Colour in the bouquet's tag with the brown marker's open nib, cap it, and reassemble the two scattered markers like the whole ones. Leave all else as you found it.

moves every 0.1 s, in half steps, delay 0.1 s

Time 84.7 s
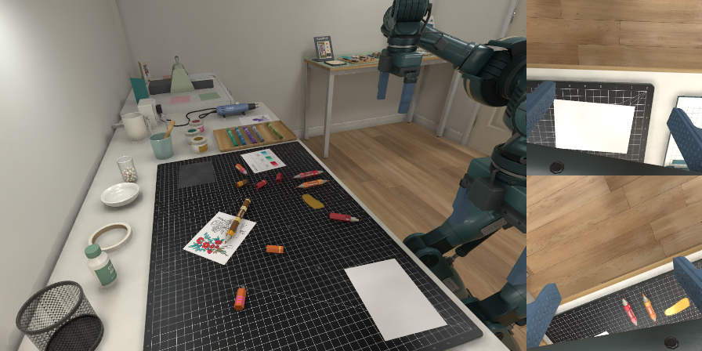C531 R580560432500600500508500400110e605518501 L579584329500600500508500400110e634540277

hold
B503500500
B511500499
B522500497
B534499496
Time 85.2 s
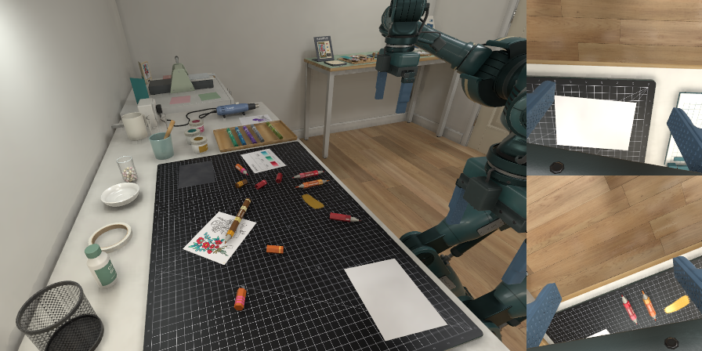C531 R577560432500600500508500400110e603518501 L576584329499600500508500400110e632540277

B544499496
B551499495
B558499494
B562498493
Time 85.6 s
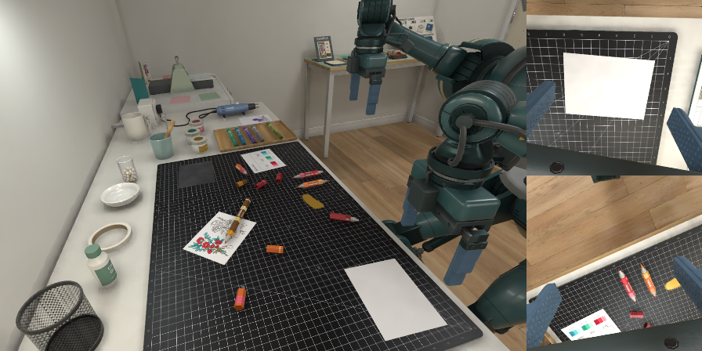C531 R554560432500600500506500400110e580518501 L551584329500600500506501400110e605540277

B565498493
B565499493
B564499493
B561499494
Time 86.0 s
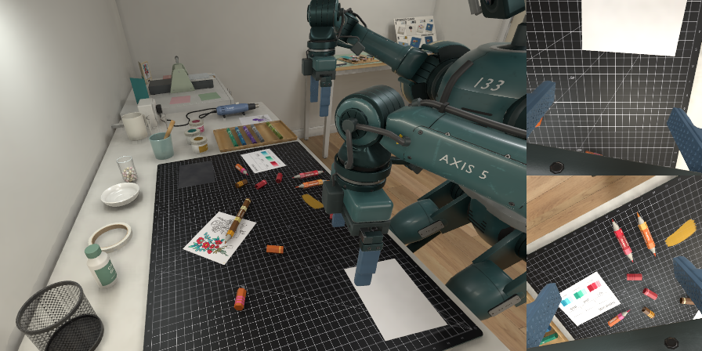C531 R526560433500600500504500400110e554518501 L521584330500600501504501400110e574540277

B556499494
B548499495
B541499496
B531499497
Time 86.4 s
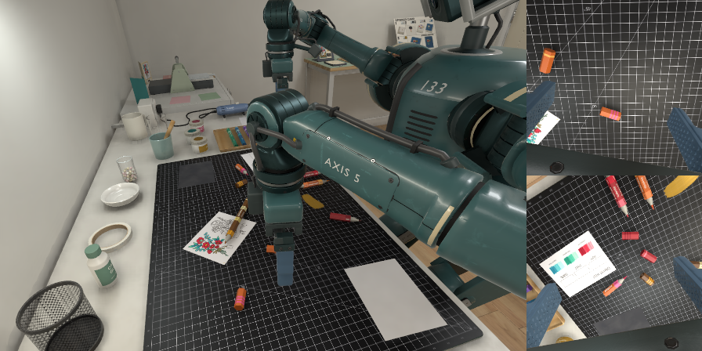C531 R506560434500600500502500400110e537518502 L500584331500600500502500400110e554540277

B520499497
B508500499
hold
hold
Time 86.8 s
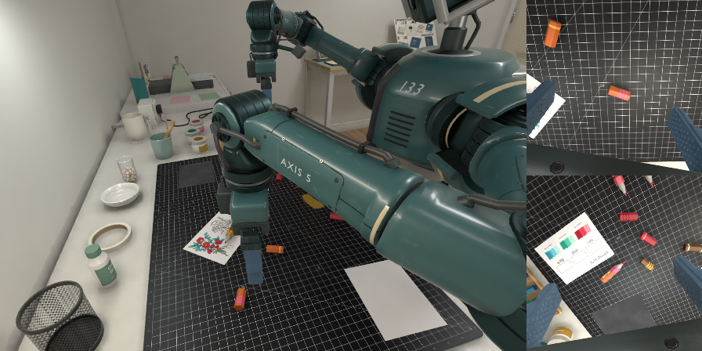C531 R499560435500600500502500400110e528518502 L492584332500600500502500400110e544540278

hold
hold
hold
R497508488501510497497 L491504508501490494495
R489518472500524496488 L479510519501478487480
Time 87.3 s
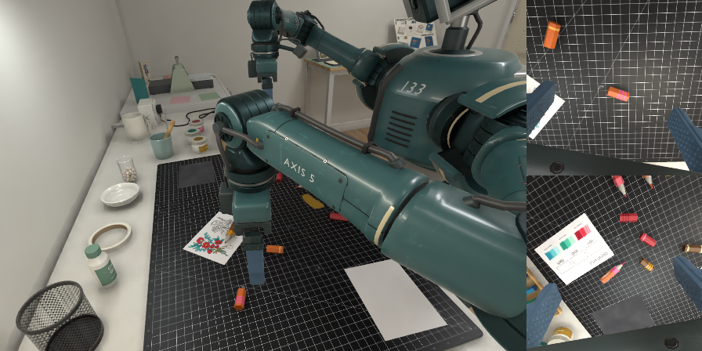C531 R499560435500600500502500400110e528518502 L492584332500600500502500400110e544540277

R479534449498542489500 L460518531502464477500
R474544431496558486488 L446522542506450470464
R470554417495570484500 L437528553512440466500
R468556411493576485488e462512434 L433530555516436466460
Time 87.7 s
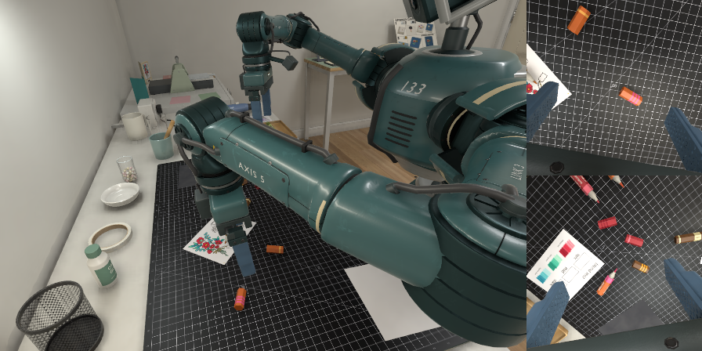C531 R495566424507600498472500404089e522519493 L484587338515599505528501404100e533540286

R467556409489576486500e467514438 L433528555520436468467
R468558406487578487488 L433528555524436470461
R466558407483578489500 L433528555527438475500
R467556409483576492488 L440526551526442481474
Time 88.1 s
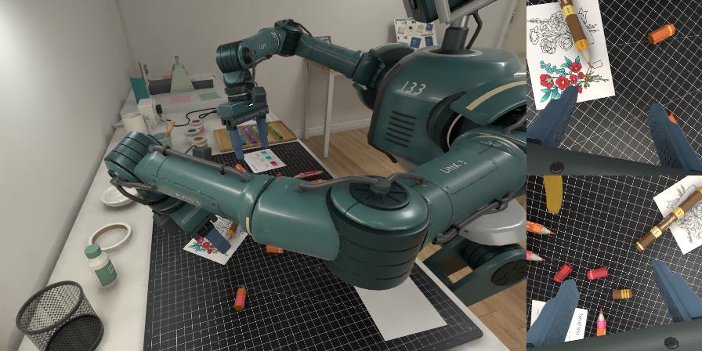C531 R487581402514598483419501441066e513525477 L468594352532588535574500433060e519549304

R467554409482576495500 L455518537520456487500
R466556407482576498490 L470512524515472493500
R467554412481572500500 L485506510509486499500
R471548421482566502496e492502448 L495500503
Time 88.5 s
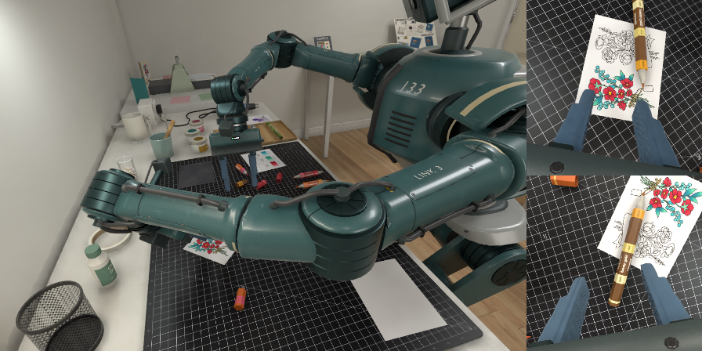C531 R480593382502594466400500494047e509530467 L459598359527579555590499456038e517553308

R477534443487550501500
R486520464491532501500 L500500500500500500500
R491510482495516503500 L500500500
R497502495
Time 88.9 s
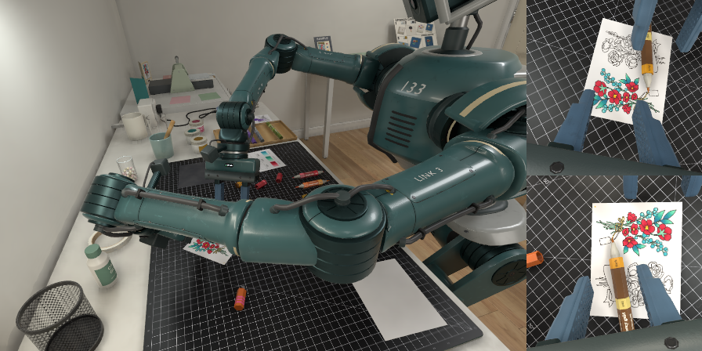C531 R476600371490591460403501526044e508530460 L459598359526579556590500457038e517553308

hold
hold
R500510500500500500494
R498522501500500500485
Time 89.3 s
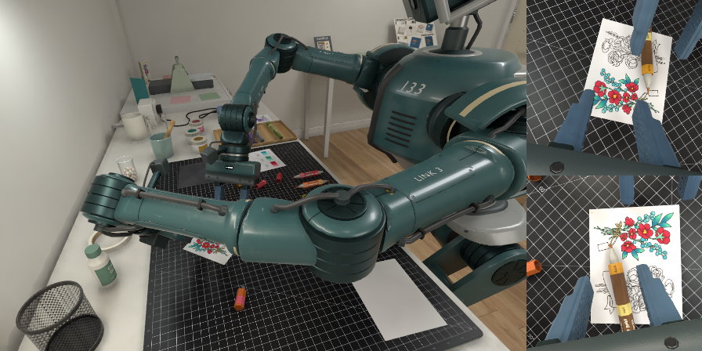C531 R475600371488591459404500528044e508529460 L459598360527579556590500457038e517553308

R498532501
R498536501500500500492
R500530500
R500520500
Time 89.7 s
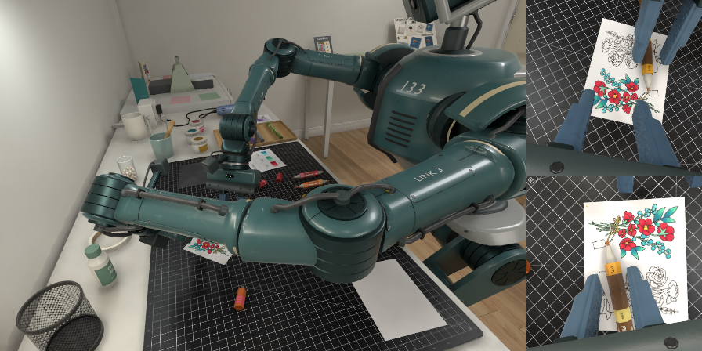C531 R475607371488591460404500528026e508533459 L459598359527579556590500457038e517553308

hold
hold
hold
R500500500499500498474
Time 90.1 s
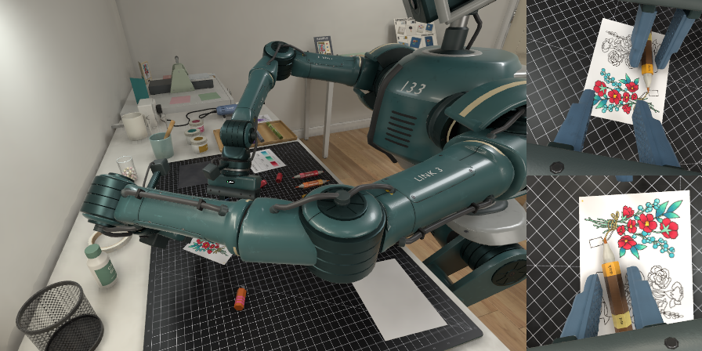C531 R475609371488591460404500528026e507534459 L459598359527579556590500457038e517553308

hold
R500500500500500500500
hold
hold
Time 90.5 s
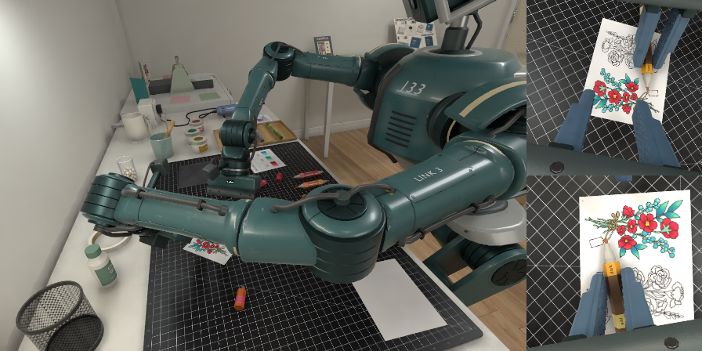C531 R475609371488591459404500528016e507534459 L459598359527579556590500457038e517553308

hold
R500488500500498500500 L498512501
R500478500503496501500 L498524501e498502504
R497470499511486502500 L501536502
R498468497519474504500 L500540500
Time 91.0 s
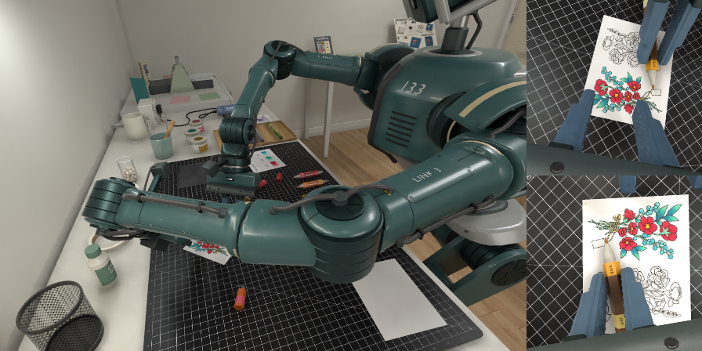C531 R475606371489591461403499525016e508533458 L459601360527579556590500457038e517554308

R496474493530460509500 L500536500
R496486493539450515500 L500522500
R496492493540446522500 L499516498
R496492493538446525500 L499516498
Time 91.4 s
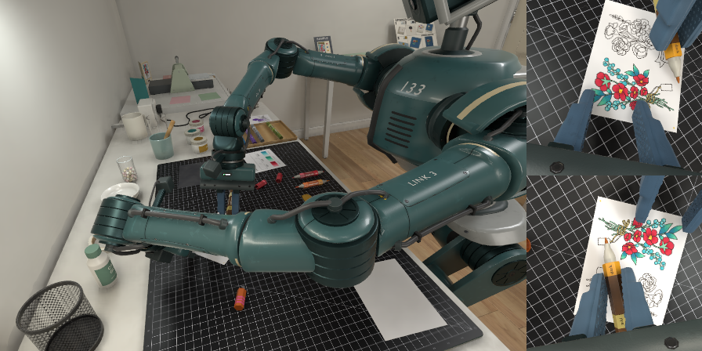C531 R474601370492597477400491497016e509531449 L459607360527579556590500457038e517557309

R496492493536446529500 L500516500
R495492492532448531500 L500514500
R493494493527450535500e519468466
R493494493522450538500
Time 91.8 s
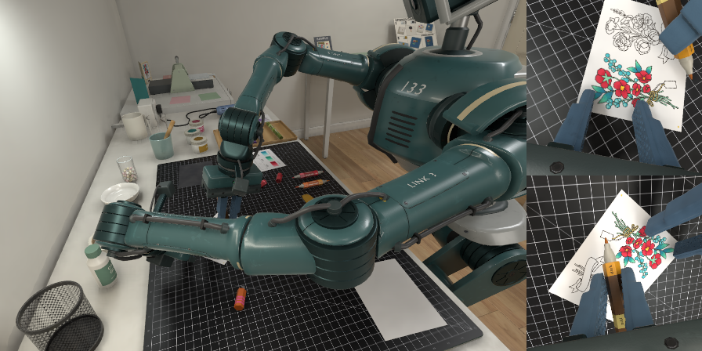C531 R473599368473596499417476449016e513524435 L459609360526578556590500457038e516558309

R495494492516452540500
R495496492511456538500
R496502493506462534500e503488508
R497506492503470527500e494504513
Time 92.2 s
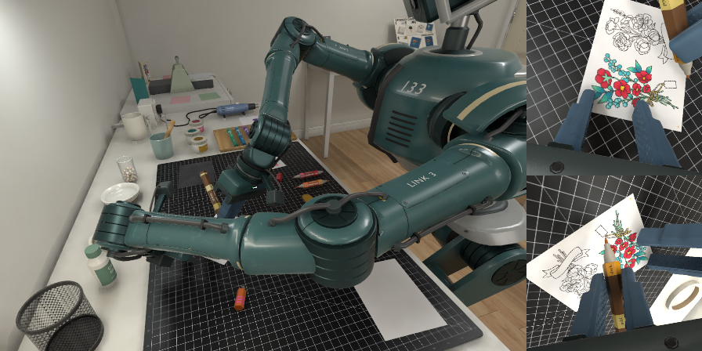C531 R472598367448586497446464424016e515519434 L459609360526578556590500457038e516558309

R498510494501482516500e492510510
R499512498501490509500e493512507
hold
R497504499
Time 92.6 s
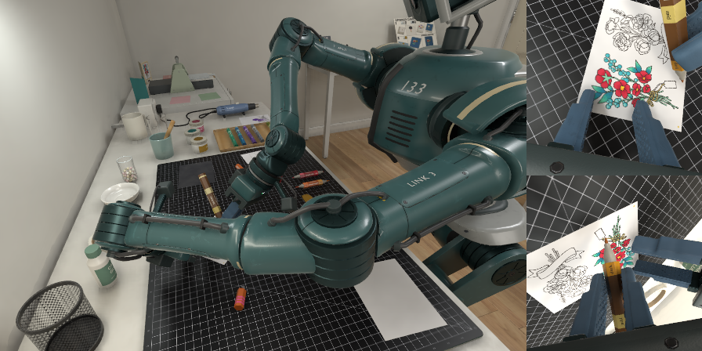C531 R472600366437577488465459416016e514521436 L459609360526578556590500457038e516558309

hold
hold
hold
R494502502
R491504504
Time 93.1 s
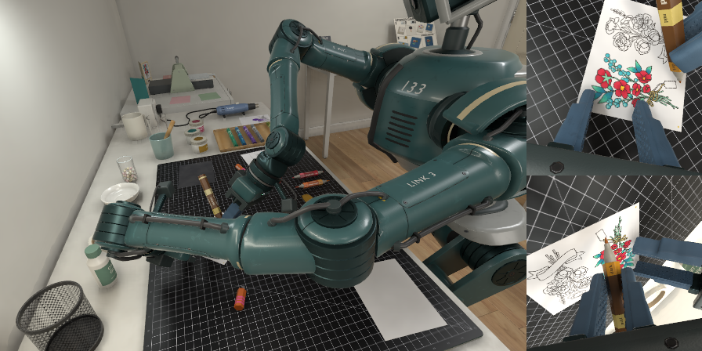C531 R471600365437577489465459416016e514521436 L459609360527578556590500457038e516558309

R489508505
R491508504
R494510502
R498510501
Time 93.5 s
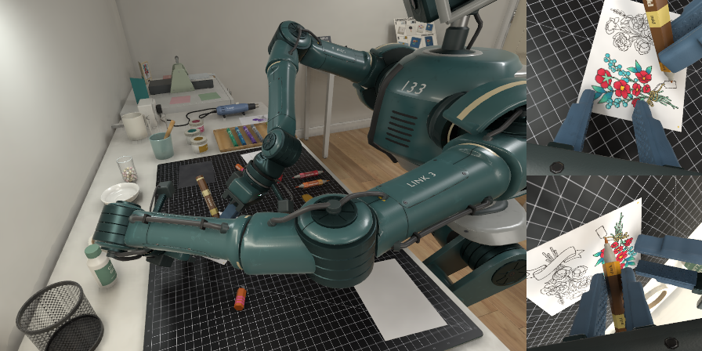C531 R470601366437577489465459416016e513522437 L459609360527578556590500457038e516558309

R500508500
R500506500
R499504498
hold
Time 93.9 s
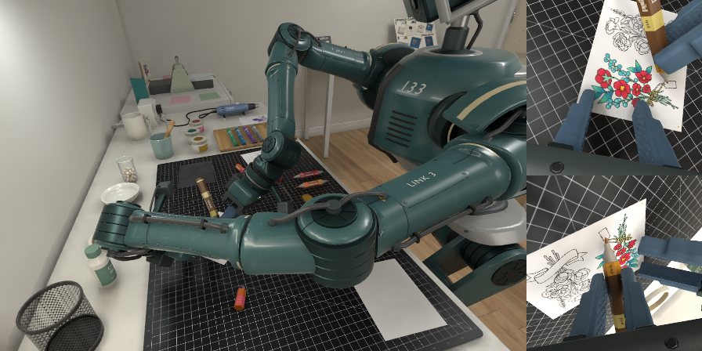C531 R469603366437577489465459416016e513523437 L459609360526578556590500457038e516558309

hold
hold
hold
R500504500
hold
R499504498
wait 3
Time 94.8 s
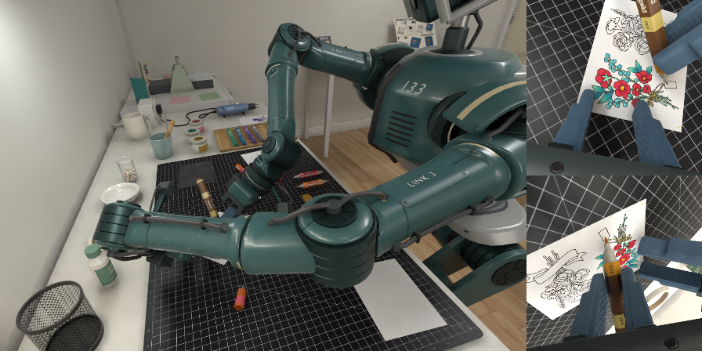C531 R470603366437577489465459416016e513523437 L459609360526578556590500457038e516558309

R508504497
R514504496
hold
R501504497
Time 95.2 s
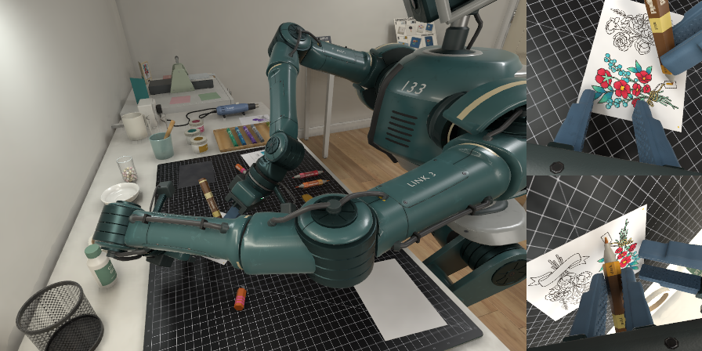C531 R471603366437577488465459416016e513522436 L459609360527578556590500457038e516558309

R490504499
R485504503
R486504504500500500500
R493502504
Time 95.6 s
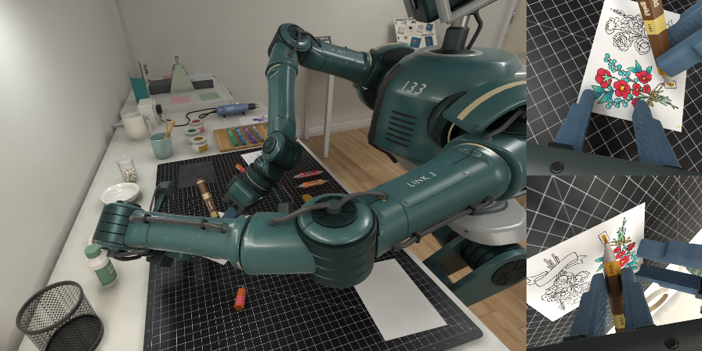C531 R470603366437577488465459416016e513523437 L459609360526578556590500457038e516558309

R496502505
R498504504
R501504502
R507504500
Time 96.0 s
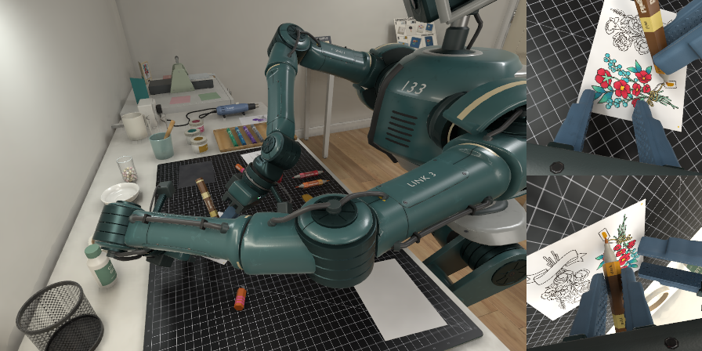C531 R469603367437577488465458416016e513523437 L459609360526578556590500457038e516558309

R511504498
R511504495
R507504496
R502504496
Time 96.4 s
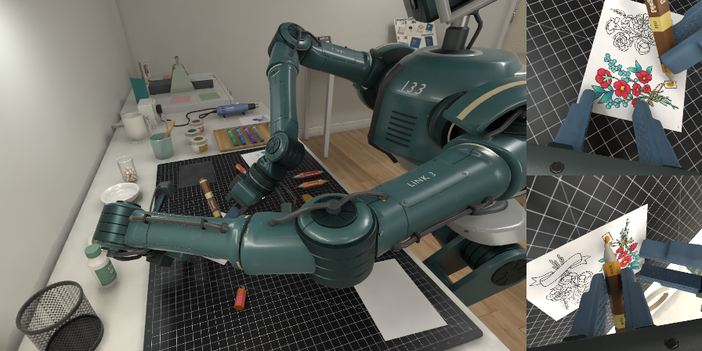C531 R471603366437577488465458416016e513522436 L459609360527578556590500457038e516558309

R501504494
R500504493
R493504497
R489504502
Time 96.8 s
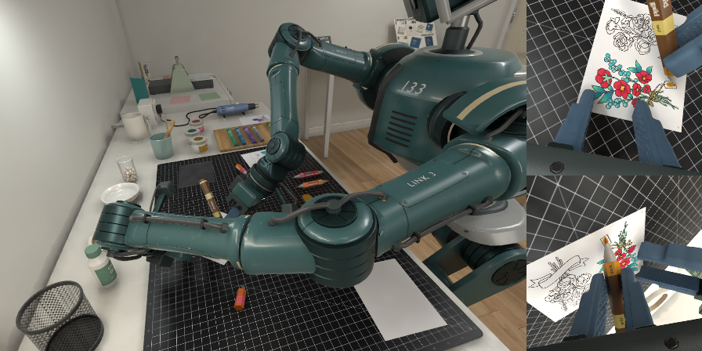C531 R471603365437577488465459416016e513523436 L459609360526578556590500457038e516558309

R486504504
R487502501
R491502504
hold
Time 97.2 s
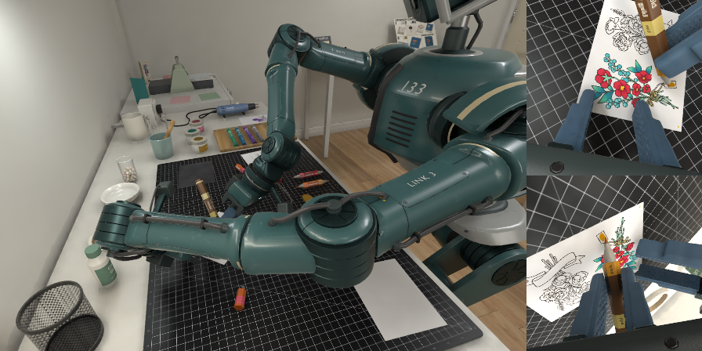C531 R469603366437577488465459416016e513523437 L459609360526578556590500457038e516558309

R498502504
R499502506
hold
hold
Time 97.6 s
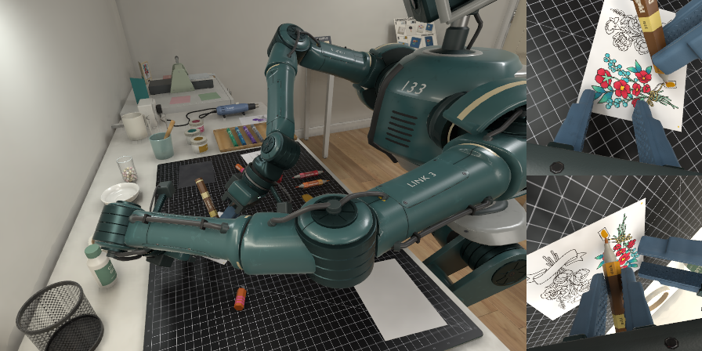C531 R469603367437577488465459416016e513523437 L459609360526578556590500457038e516558309

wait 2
R498504501
R500504500
R506502498
R511504498
R511504495
hold
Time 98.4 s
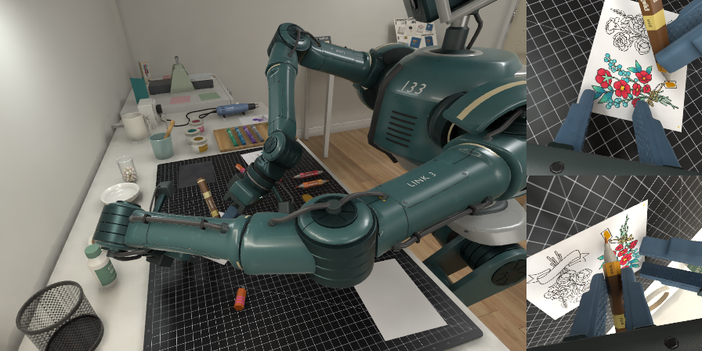C531 R471603367437577488465458416016e513523437 L459609360526578556590500457038e516558309

R502504496
R500504496
R498504494
R495504496
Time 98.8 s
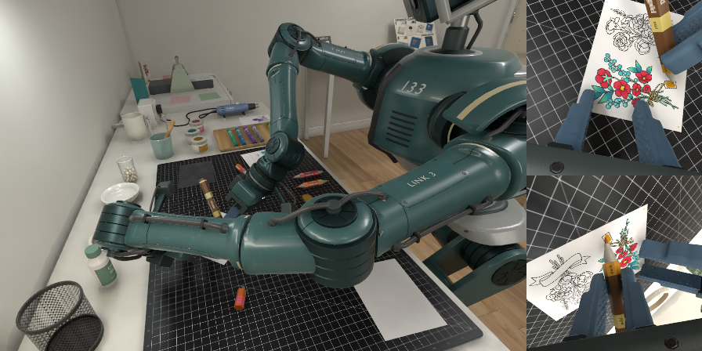C531 R471603366437577488465458416016e513523436 L459609360526578556590500457038e516558309

R490504499
R485502503
R486502504
R491502504
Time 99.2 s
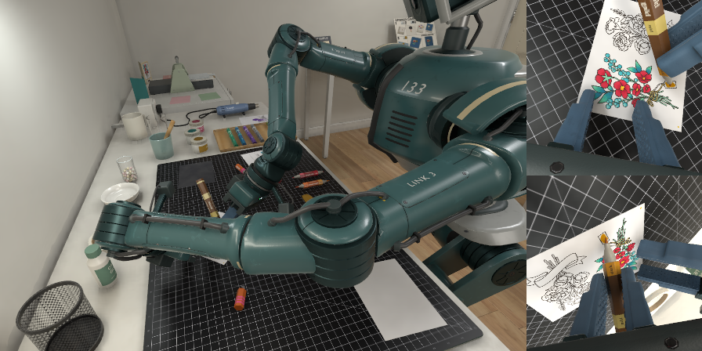C531 R469603366437577488465459416016e513523437 L459609360526578556590500457038e516558309

R495502503
R498502504
R500502504
R502502503
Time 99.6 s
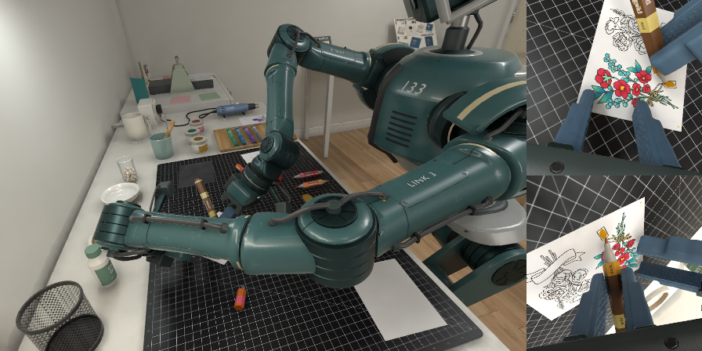C531 R469603367437577488465458416016e513523437 L459609360526578556590500457038e516558309

R504504502
R507504500
R511504498
R511504495
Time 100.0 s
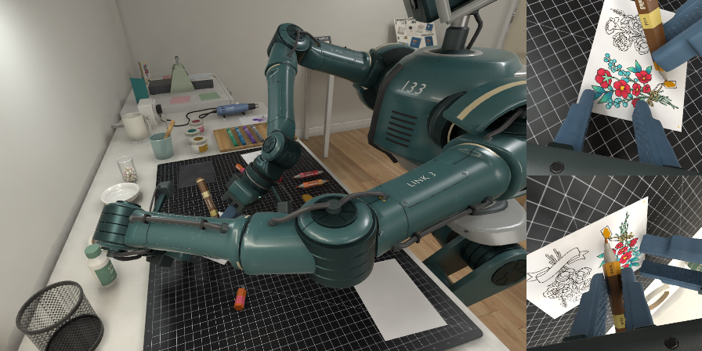C531 R470603367437577488465458416016e513523438 L459609360526578556590500457038e516558309

R511504495
R506504494
R500504493
R499504491
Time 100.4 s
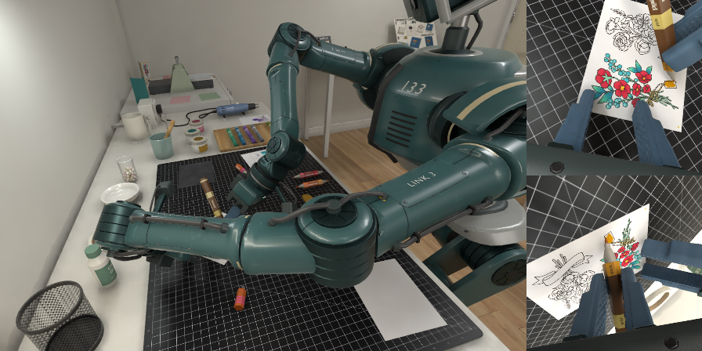C531 R471603366437577488465458416016e513523437 L459609360526578556590500457038e516558309

R499504491
R495502496
R490504499
R487502501
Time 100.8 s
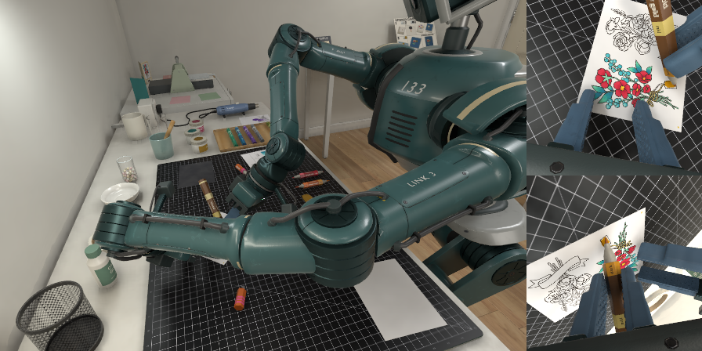C531 R471603365437577488465459416016e513523436 L459609360527578556590500457038e516558309

R488502503
R488504503
R489502502
R492502505
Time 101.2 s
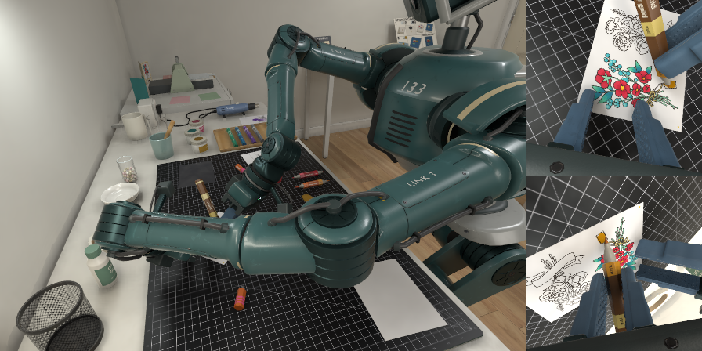C531 R469603366437577488465459416016e513524437 L459609360526578556590500457038e516558309

R493504507
R498502508
R503502508
R505504504
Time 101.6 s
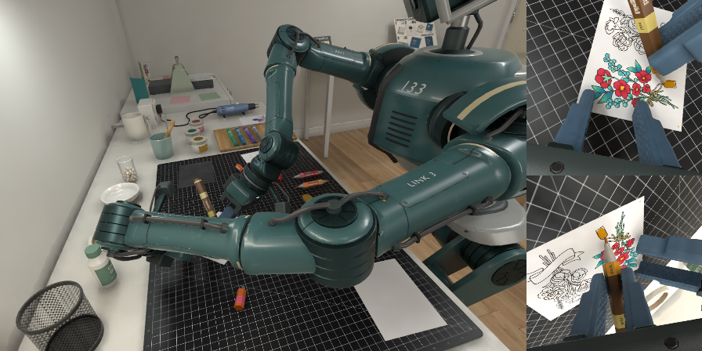C531 R468603367437577488465458416016e513523438 L459609360526578556590500457038e516558309

R506502498
hold
hold
hold
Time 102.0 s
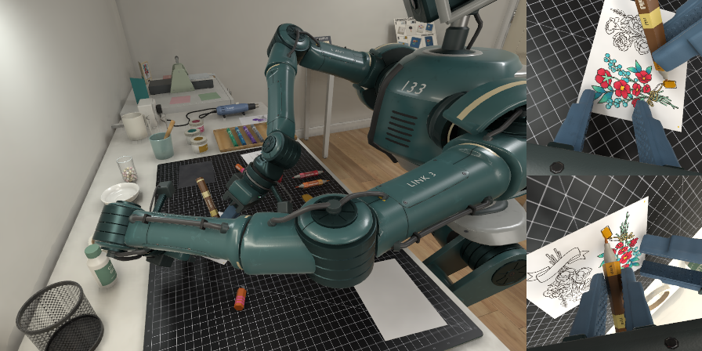C531 R470603367437577488465459416016e513523438 L459609360526578556590500457038e516558309

R499498498
R500492500
R499484506499502498500
R497480514498504497500
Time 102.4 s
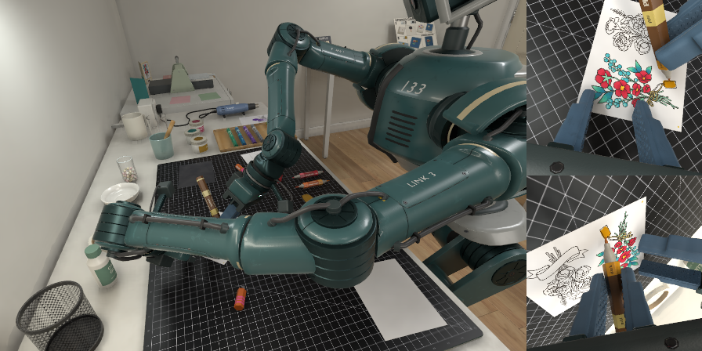C531 R470601368438577488464459416016e513522439 L459609360526578556590500457038e516558309

R497474535495510496500 L500512500
R497468562490518492500e504466557 L500508500
R496466586485526488500 L501498502
R498470599482530488500 L502486503
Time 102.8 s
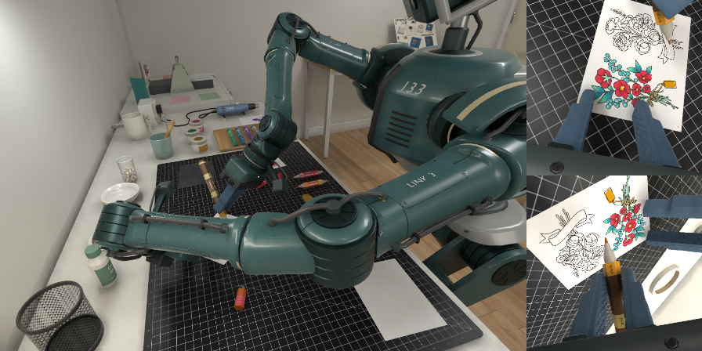C531 R469594380441580490452455425016e514516451 L459609360527578556590500457038e517558309

R497472606481532489500 L504468517495504503500
R499472608482530490500 L509460532490508507500
R497472606480530491500 L518472557484512508500
R497474606480530494500e535490606 L524488577477518512500
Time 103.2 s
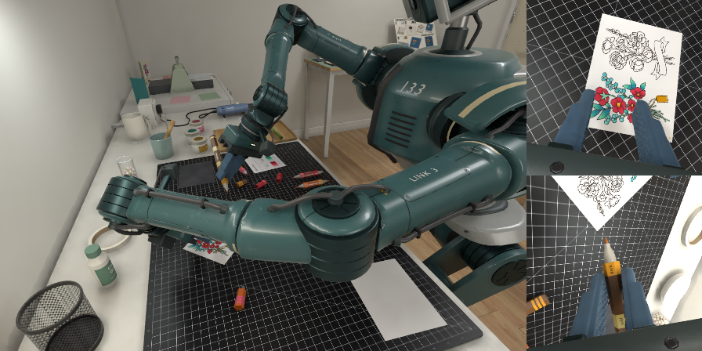C531 R469588404444583491433449446016e517513475 L461602367526583549588500452038e516553310

R497474606479530497500e543494603 L527498592474520515500
R497470609479530497500e551502605 L528500599475522516500
R496472608480528499500e557510599 L530502597476522518500
R496472608479530501500e563518597 L529502600474522519500e481468577
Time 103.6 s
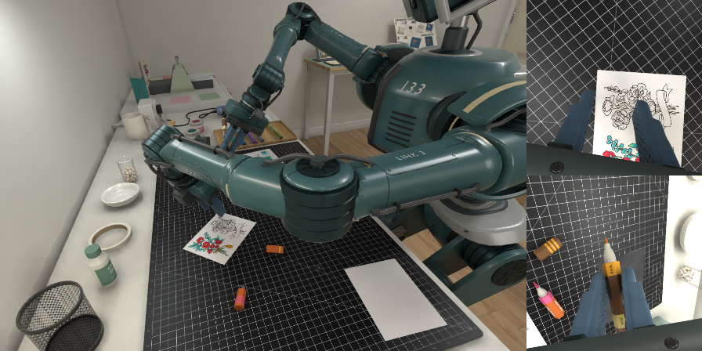C531 R469581428443582490423443471016e529513498 L467602388521594527579500438038e511548322

R497472606481530503500e569522591 L529502600475522521500e483468585
R497472606482528505500e572530582 L528502599476522522500e487472590
R496472600483526506500e570546579 L528502594478522521500e495478591
R497476590484522505500e562554567 L525500586481520519500e502482587
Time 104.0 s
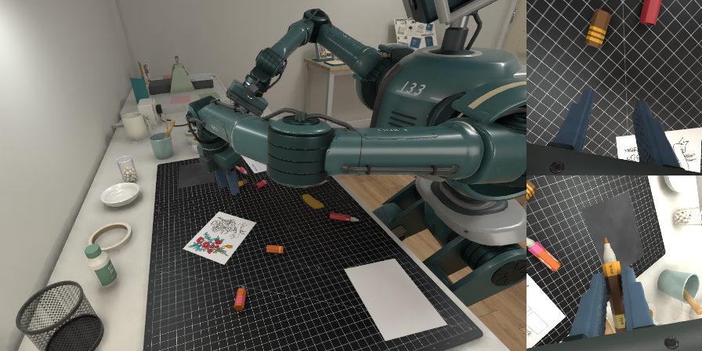C531 R468576448439579490421438494016e540517513 L473603407510599509569500427038e509543336

R497482569489518505500 L518500565488514515500
R498490542493512504500 L511502538492508510500
R499494517 L505500518
R500498507
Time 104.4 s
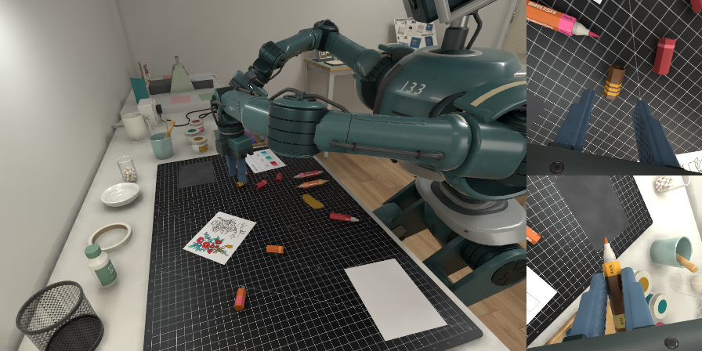C531 R468573461435576491424436508016e551526523 L477603419501600500561499421038e510540351

L500500500501500502500
hold
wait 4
R500498500
hold
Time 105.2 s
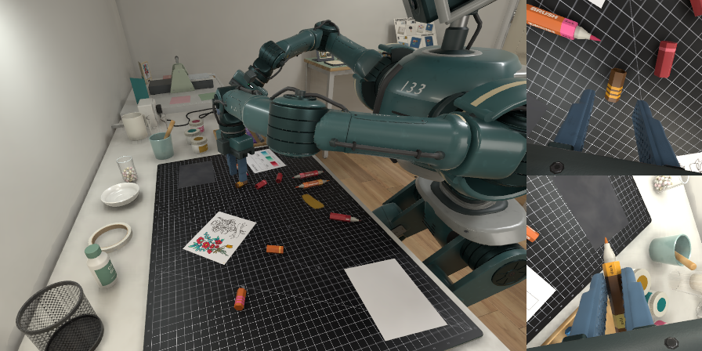C531 R468573462435576491424436508016e552526524 L477603420500600500561500421038e510540352

hold
hold
L502508503500500500496
L505518504500500500490
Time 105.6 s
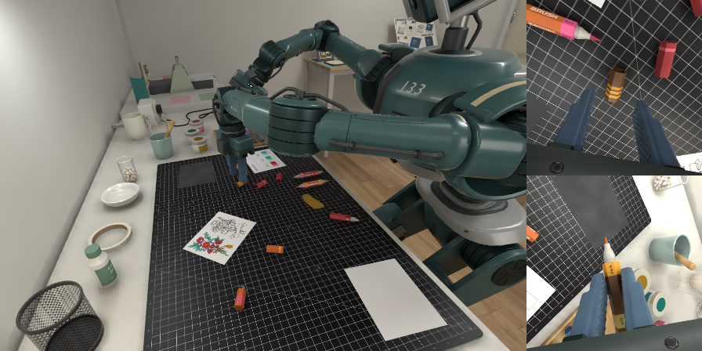C531 R468572462435576491424436507016e552526524 L477603420500600500561500421038e510540352

L506528506
L506534506500502500497
L505530504
L501520502
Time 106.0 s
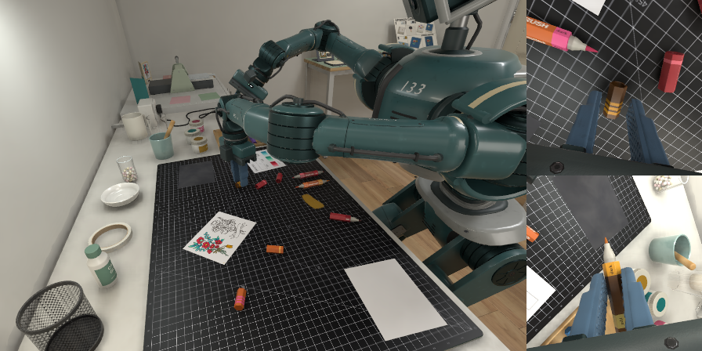C531 R468572462435576491424436508016e552526524 L479610421500600500561500421026e509544353

hold
L500502500
L500500500500500500474
hold
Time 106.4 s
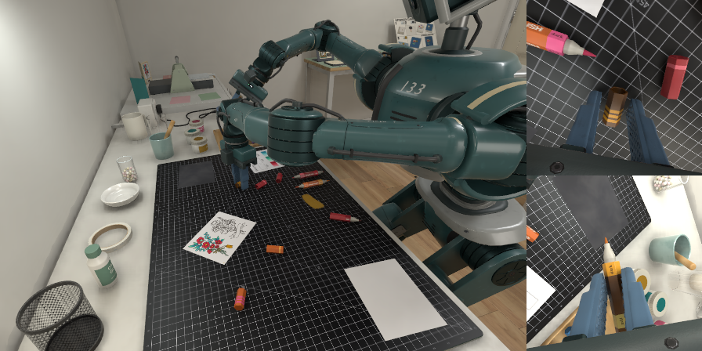C531 R468572462435576491424436508016e552526524 L479611421500600500561500421022e509544353

hold
hold
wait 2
R503500486496504491500 L500488500
R505500468491508479500 L499474498503500501500
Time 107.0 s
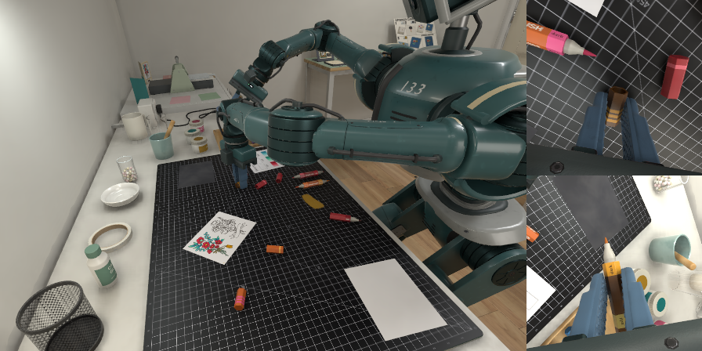C531 R468572461437577491422438509016e551526523 L479610421500600500561500421015e509544353

R507498445486514464500 L491462489509496506500e499470469
R510500424478518452500 L483458480516490514500e500468441
R512510411472522446500 L470464465529484526500
R514526408467524445500 L457476452541478538500
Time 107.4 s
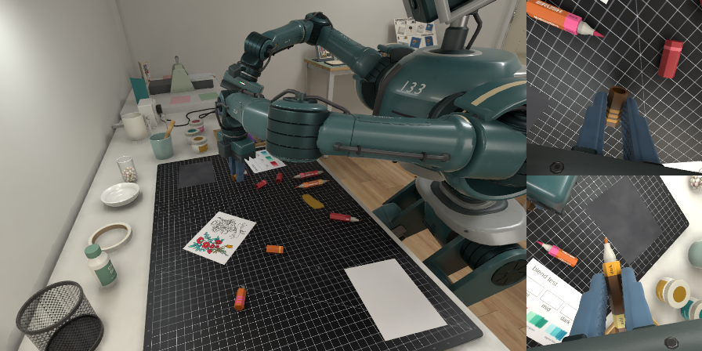C531 R471573445464592484409469528016e538519512 L475602417488599512565517426015e509538340

R512548409462526448500 L451482443545474544500
R511568417463526455500e448536464 L452486445543474548500
R511580421462526460500e457546473 L462488456537478545500
R511576429466524465500e464554481 L473490470528482536500
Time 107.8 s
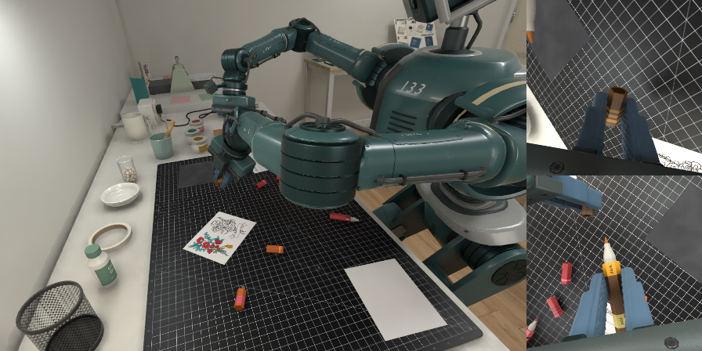C531 R473586426493592462413513548016e526525503 L465598405453580536563560451015e514540315

R508560450471520474500e476546489 L487494487518488524500
R504536469480514484500e488532496 L497496499508494512500
R502518484
L498498501501500502500
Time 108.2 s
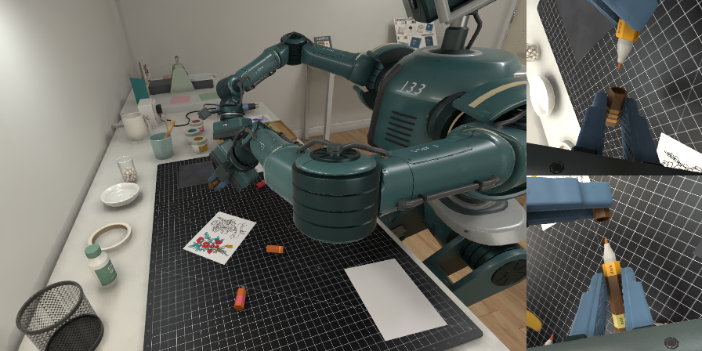C531 R474595418501586449422532553016e522532501 L463597404442571540559570460015e515543311

R500500500500500500500
hold
R501500502 L500500500
L504500502
L506498506
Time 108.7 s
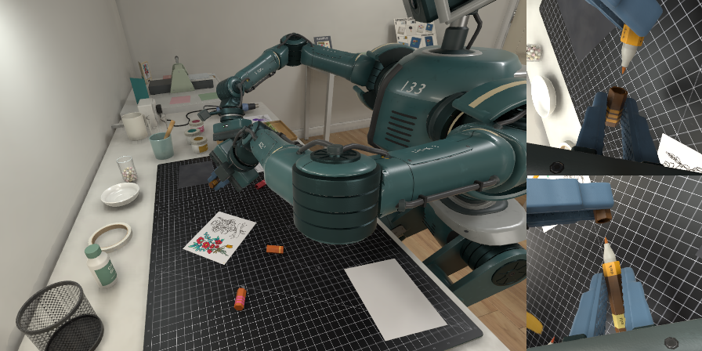C531 R474596418501586449422532553016e522533501 L463597404442571540558571460015e515543311

L509498513
L511498517
L515500519
L515500519
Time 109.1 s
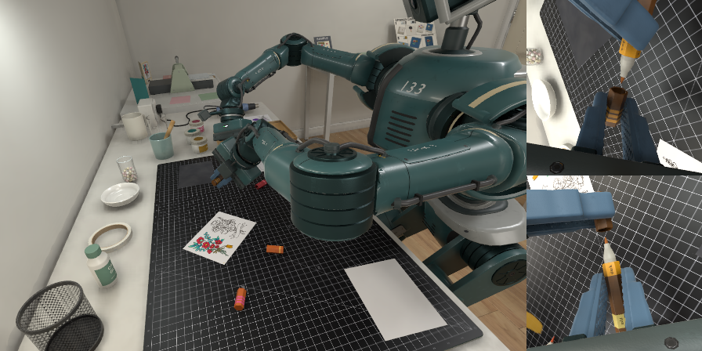C531 R474596418501586449422532553016e522533501 L465597406442571540558571460015e515543312

L512500518
L511500517
L509500513
L505500508
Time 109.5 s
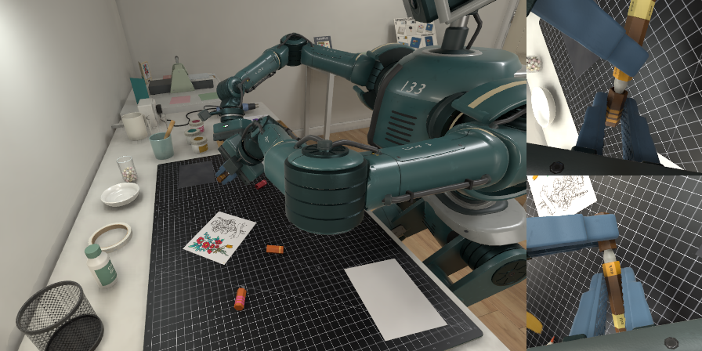C531 R474596418501586449422532553016e522533501 L468597411442571540558571460015e513544316

hold
L501500502
hold
hold
L504502507
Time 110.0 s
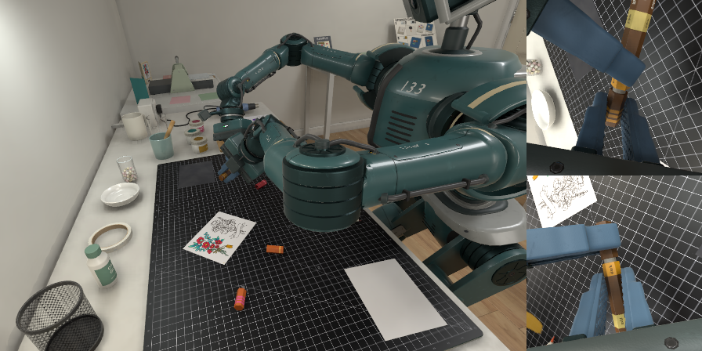C531 R474596418501586449422532553016e522533501 L469597412442571540558571460015e513544316

L509502513
L510500515e495514515
L511498517e496520512
L512498518
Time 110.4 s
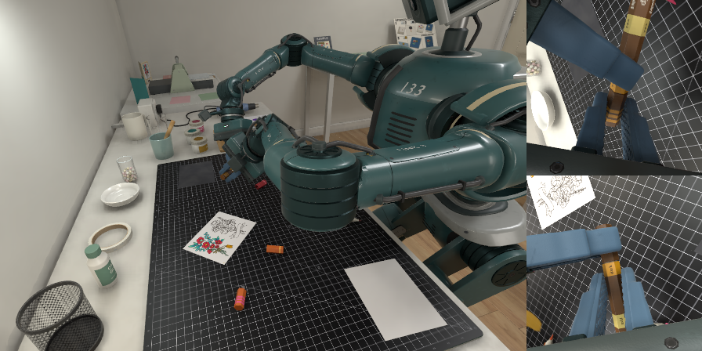C531 R475596419501586450422532553016e522534502 L470597413441571539559570460015e512546318

L512498518
hold
L511500514502504499500
L507500507
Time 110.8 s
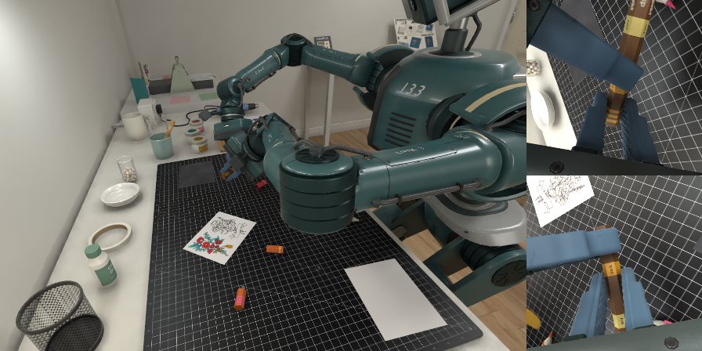C531 R475596419502587450422532553016e523533502 L470597414441571538559571460015e512547318

L501498502
L497500495
L495500492
L495500492
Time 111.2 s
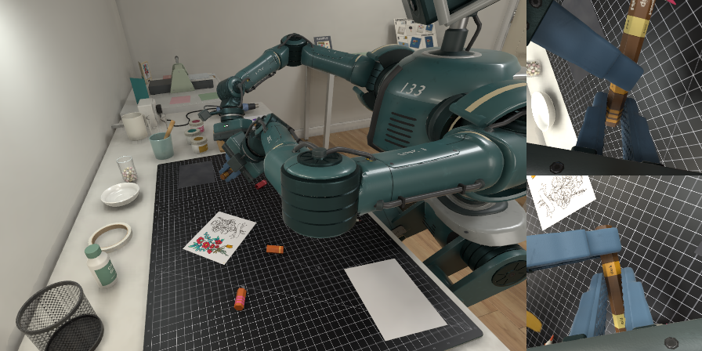C531 R474596418500586449422532553016e522533501 L469597412442571540558571460015e513547316

hold
L498502497
hold
L498502497500500500511
hold
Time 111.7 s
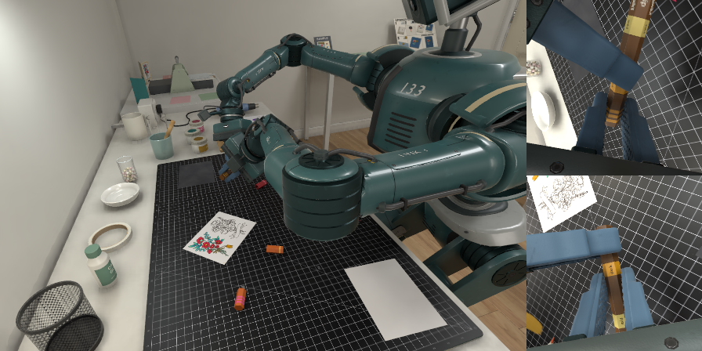C531 R474596418500586449422532553016e522533501 L469597412442571540558571460016e513547316

hold
L500500500
L502498499500498500509
L510488493
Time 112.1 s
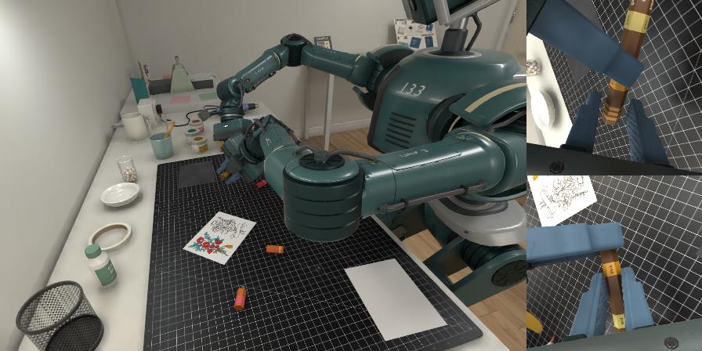C531 R474596418501586449422532553016e522533501 L469597412442571540558571460035e513547316

R499500498 L518478488
R500504488503494505500 L518480484
R498508475508488512500 L512486478499500498500
R498514453511480517500 L509490456496500493500e517482463
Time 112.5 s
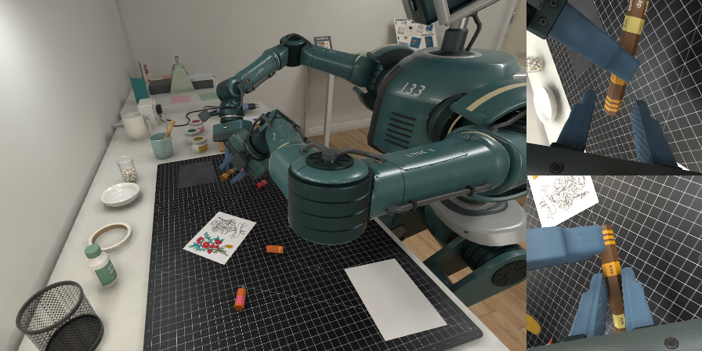C531 R474597415499587451418528550016e521533499 L472593408442571539559570460035e515545312

R498516430511476521500 L515494431493502490500e529474445
R499516410510478522500 L514502408491500487500
R499514403508484519500 L511506395490500485500
R500508397505486516500 L508506390489500483500e553490427
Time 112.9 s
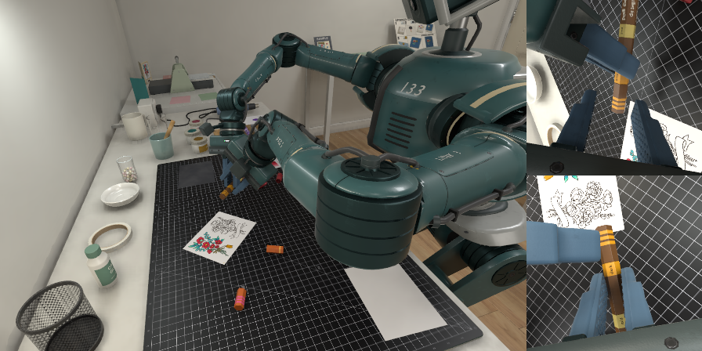C531 R473600397493590457408511538016e513531483 L475593389449578535565562456035e523541297

R500510397503488512500 L510508391489500483500e556486435
R501514406502488511500 L510510391489500483500
R501518421504490509500 L508508390489500483500
R501524442503494508500 L508508387489500483500
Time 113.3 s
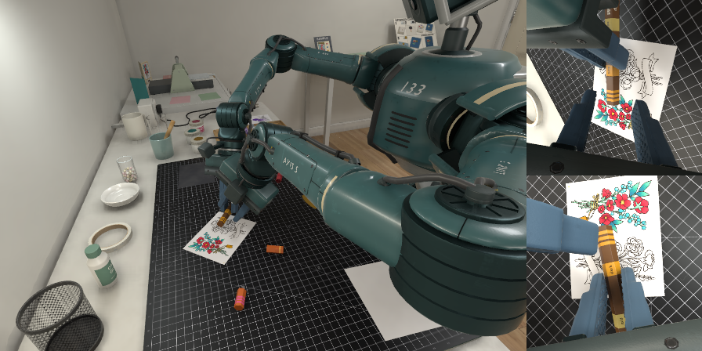C531 R474603379490591459405503530016e509531468 L476594368457586529571552452035e533540286

R500532467500496504500e495510463 L509508389489500483500
R499528487 L510508398487500484500
R501518497 L508506409489500486503
R500508500 L506506432493500490500
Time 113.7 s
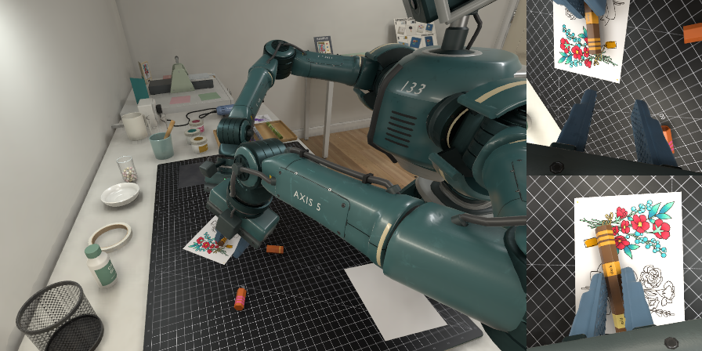C531 R474609372489591460404500528016e507534459 L478596342469593521576538447038e547541275

L502504456496500493500
L501502480
hold
hold
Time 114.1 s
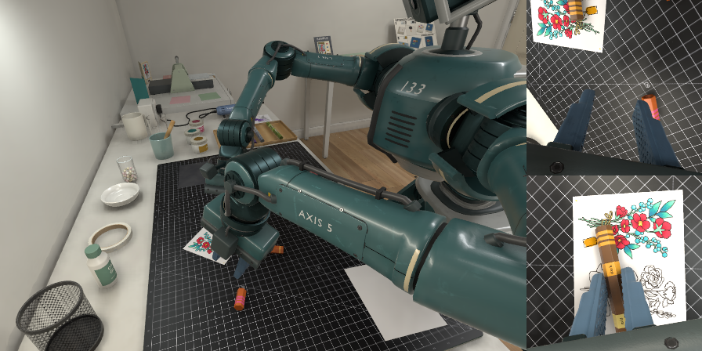C531 R473609372489591460404500528016e507534459 L479597336472594520577535447038e550542274

hold
R499502503500500500511
hold
R500500500
hold
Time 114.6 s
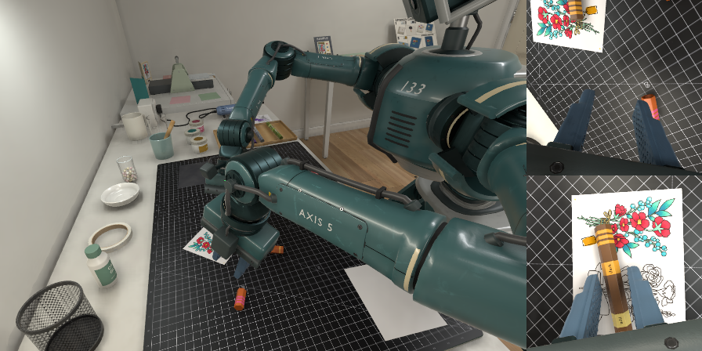C531 R473609372489591460404500528027e507534459 L479597336472594519577534447038e550542274

R500490500500500500509
R499476503
R500470504
R501474502
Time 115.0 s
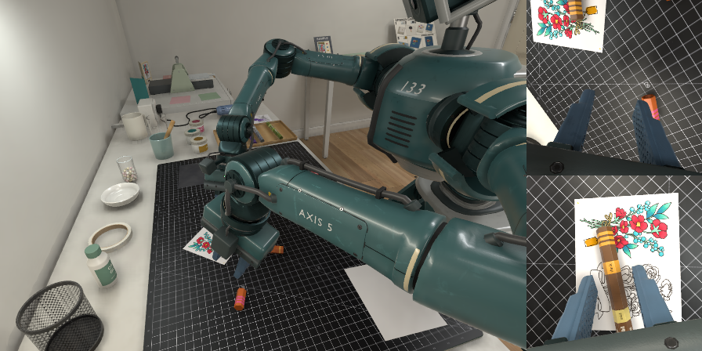C531 R473605373488591460404500528036e508532460 L479596336472594519577535447038e550542274

R502476499
R501472497
R499470498500500500503
R499474498
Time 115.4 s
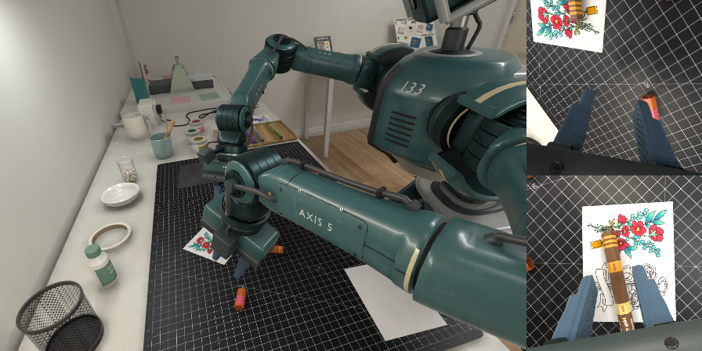C531 R474599372489591460404500528037e509529461 L479597336472594520577535447038e550542274

R499482498
hold
hold
hold
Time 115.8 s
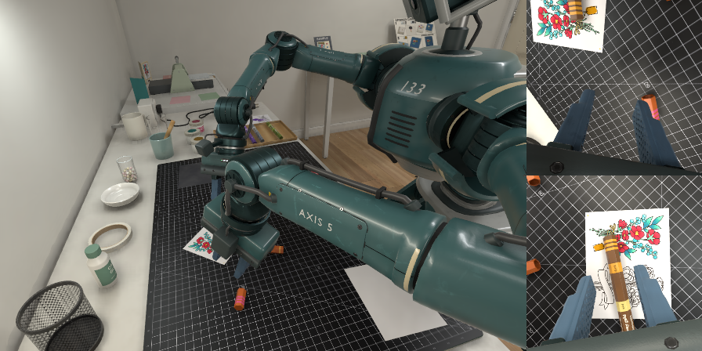C531 R473597372488591460404500528039e509528461 L479597336472594519577535447038e550542274

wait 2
B496499500
B485496499
B470491498
L503496501 B458487498
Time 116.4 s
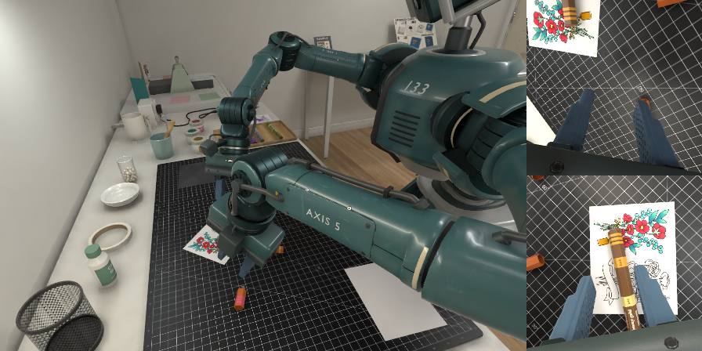C531 R479597374489591460404500528039e515528463 L484597338472594520577534447038e555542276

B450485498
B448484498
B451485497
B461488498
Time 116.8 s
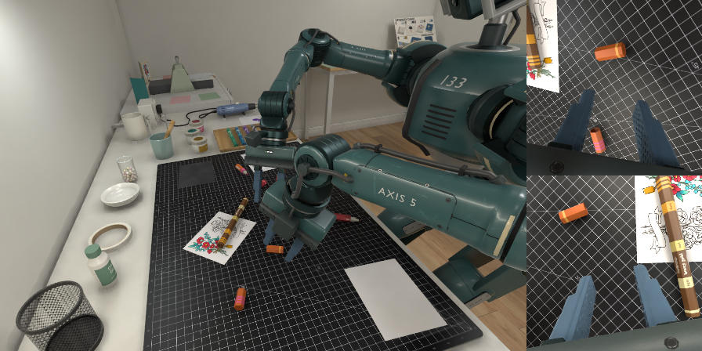C531 R502596383488591460404500529039e538528471 L507596347472594520577535446038e577542284

B473492499
B487496499
hold
hold
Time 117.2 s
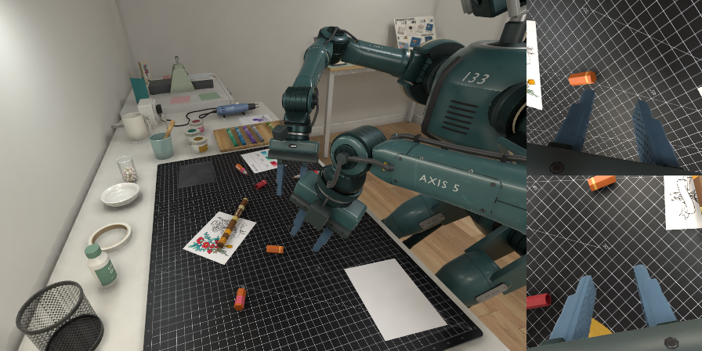C531 R509597385488591460404500529039e546528473 L514596349472594520577535446038e584542286

hold
hold
hold
R495500515 L503502515499504498500
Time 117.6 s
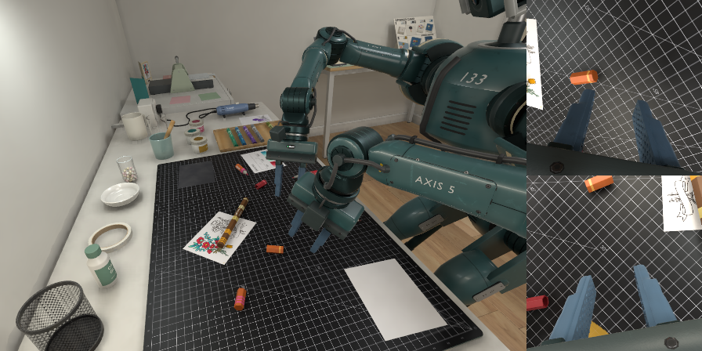C531 R508597385488591460404500529039e545528473 L513596349472594520577535446038e583542286

R487500535 L507502536498508497500
R475500561 L513504568496516493500
R467500581 L515506590492522491500
R460500597 L518508605491526489500e425484561
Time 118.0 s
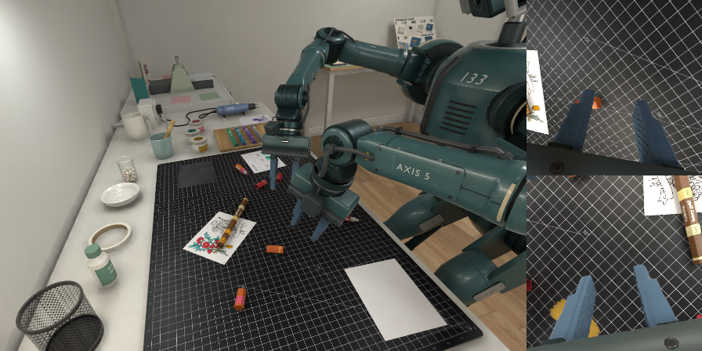C531 R504597398488591460404500529039e546529483 L516597363478596519571529436038e574541292

R459500603 L520508611491526489500e424482571
R460500600 L522508615489528490500e425484582
R464500592 L522510615490528492500
R472500568 L520510611488526493500
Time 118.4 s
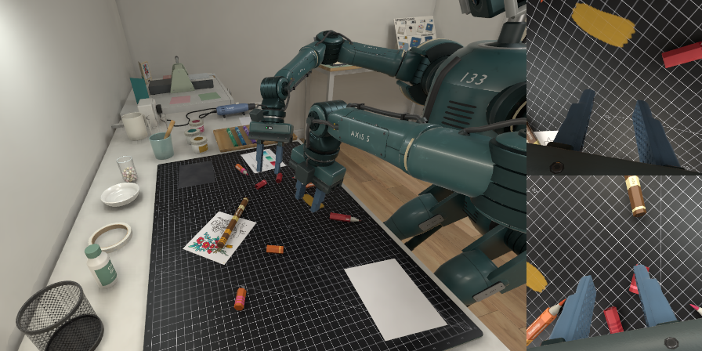C531 R496597417488591459404500529039e549532495 L520599385488598515560519422038e561538305

R482500542 L520508611488526493500
R491500520 L521508613488528493500e451496615
L521508610488528493500e462496618
L521508606488526493500e474498617
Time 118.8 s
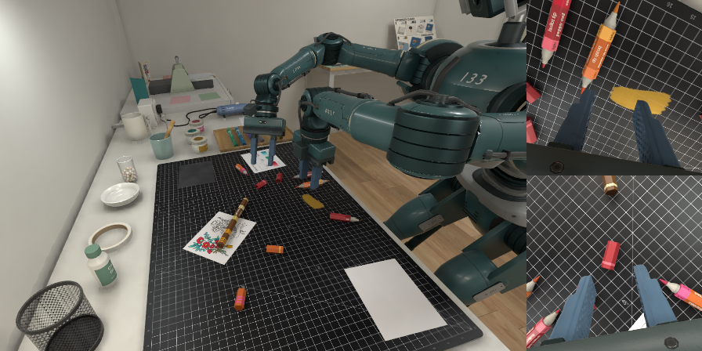C531 R493597425488591459404501529039e551534500 L525601409496600508543509410038e548537329

L518508598490524495500
L513506575492518498500
L509504547494510499500
L504502521
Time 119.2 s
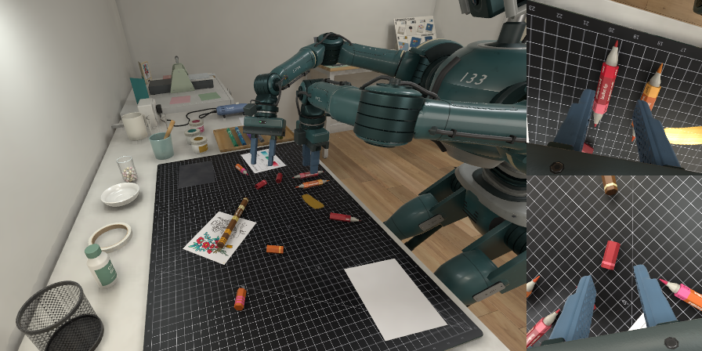C531 R493597425488591460404500529039e551534500 L529603428500600500529500404038e544538353

L500500507500502500500
hold
hold
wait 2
L499500498
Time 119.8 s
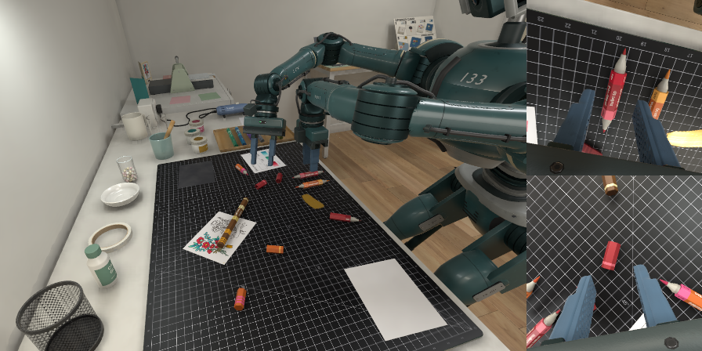C531 R493597425488591460404500529039e551534500 L529603430500600499527499404038e544538357

R497500499 L498500497
hold
hold
hold
L501508502500500500496
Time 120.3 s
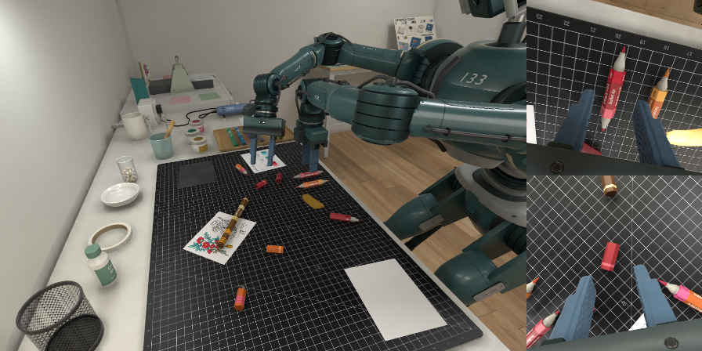C531 R493597425488591460404500529039e551534500 L529603429500600499527499404038e544538356

L504518502503500501490
L505526504
L504532502
L502528503
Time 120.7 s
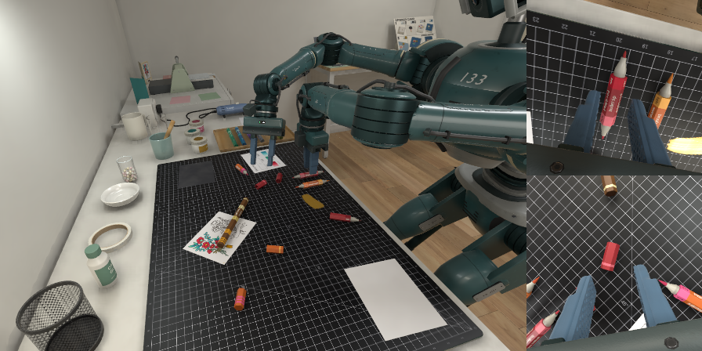C531 R493597425488591460404500529039e551534500 L529606430500600501527501404028e544540356

L501518502
L500508500
L500502500500502500497
hold
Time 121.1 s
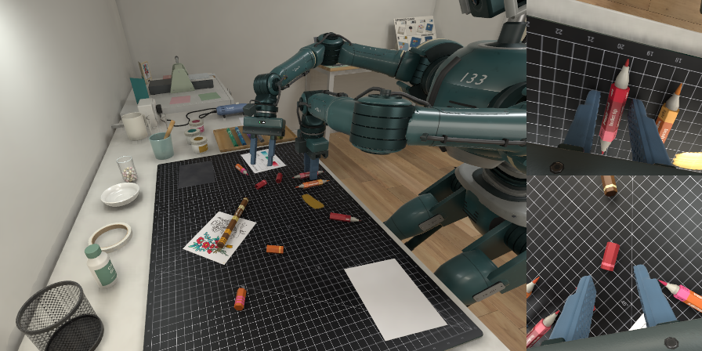C531 R493597425488591460404500529039e551534500 L530611430500600501527501404028e544543357

L500500500500500500474
hold
hold
hold
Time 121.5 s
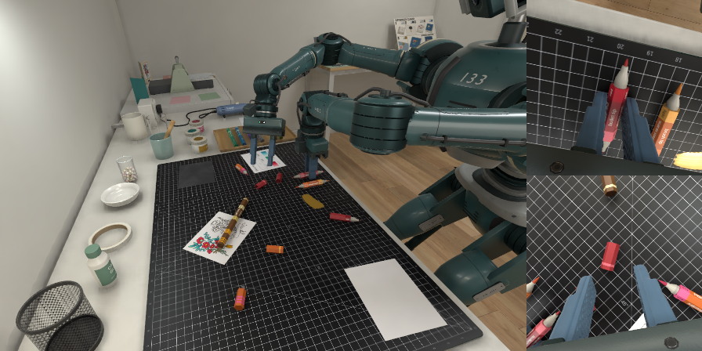C531 R493597425488591460404500529039e551534500 L530611430500600501527501404015e544543357

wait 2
R500498514 L500488500
R500496533 L500476496
R502492554500502500500 L494464483504496502500
R504490564500506500500 L484460468509490503500e503476450
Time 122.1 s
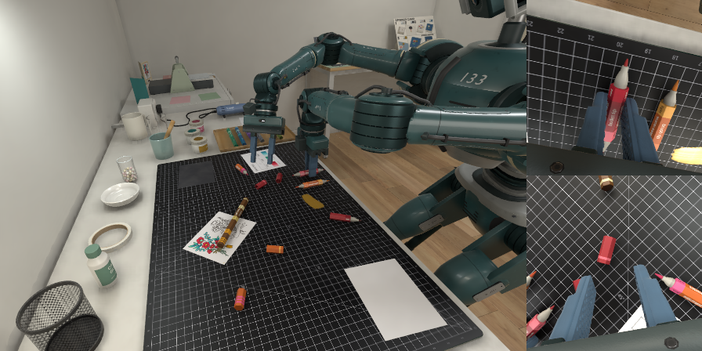C531 R493596430488591460404500529039e553534505 L529607429500600501527501404015e544540354

R517494544500518500500 L473468444518484505500e508482414
R530498509502530499500e520468520 L466480422524478508500e517496386
R545504466503544498500 L459488407526474511500e527508373
R554508436503554498500 L457492404528474513500e540512374
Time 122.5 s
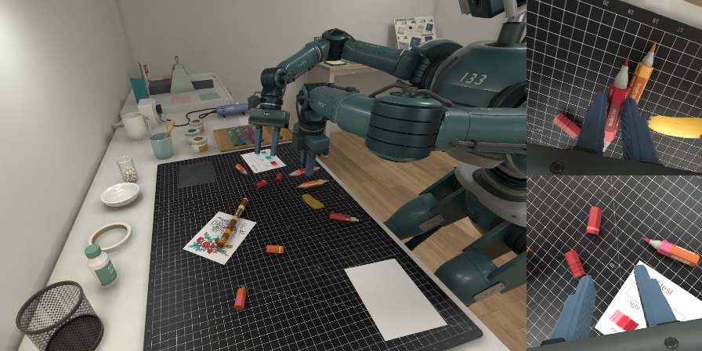C531 R497595436481591463411500546039e557528509 L523601415493599515540517410015e547539331

R560512423503558498500 L457494404526474514500
R559512419502560496500 L455492405526474514500
R559510419501560494500 L455492405525474517500
R559512419501562494500 L456492402525472520500
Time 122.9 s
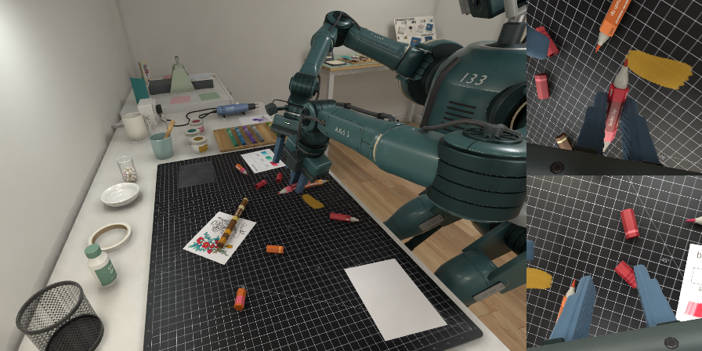C531 R509597421470592474434500575039e555518498 L514599397480593531552536423015e556542312

R561512418502562496500 L456492402523472521500e574518419
R562510415501564497500 L455492401521472522500e574514431
R562510415501564497500 L458494406520474523500e570516443
R561512418500562496500 L461494414519476521500e563518454
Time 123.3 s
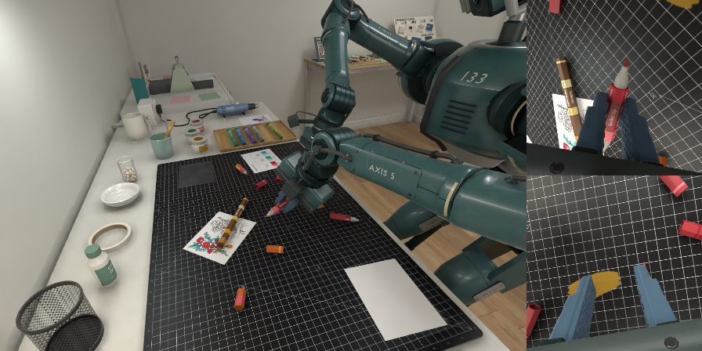C531 R522599403464593491475500597039e552510471 L504597376459582540559557443015e572546293

R557510423500558496500 L470494436513482516500
R551510429499552498500 L480496458507488510500
R541508445499540498500e509522430 L489498479503494505500
R527506464499526498500e498528463
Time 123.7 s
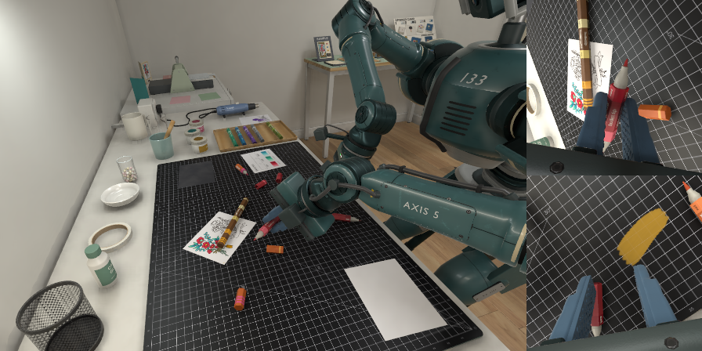C531 R535602384466594508522500597039e555513443 L497596360443571541558570458015e583549286

R511502483499514498500e494520487
R502500496
hold
hold
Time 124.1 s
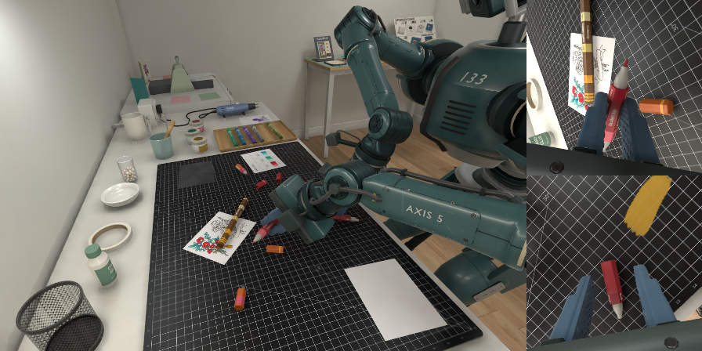C531 R538602381468594511531500595039e555516441 L497596360443571541558570459015e583549286

R500500500
hold
R499504498500500500496
R498510497
R497516495500498500494
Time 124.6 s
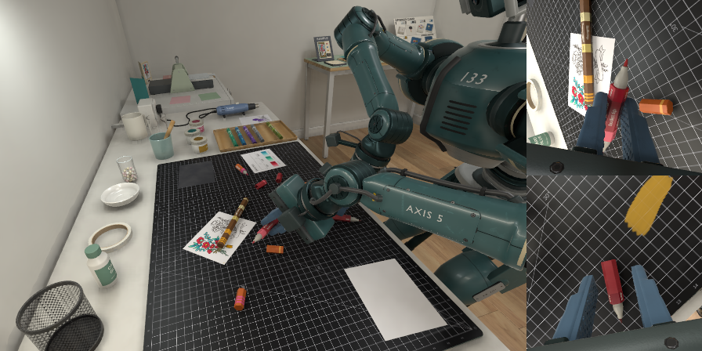C531 R538603380468594511531500595035e555517441 L497596360443571541558570459015e583549286

R497524495e487530499
R498526497498500501497e482538502
R499522498
R500514500
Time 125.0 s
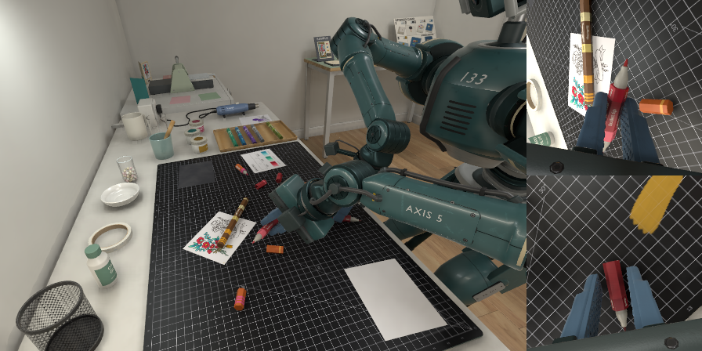C531 R537608380467594510531500595026e552522441 L497596360443571541558570459015e583549286

hold
hold
R500500500500500500474
hold
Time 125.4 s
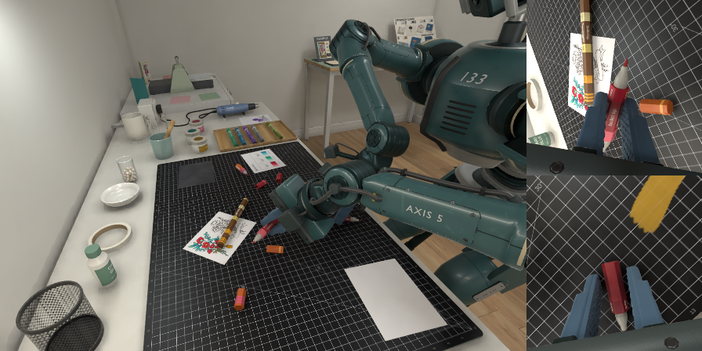C531 R537609380467594510531501595017e552523440 L497596360443571541558570459015e583549286

hold
hold
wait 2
R498488501
R497476507500496500500
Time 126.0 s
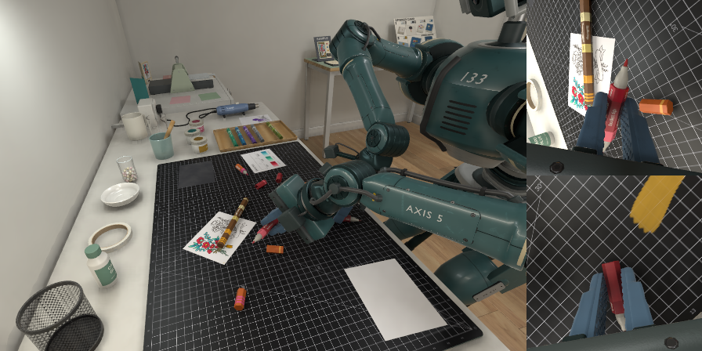C531 R537608380467594510531501595016e552522441 L497596360443571541558570459015e583549286

R493466522497480499500
R486464538494464502500 L501498502
R479470556488446500500 L512498511
R476478566486434500500 L528500525
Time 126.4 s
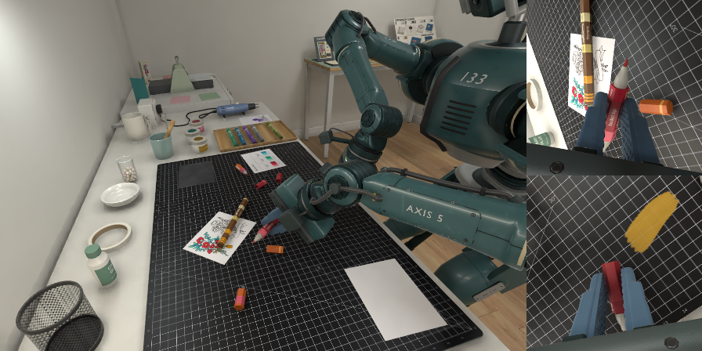C531 R534601388466594497505505600016e550517457 L498596361443571541558570459015e583549286

R474484555484428498500 L549500542
R473486532485426495500 L561500553501500502500
R471486500486424493500 L554500546
R471486474486424493500 L537500531
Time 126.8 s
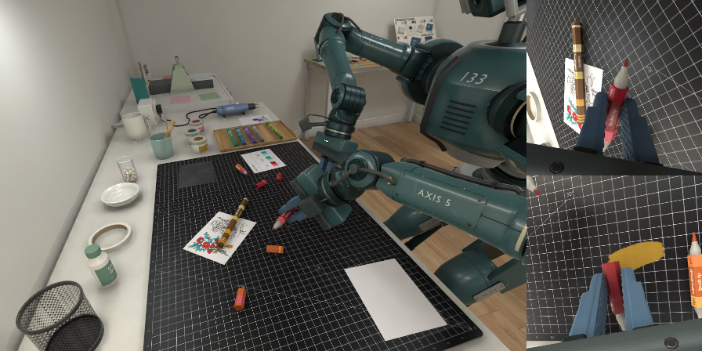C531 R528598395479593469452517586016e548522482 L509596371442570541557571459015e583550286

R472488461488432493500 L518502517
R474490460491444494500
R479494468495464496500 L500500500
R487498480497482499500
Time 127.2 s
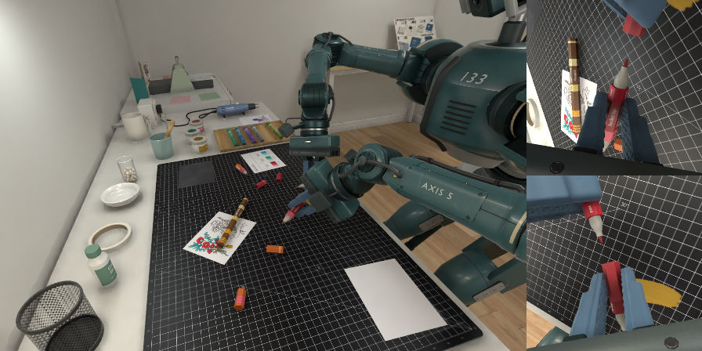C531 R523596388498591459424526560016e545532482 L512596373443571541558571459015e583550286

R493498490
hold
hold
hold
R498502497
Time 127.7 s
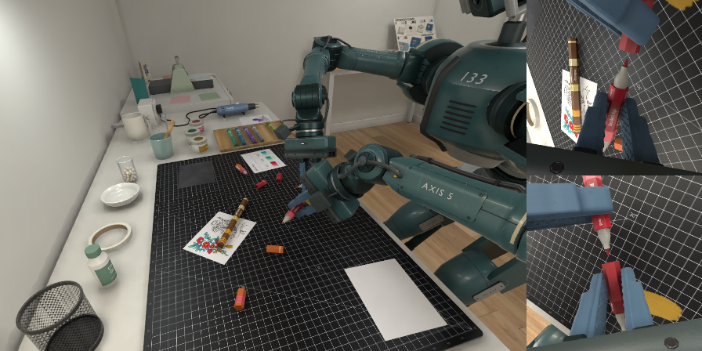C531 R522595386500591458421526556016e544534479 L512596373443571542557571459015e583550286

R496502493
R493500490
R492500488
R491500487
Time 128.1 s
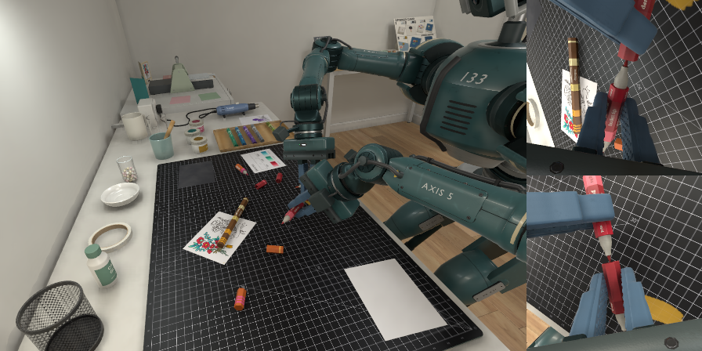C531 R520596384500591458421526556016e544535477 L512596373443571542557571459015e583550286

R490500485
R490500488
R491500489
R493500490
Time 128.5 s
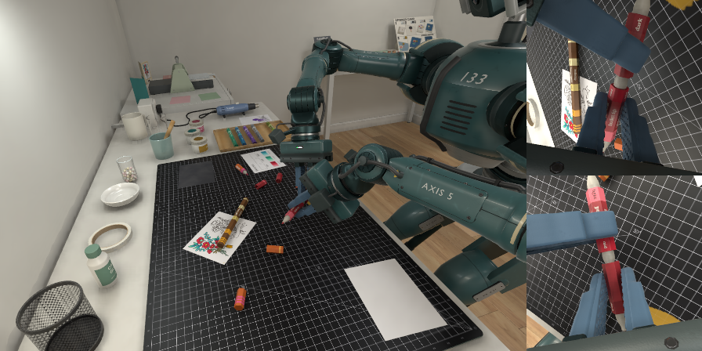C531 R519596381500591458421526556016e544536475 L512596373443571542557571459015e583550286

R496500493
hold
hold
R496500493
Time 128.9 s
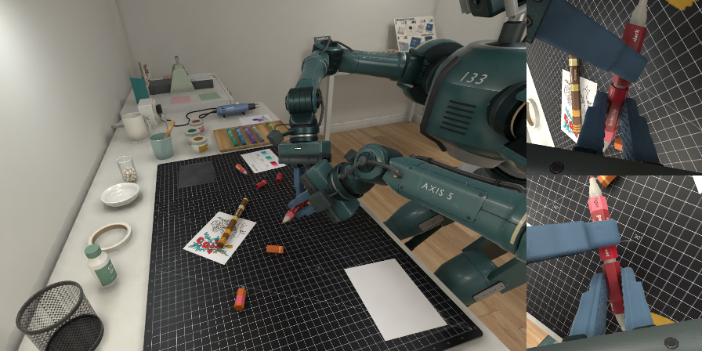C531 R518596380500591458421526556016e543536473 L512596373443571542557571459015e583550286

R490500488
R490500485
R490498485
R490498485
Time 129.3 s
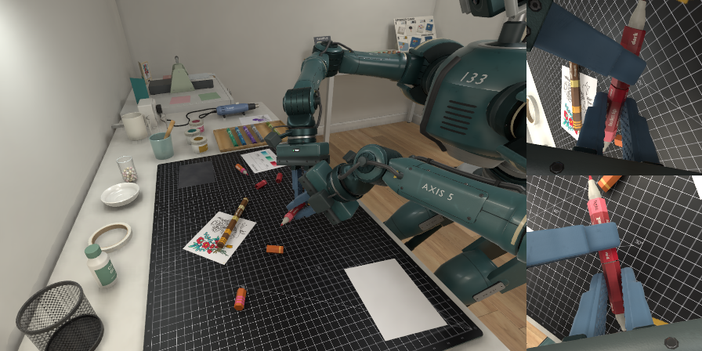C531 R517596378501591459421526556016e543537470 L511596371442571540558571459015e583550286

R490498485
hold
hold
R498498497
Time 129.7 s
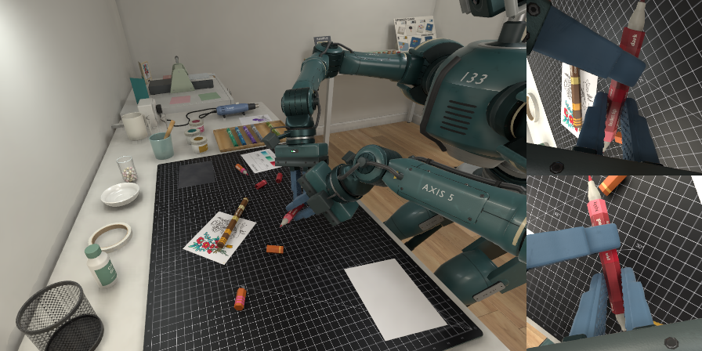C531 R516596378501591459421526556016e543537469 L510596371442571539558571459015e583550286

R503498505
R507498510
R507500510
R504500507
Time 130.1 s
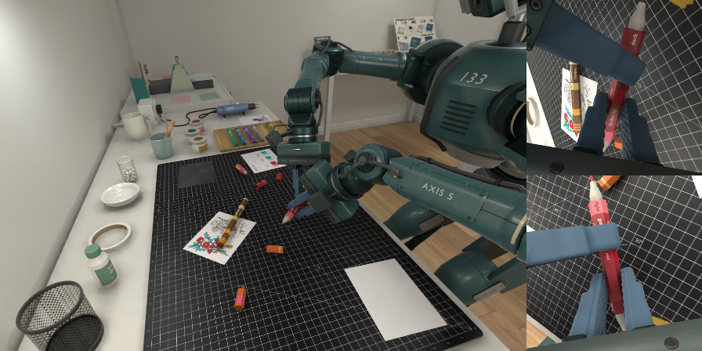C531 R517596380500591458421526556016e543536472 L512596373443571541557571459015e583550286

hold
hold
R501500502500500500511
hold
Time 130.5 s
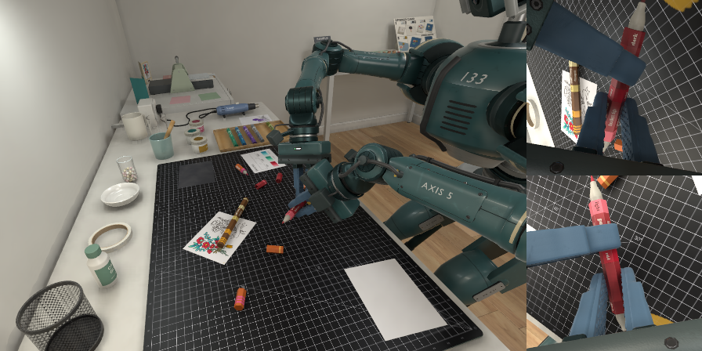C531 R518596380500591458422526556021e543536473 L512596373443571541557571459015e583550286

hold
hold
R500498500500500500509
R498484504
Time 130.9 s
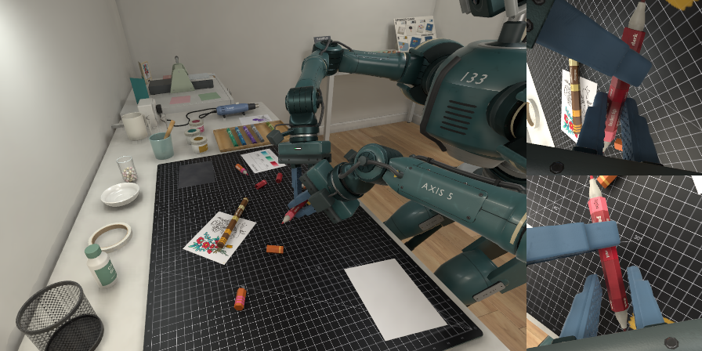C531 R518595380500591458421526556035e543536473 L512596373443571542557571459015e583550286

R495472508 L500500500500502500500
R493474512 L505498504496510498500
R489486517503500501500 L512498507495522496500
R478496533507502503500 L522498512488540493500
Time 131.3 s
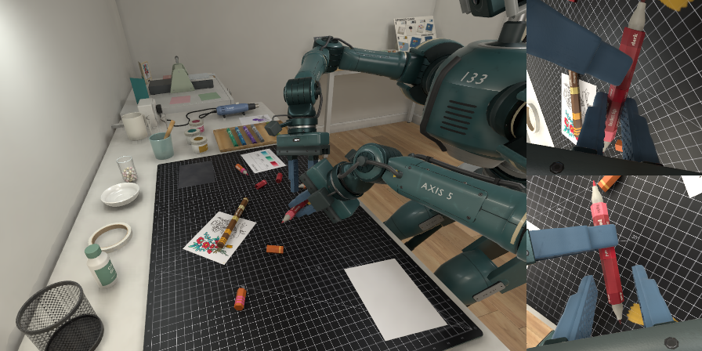C531 R517591382500591458421526556036e544534474 L512596373446572543556570455015e583550286

R466504551512504504500 L530498514485556491500
R454518568516506506500e506486520 L534496519481568493500e482480509
R444528579519508507500e505492523 L536494519479574497500
R443532585520508506500 L538494518477574501500
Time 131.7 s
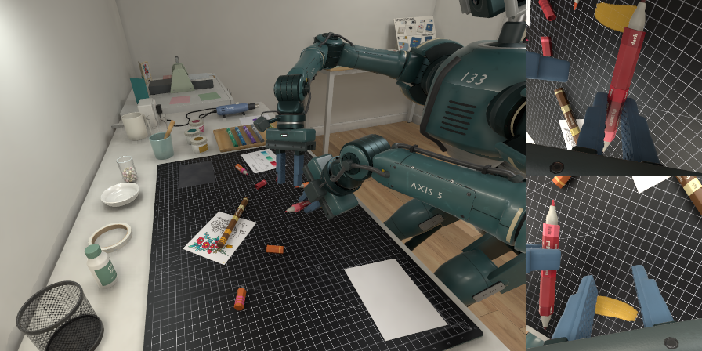C531 R507594397494595469423515562036e545532479 L520595377474581552527558423015e580546288

R442534587520508506500 L538494518478576502500
R446534583520508506500 L536494519477576505500
R451528572518508505500 L536494519478576510500
R466520551512506504500 L536494519481576515500
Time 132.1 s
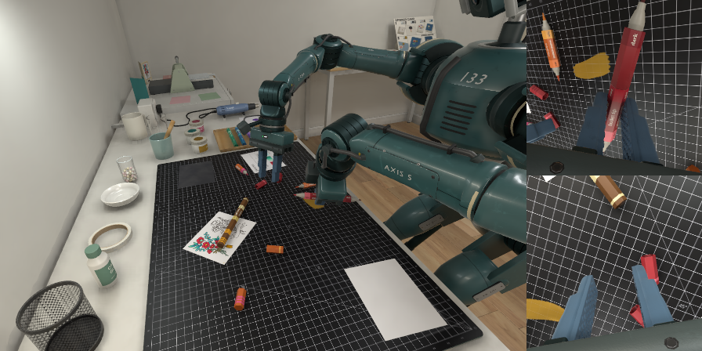C531 R496600413490598482426504567036e545533482 L527594381496588547483545413015e574545292

R477512531508504502500 L535496518484576515500e470490527
R490506514 L534494516488572518500e474486526
R498502504 L531494515492566517500e481488519
L524496511494548513500
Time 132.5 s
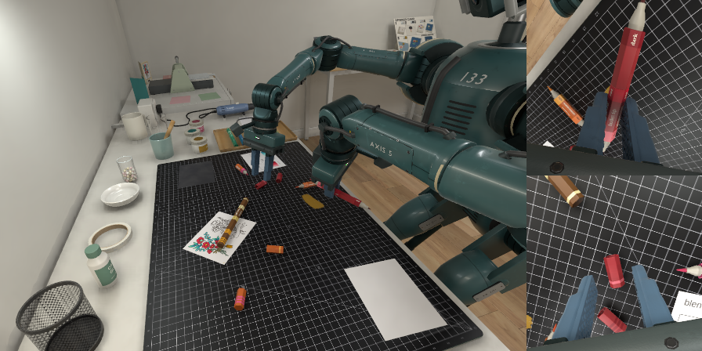C531 R492603419488599487428500569036e545534483 L536593385508594534429529436015e566542299

L514498507497530509500
L505500504498516504500
hold
L500500500
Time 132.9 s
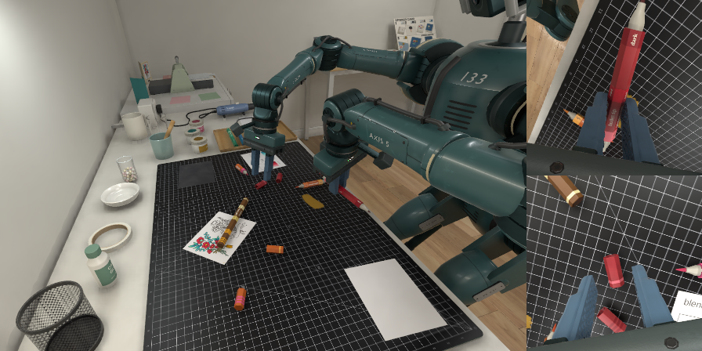C531 R492603419488599487428500569036e545534483 L538592386509595531419525447015e565541300

hold
hold
R500506500
R499514498500500500493
R501524497
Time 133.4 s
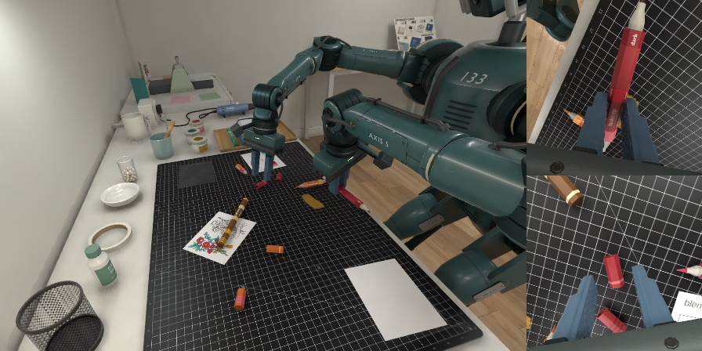C531 R492604419488599487428500569033e545535483 L538592386509595531419525447015e565541300

R501530497501502502493
R500528500
R500518500
R500508500
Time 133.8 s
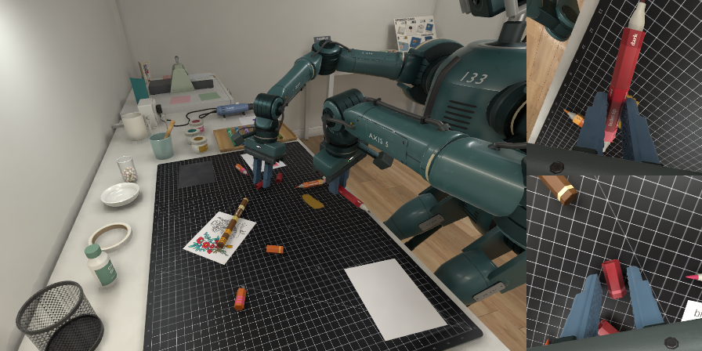C531 R492609419487598488429499570026e544537482 L538592386509595531419525447015e565541300

hold
hold
R500500500500500500474
hold
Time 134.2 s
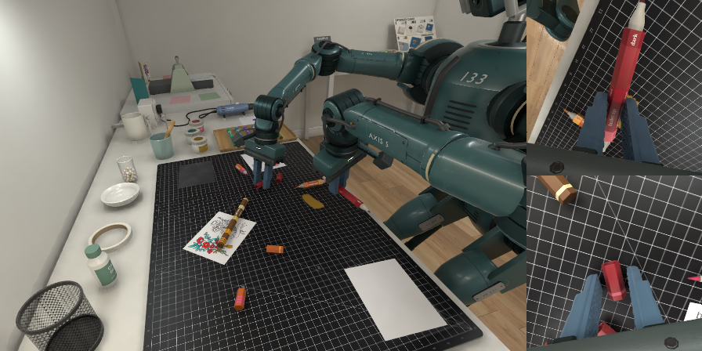C531 R492610419487598488429499570022e544538482 L538592386509595531419525447015e565541300

hold
hold
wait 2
R500488500
R504476502501498502500
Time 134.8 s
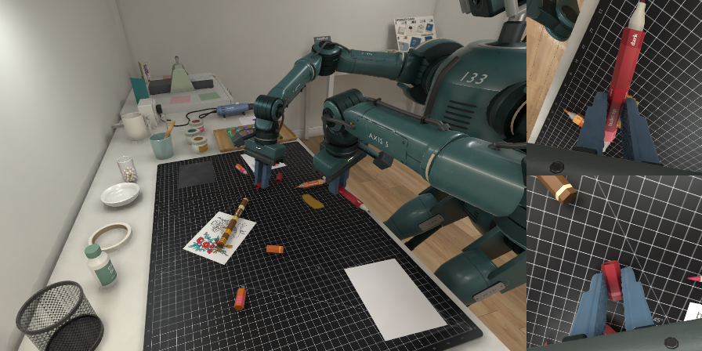C531 R492610419487598488429499570016e544538482 L538592386509595531419525447015e565541300

R517464511508492509500
R532458520517484520500 L498500501
R552466533526474533500 L487500506500506500500
R568476542533468543500 L473502513497514499500
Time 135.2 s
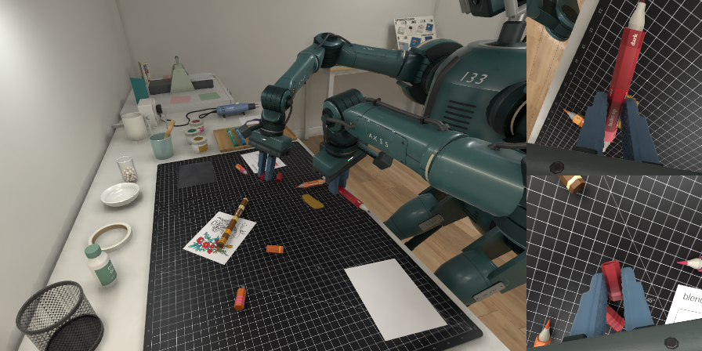C531 R497602422477597496424485563016e548527487 L537593386509595531419525447015e564542301

R575482549533464548500e535426525 L450504525493526497500
R575482549531464551500e534438519 L429506537492536495500
R567486537523468547500e524460511 L417508544492544495500
R550490522518476539500 L419508548491548497500
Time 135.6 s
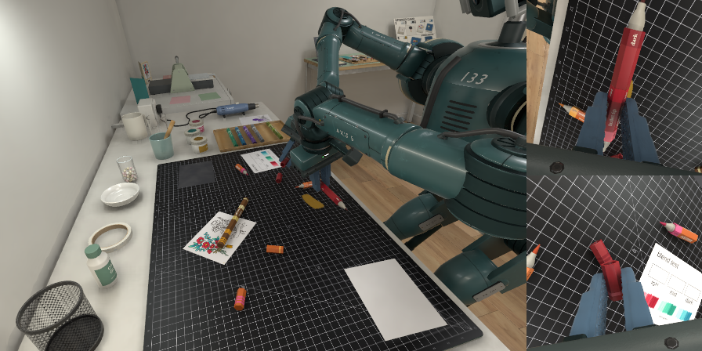C531 R511598431445583506423447537016e554516492 L527593391517595525411526462015e556542312

R530494506511484524500 L437508553487554499500
R512496497505492511500 L459508558487558501500
R502498496 L484508560487558501500
R502500499501498502500 L502508558487556501500e489490600
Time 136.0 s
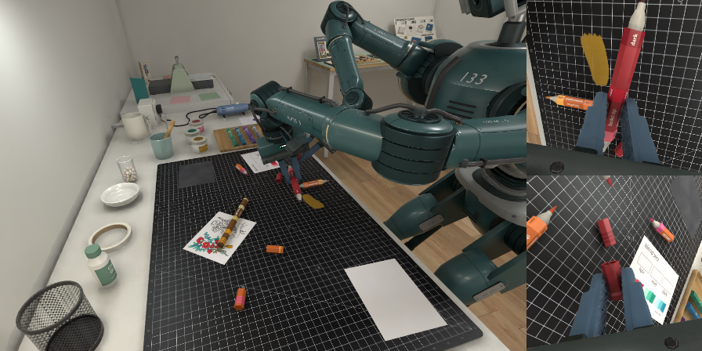C531 R518596433429570505432430522016e555513490 L513595404526596506403526503015e544543344

L508506545489544502500
R500500500 L506502527494528502500
L502502511498512501500
hold
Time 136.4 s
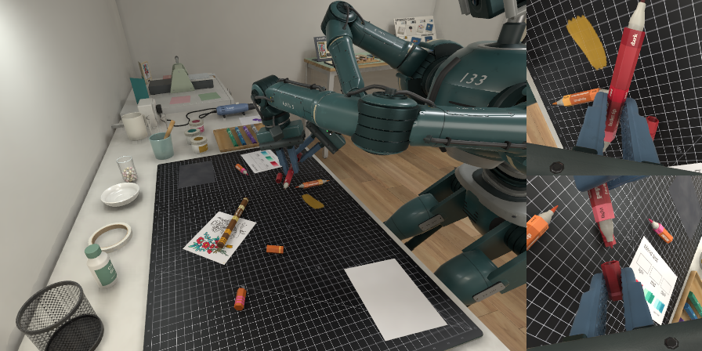C531 R518596433428570504433429521016e555513490 L514596413525597492408526529015e544541355

L500502500
hold
hold
hold
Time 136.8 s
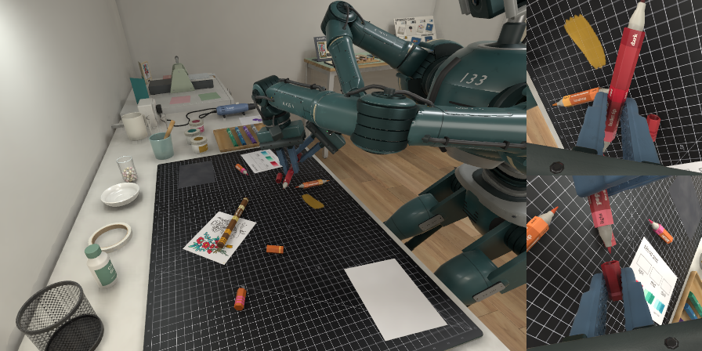C531 R518596433428570504432429521016e555513490 L514597413525597492408526529015e544542355

R498498497
R496496493
R494498487
R495500484
R495500484
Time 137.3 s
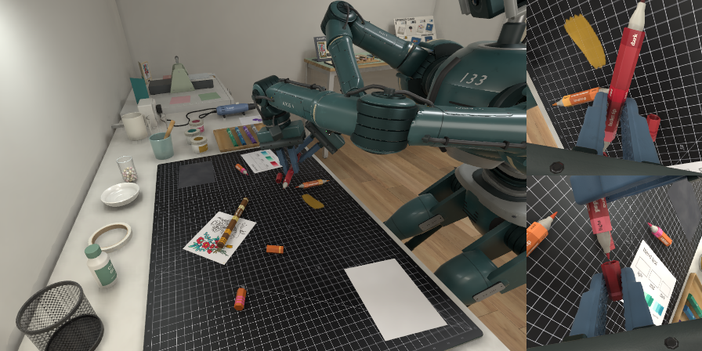C531 R518595431428570504433429521016e554513489 L514597413525597492408526529015e544542355

R495498484
R495500484
R495500484
R497500488
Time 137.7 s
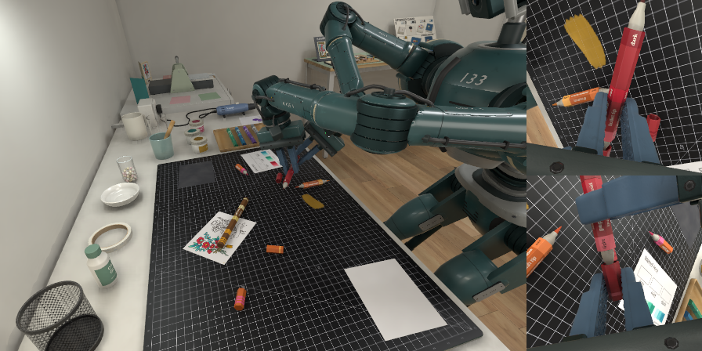C531 R516595427428570504432429521016e553514485 L514597413525597492408526529015e544542355

R497500492
hold
hold
R500500500 L500498500500502500500
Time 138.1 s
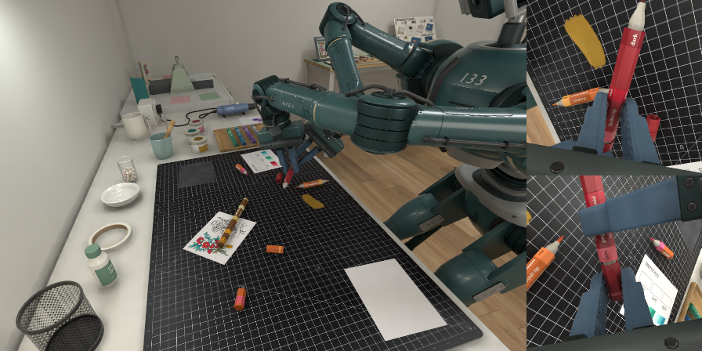C531 R516595426428570504432429521016e552514484 L514597413525597492408526529015e544542355

hold
hold
R498500494
R496500486e497496481
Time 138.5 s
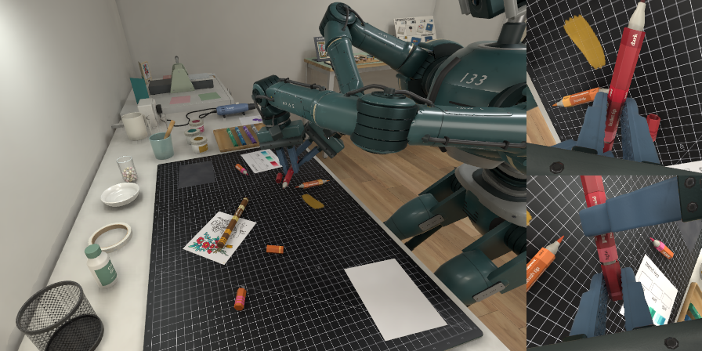C531 R516595426428570504432429521016e553514484 L514597413524597492408526529015e544541355

R495500484
R495500482
R495500482
R496500483
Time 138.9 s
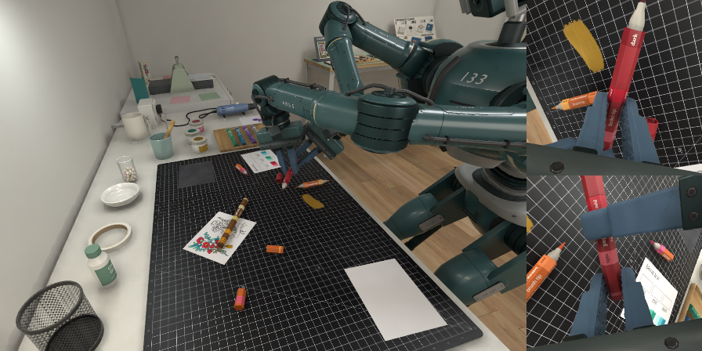C531 R515595424429570506433429521016e552513481 L513597411524597491408526529015e544541355

hold
L507498515
R498498494
R502498503
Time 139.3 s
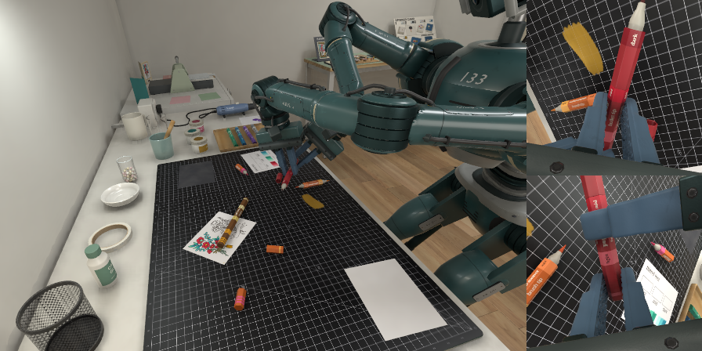C531 R515595423429570506433429522016e552513481 L513597411524597490408526529015e544541355

R504500509
R503500512
R503500508
hold
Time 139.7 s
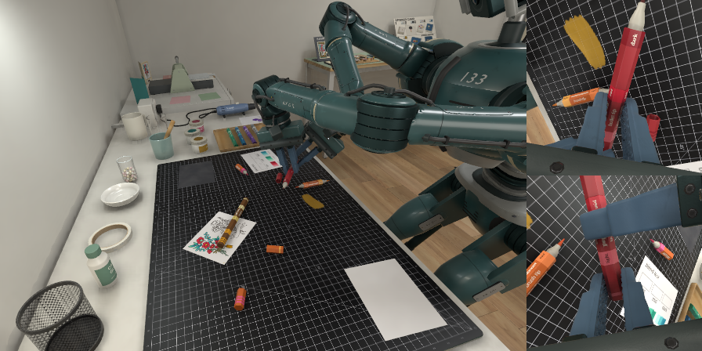C531 R516595425428570504433429521016e552513484 L514596413525597492408526529015e544541355

hold
R499502503502500499511
hold
R501500502500500500500 L499500498
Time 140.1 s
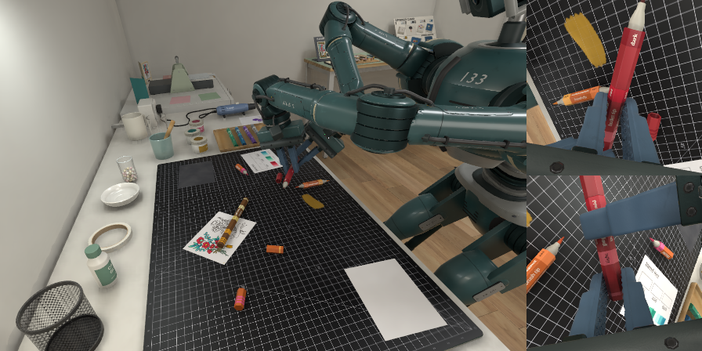C531 R516595426429570505432429521024e552513484 L514597413525597492408526529015e544541355

hold
R502498499500500500509
R509488496
R519478497 L499500498500496500500
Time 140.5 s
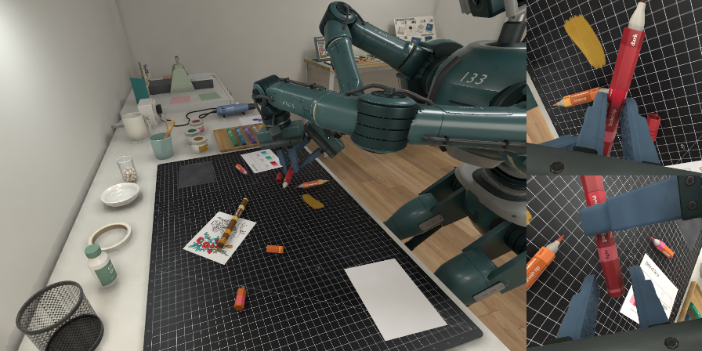C531 R516595426429570505432429521036e553513484 L514597413525597492408526529015e544541355

R521478503 L499500491500486500500
R515484516 L497500481501470497500
R509482544 L494500466501444494500
R505484566500500496500e535484573 L493500452500420493500
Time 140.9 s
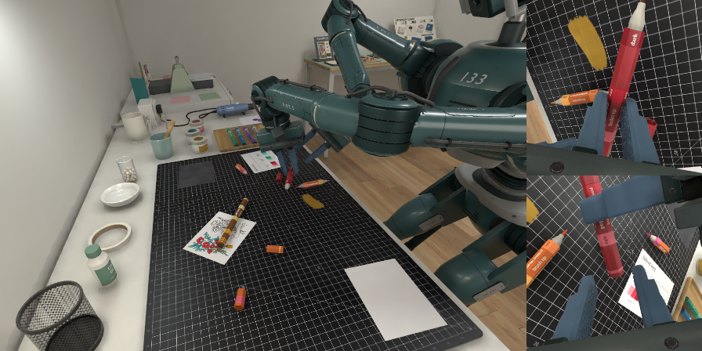C531 R520590428429570504432429521036e556510490 L514597410527596496405527513015e544542349

R493496559498500482500 L493500445502408492500
R477514539498500468500 L491500442503404491500e517502408
R462532501498500449500 L490502440503402491500e526500404
R453544468496498436503 L490500440505402492500e536502401
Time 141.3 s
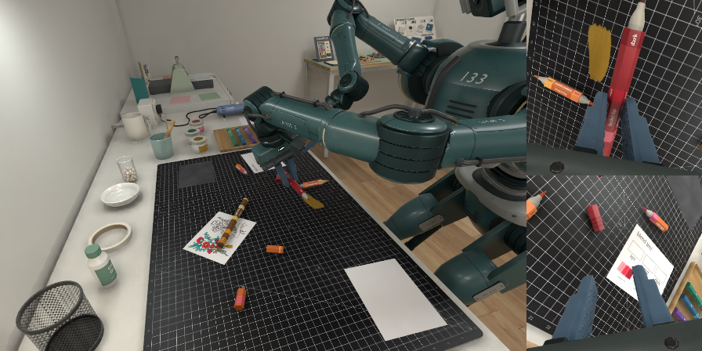C531 R518590439438579503424439522036e561509501 L512597399529595515416533457015e546543334

R450544452497496433500 L491500442508404495500e543504401
R455542453499494436500 L490498444508408495500e548500409
R466534462498494449500 L489500443508406497500e554494415
R477524472499494465500 L488500441509402499500
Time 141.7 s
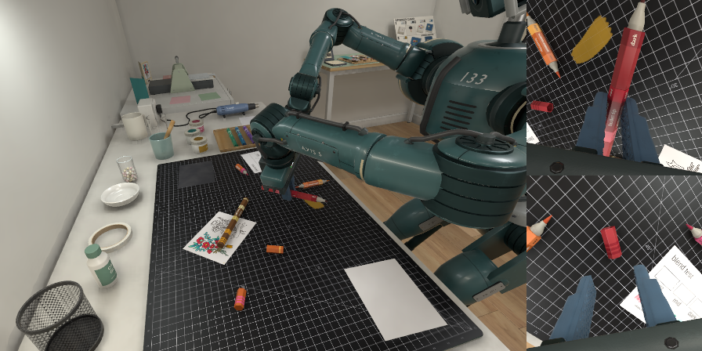C531 R507601429488599501403488520039e549523488 L509597385511592538475540412015e558543308

R489510486501496483500 L491498442510404501500
L490500440508404502500
R498500501 L488500441507404503500
L490500444508410505500e545484466
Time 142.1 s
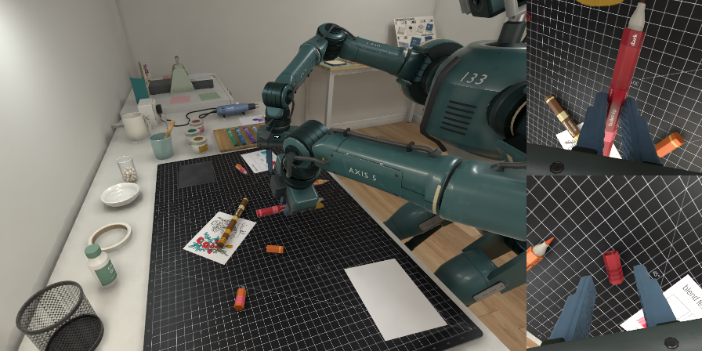C531 R505603427501600500402501517039e547526484 L507597373483589542532545417015e569542296

L493500457505428504500
L495498470504452502500
L497500485501476502500
L498500494500490500500
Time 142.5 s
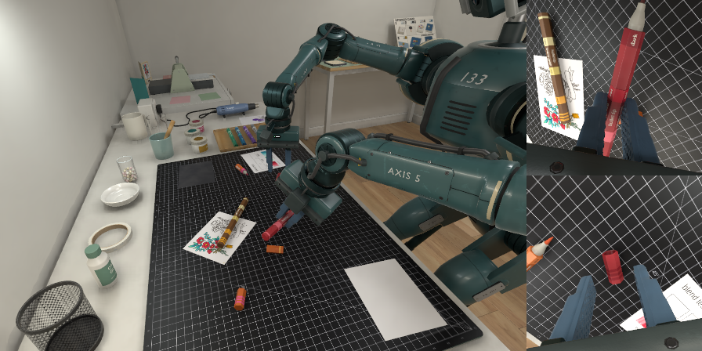C531 R505603427500600500402500518039e547526485 L505596363460587530569550448015e577540290

hold
hold
R501506497500502500496
R501514497498502501490
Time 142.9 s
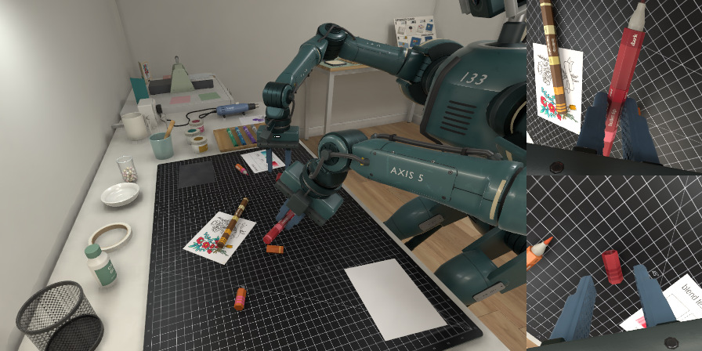C531 R505603427500600500402500518037e547527484 L505596363460587529571550450015e577540290

R501524497
R500528500
R500526500
R499518498
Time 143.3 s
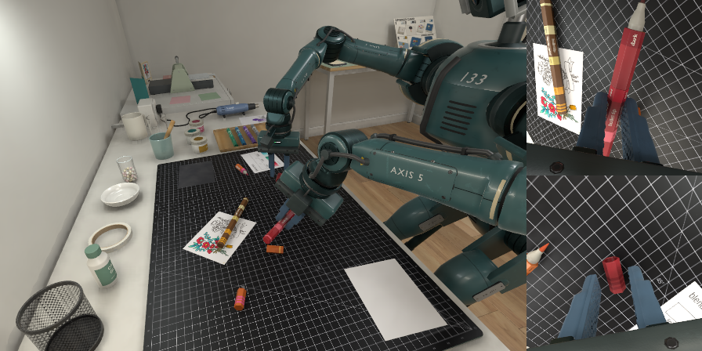C531 R505608426500600500402500518029e547529484 L505596363460587529571550450015e577540290

R500510500499500498500
R500504500499500498497
hold
R500498500500500500474
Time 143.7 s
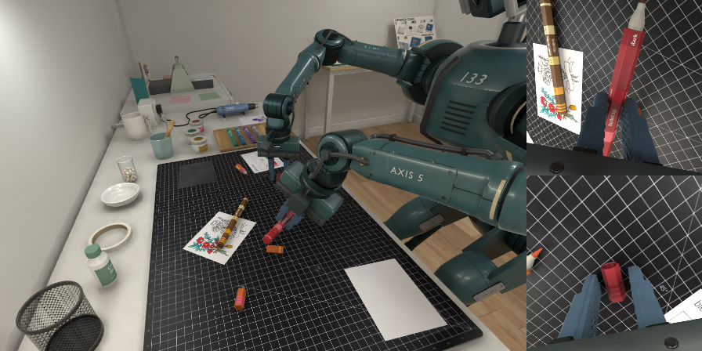C531 R505610426500600499402500519026e546530484 L505596363460587529571550450015e577540290

hold
hold
hold
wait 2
R500492500 L488500515
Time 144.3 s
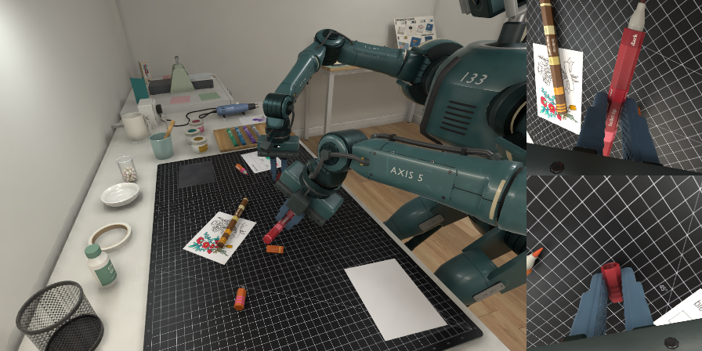C531 R505610426500600499402500519016e546530484 L505596363460587529571550450015e577540290

R501480497 L475500531
R502468489498506494500 L458500549
R506462477497512485500 L448500560
R510464460493522474500 L454500554
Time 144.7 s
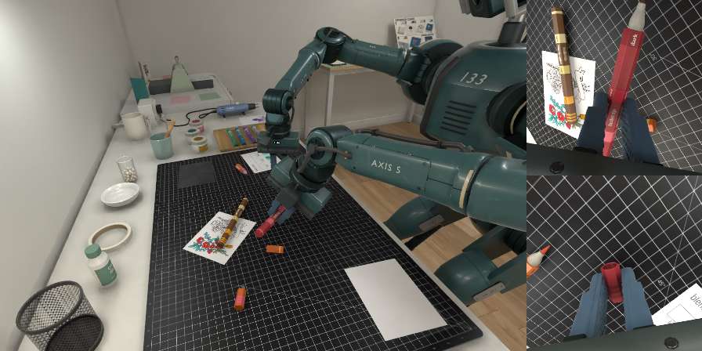C531 R506605425504600498402504522016e546529482 L498596371460587529571549449015e566540299

R513468444489530464500 L469500537
R516474430486536459500 L485500517
R517478427483538459500 L495500503
R511484433483532466500
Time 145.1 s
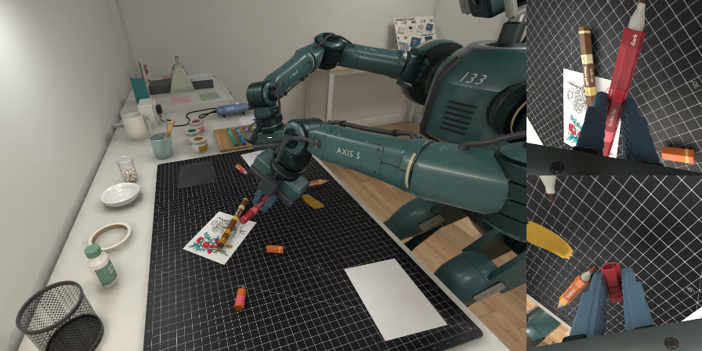C531 R508599414525596488412528539016e544533475 L493596378460587529571550449015e562540304

R505488445484524475500
R499492462490516485500
R496496479496508493500
hold
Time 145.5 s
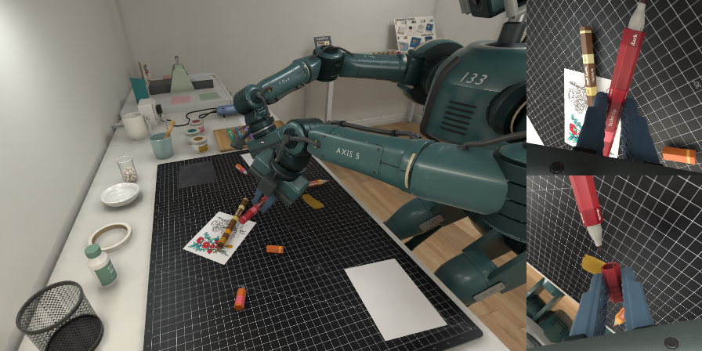C531 R510596402540587472429549550016e543539467 L492596378460587529571550450015e562540304

R499502498
hold
R500500500
R499500498
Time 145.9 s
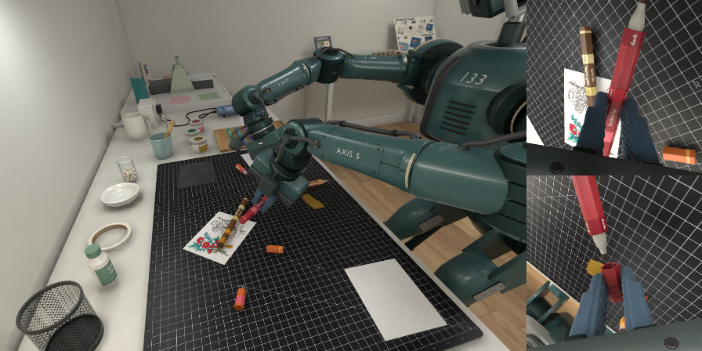C531 R509596401541586471430550550016e543540466 L492596378460587529571550450015e562540304

R500502496
R501504490
R499502487
R494500487
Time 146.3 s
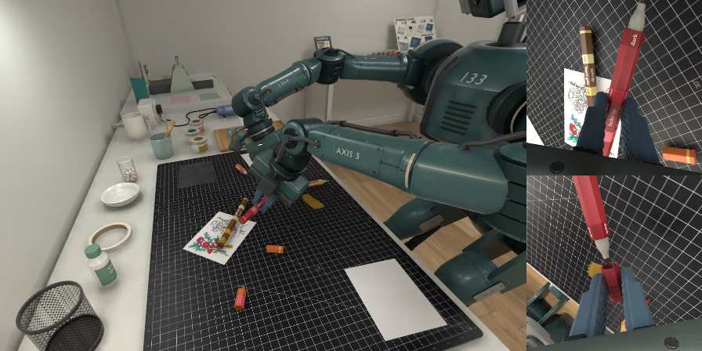C531 R509596399541586471430550550016e543540465 L492596378460587529571550450015e562540304

R490500488
R491500487
R491500487
R492500488
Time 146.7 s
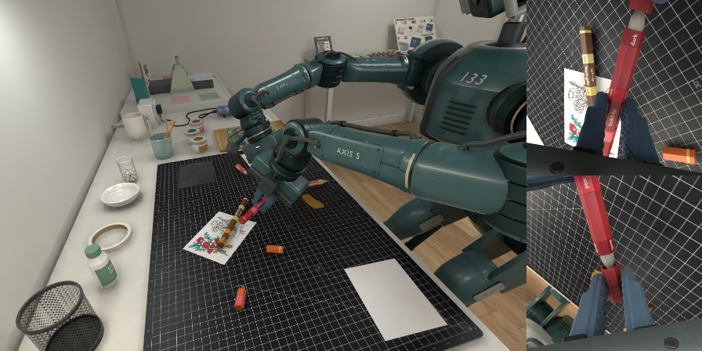C531 R507596396541586471430550550016e543541460 L492596378460587529571550450015e562540304

R495500492
R496502493
hold
hold
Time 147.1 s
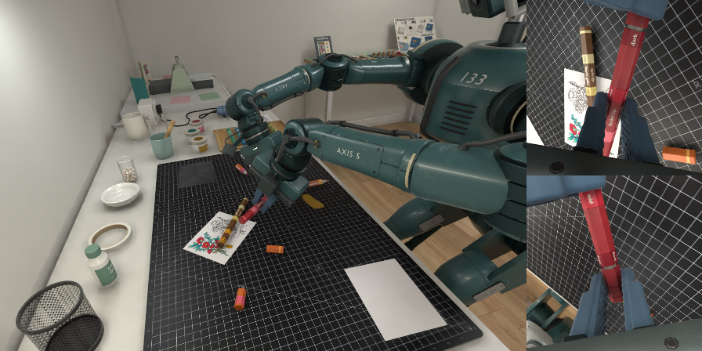C531 R506596394541586471430550550016e544543456 L492596378460587529571550450015e562540304

hold
R494498494
R491498489
R491500487 L501500502
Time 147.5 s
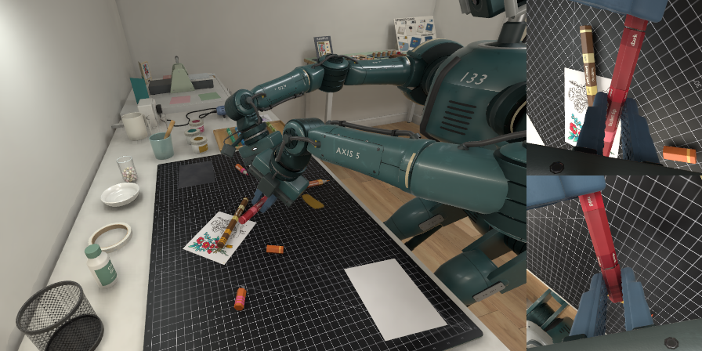C531 R505596394541586471430550550016e544544452 L492596377459587529571550450015e562540304

R490500485
R490500485
R493498485
R495498489
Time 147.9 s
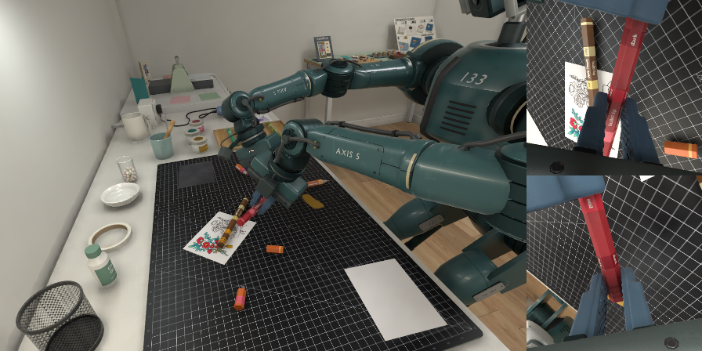C531 R504596392542586472430550550016e545545447 L491596376459587528571550450015e562540303

hold
R499500498
R505500504
R508498509
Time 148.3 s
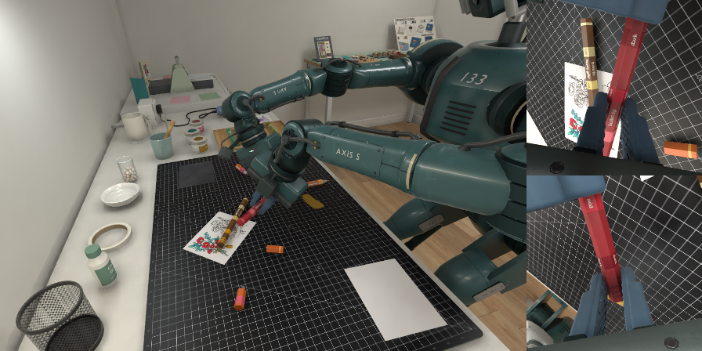C531 R505596393541586472430550550016e545545448 L491597377459587528571550450015e562540303

R509498511
R505500508
R503500505
hold
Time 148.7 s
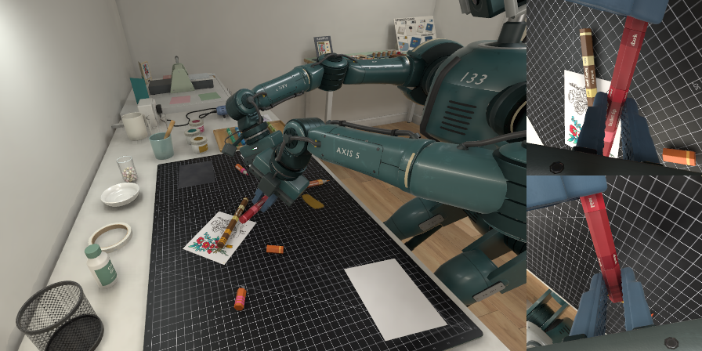C531 R506596395540586470430550550016e544543456 L493596379460587530570550449015e562540304

hold
R501500502500500500511
hold
hold
hold
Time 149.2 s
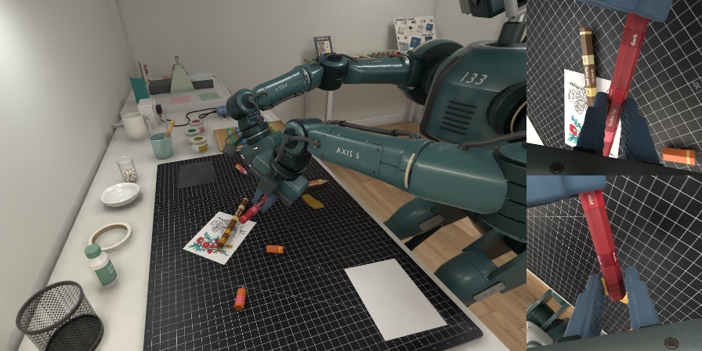C531 R506596395540587470430550551026e543542457 L492596378460587529571550450015e562540304

R497492502500498500509
R490480507
R490476511501502502500 L503502491498500497500
R496482512502506503500 L508506476493500490500e503490498
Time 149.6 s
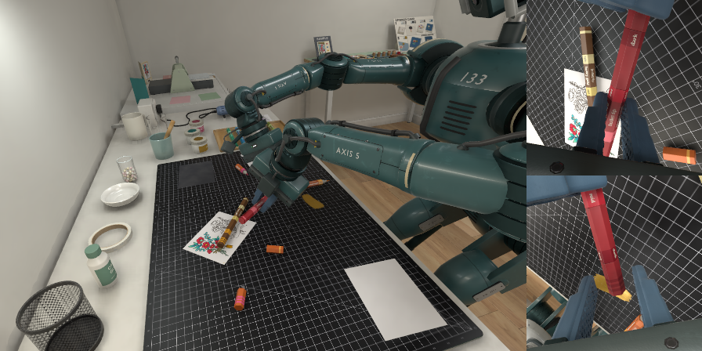C531 R505594395541587471429550550036e544542455 L492596378460587529571550450015e562540304

R506494517507512507500 L513512465488500482500
R519504526512522511500e502452573 L517516463481500474500
R528510532514528515500e507446581 L520518468478500469500
R539516539519534519500 L519520492478500469500
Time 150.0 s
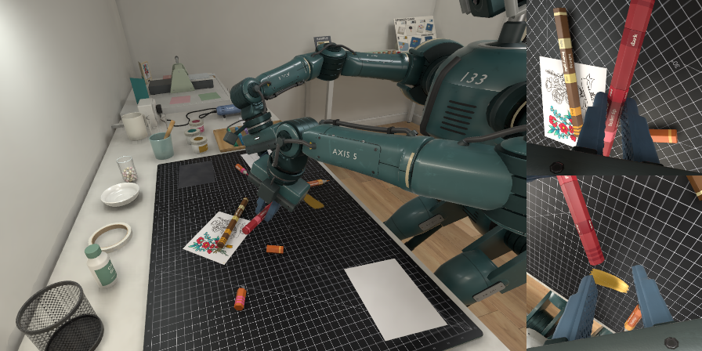C531 R507593400531591472433541562036e544532470 L495599371474595519577532445015e561537306

R553526545525542520500 L521524525477500468500
R560532549527546520503 L520528542479500471500
R563536550531548518500 L514534541484500479500
R559532547533546514500 L508536531491500487500
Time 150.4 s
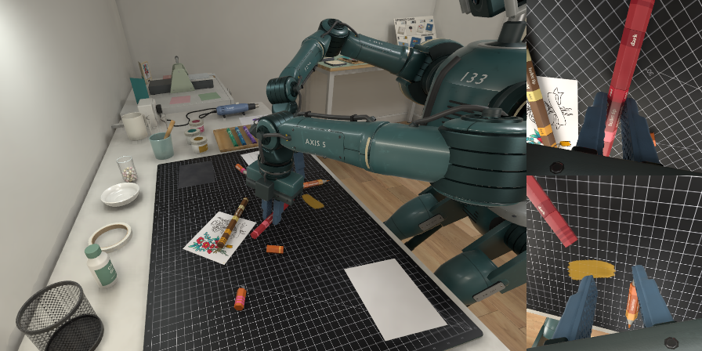C531 R517598409511598482449521583038e548521479 L499604374494600505581507442015e553537317

R542522535524534508500 L501530513
R526514521515520505500 L499520503
R511506510508508502500 L500510500500500500500
hold
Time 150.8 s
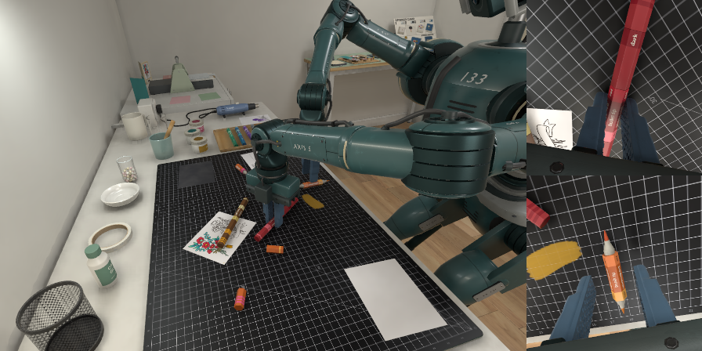C531 R526603416500600499472501596039e552511477 L500611378500600501581500442015e550541323

hold
hold
L500502500500500500512
hold
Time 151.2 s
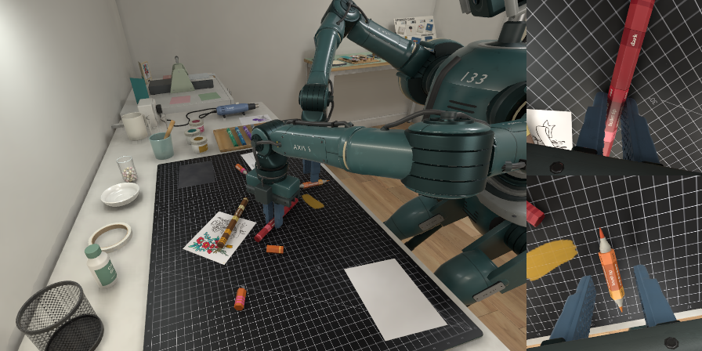C531 R527603417500600500473500596039e552511476 L500611378500600500581500442015e550541323

hold
hold
L500494500500500500509
L500478500
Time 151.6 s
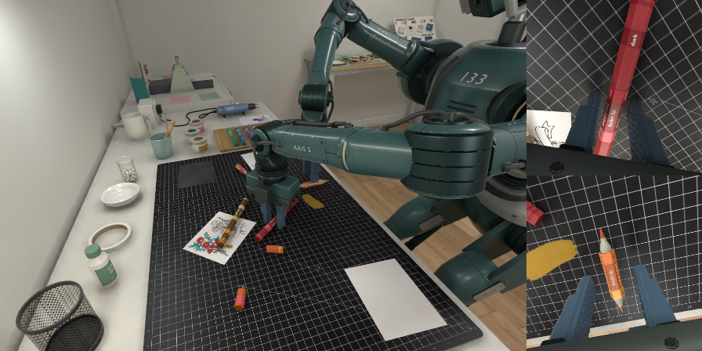C531 R527603416500600500473500596039e552511476 L500611378500600500581500442036e550540323

L500468500
L500470500e503480501
L500472500
L500466500
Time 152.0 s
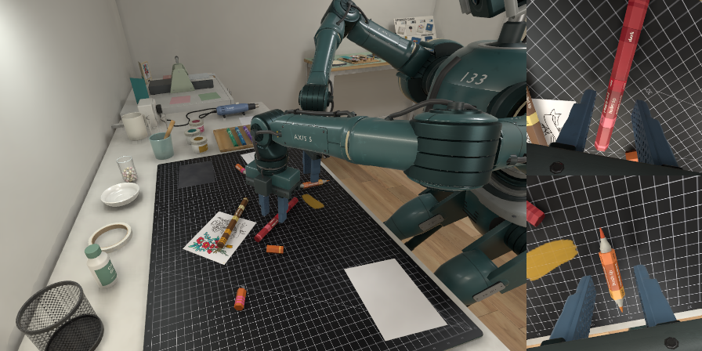C531 R527603416500600500473500596039e552511476 L500605378500600500581500442036e550538323

L500462500
L500468500
L500476500
hold
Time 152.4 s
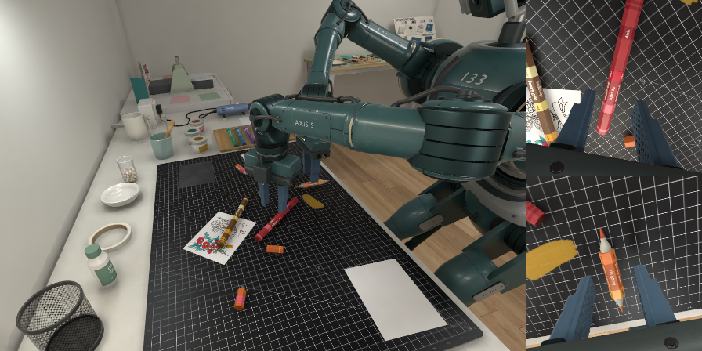C531 R527603416500600500473500596039e552511476 L500597378500600500581500442036e551534323

hold
hold
hold
R501508497499500498496
R502516496499500498490
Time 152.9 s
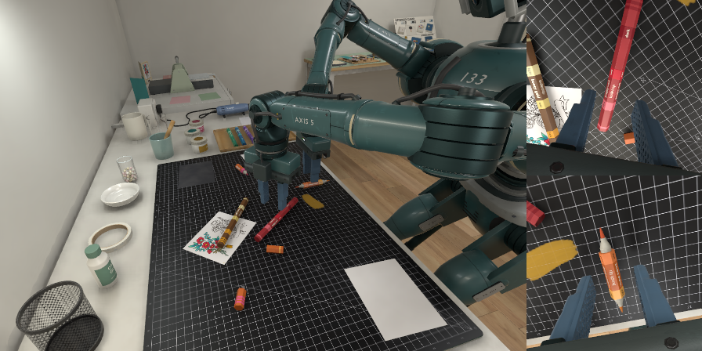C531 R527604416500600500473500596035e552511476 L500597378500600500581500442036e551534323

R501524497 L500500500
R501528497
R501524497
R500518500e499502491
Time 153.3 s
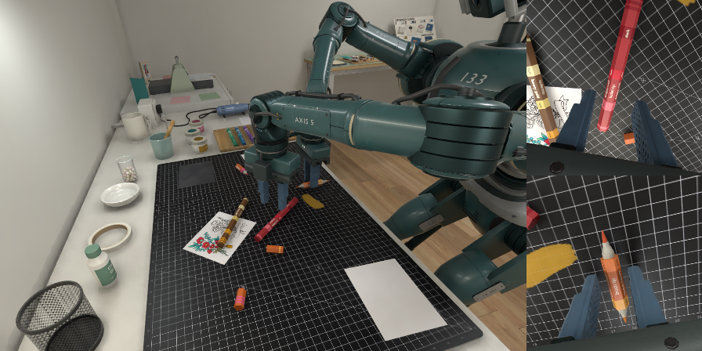C531 R527609416501600500473500596029e550514474 L500597378500600500581500442036e551534323

R500510500
R500502500498500501497
hold
R498500501500500500472
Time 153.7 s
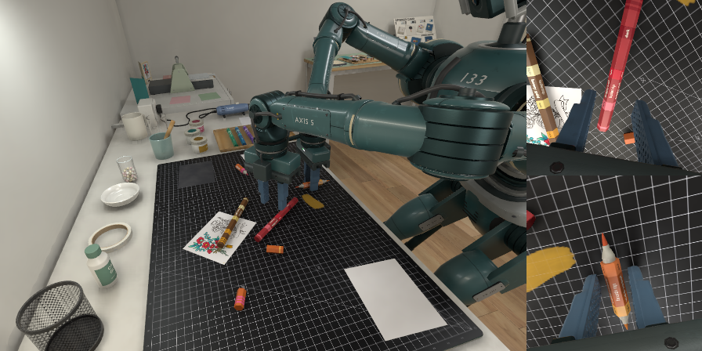C531 R527610416500600499473501596026e551514474 L500597378500600500581500442036e551534323

R500500500
hold
hold
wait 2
R500488500 L494496516503492498500
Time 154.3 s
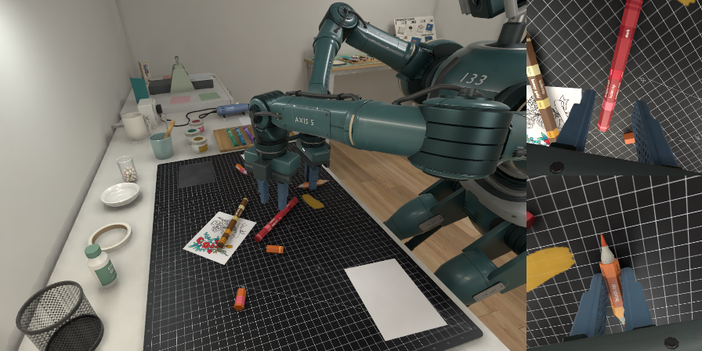C531 R527610416500600499473501596015e551514474 L500597378500600500581500442036e551534323

R498476504503498501500 L485490536507482496500
R492466524509490503500 L475480564513466494500
R484460546516480506500 L467472588519454492500e476496570
R475468576524466511500e513482532 L460470604522446493500
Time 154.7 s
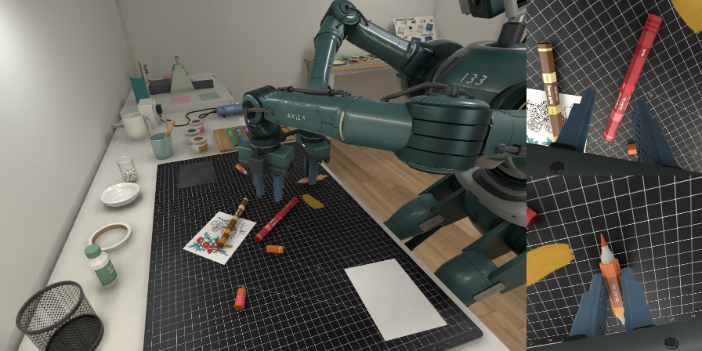C531 R526604419498600504467496594015e553510476 L496593389504600508591500458036e547534334

R467480600531454515500e509494544 L456472609523444495500
R463486605537448521500e509504554 L455488610527444497500
R462488592536444527500e506514558 L455506608527444501500
R461490561532444531500e503520548 L456528605524444504500
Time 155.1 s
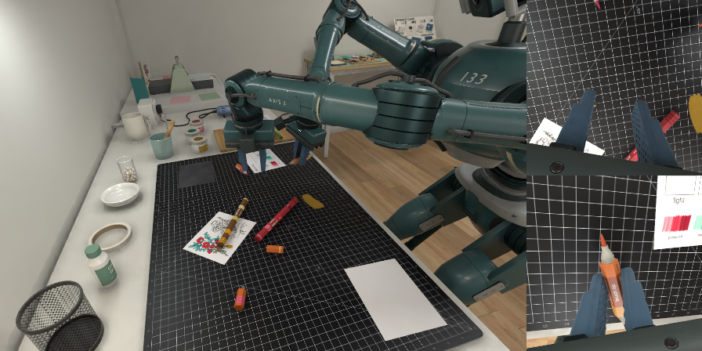C531 R520600437484596522443473578015e555509484 L488589410502597525600500494036e545536347

R460488538530444535500e500518533 L457542607525444505500
R461490518526446536500e499518527 L458546601523448509500
R464490504520450535500e498526530 L461542590521452510500
R474492500513460527500e500526529 L471534569515462509500
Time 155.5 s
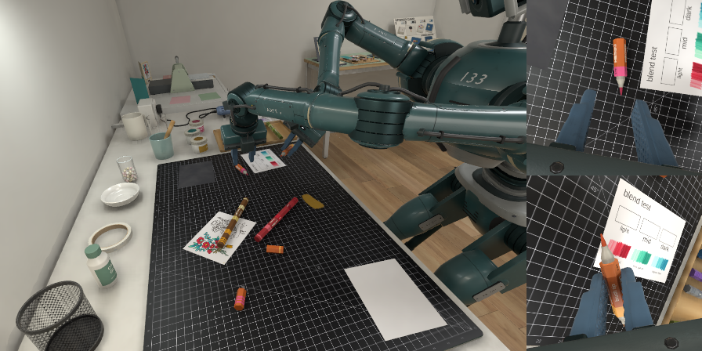C531 R510597447446579528429439536015e555515495 L478598435484590540592499539036e544544365

R483494499508474519500e501520523 L481522544510476508500
R492498498502488511500e500512514 L489508519
L496504505501498502500
R500500500
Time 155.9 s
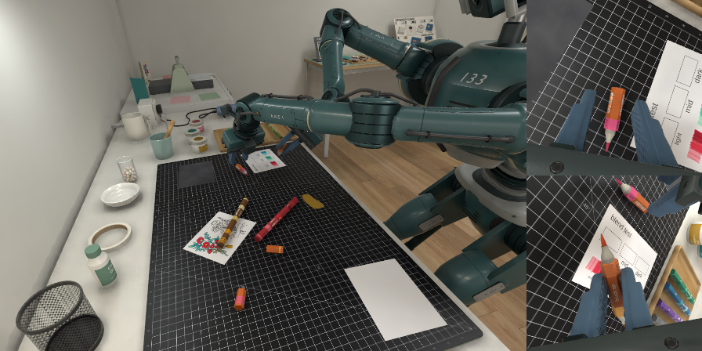C531 R507596447432571521433429521015e555518498 L475602443474587543585500552036e545546369

hold
L500502500
L502508503
L503516505500500500492
L506526506
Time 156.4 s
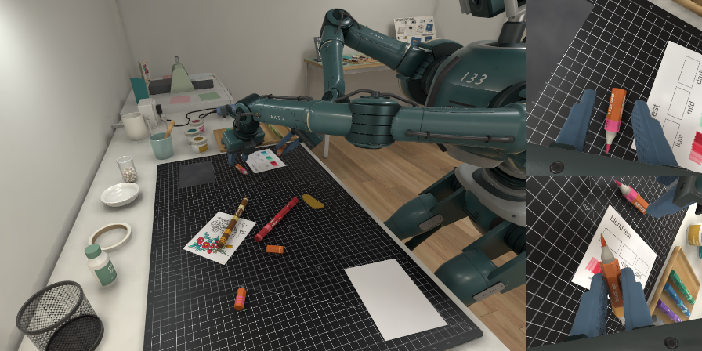C531 R507596447433571521433429521015e555518498 L475603443474587543585500552035e545547370

L506532506500500500495
L502528503
L501518502
L500508500
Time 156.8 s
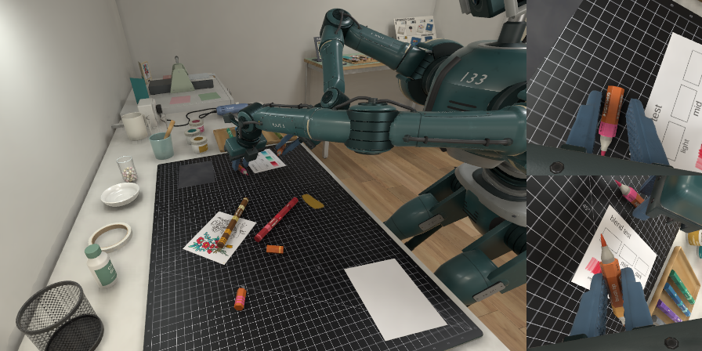C531 R507596447433571521433429521015e555518498 L476608444474587543585500552026e545550370

hold
hold
L500500500500500500474
hold
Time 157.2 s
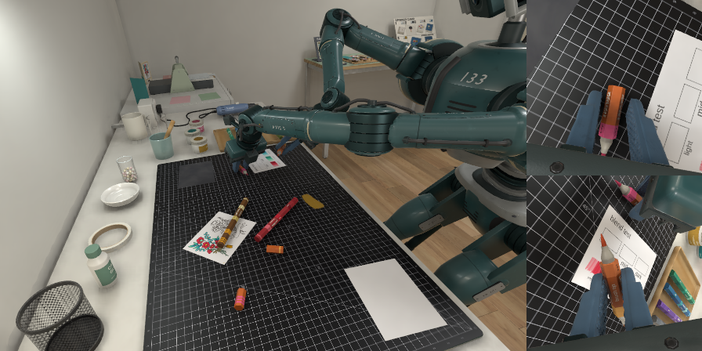C531 R507596447433571521433429521015e555518498 L476609444474587543585500552026e545551370

hold
hold
hold
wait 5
R500500488 L500488500
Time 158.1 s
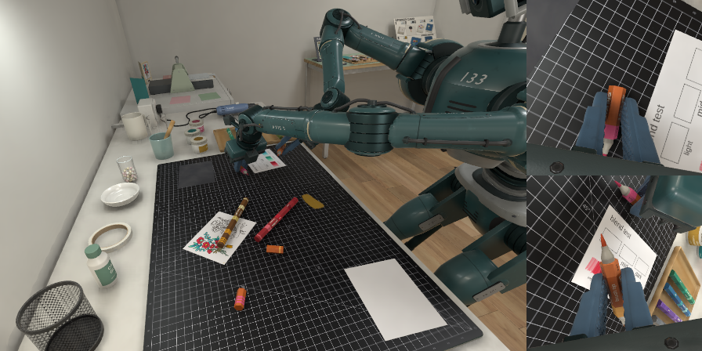C531 R507596447433571521433429521015e555518498 L476609444474587543585500552016e545551370

R500500474 L503476498500502500500
R502500458 L515464483502514496500
R502500451 L531460468505530492500
R501500457 L551468446506546487500
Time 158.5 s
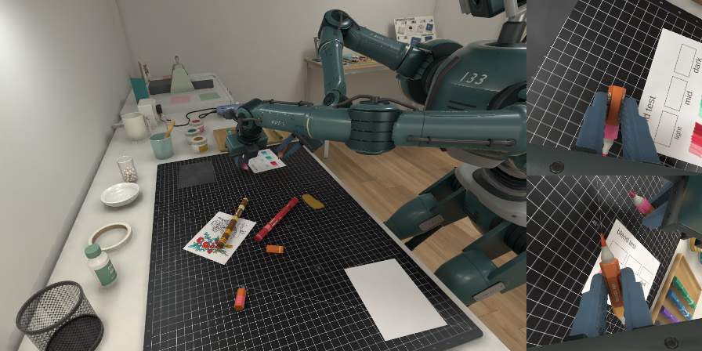C531 R507596441433571521433429521015e553518493 L478604442479587545589498546016e544548367

R501500468 L567476430506560480500
R501500483 L575480421504568476500
L576482422502570477500e499502465
L569486437501562480500
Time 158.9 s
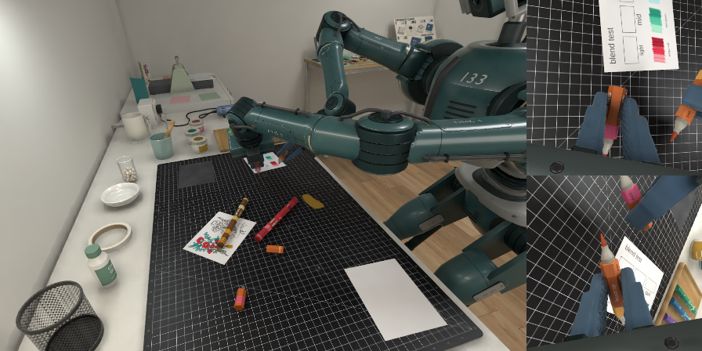C531 R507596435433571521432429521015e550519487 L495598425517585549598482496016e543549350

L556488454498550482500
L539494475497532488500
L520498494498516494500
L508500502499506498500
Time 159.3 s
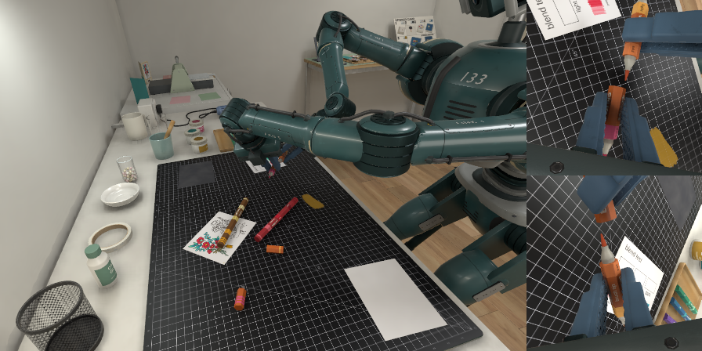C531 R507596435433571521432429521015e551519487 L503596418536583541592474471016e543549350

hold
L500500500
hold
L500500500
L504502502
L507504507
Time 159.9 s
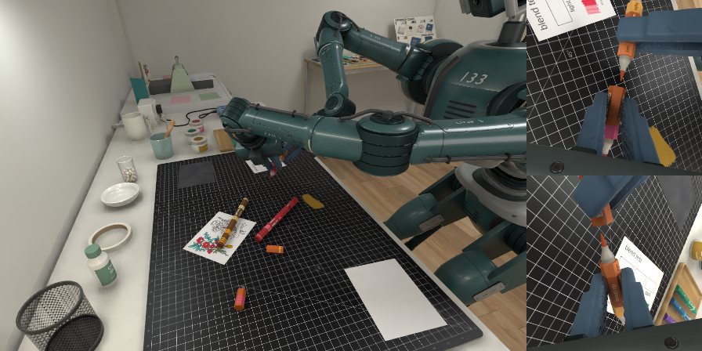C531 R507596435433571521433429521015e550519487 L504596419536584541592474471016e543549350

L508504512
L507502515
L505500516
L505500518
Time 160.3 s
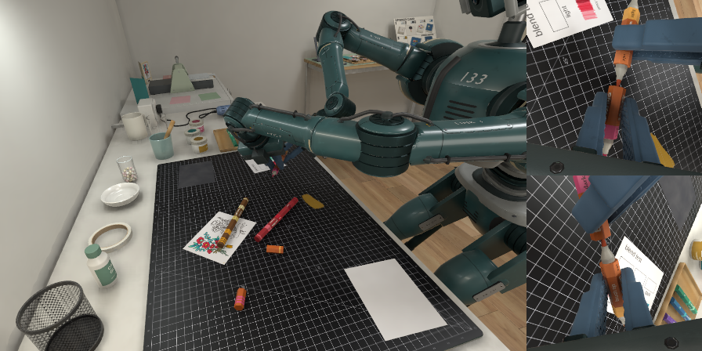C531 R507596435433571521433429521015e551519487 L505597422536584541592474471016e543549351

L504500517
L504500514
L503500512
L503500508
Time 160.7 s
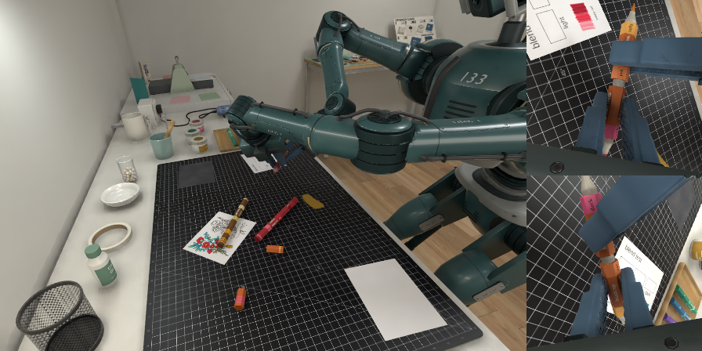C531 R507596435433571521433429521015e551519487 L506597425536584541592474471016e543549353

hold
L502500503
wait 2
L502498503
L500496504
L502494506
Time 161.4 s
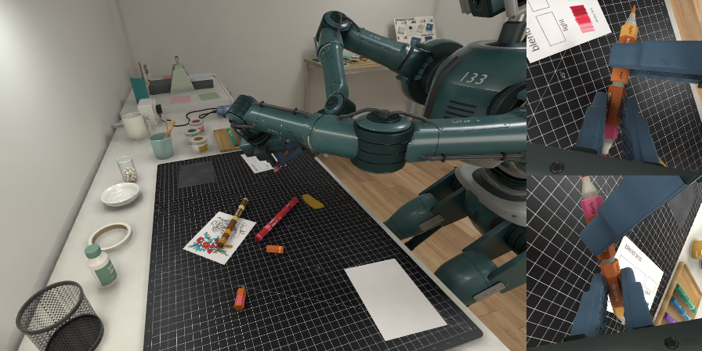C531 R507596435433571522433429521015e551519487 L506597425536584541592474471016e543549353

L502494506
L501498502
L501502502
hold
hold
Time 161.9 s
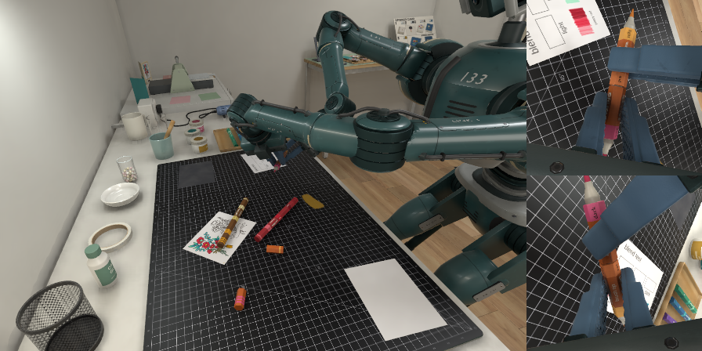C531 R507596435433571522433429521015e551519487 L506596426536584541592474471016e543549354

hold
L502500506
L503500512
L505500516
L506500517
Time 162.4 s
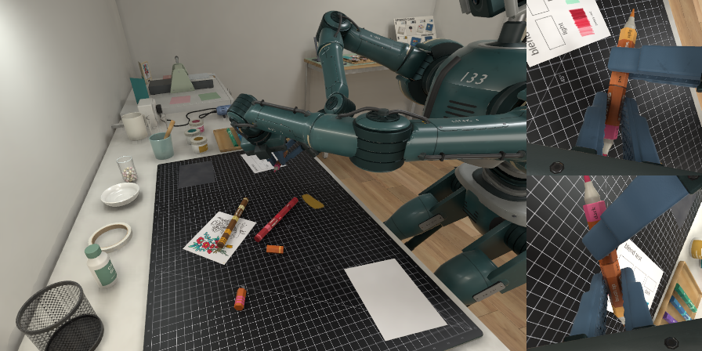C531 R507597436433571522433429521015e551519487 L506596426536584540592474471016e543549355

L508500519
L508498519
hold
L507498515
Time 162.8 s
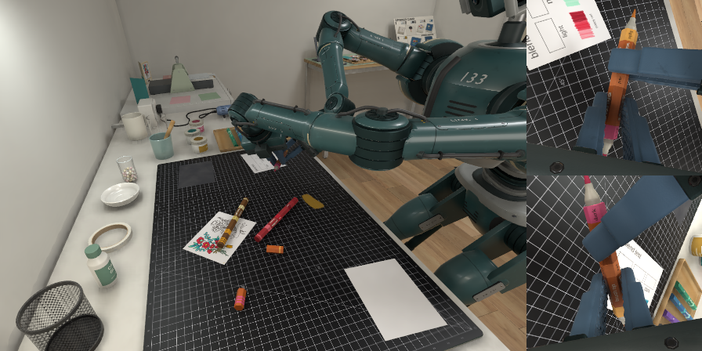C531 R507597436433571523433429522015e551519487 L506597427536584540592474472016e543549356

L504498507
L502498499
L500500493
L500500488
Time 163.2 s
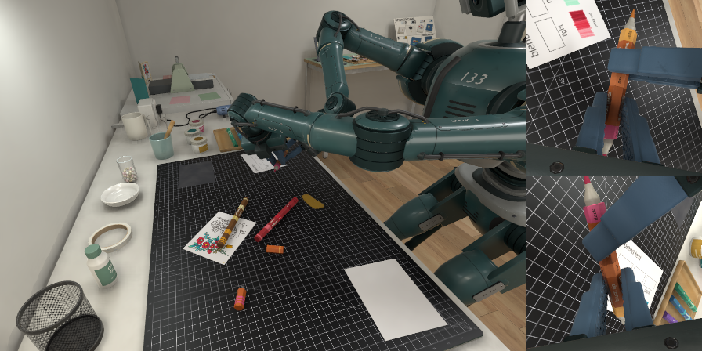C531 R507596435433571522433429521015e551519487 L506596426536584541592474471016e543549354

L498500489
hold
hold
B501500500
B502503500
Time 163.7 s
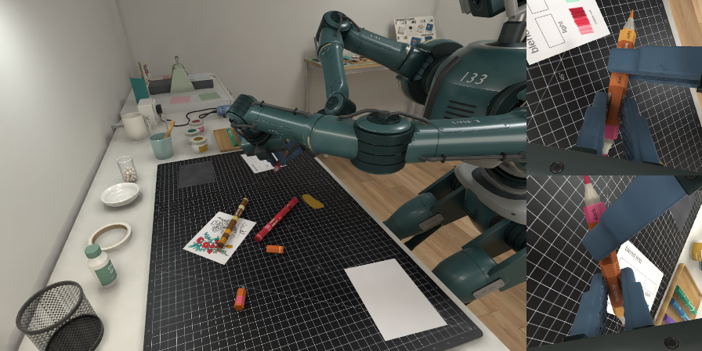C531 R507596434433571521433429521015e550519487 L506596425536584541592474471016e543549353

B503507500
B504512500
B507517500
B509522500
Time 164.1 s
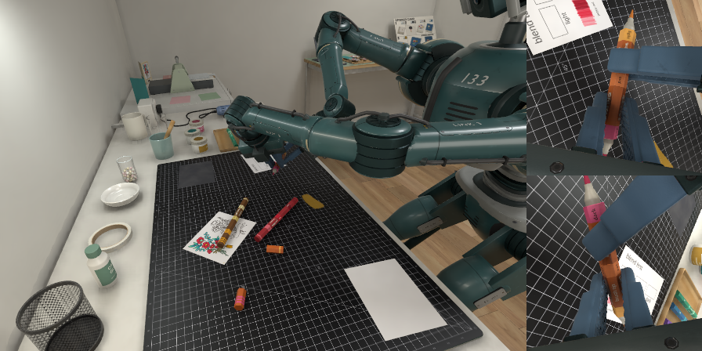C531 R505596430432571521433429521015e548519482 L504596421536584541592474471016e541549348

B510525500
B511529500
B513532501
B514533501
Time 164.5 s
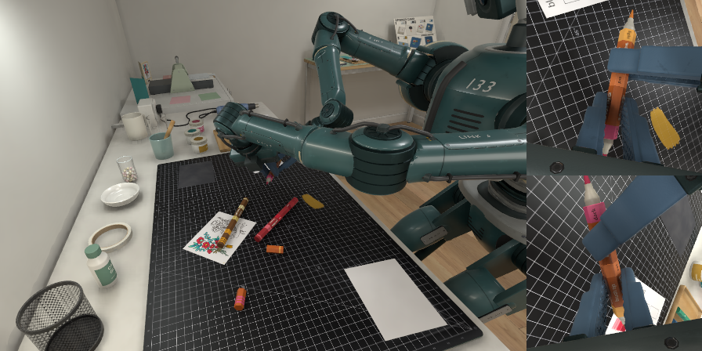C531 R500596417432571521433429521015e543519469 L499596408536584541592474471016e536549336

B515535500
B515536500
B515537500
B514536500
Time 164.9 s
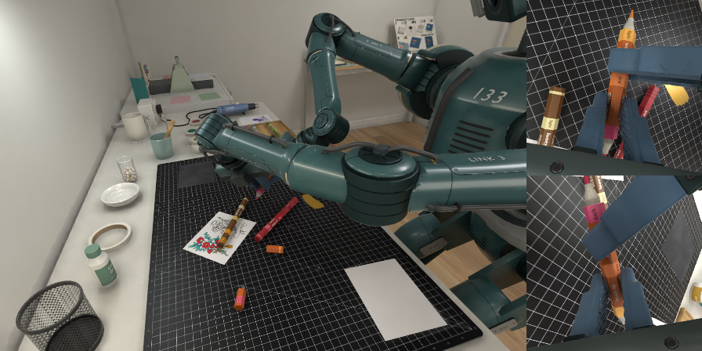C531 R494596403432571521432429521015e539519457 L494596394536584541592474471016e532549324

B513534500
B513533501
B512530501
B511527500
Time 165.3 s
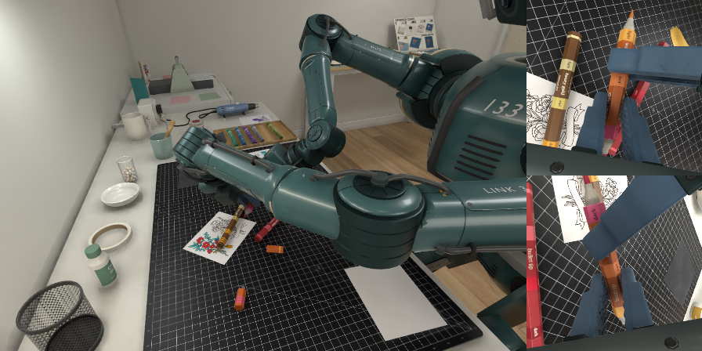C531 R488596386432571521432429521015e531519438 L487596377536584541592474471016e524550305

B510523500
B508519500
B506515500
B504510500
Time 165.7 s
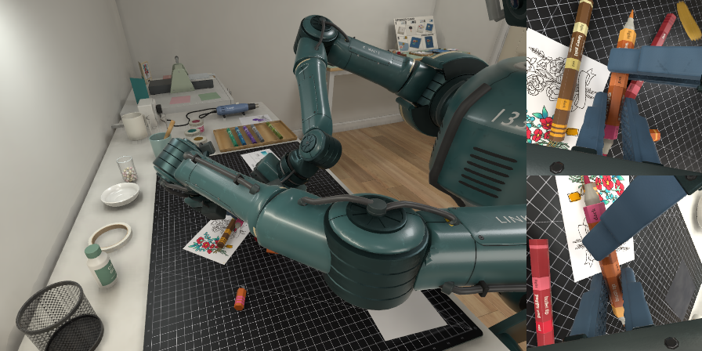C531 R484596377433571521432429521015e528519430 L484596368536583541592474471016e521550296

B502505500
hold
hold
hold
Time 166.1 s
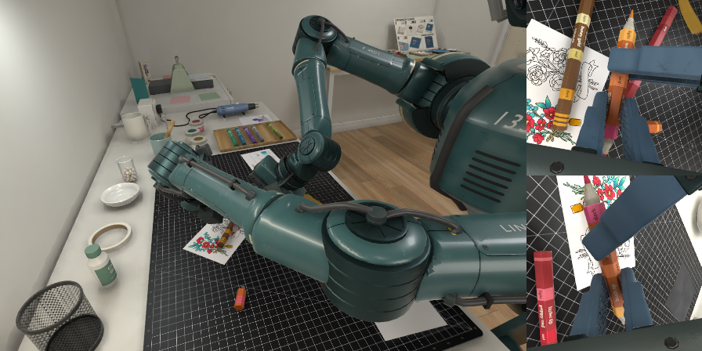C531 R484596376432571521432429521015e527519428 L483596367536584541592474471016e520550295

hold
R500500500 L500500500500500500511
hold
hold
hold
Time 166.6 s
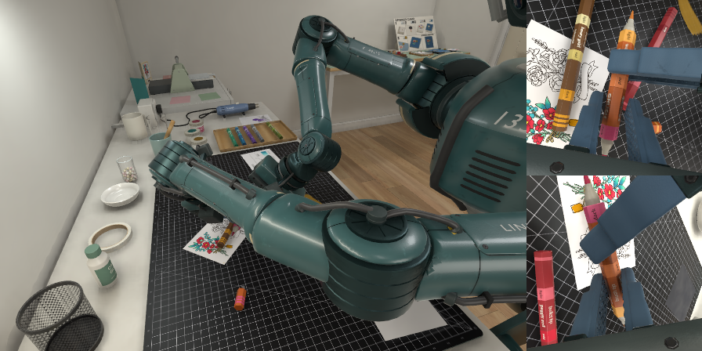C531 R484596376433571521432429521015e527519428 L483596367536584541592474472027e520550295

L499496498500500500509
L494484499
R500500504 L491472497
R502500518 L493476490497500502500
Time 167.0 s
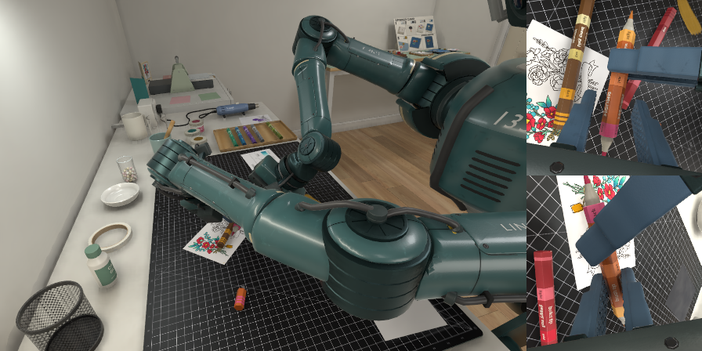C531 R484596376433571521432429521015e527519429 L482594367536584541592474472036e520548296

R505500530 L496488479494498506500
R508500535 L499502451485496514500
R512500526 L502512422475494521500
R512500490 L505526401469492525500e516470411
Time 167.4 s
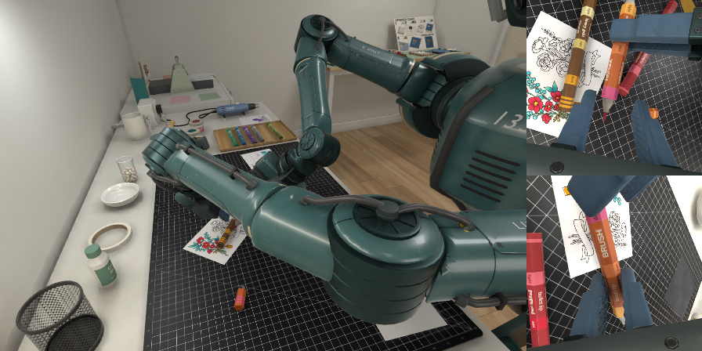C531 R485596382433571521432429521015e529519435 L482592359528589535595479475036e521544285

R512500456 L508536390464490528503e522466412
R510500449 L508538387462488527500e525468422
R506500461500502500500 L510534401465488523500
R503502479 L507526426472490516500
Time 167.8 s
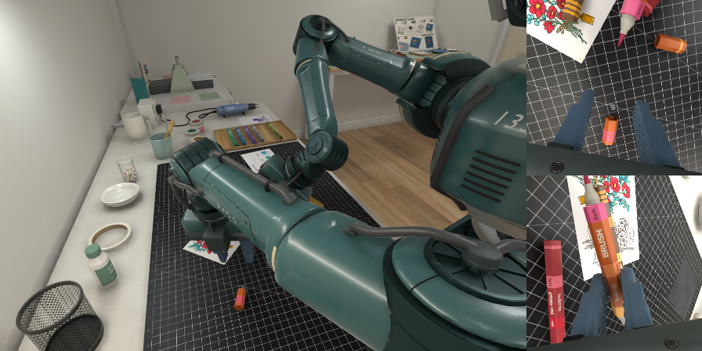C531 R487596375433571521433429521015e527519428 L483599338509598514599493486039e525539272

L502514456482492509500
L501508480
L501502494498500501500
hold
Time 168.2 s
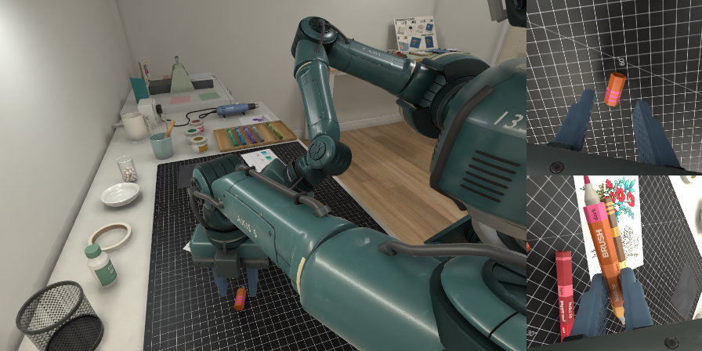C531 R488597373433571522433429522015e526519425 L484603327500600500600500492039e527537266

hold
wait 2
R499498503 L501500502
hold
R501500502
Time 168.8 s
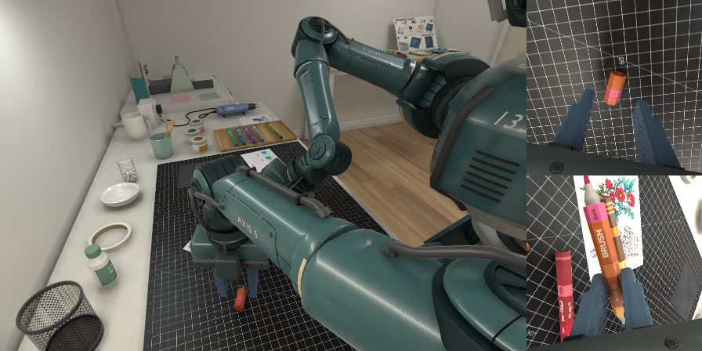C531 R488596373433571522433429522015e526519425 L484603327500600500600500492039e527537266

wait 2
L501500502500500500496
L499508503
L498518504498502501490
L498528504498504501500
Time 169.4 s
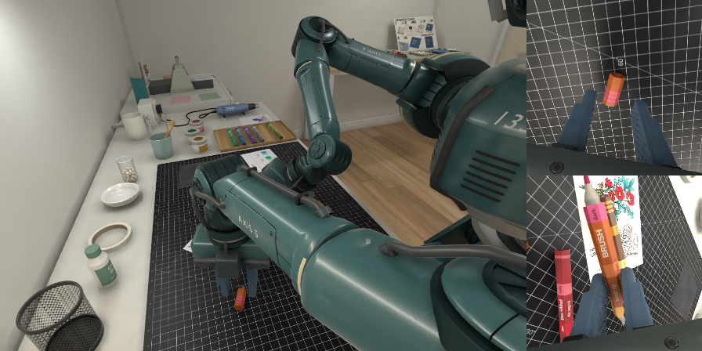C531 R488596373433571522433429522015e526519426 L484604327500600500600500492030e527538266

L500532504500504500497
L501528502
L500518500
L500508500
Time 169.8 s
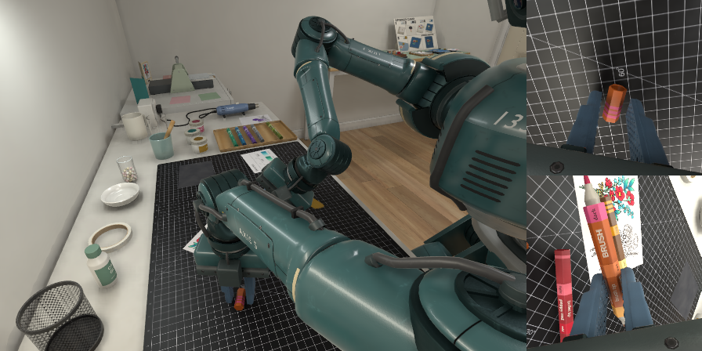C531 R488596373433571522433429522015e526519426 L484610328500600500599500490026e526541267

hold
L500500500
L500500500500500500474
hold
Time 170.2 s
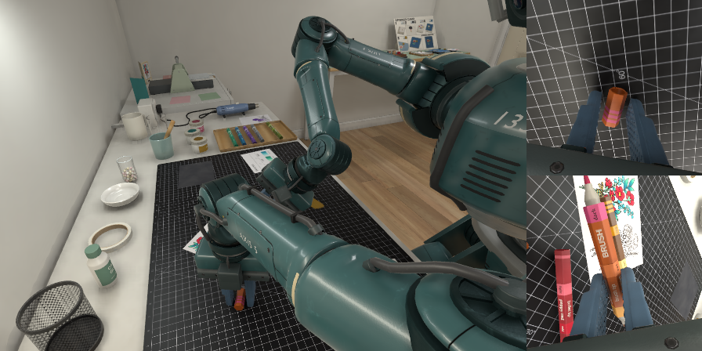C531 R488596373433571522433429522015e526519426 L484611328500600500599500490026e526541267

hold
hold
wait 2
L500492500
L500480500
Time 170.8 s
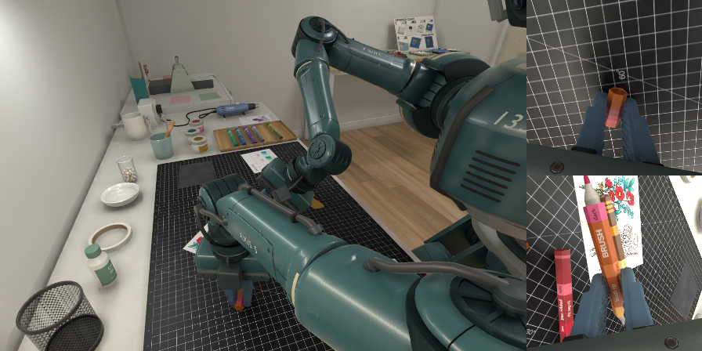C531 R488596373433571522433429522015e526519426 L484611328500600500599500490015e526541267

L498466508500504496500
R499500498 L496460519498508489500e490480533
L491460537497514481500
R500500500 L487464554495520474500
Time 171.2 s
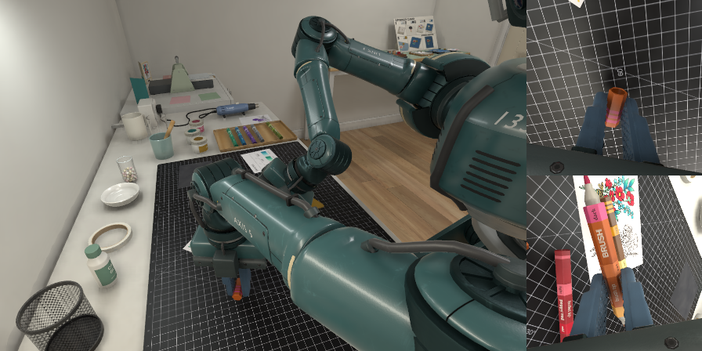C531 R488596373433571522433429522015e526519425 L483604330504600499599496487015e525538270

L490474561494522473500
L494482557495518477500
L500490540496512486500
L501498523498506494500
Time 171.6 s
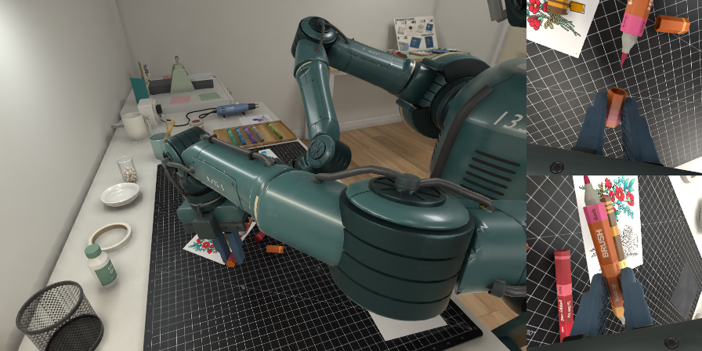C531 R488596373433571522433429522015e526519425 L481598342522597494593477473015e521539291

L501500509
hold
hold
hold
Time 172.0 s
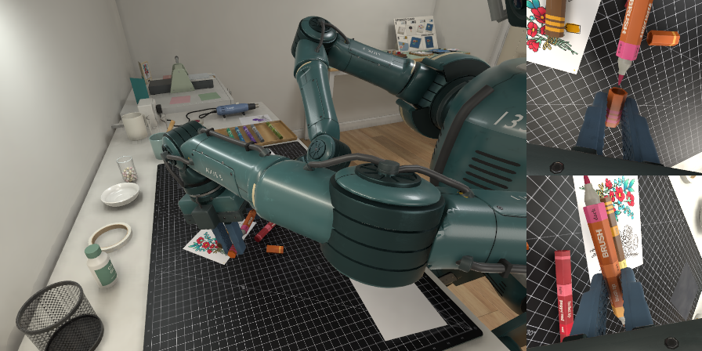C531 R488596373433571522433429522015e526519425 L482598345524597492592474471015e521540296

hold
hold
L499500498
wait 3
L499502503
L500502507
L503500512
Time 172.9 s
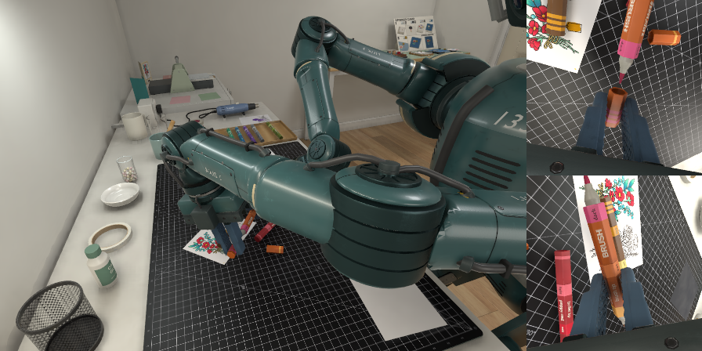C531 R488596373433571522433429522015e526519425 L481598345524597492592474471015e521540296

L505500516
L505500518
L506500520
L505500516
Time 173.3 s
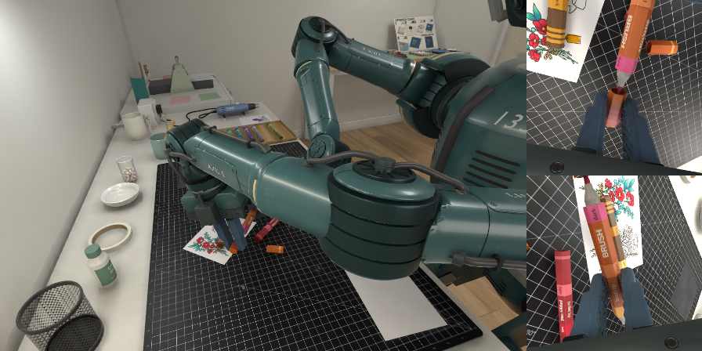C531 R488596373433571522433429522015e526519425 L482598349524597492592474471015e521540299

L504500514
L503500512
L503500508
L500500504
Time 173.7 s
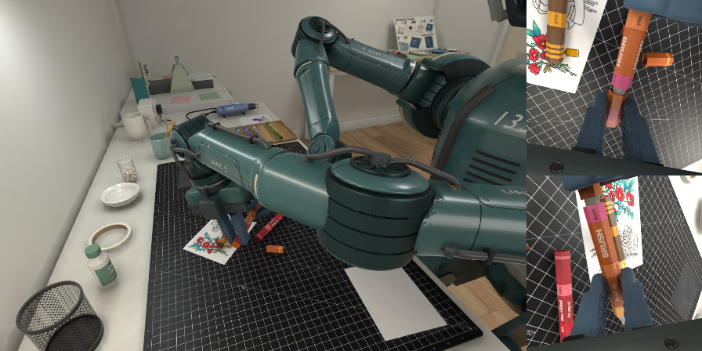C531 R488596373433571522433429522015e526519425 L483598352524597492592474471015e521540301

hold
hold
hold
L502500506
L504500514
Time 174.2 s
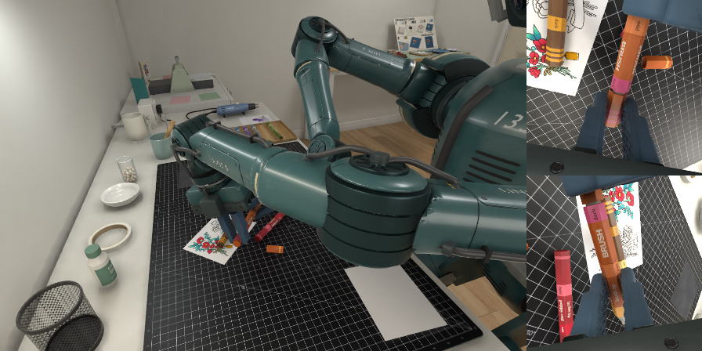C531 R488596373433571522433429522015e526519425 L483598352525597492592474471015e521541301

L506500517
L508500519
L508498519502500499500
L508498519
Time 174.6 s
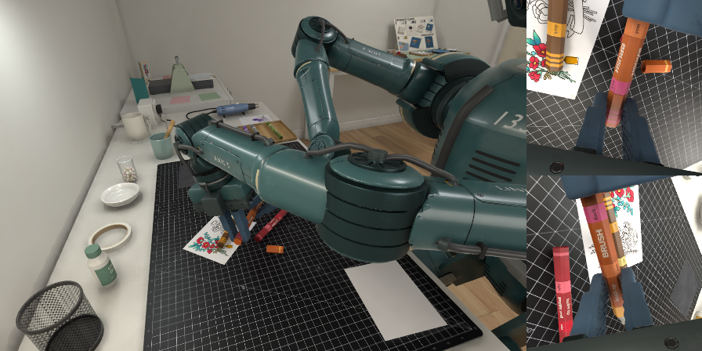C531 R488597374433571523433429522015e526519426 L484598354524597491592474471015e521541303

hold
hold
L504500507
L502500499e500494493
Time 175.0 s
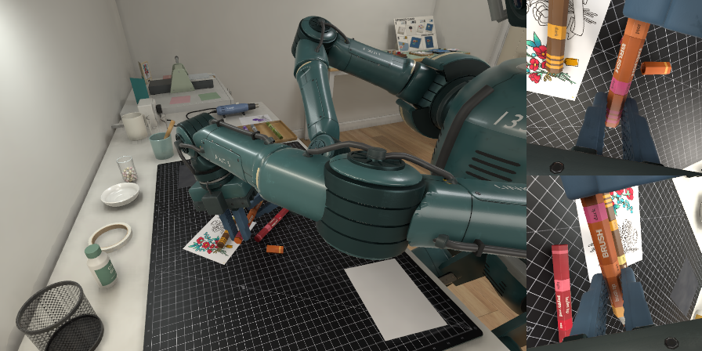C531 R488597375433571523433429522015e527519426 L484598354524597490592474472015e521541303

L500498493
L498498489
L497500492
hold
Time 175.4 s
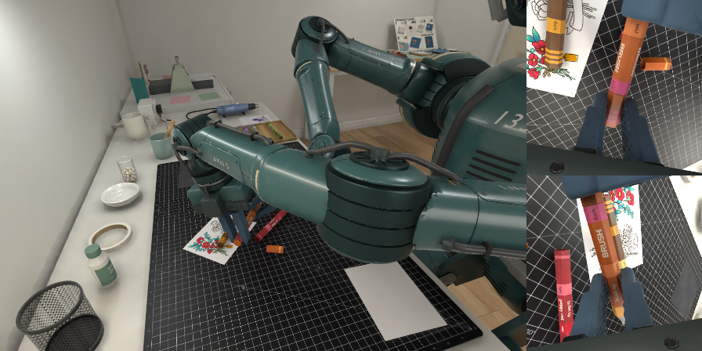C531 R488596373433571522433429522015e526519425 L484598352525597492592474471015e521540301

hold
R501500502500500500512
hold
hold
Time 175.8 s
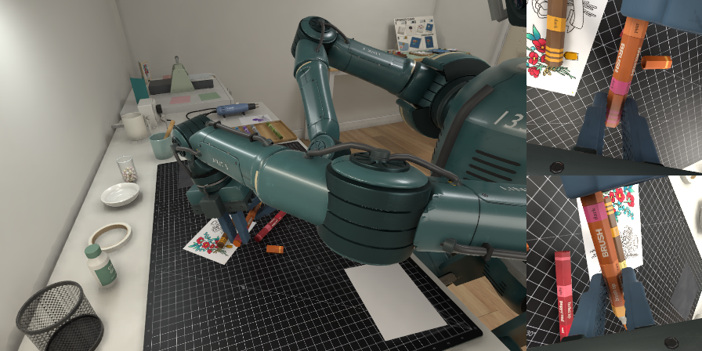C531 R488596373433571522433429522026e526519425 L483598352525597492592474471015e521540301

hold
R502498499500500500509
R512488497
R521478496 L499500498
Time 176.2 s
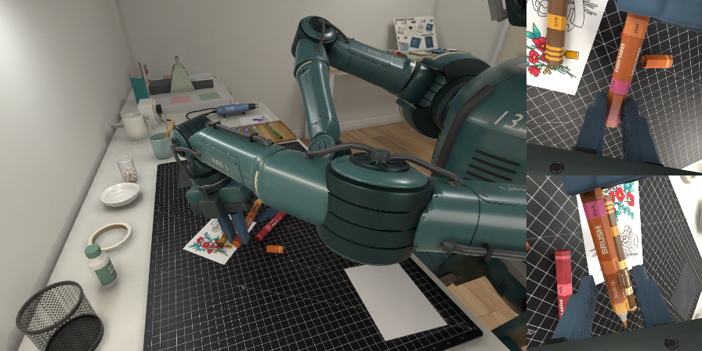C531 R488596373433571522433429522036e526519425 L483598352525597492592474471015e521540301

R518478502 L496498486503504508500
R513484513 L489500469506508517500
R511484538 L481498445512512530500
R510482563499502498500e529482560 L478498426517516541500
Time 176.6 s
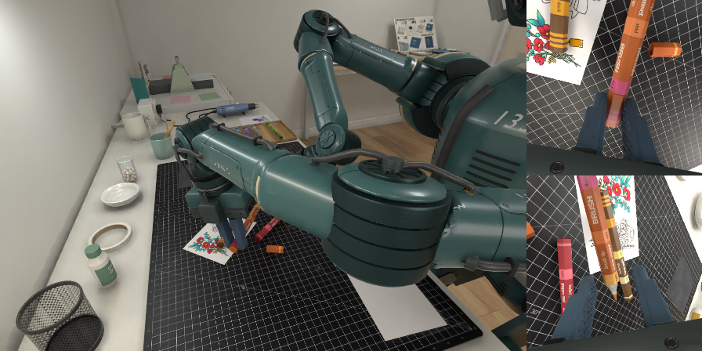C531 R492591376433571521433429522036e529516430 L481598345511599495593488465015e521537288

R507488562497514492500 L492496417520520546500e538476349
R507498543496526486500 L516496418519520545500
R505510508491542479500 L545496426519518540500
R509520473485556474500 L566498436519516533500
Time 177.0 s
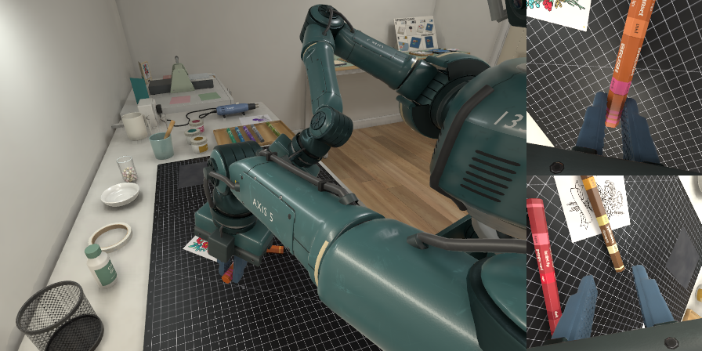C531 R494591385445578530432438538036e532515436 L484597328478597511585525453015e533534256

R512522452480564473500 L572500442520516530500
R513524446475566473500 L569500448517514527500
R511524447471564478500 L553500464512510518500
R511524447469566482500 L534500478508506512500
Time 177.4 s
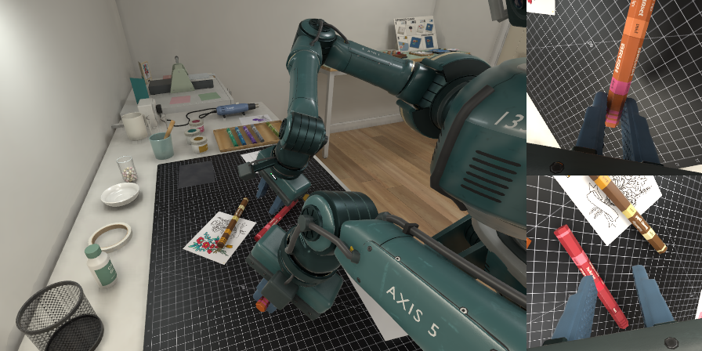C531 R496595376475591534446458573036e526520427 L497596317461589525573546450015e548538237

R513524446467566486500 L515500490
R513524446465564490500e492528498 L505500497
R511522447464562492500e495522508
R509518451466558496500
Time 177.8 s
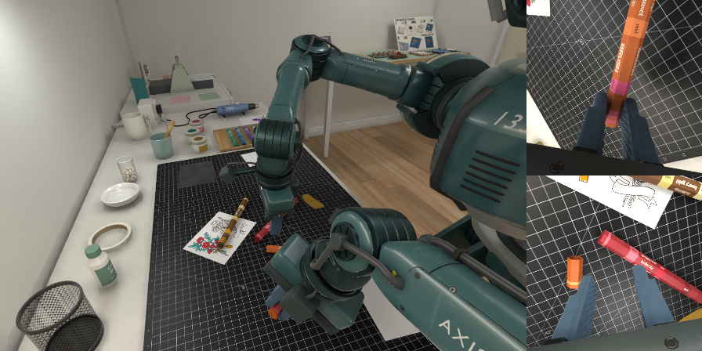C531 R499601362499599513492487599036e523529424 L500596315459587528571550450015e555540232

R506514465476542499500
R506510480484526501500
R502504489
R501502497498504501500
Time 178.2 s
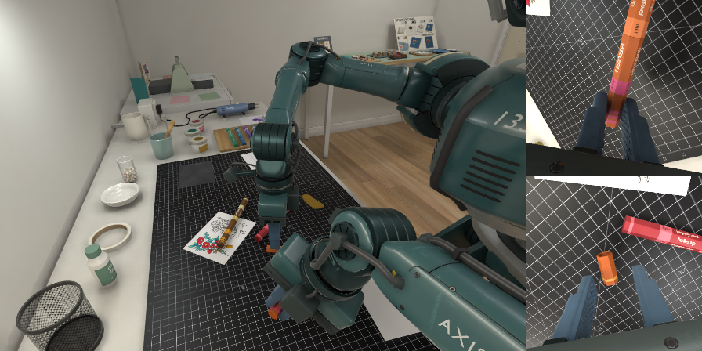C531 R500603357500600500515500599036e523532426 L500596315459587528571550450015e555540232

R500500500
hold
R500500500
R499506498
R498514497500498500492
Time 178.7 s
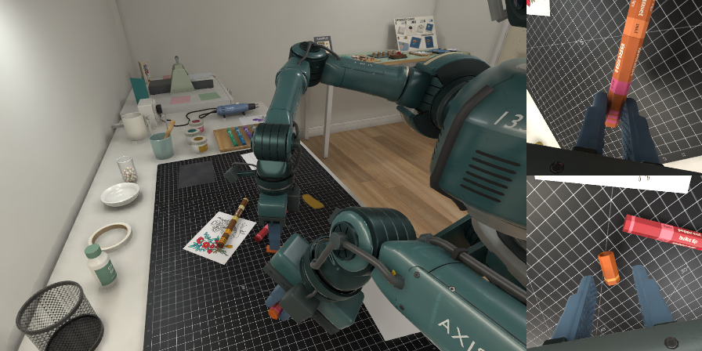C531 R500603357500600500516500599036e523532426 L500596315459587528571550450015e555540232

R497524495
R497528495500500500491
R499526498
R500518500
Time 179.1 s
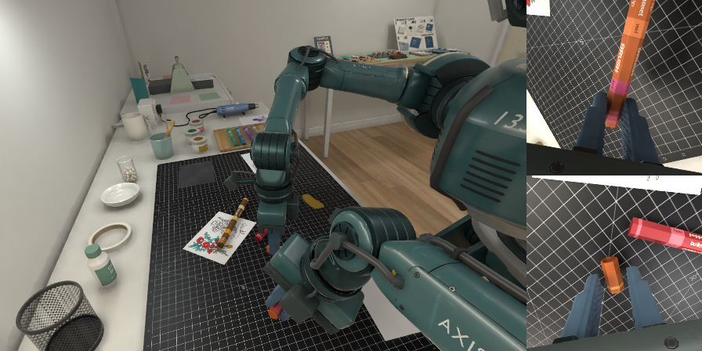C531 R500608356500600500515500599026e522534425 L500596315459587528571550450015e555540232

R500508500
hold
hold
R500500500500500500474
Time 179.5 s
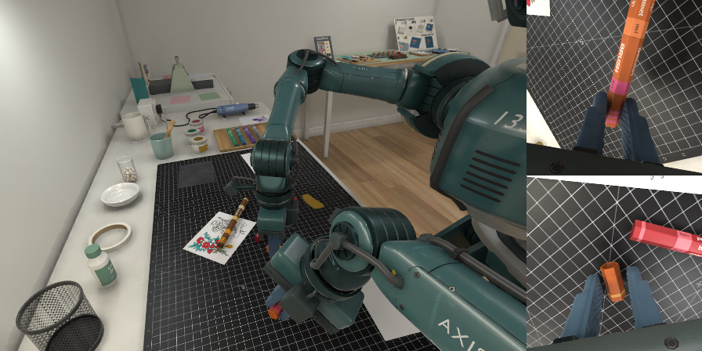C531 R500610356500600500515500599026e522535425 L500596315459587528571550450015e555540232

hold
hold
hold
hold
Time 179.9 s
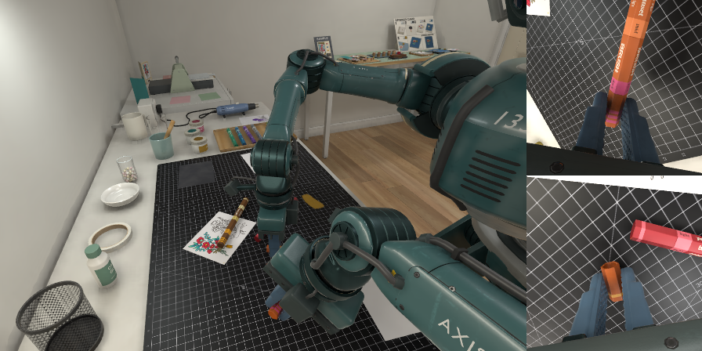C531 R500610356500600500515500599016e522535425 L500596315459587528571550450015e555540232

hold
R500490500
R501478502500496500500
R507464503497486499500
R511460502493474500500 L498500501
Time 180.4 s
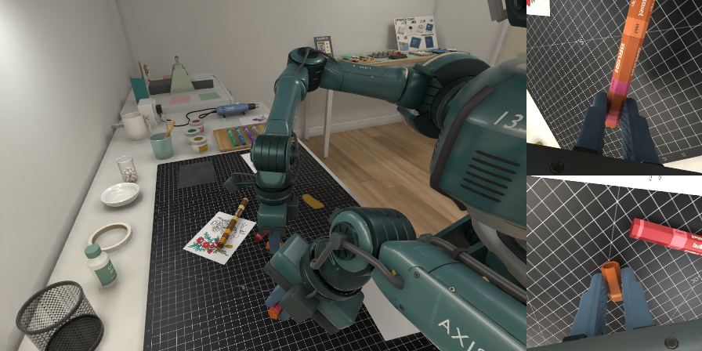C531 R500607356500600500512500599016e522534425 L500596315459587528571550450015e555540232

R518466505488458500500 L483500504502502503500
R524476508487442499500 L462500508503502505500
R527480509485434495500 L436500515508500509500e476500518
R530484509484430494500 L421500522511498514500e471506521
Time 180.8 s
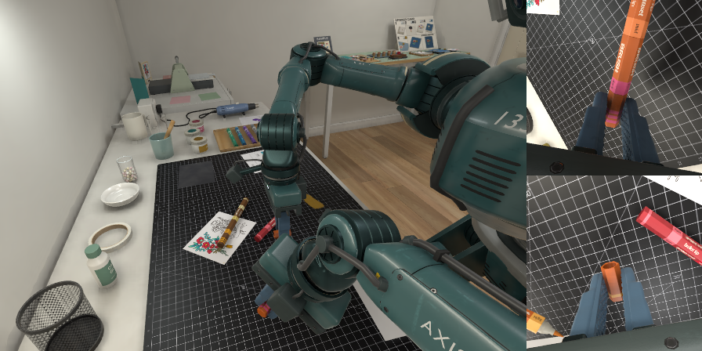C531 R505599358503599490471511595016e524533434 L492596317456584531569554451015e552540234

R531486511486430493500 L441500531513500520500e478512517
R528484510487432492500 L475498535514500522500
R521486503489440490500 L504498528513500520500
R512490497492454491500 L520498520510500515500
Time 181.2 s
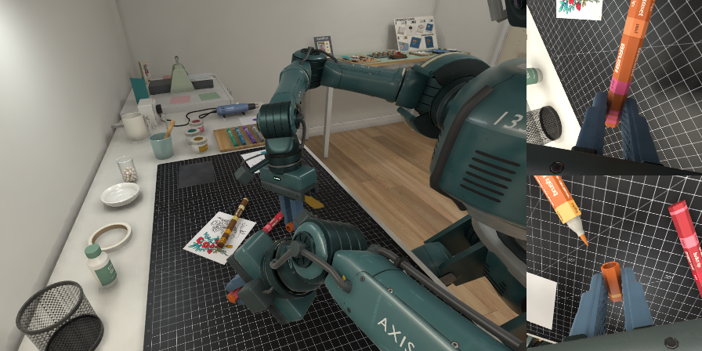C531 R511596360516597484430522568016e525537439 L485596324444574539560568457015e549544236

R505494492494472494500 L517498511
R499498491497486499500 L508500505503500501500
R497500495500494500500
R499500498
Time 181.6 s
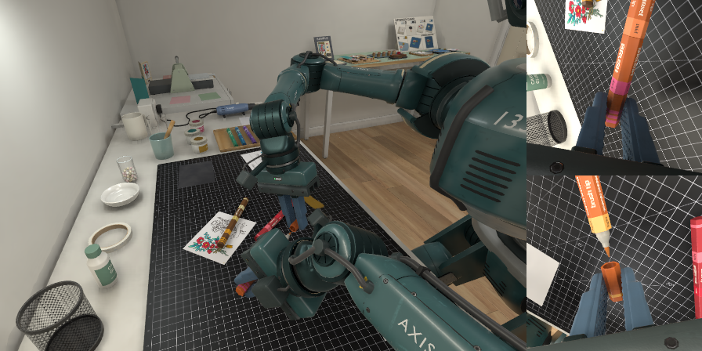C531 R511595358521597485421526556016e525539437 L487596325442571541558571459015e550545235

hold
hold
R498504497
R496506493
R493504490
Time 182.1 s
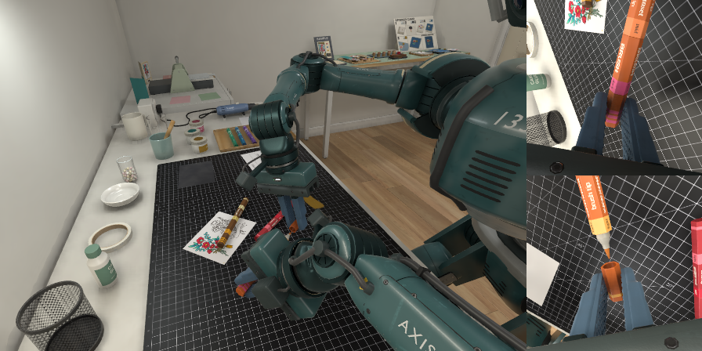C531 R511596358521597485421526556016e524539436 L487596325442571541558571459015e550545235

R491502489
R491500487
R490500485
R491500487
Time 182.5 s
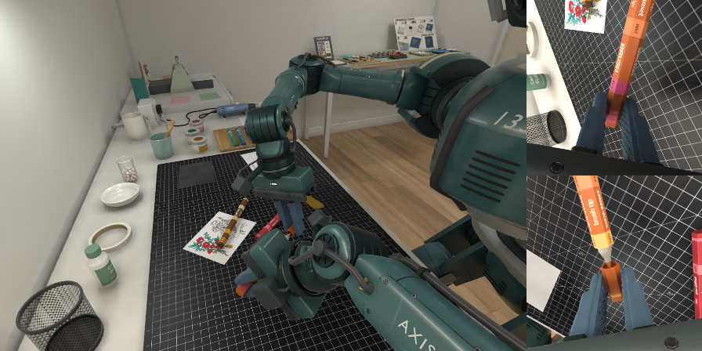C531 R509596355521597485421526556016e523539433 L487596325442571541558571459015e550545235

R492500488
R493500493
R494500494
R498500497
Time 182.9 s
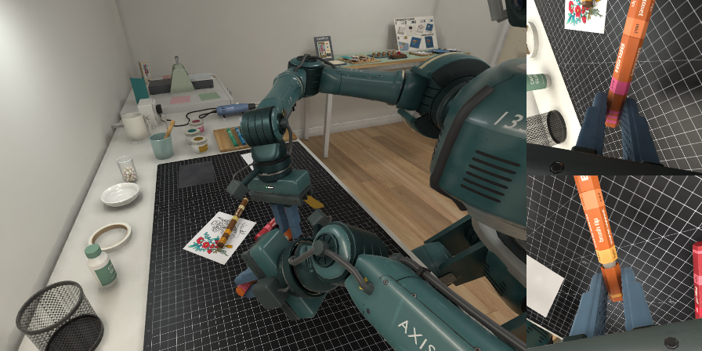C531 R508596353521597485421526556016e523539431 L487596325442571541558571459015e550545235

hold
hold
R496500493
R492500488
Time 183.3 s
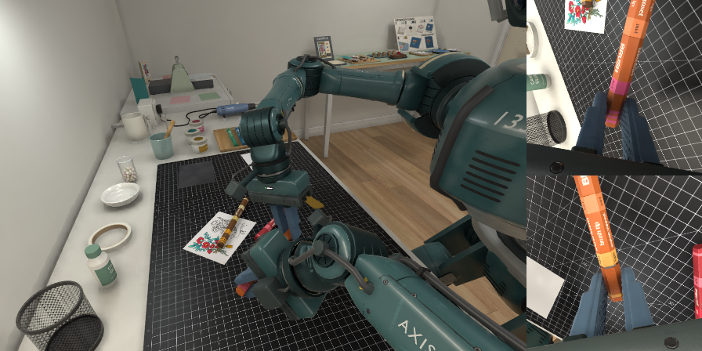C531 R507596353521597485421526556016e522539431 L487596325442571541558571459015e550545235

R491500487
R491500487
R491498487
R491498487
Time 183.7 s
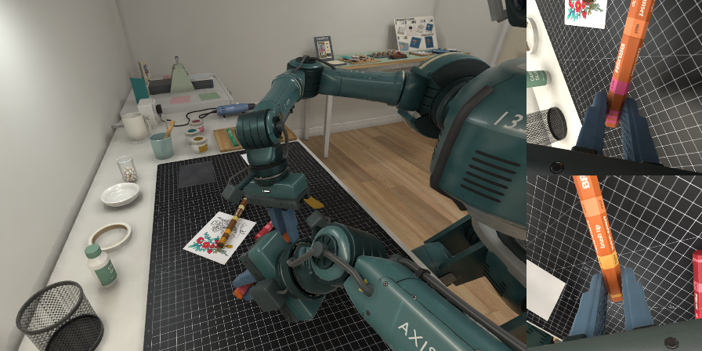C531 R506596351522597486421526556016e522540428 L486596324441571539558570459015e550545235

hold
R495498492
R499498498
R505498504
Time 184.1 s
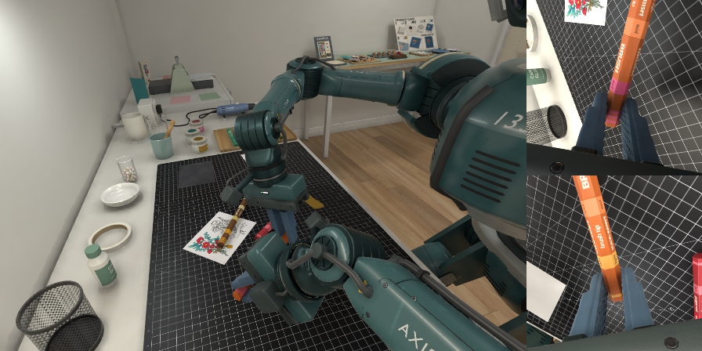C531 R506596351522597486421526556016e522540427 L486596323441571539558570459015e550545235

R508498509
R509498511
R505500508
Re502492503
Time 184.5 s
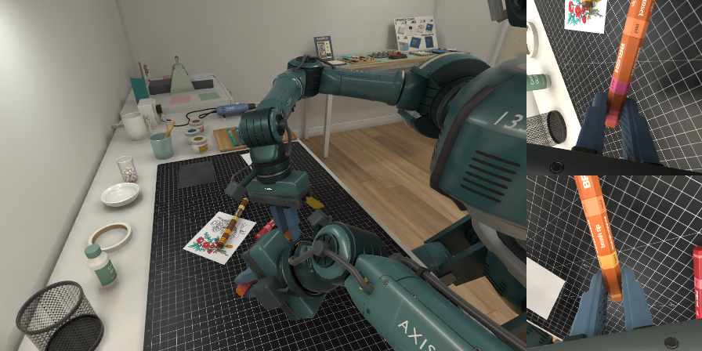C531 R507596352521597484421526556016e522540431 L487596326443571541558571459015e550545235

R502500503
hold
R500500500500500500500
hold
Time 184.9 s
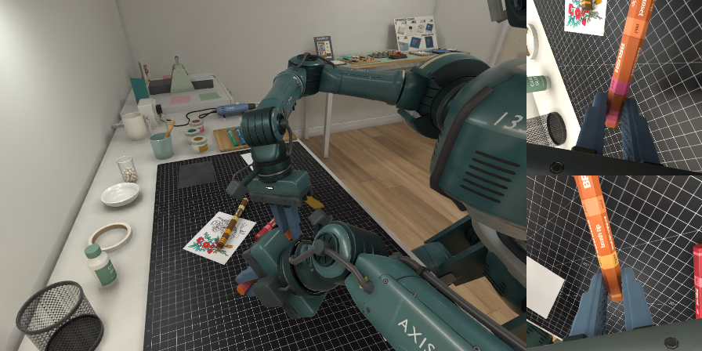C531 R507596353521597484421526556016e523539431 L487596326443571541558571459015e550545235

hold
hold
R500500500
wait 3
R501500502500500500511
hold
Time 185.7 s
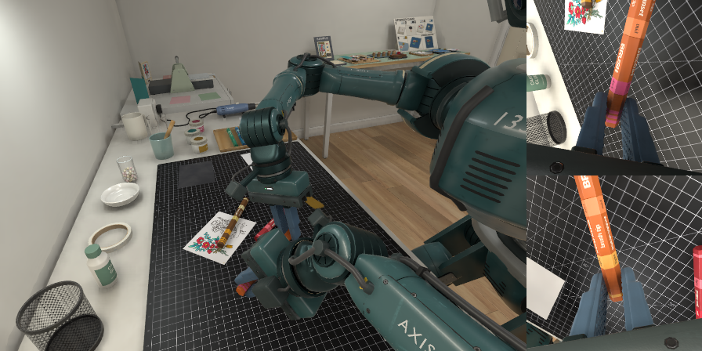C531 R507596352521597484421526556016e523539431 L487596325442571541558571459015e550545235

hold
hold
R500500500500500500509
R498490501
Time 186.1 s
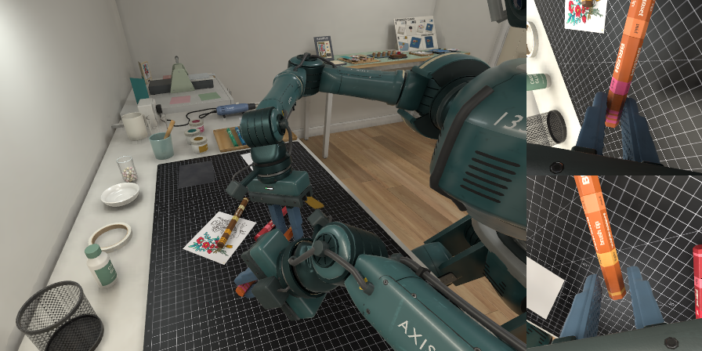C531 R507596353521597484421526556031e523539431 L487596325442571541558571459015e550545235

R495474508
R494468513 L505502497497500495500
R496476519503500501500 L515506493489500486500
R497484540504500502500 L525512491480500473500
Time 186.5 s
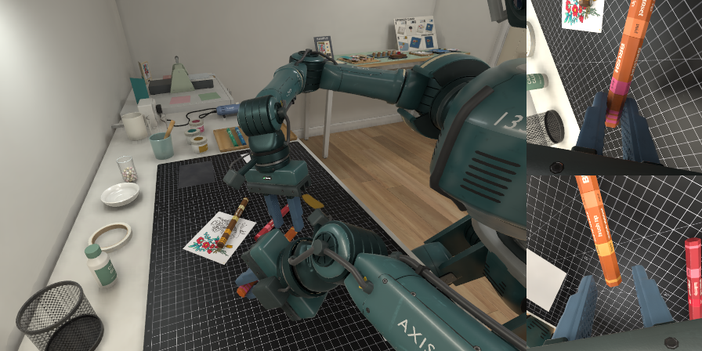C531 R507591355520597485421525556036e524536433 L488597324446575538561566457015e549544236

R500486569503500505503 L540518491470500457500
R502490594505500508500 L548520514466500451500
R504496605507500510500 L547520546466500451500
R504500590506500506500 L542518573469500456500e419470614
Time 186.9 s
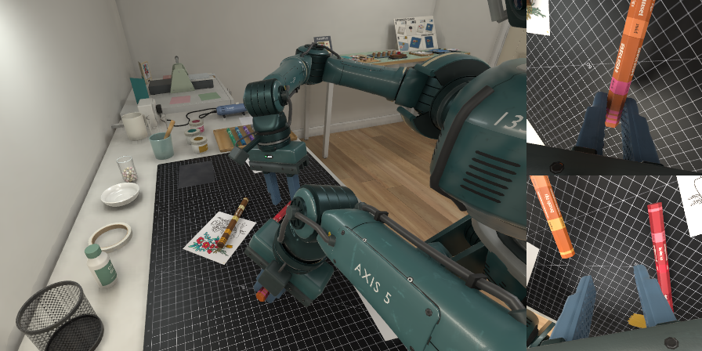C531 R507589371516598488420520557039e528535443 L496600326470593520576536446015e542539243

R502500565505500504500 L537520590472500461500
R501500535 L528526577479500471500
L521534555487500480500
L510534530493500490500
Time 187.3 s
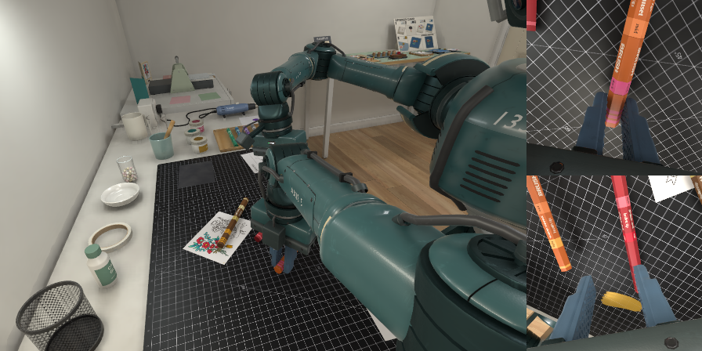C531 R507589383513599490420516557039e535535455 L504606343496600501582504442015e526536268

L502526511
L500516500
hold
hold
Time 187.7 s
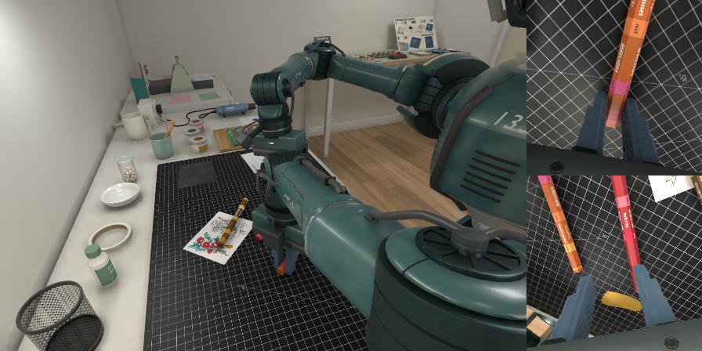C531 R507589383513599491420516557039e535535455 L505611345499600500582500442015e524539274

hold
L500502500499500498511
hold
L500500500500500500500
hold
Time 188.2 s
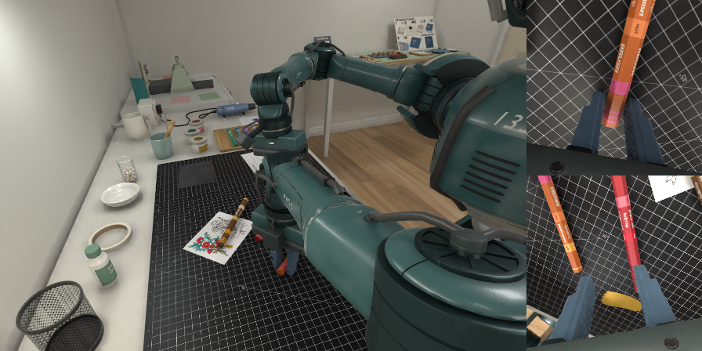C531 R507589383513599491420516557039e535535454 L505611345500600499582500442026e524539274

L500496500500500500509
L500482500
R500500504 L498468501
R500500519 L494468499
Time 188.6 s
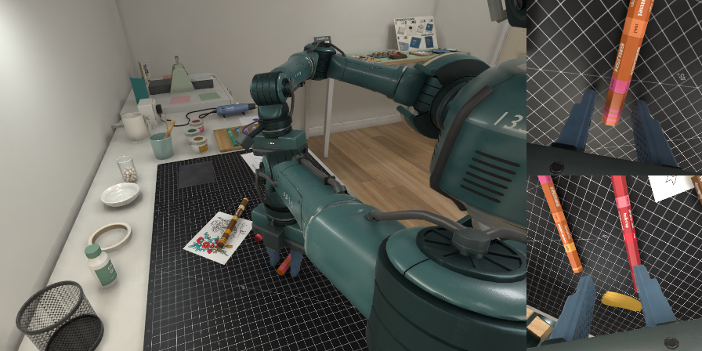C531 R507589383513599491420516557039e535535454 L505609345500600499582500442035e524538274

R500500536 L486472500
R499500560 L467464500e501480509
R498500575 L452450500
R500500555 L461444502
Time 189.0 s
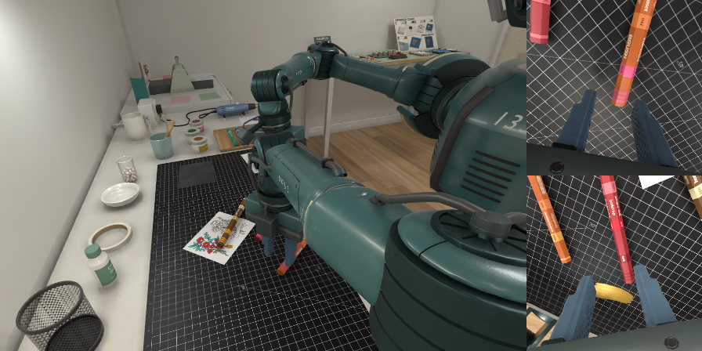C531 R507589393513599491420516557039e541536463 L499600345500600499582500442035e525534275

R500500522 L481442500500500500503
R500500493e498492497 L518446498
R500500481 L545452499
R500498486 L546466501
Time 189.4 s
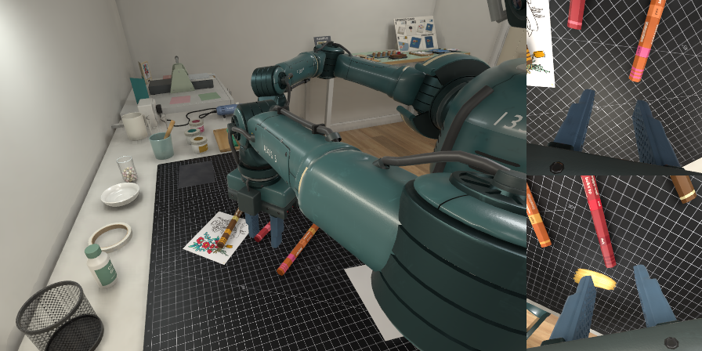C531 R507589397513599490420516557039e542536463 L499588345500600499582500442038e526528274

L532478501
R500500500 L516490499500500500500
L504498500
hold
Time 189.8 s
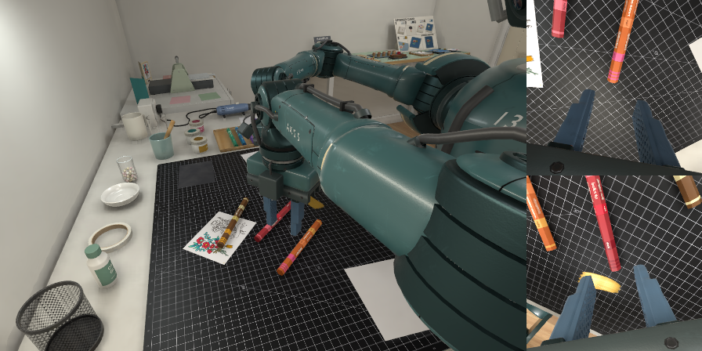C531 R507588396513599491420516557039e541535463 L505584345500600499582500442038e527526273

hold
hold
L500500500
hold
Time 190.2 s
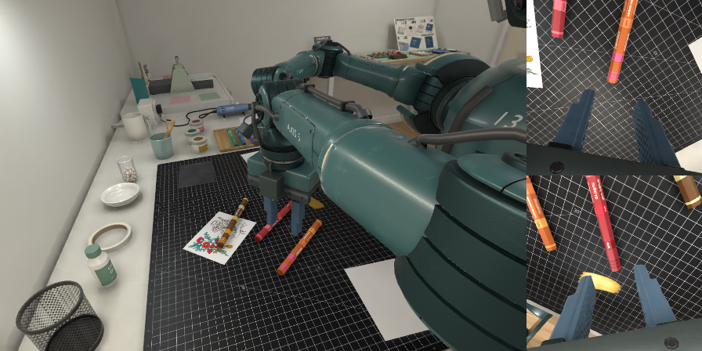C531 R507588396513599491420516557039e541535463 L505584345500600499582500442038e527526273

hold
hold
hold
hold
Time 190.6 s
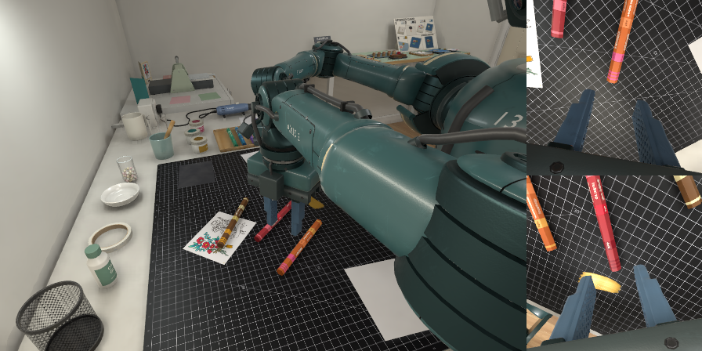C531 R507588396513599491420516557039e541535463 L505584345500600499582500442038e527526273

done
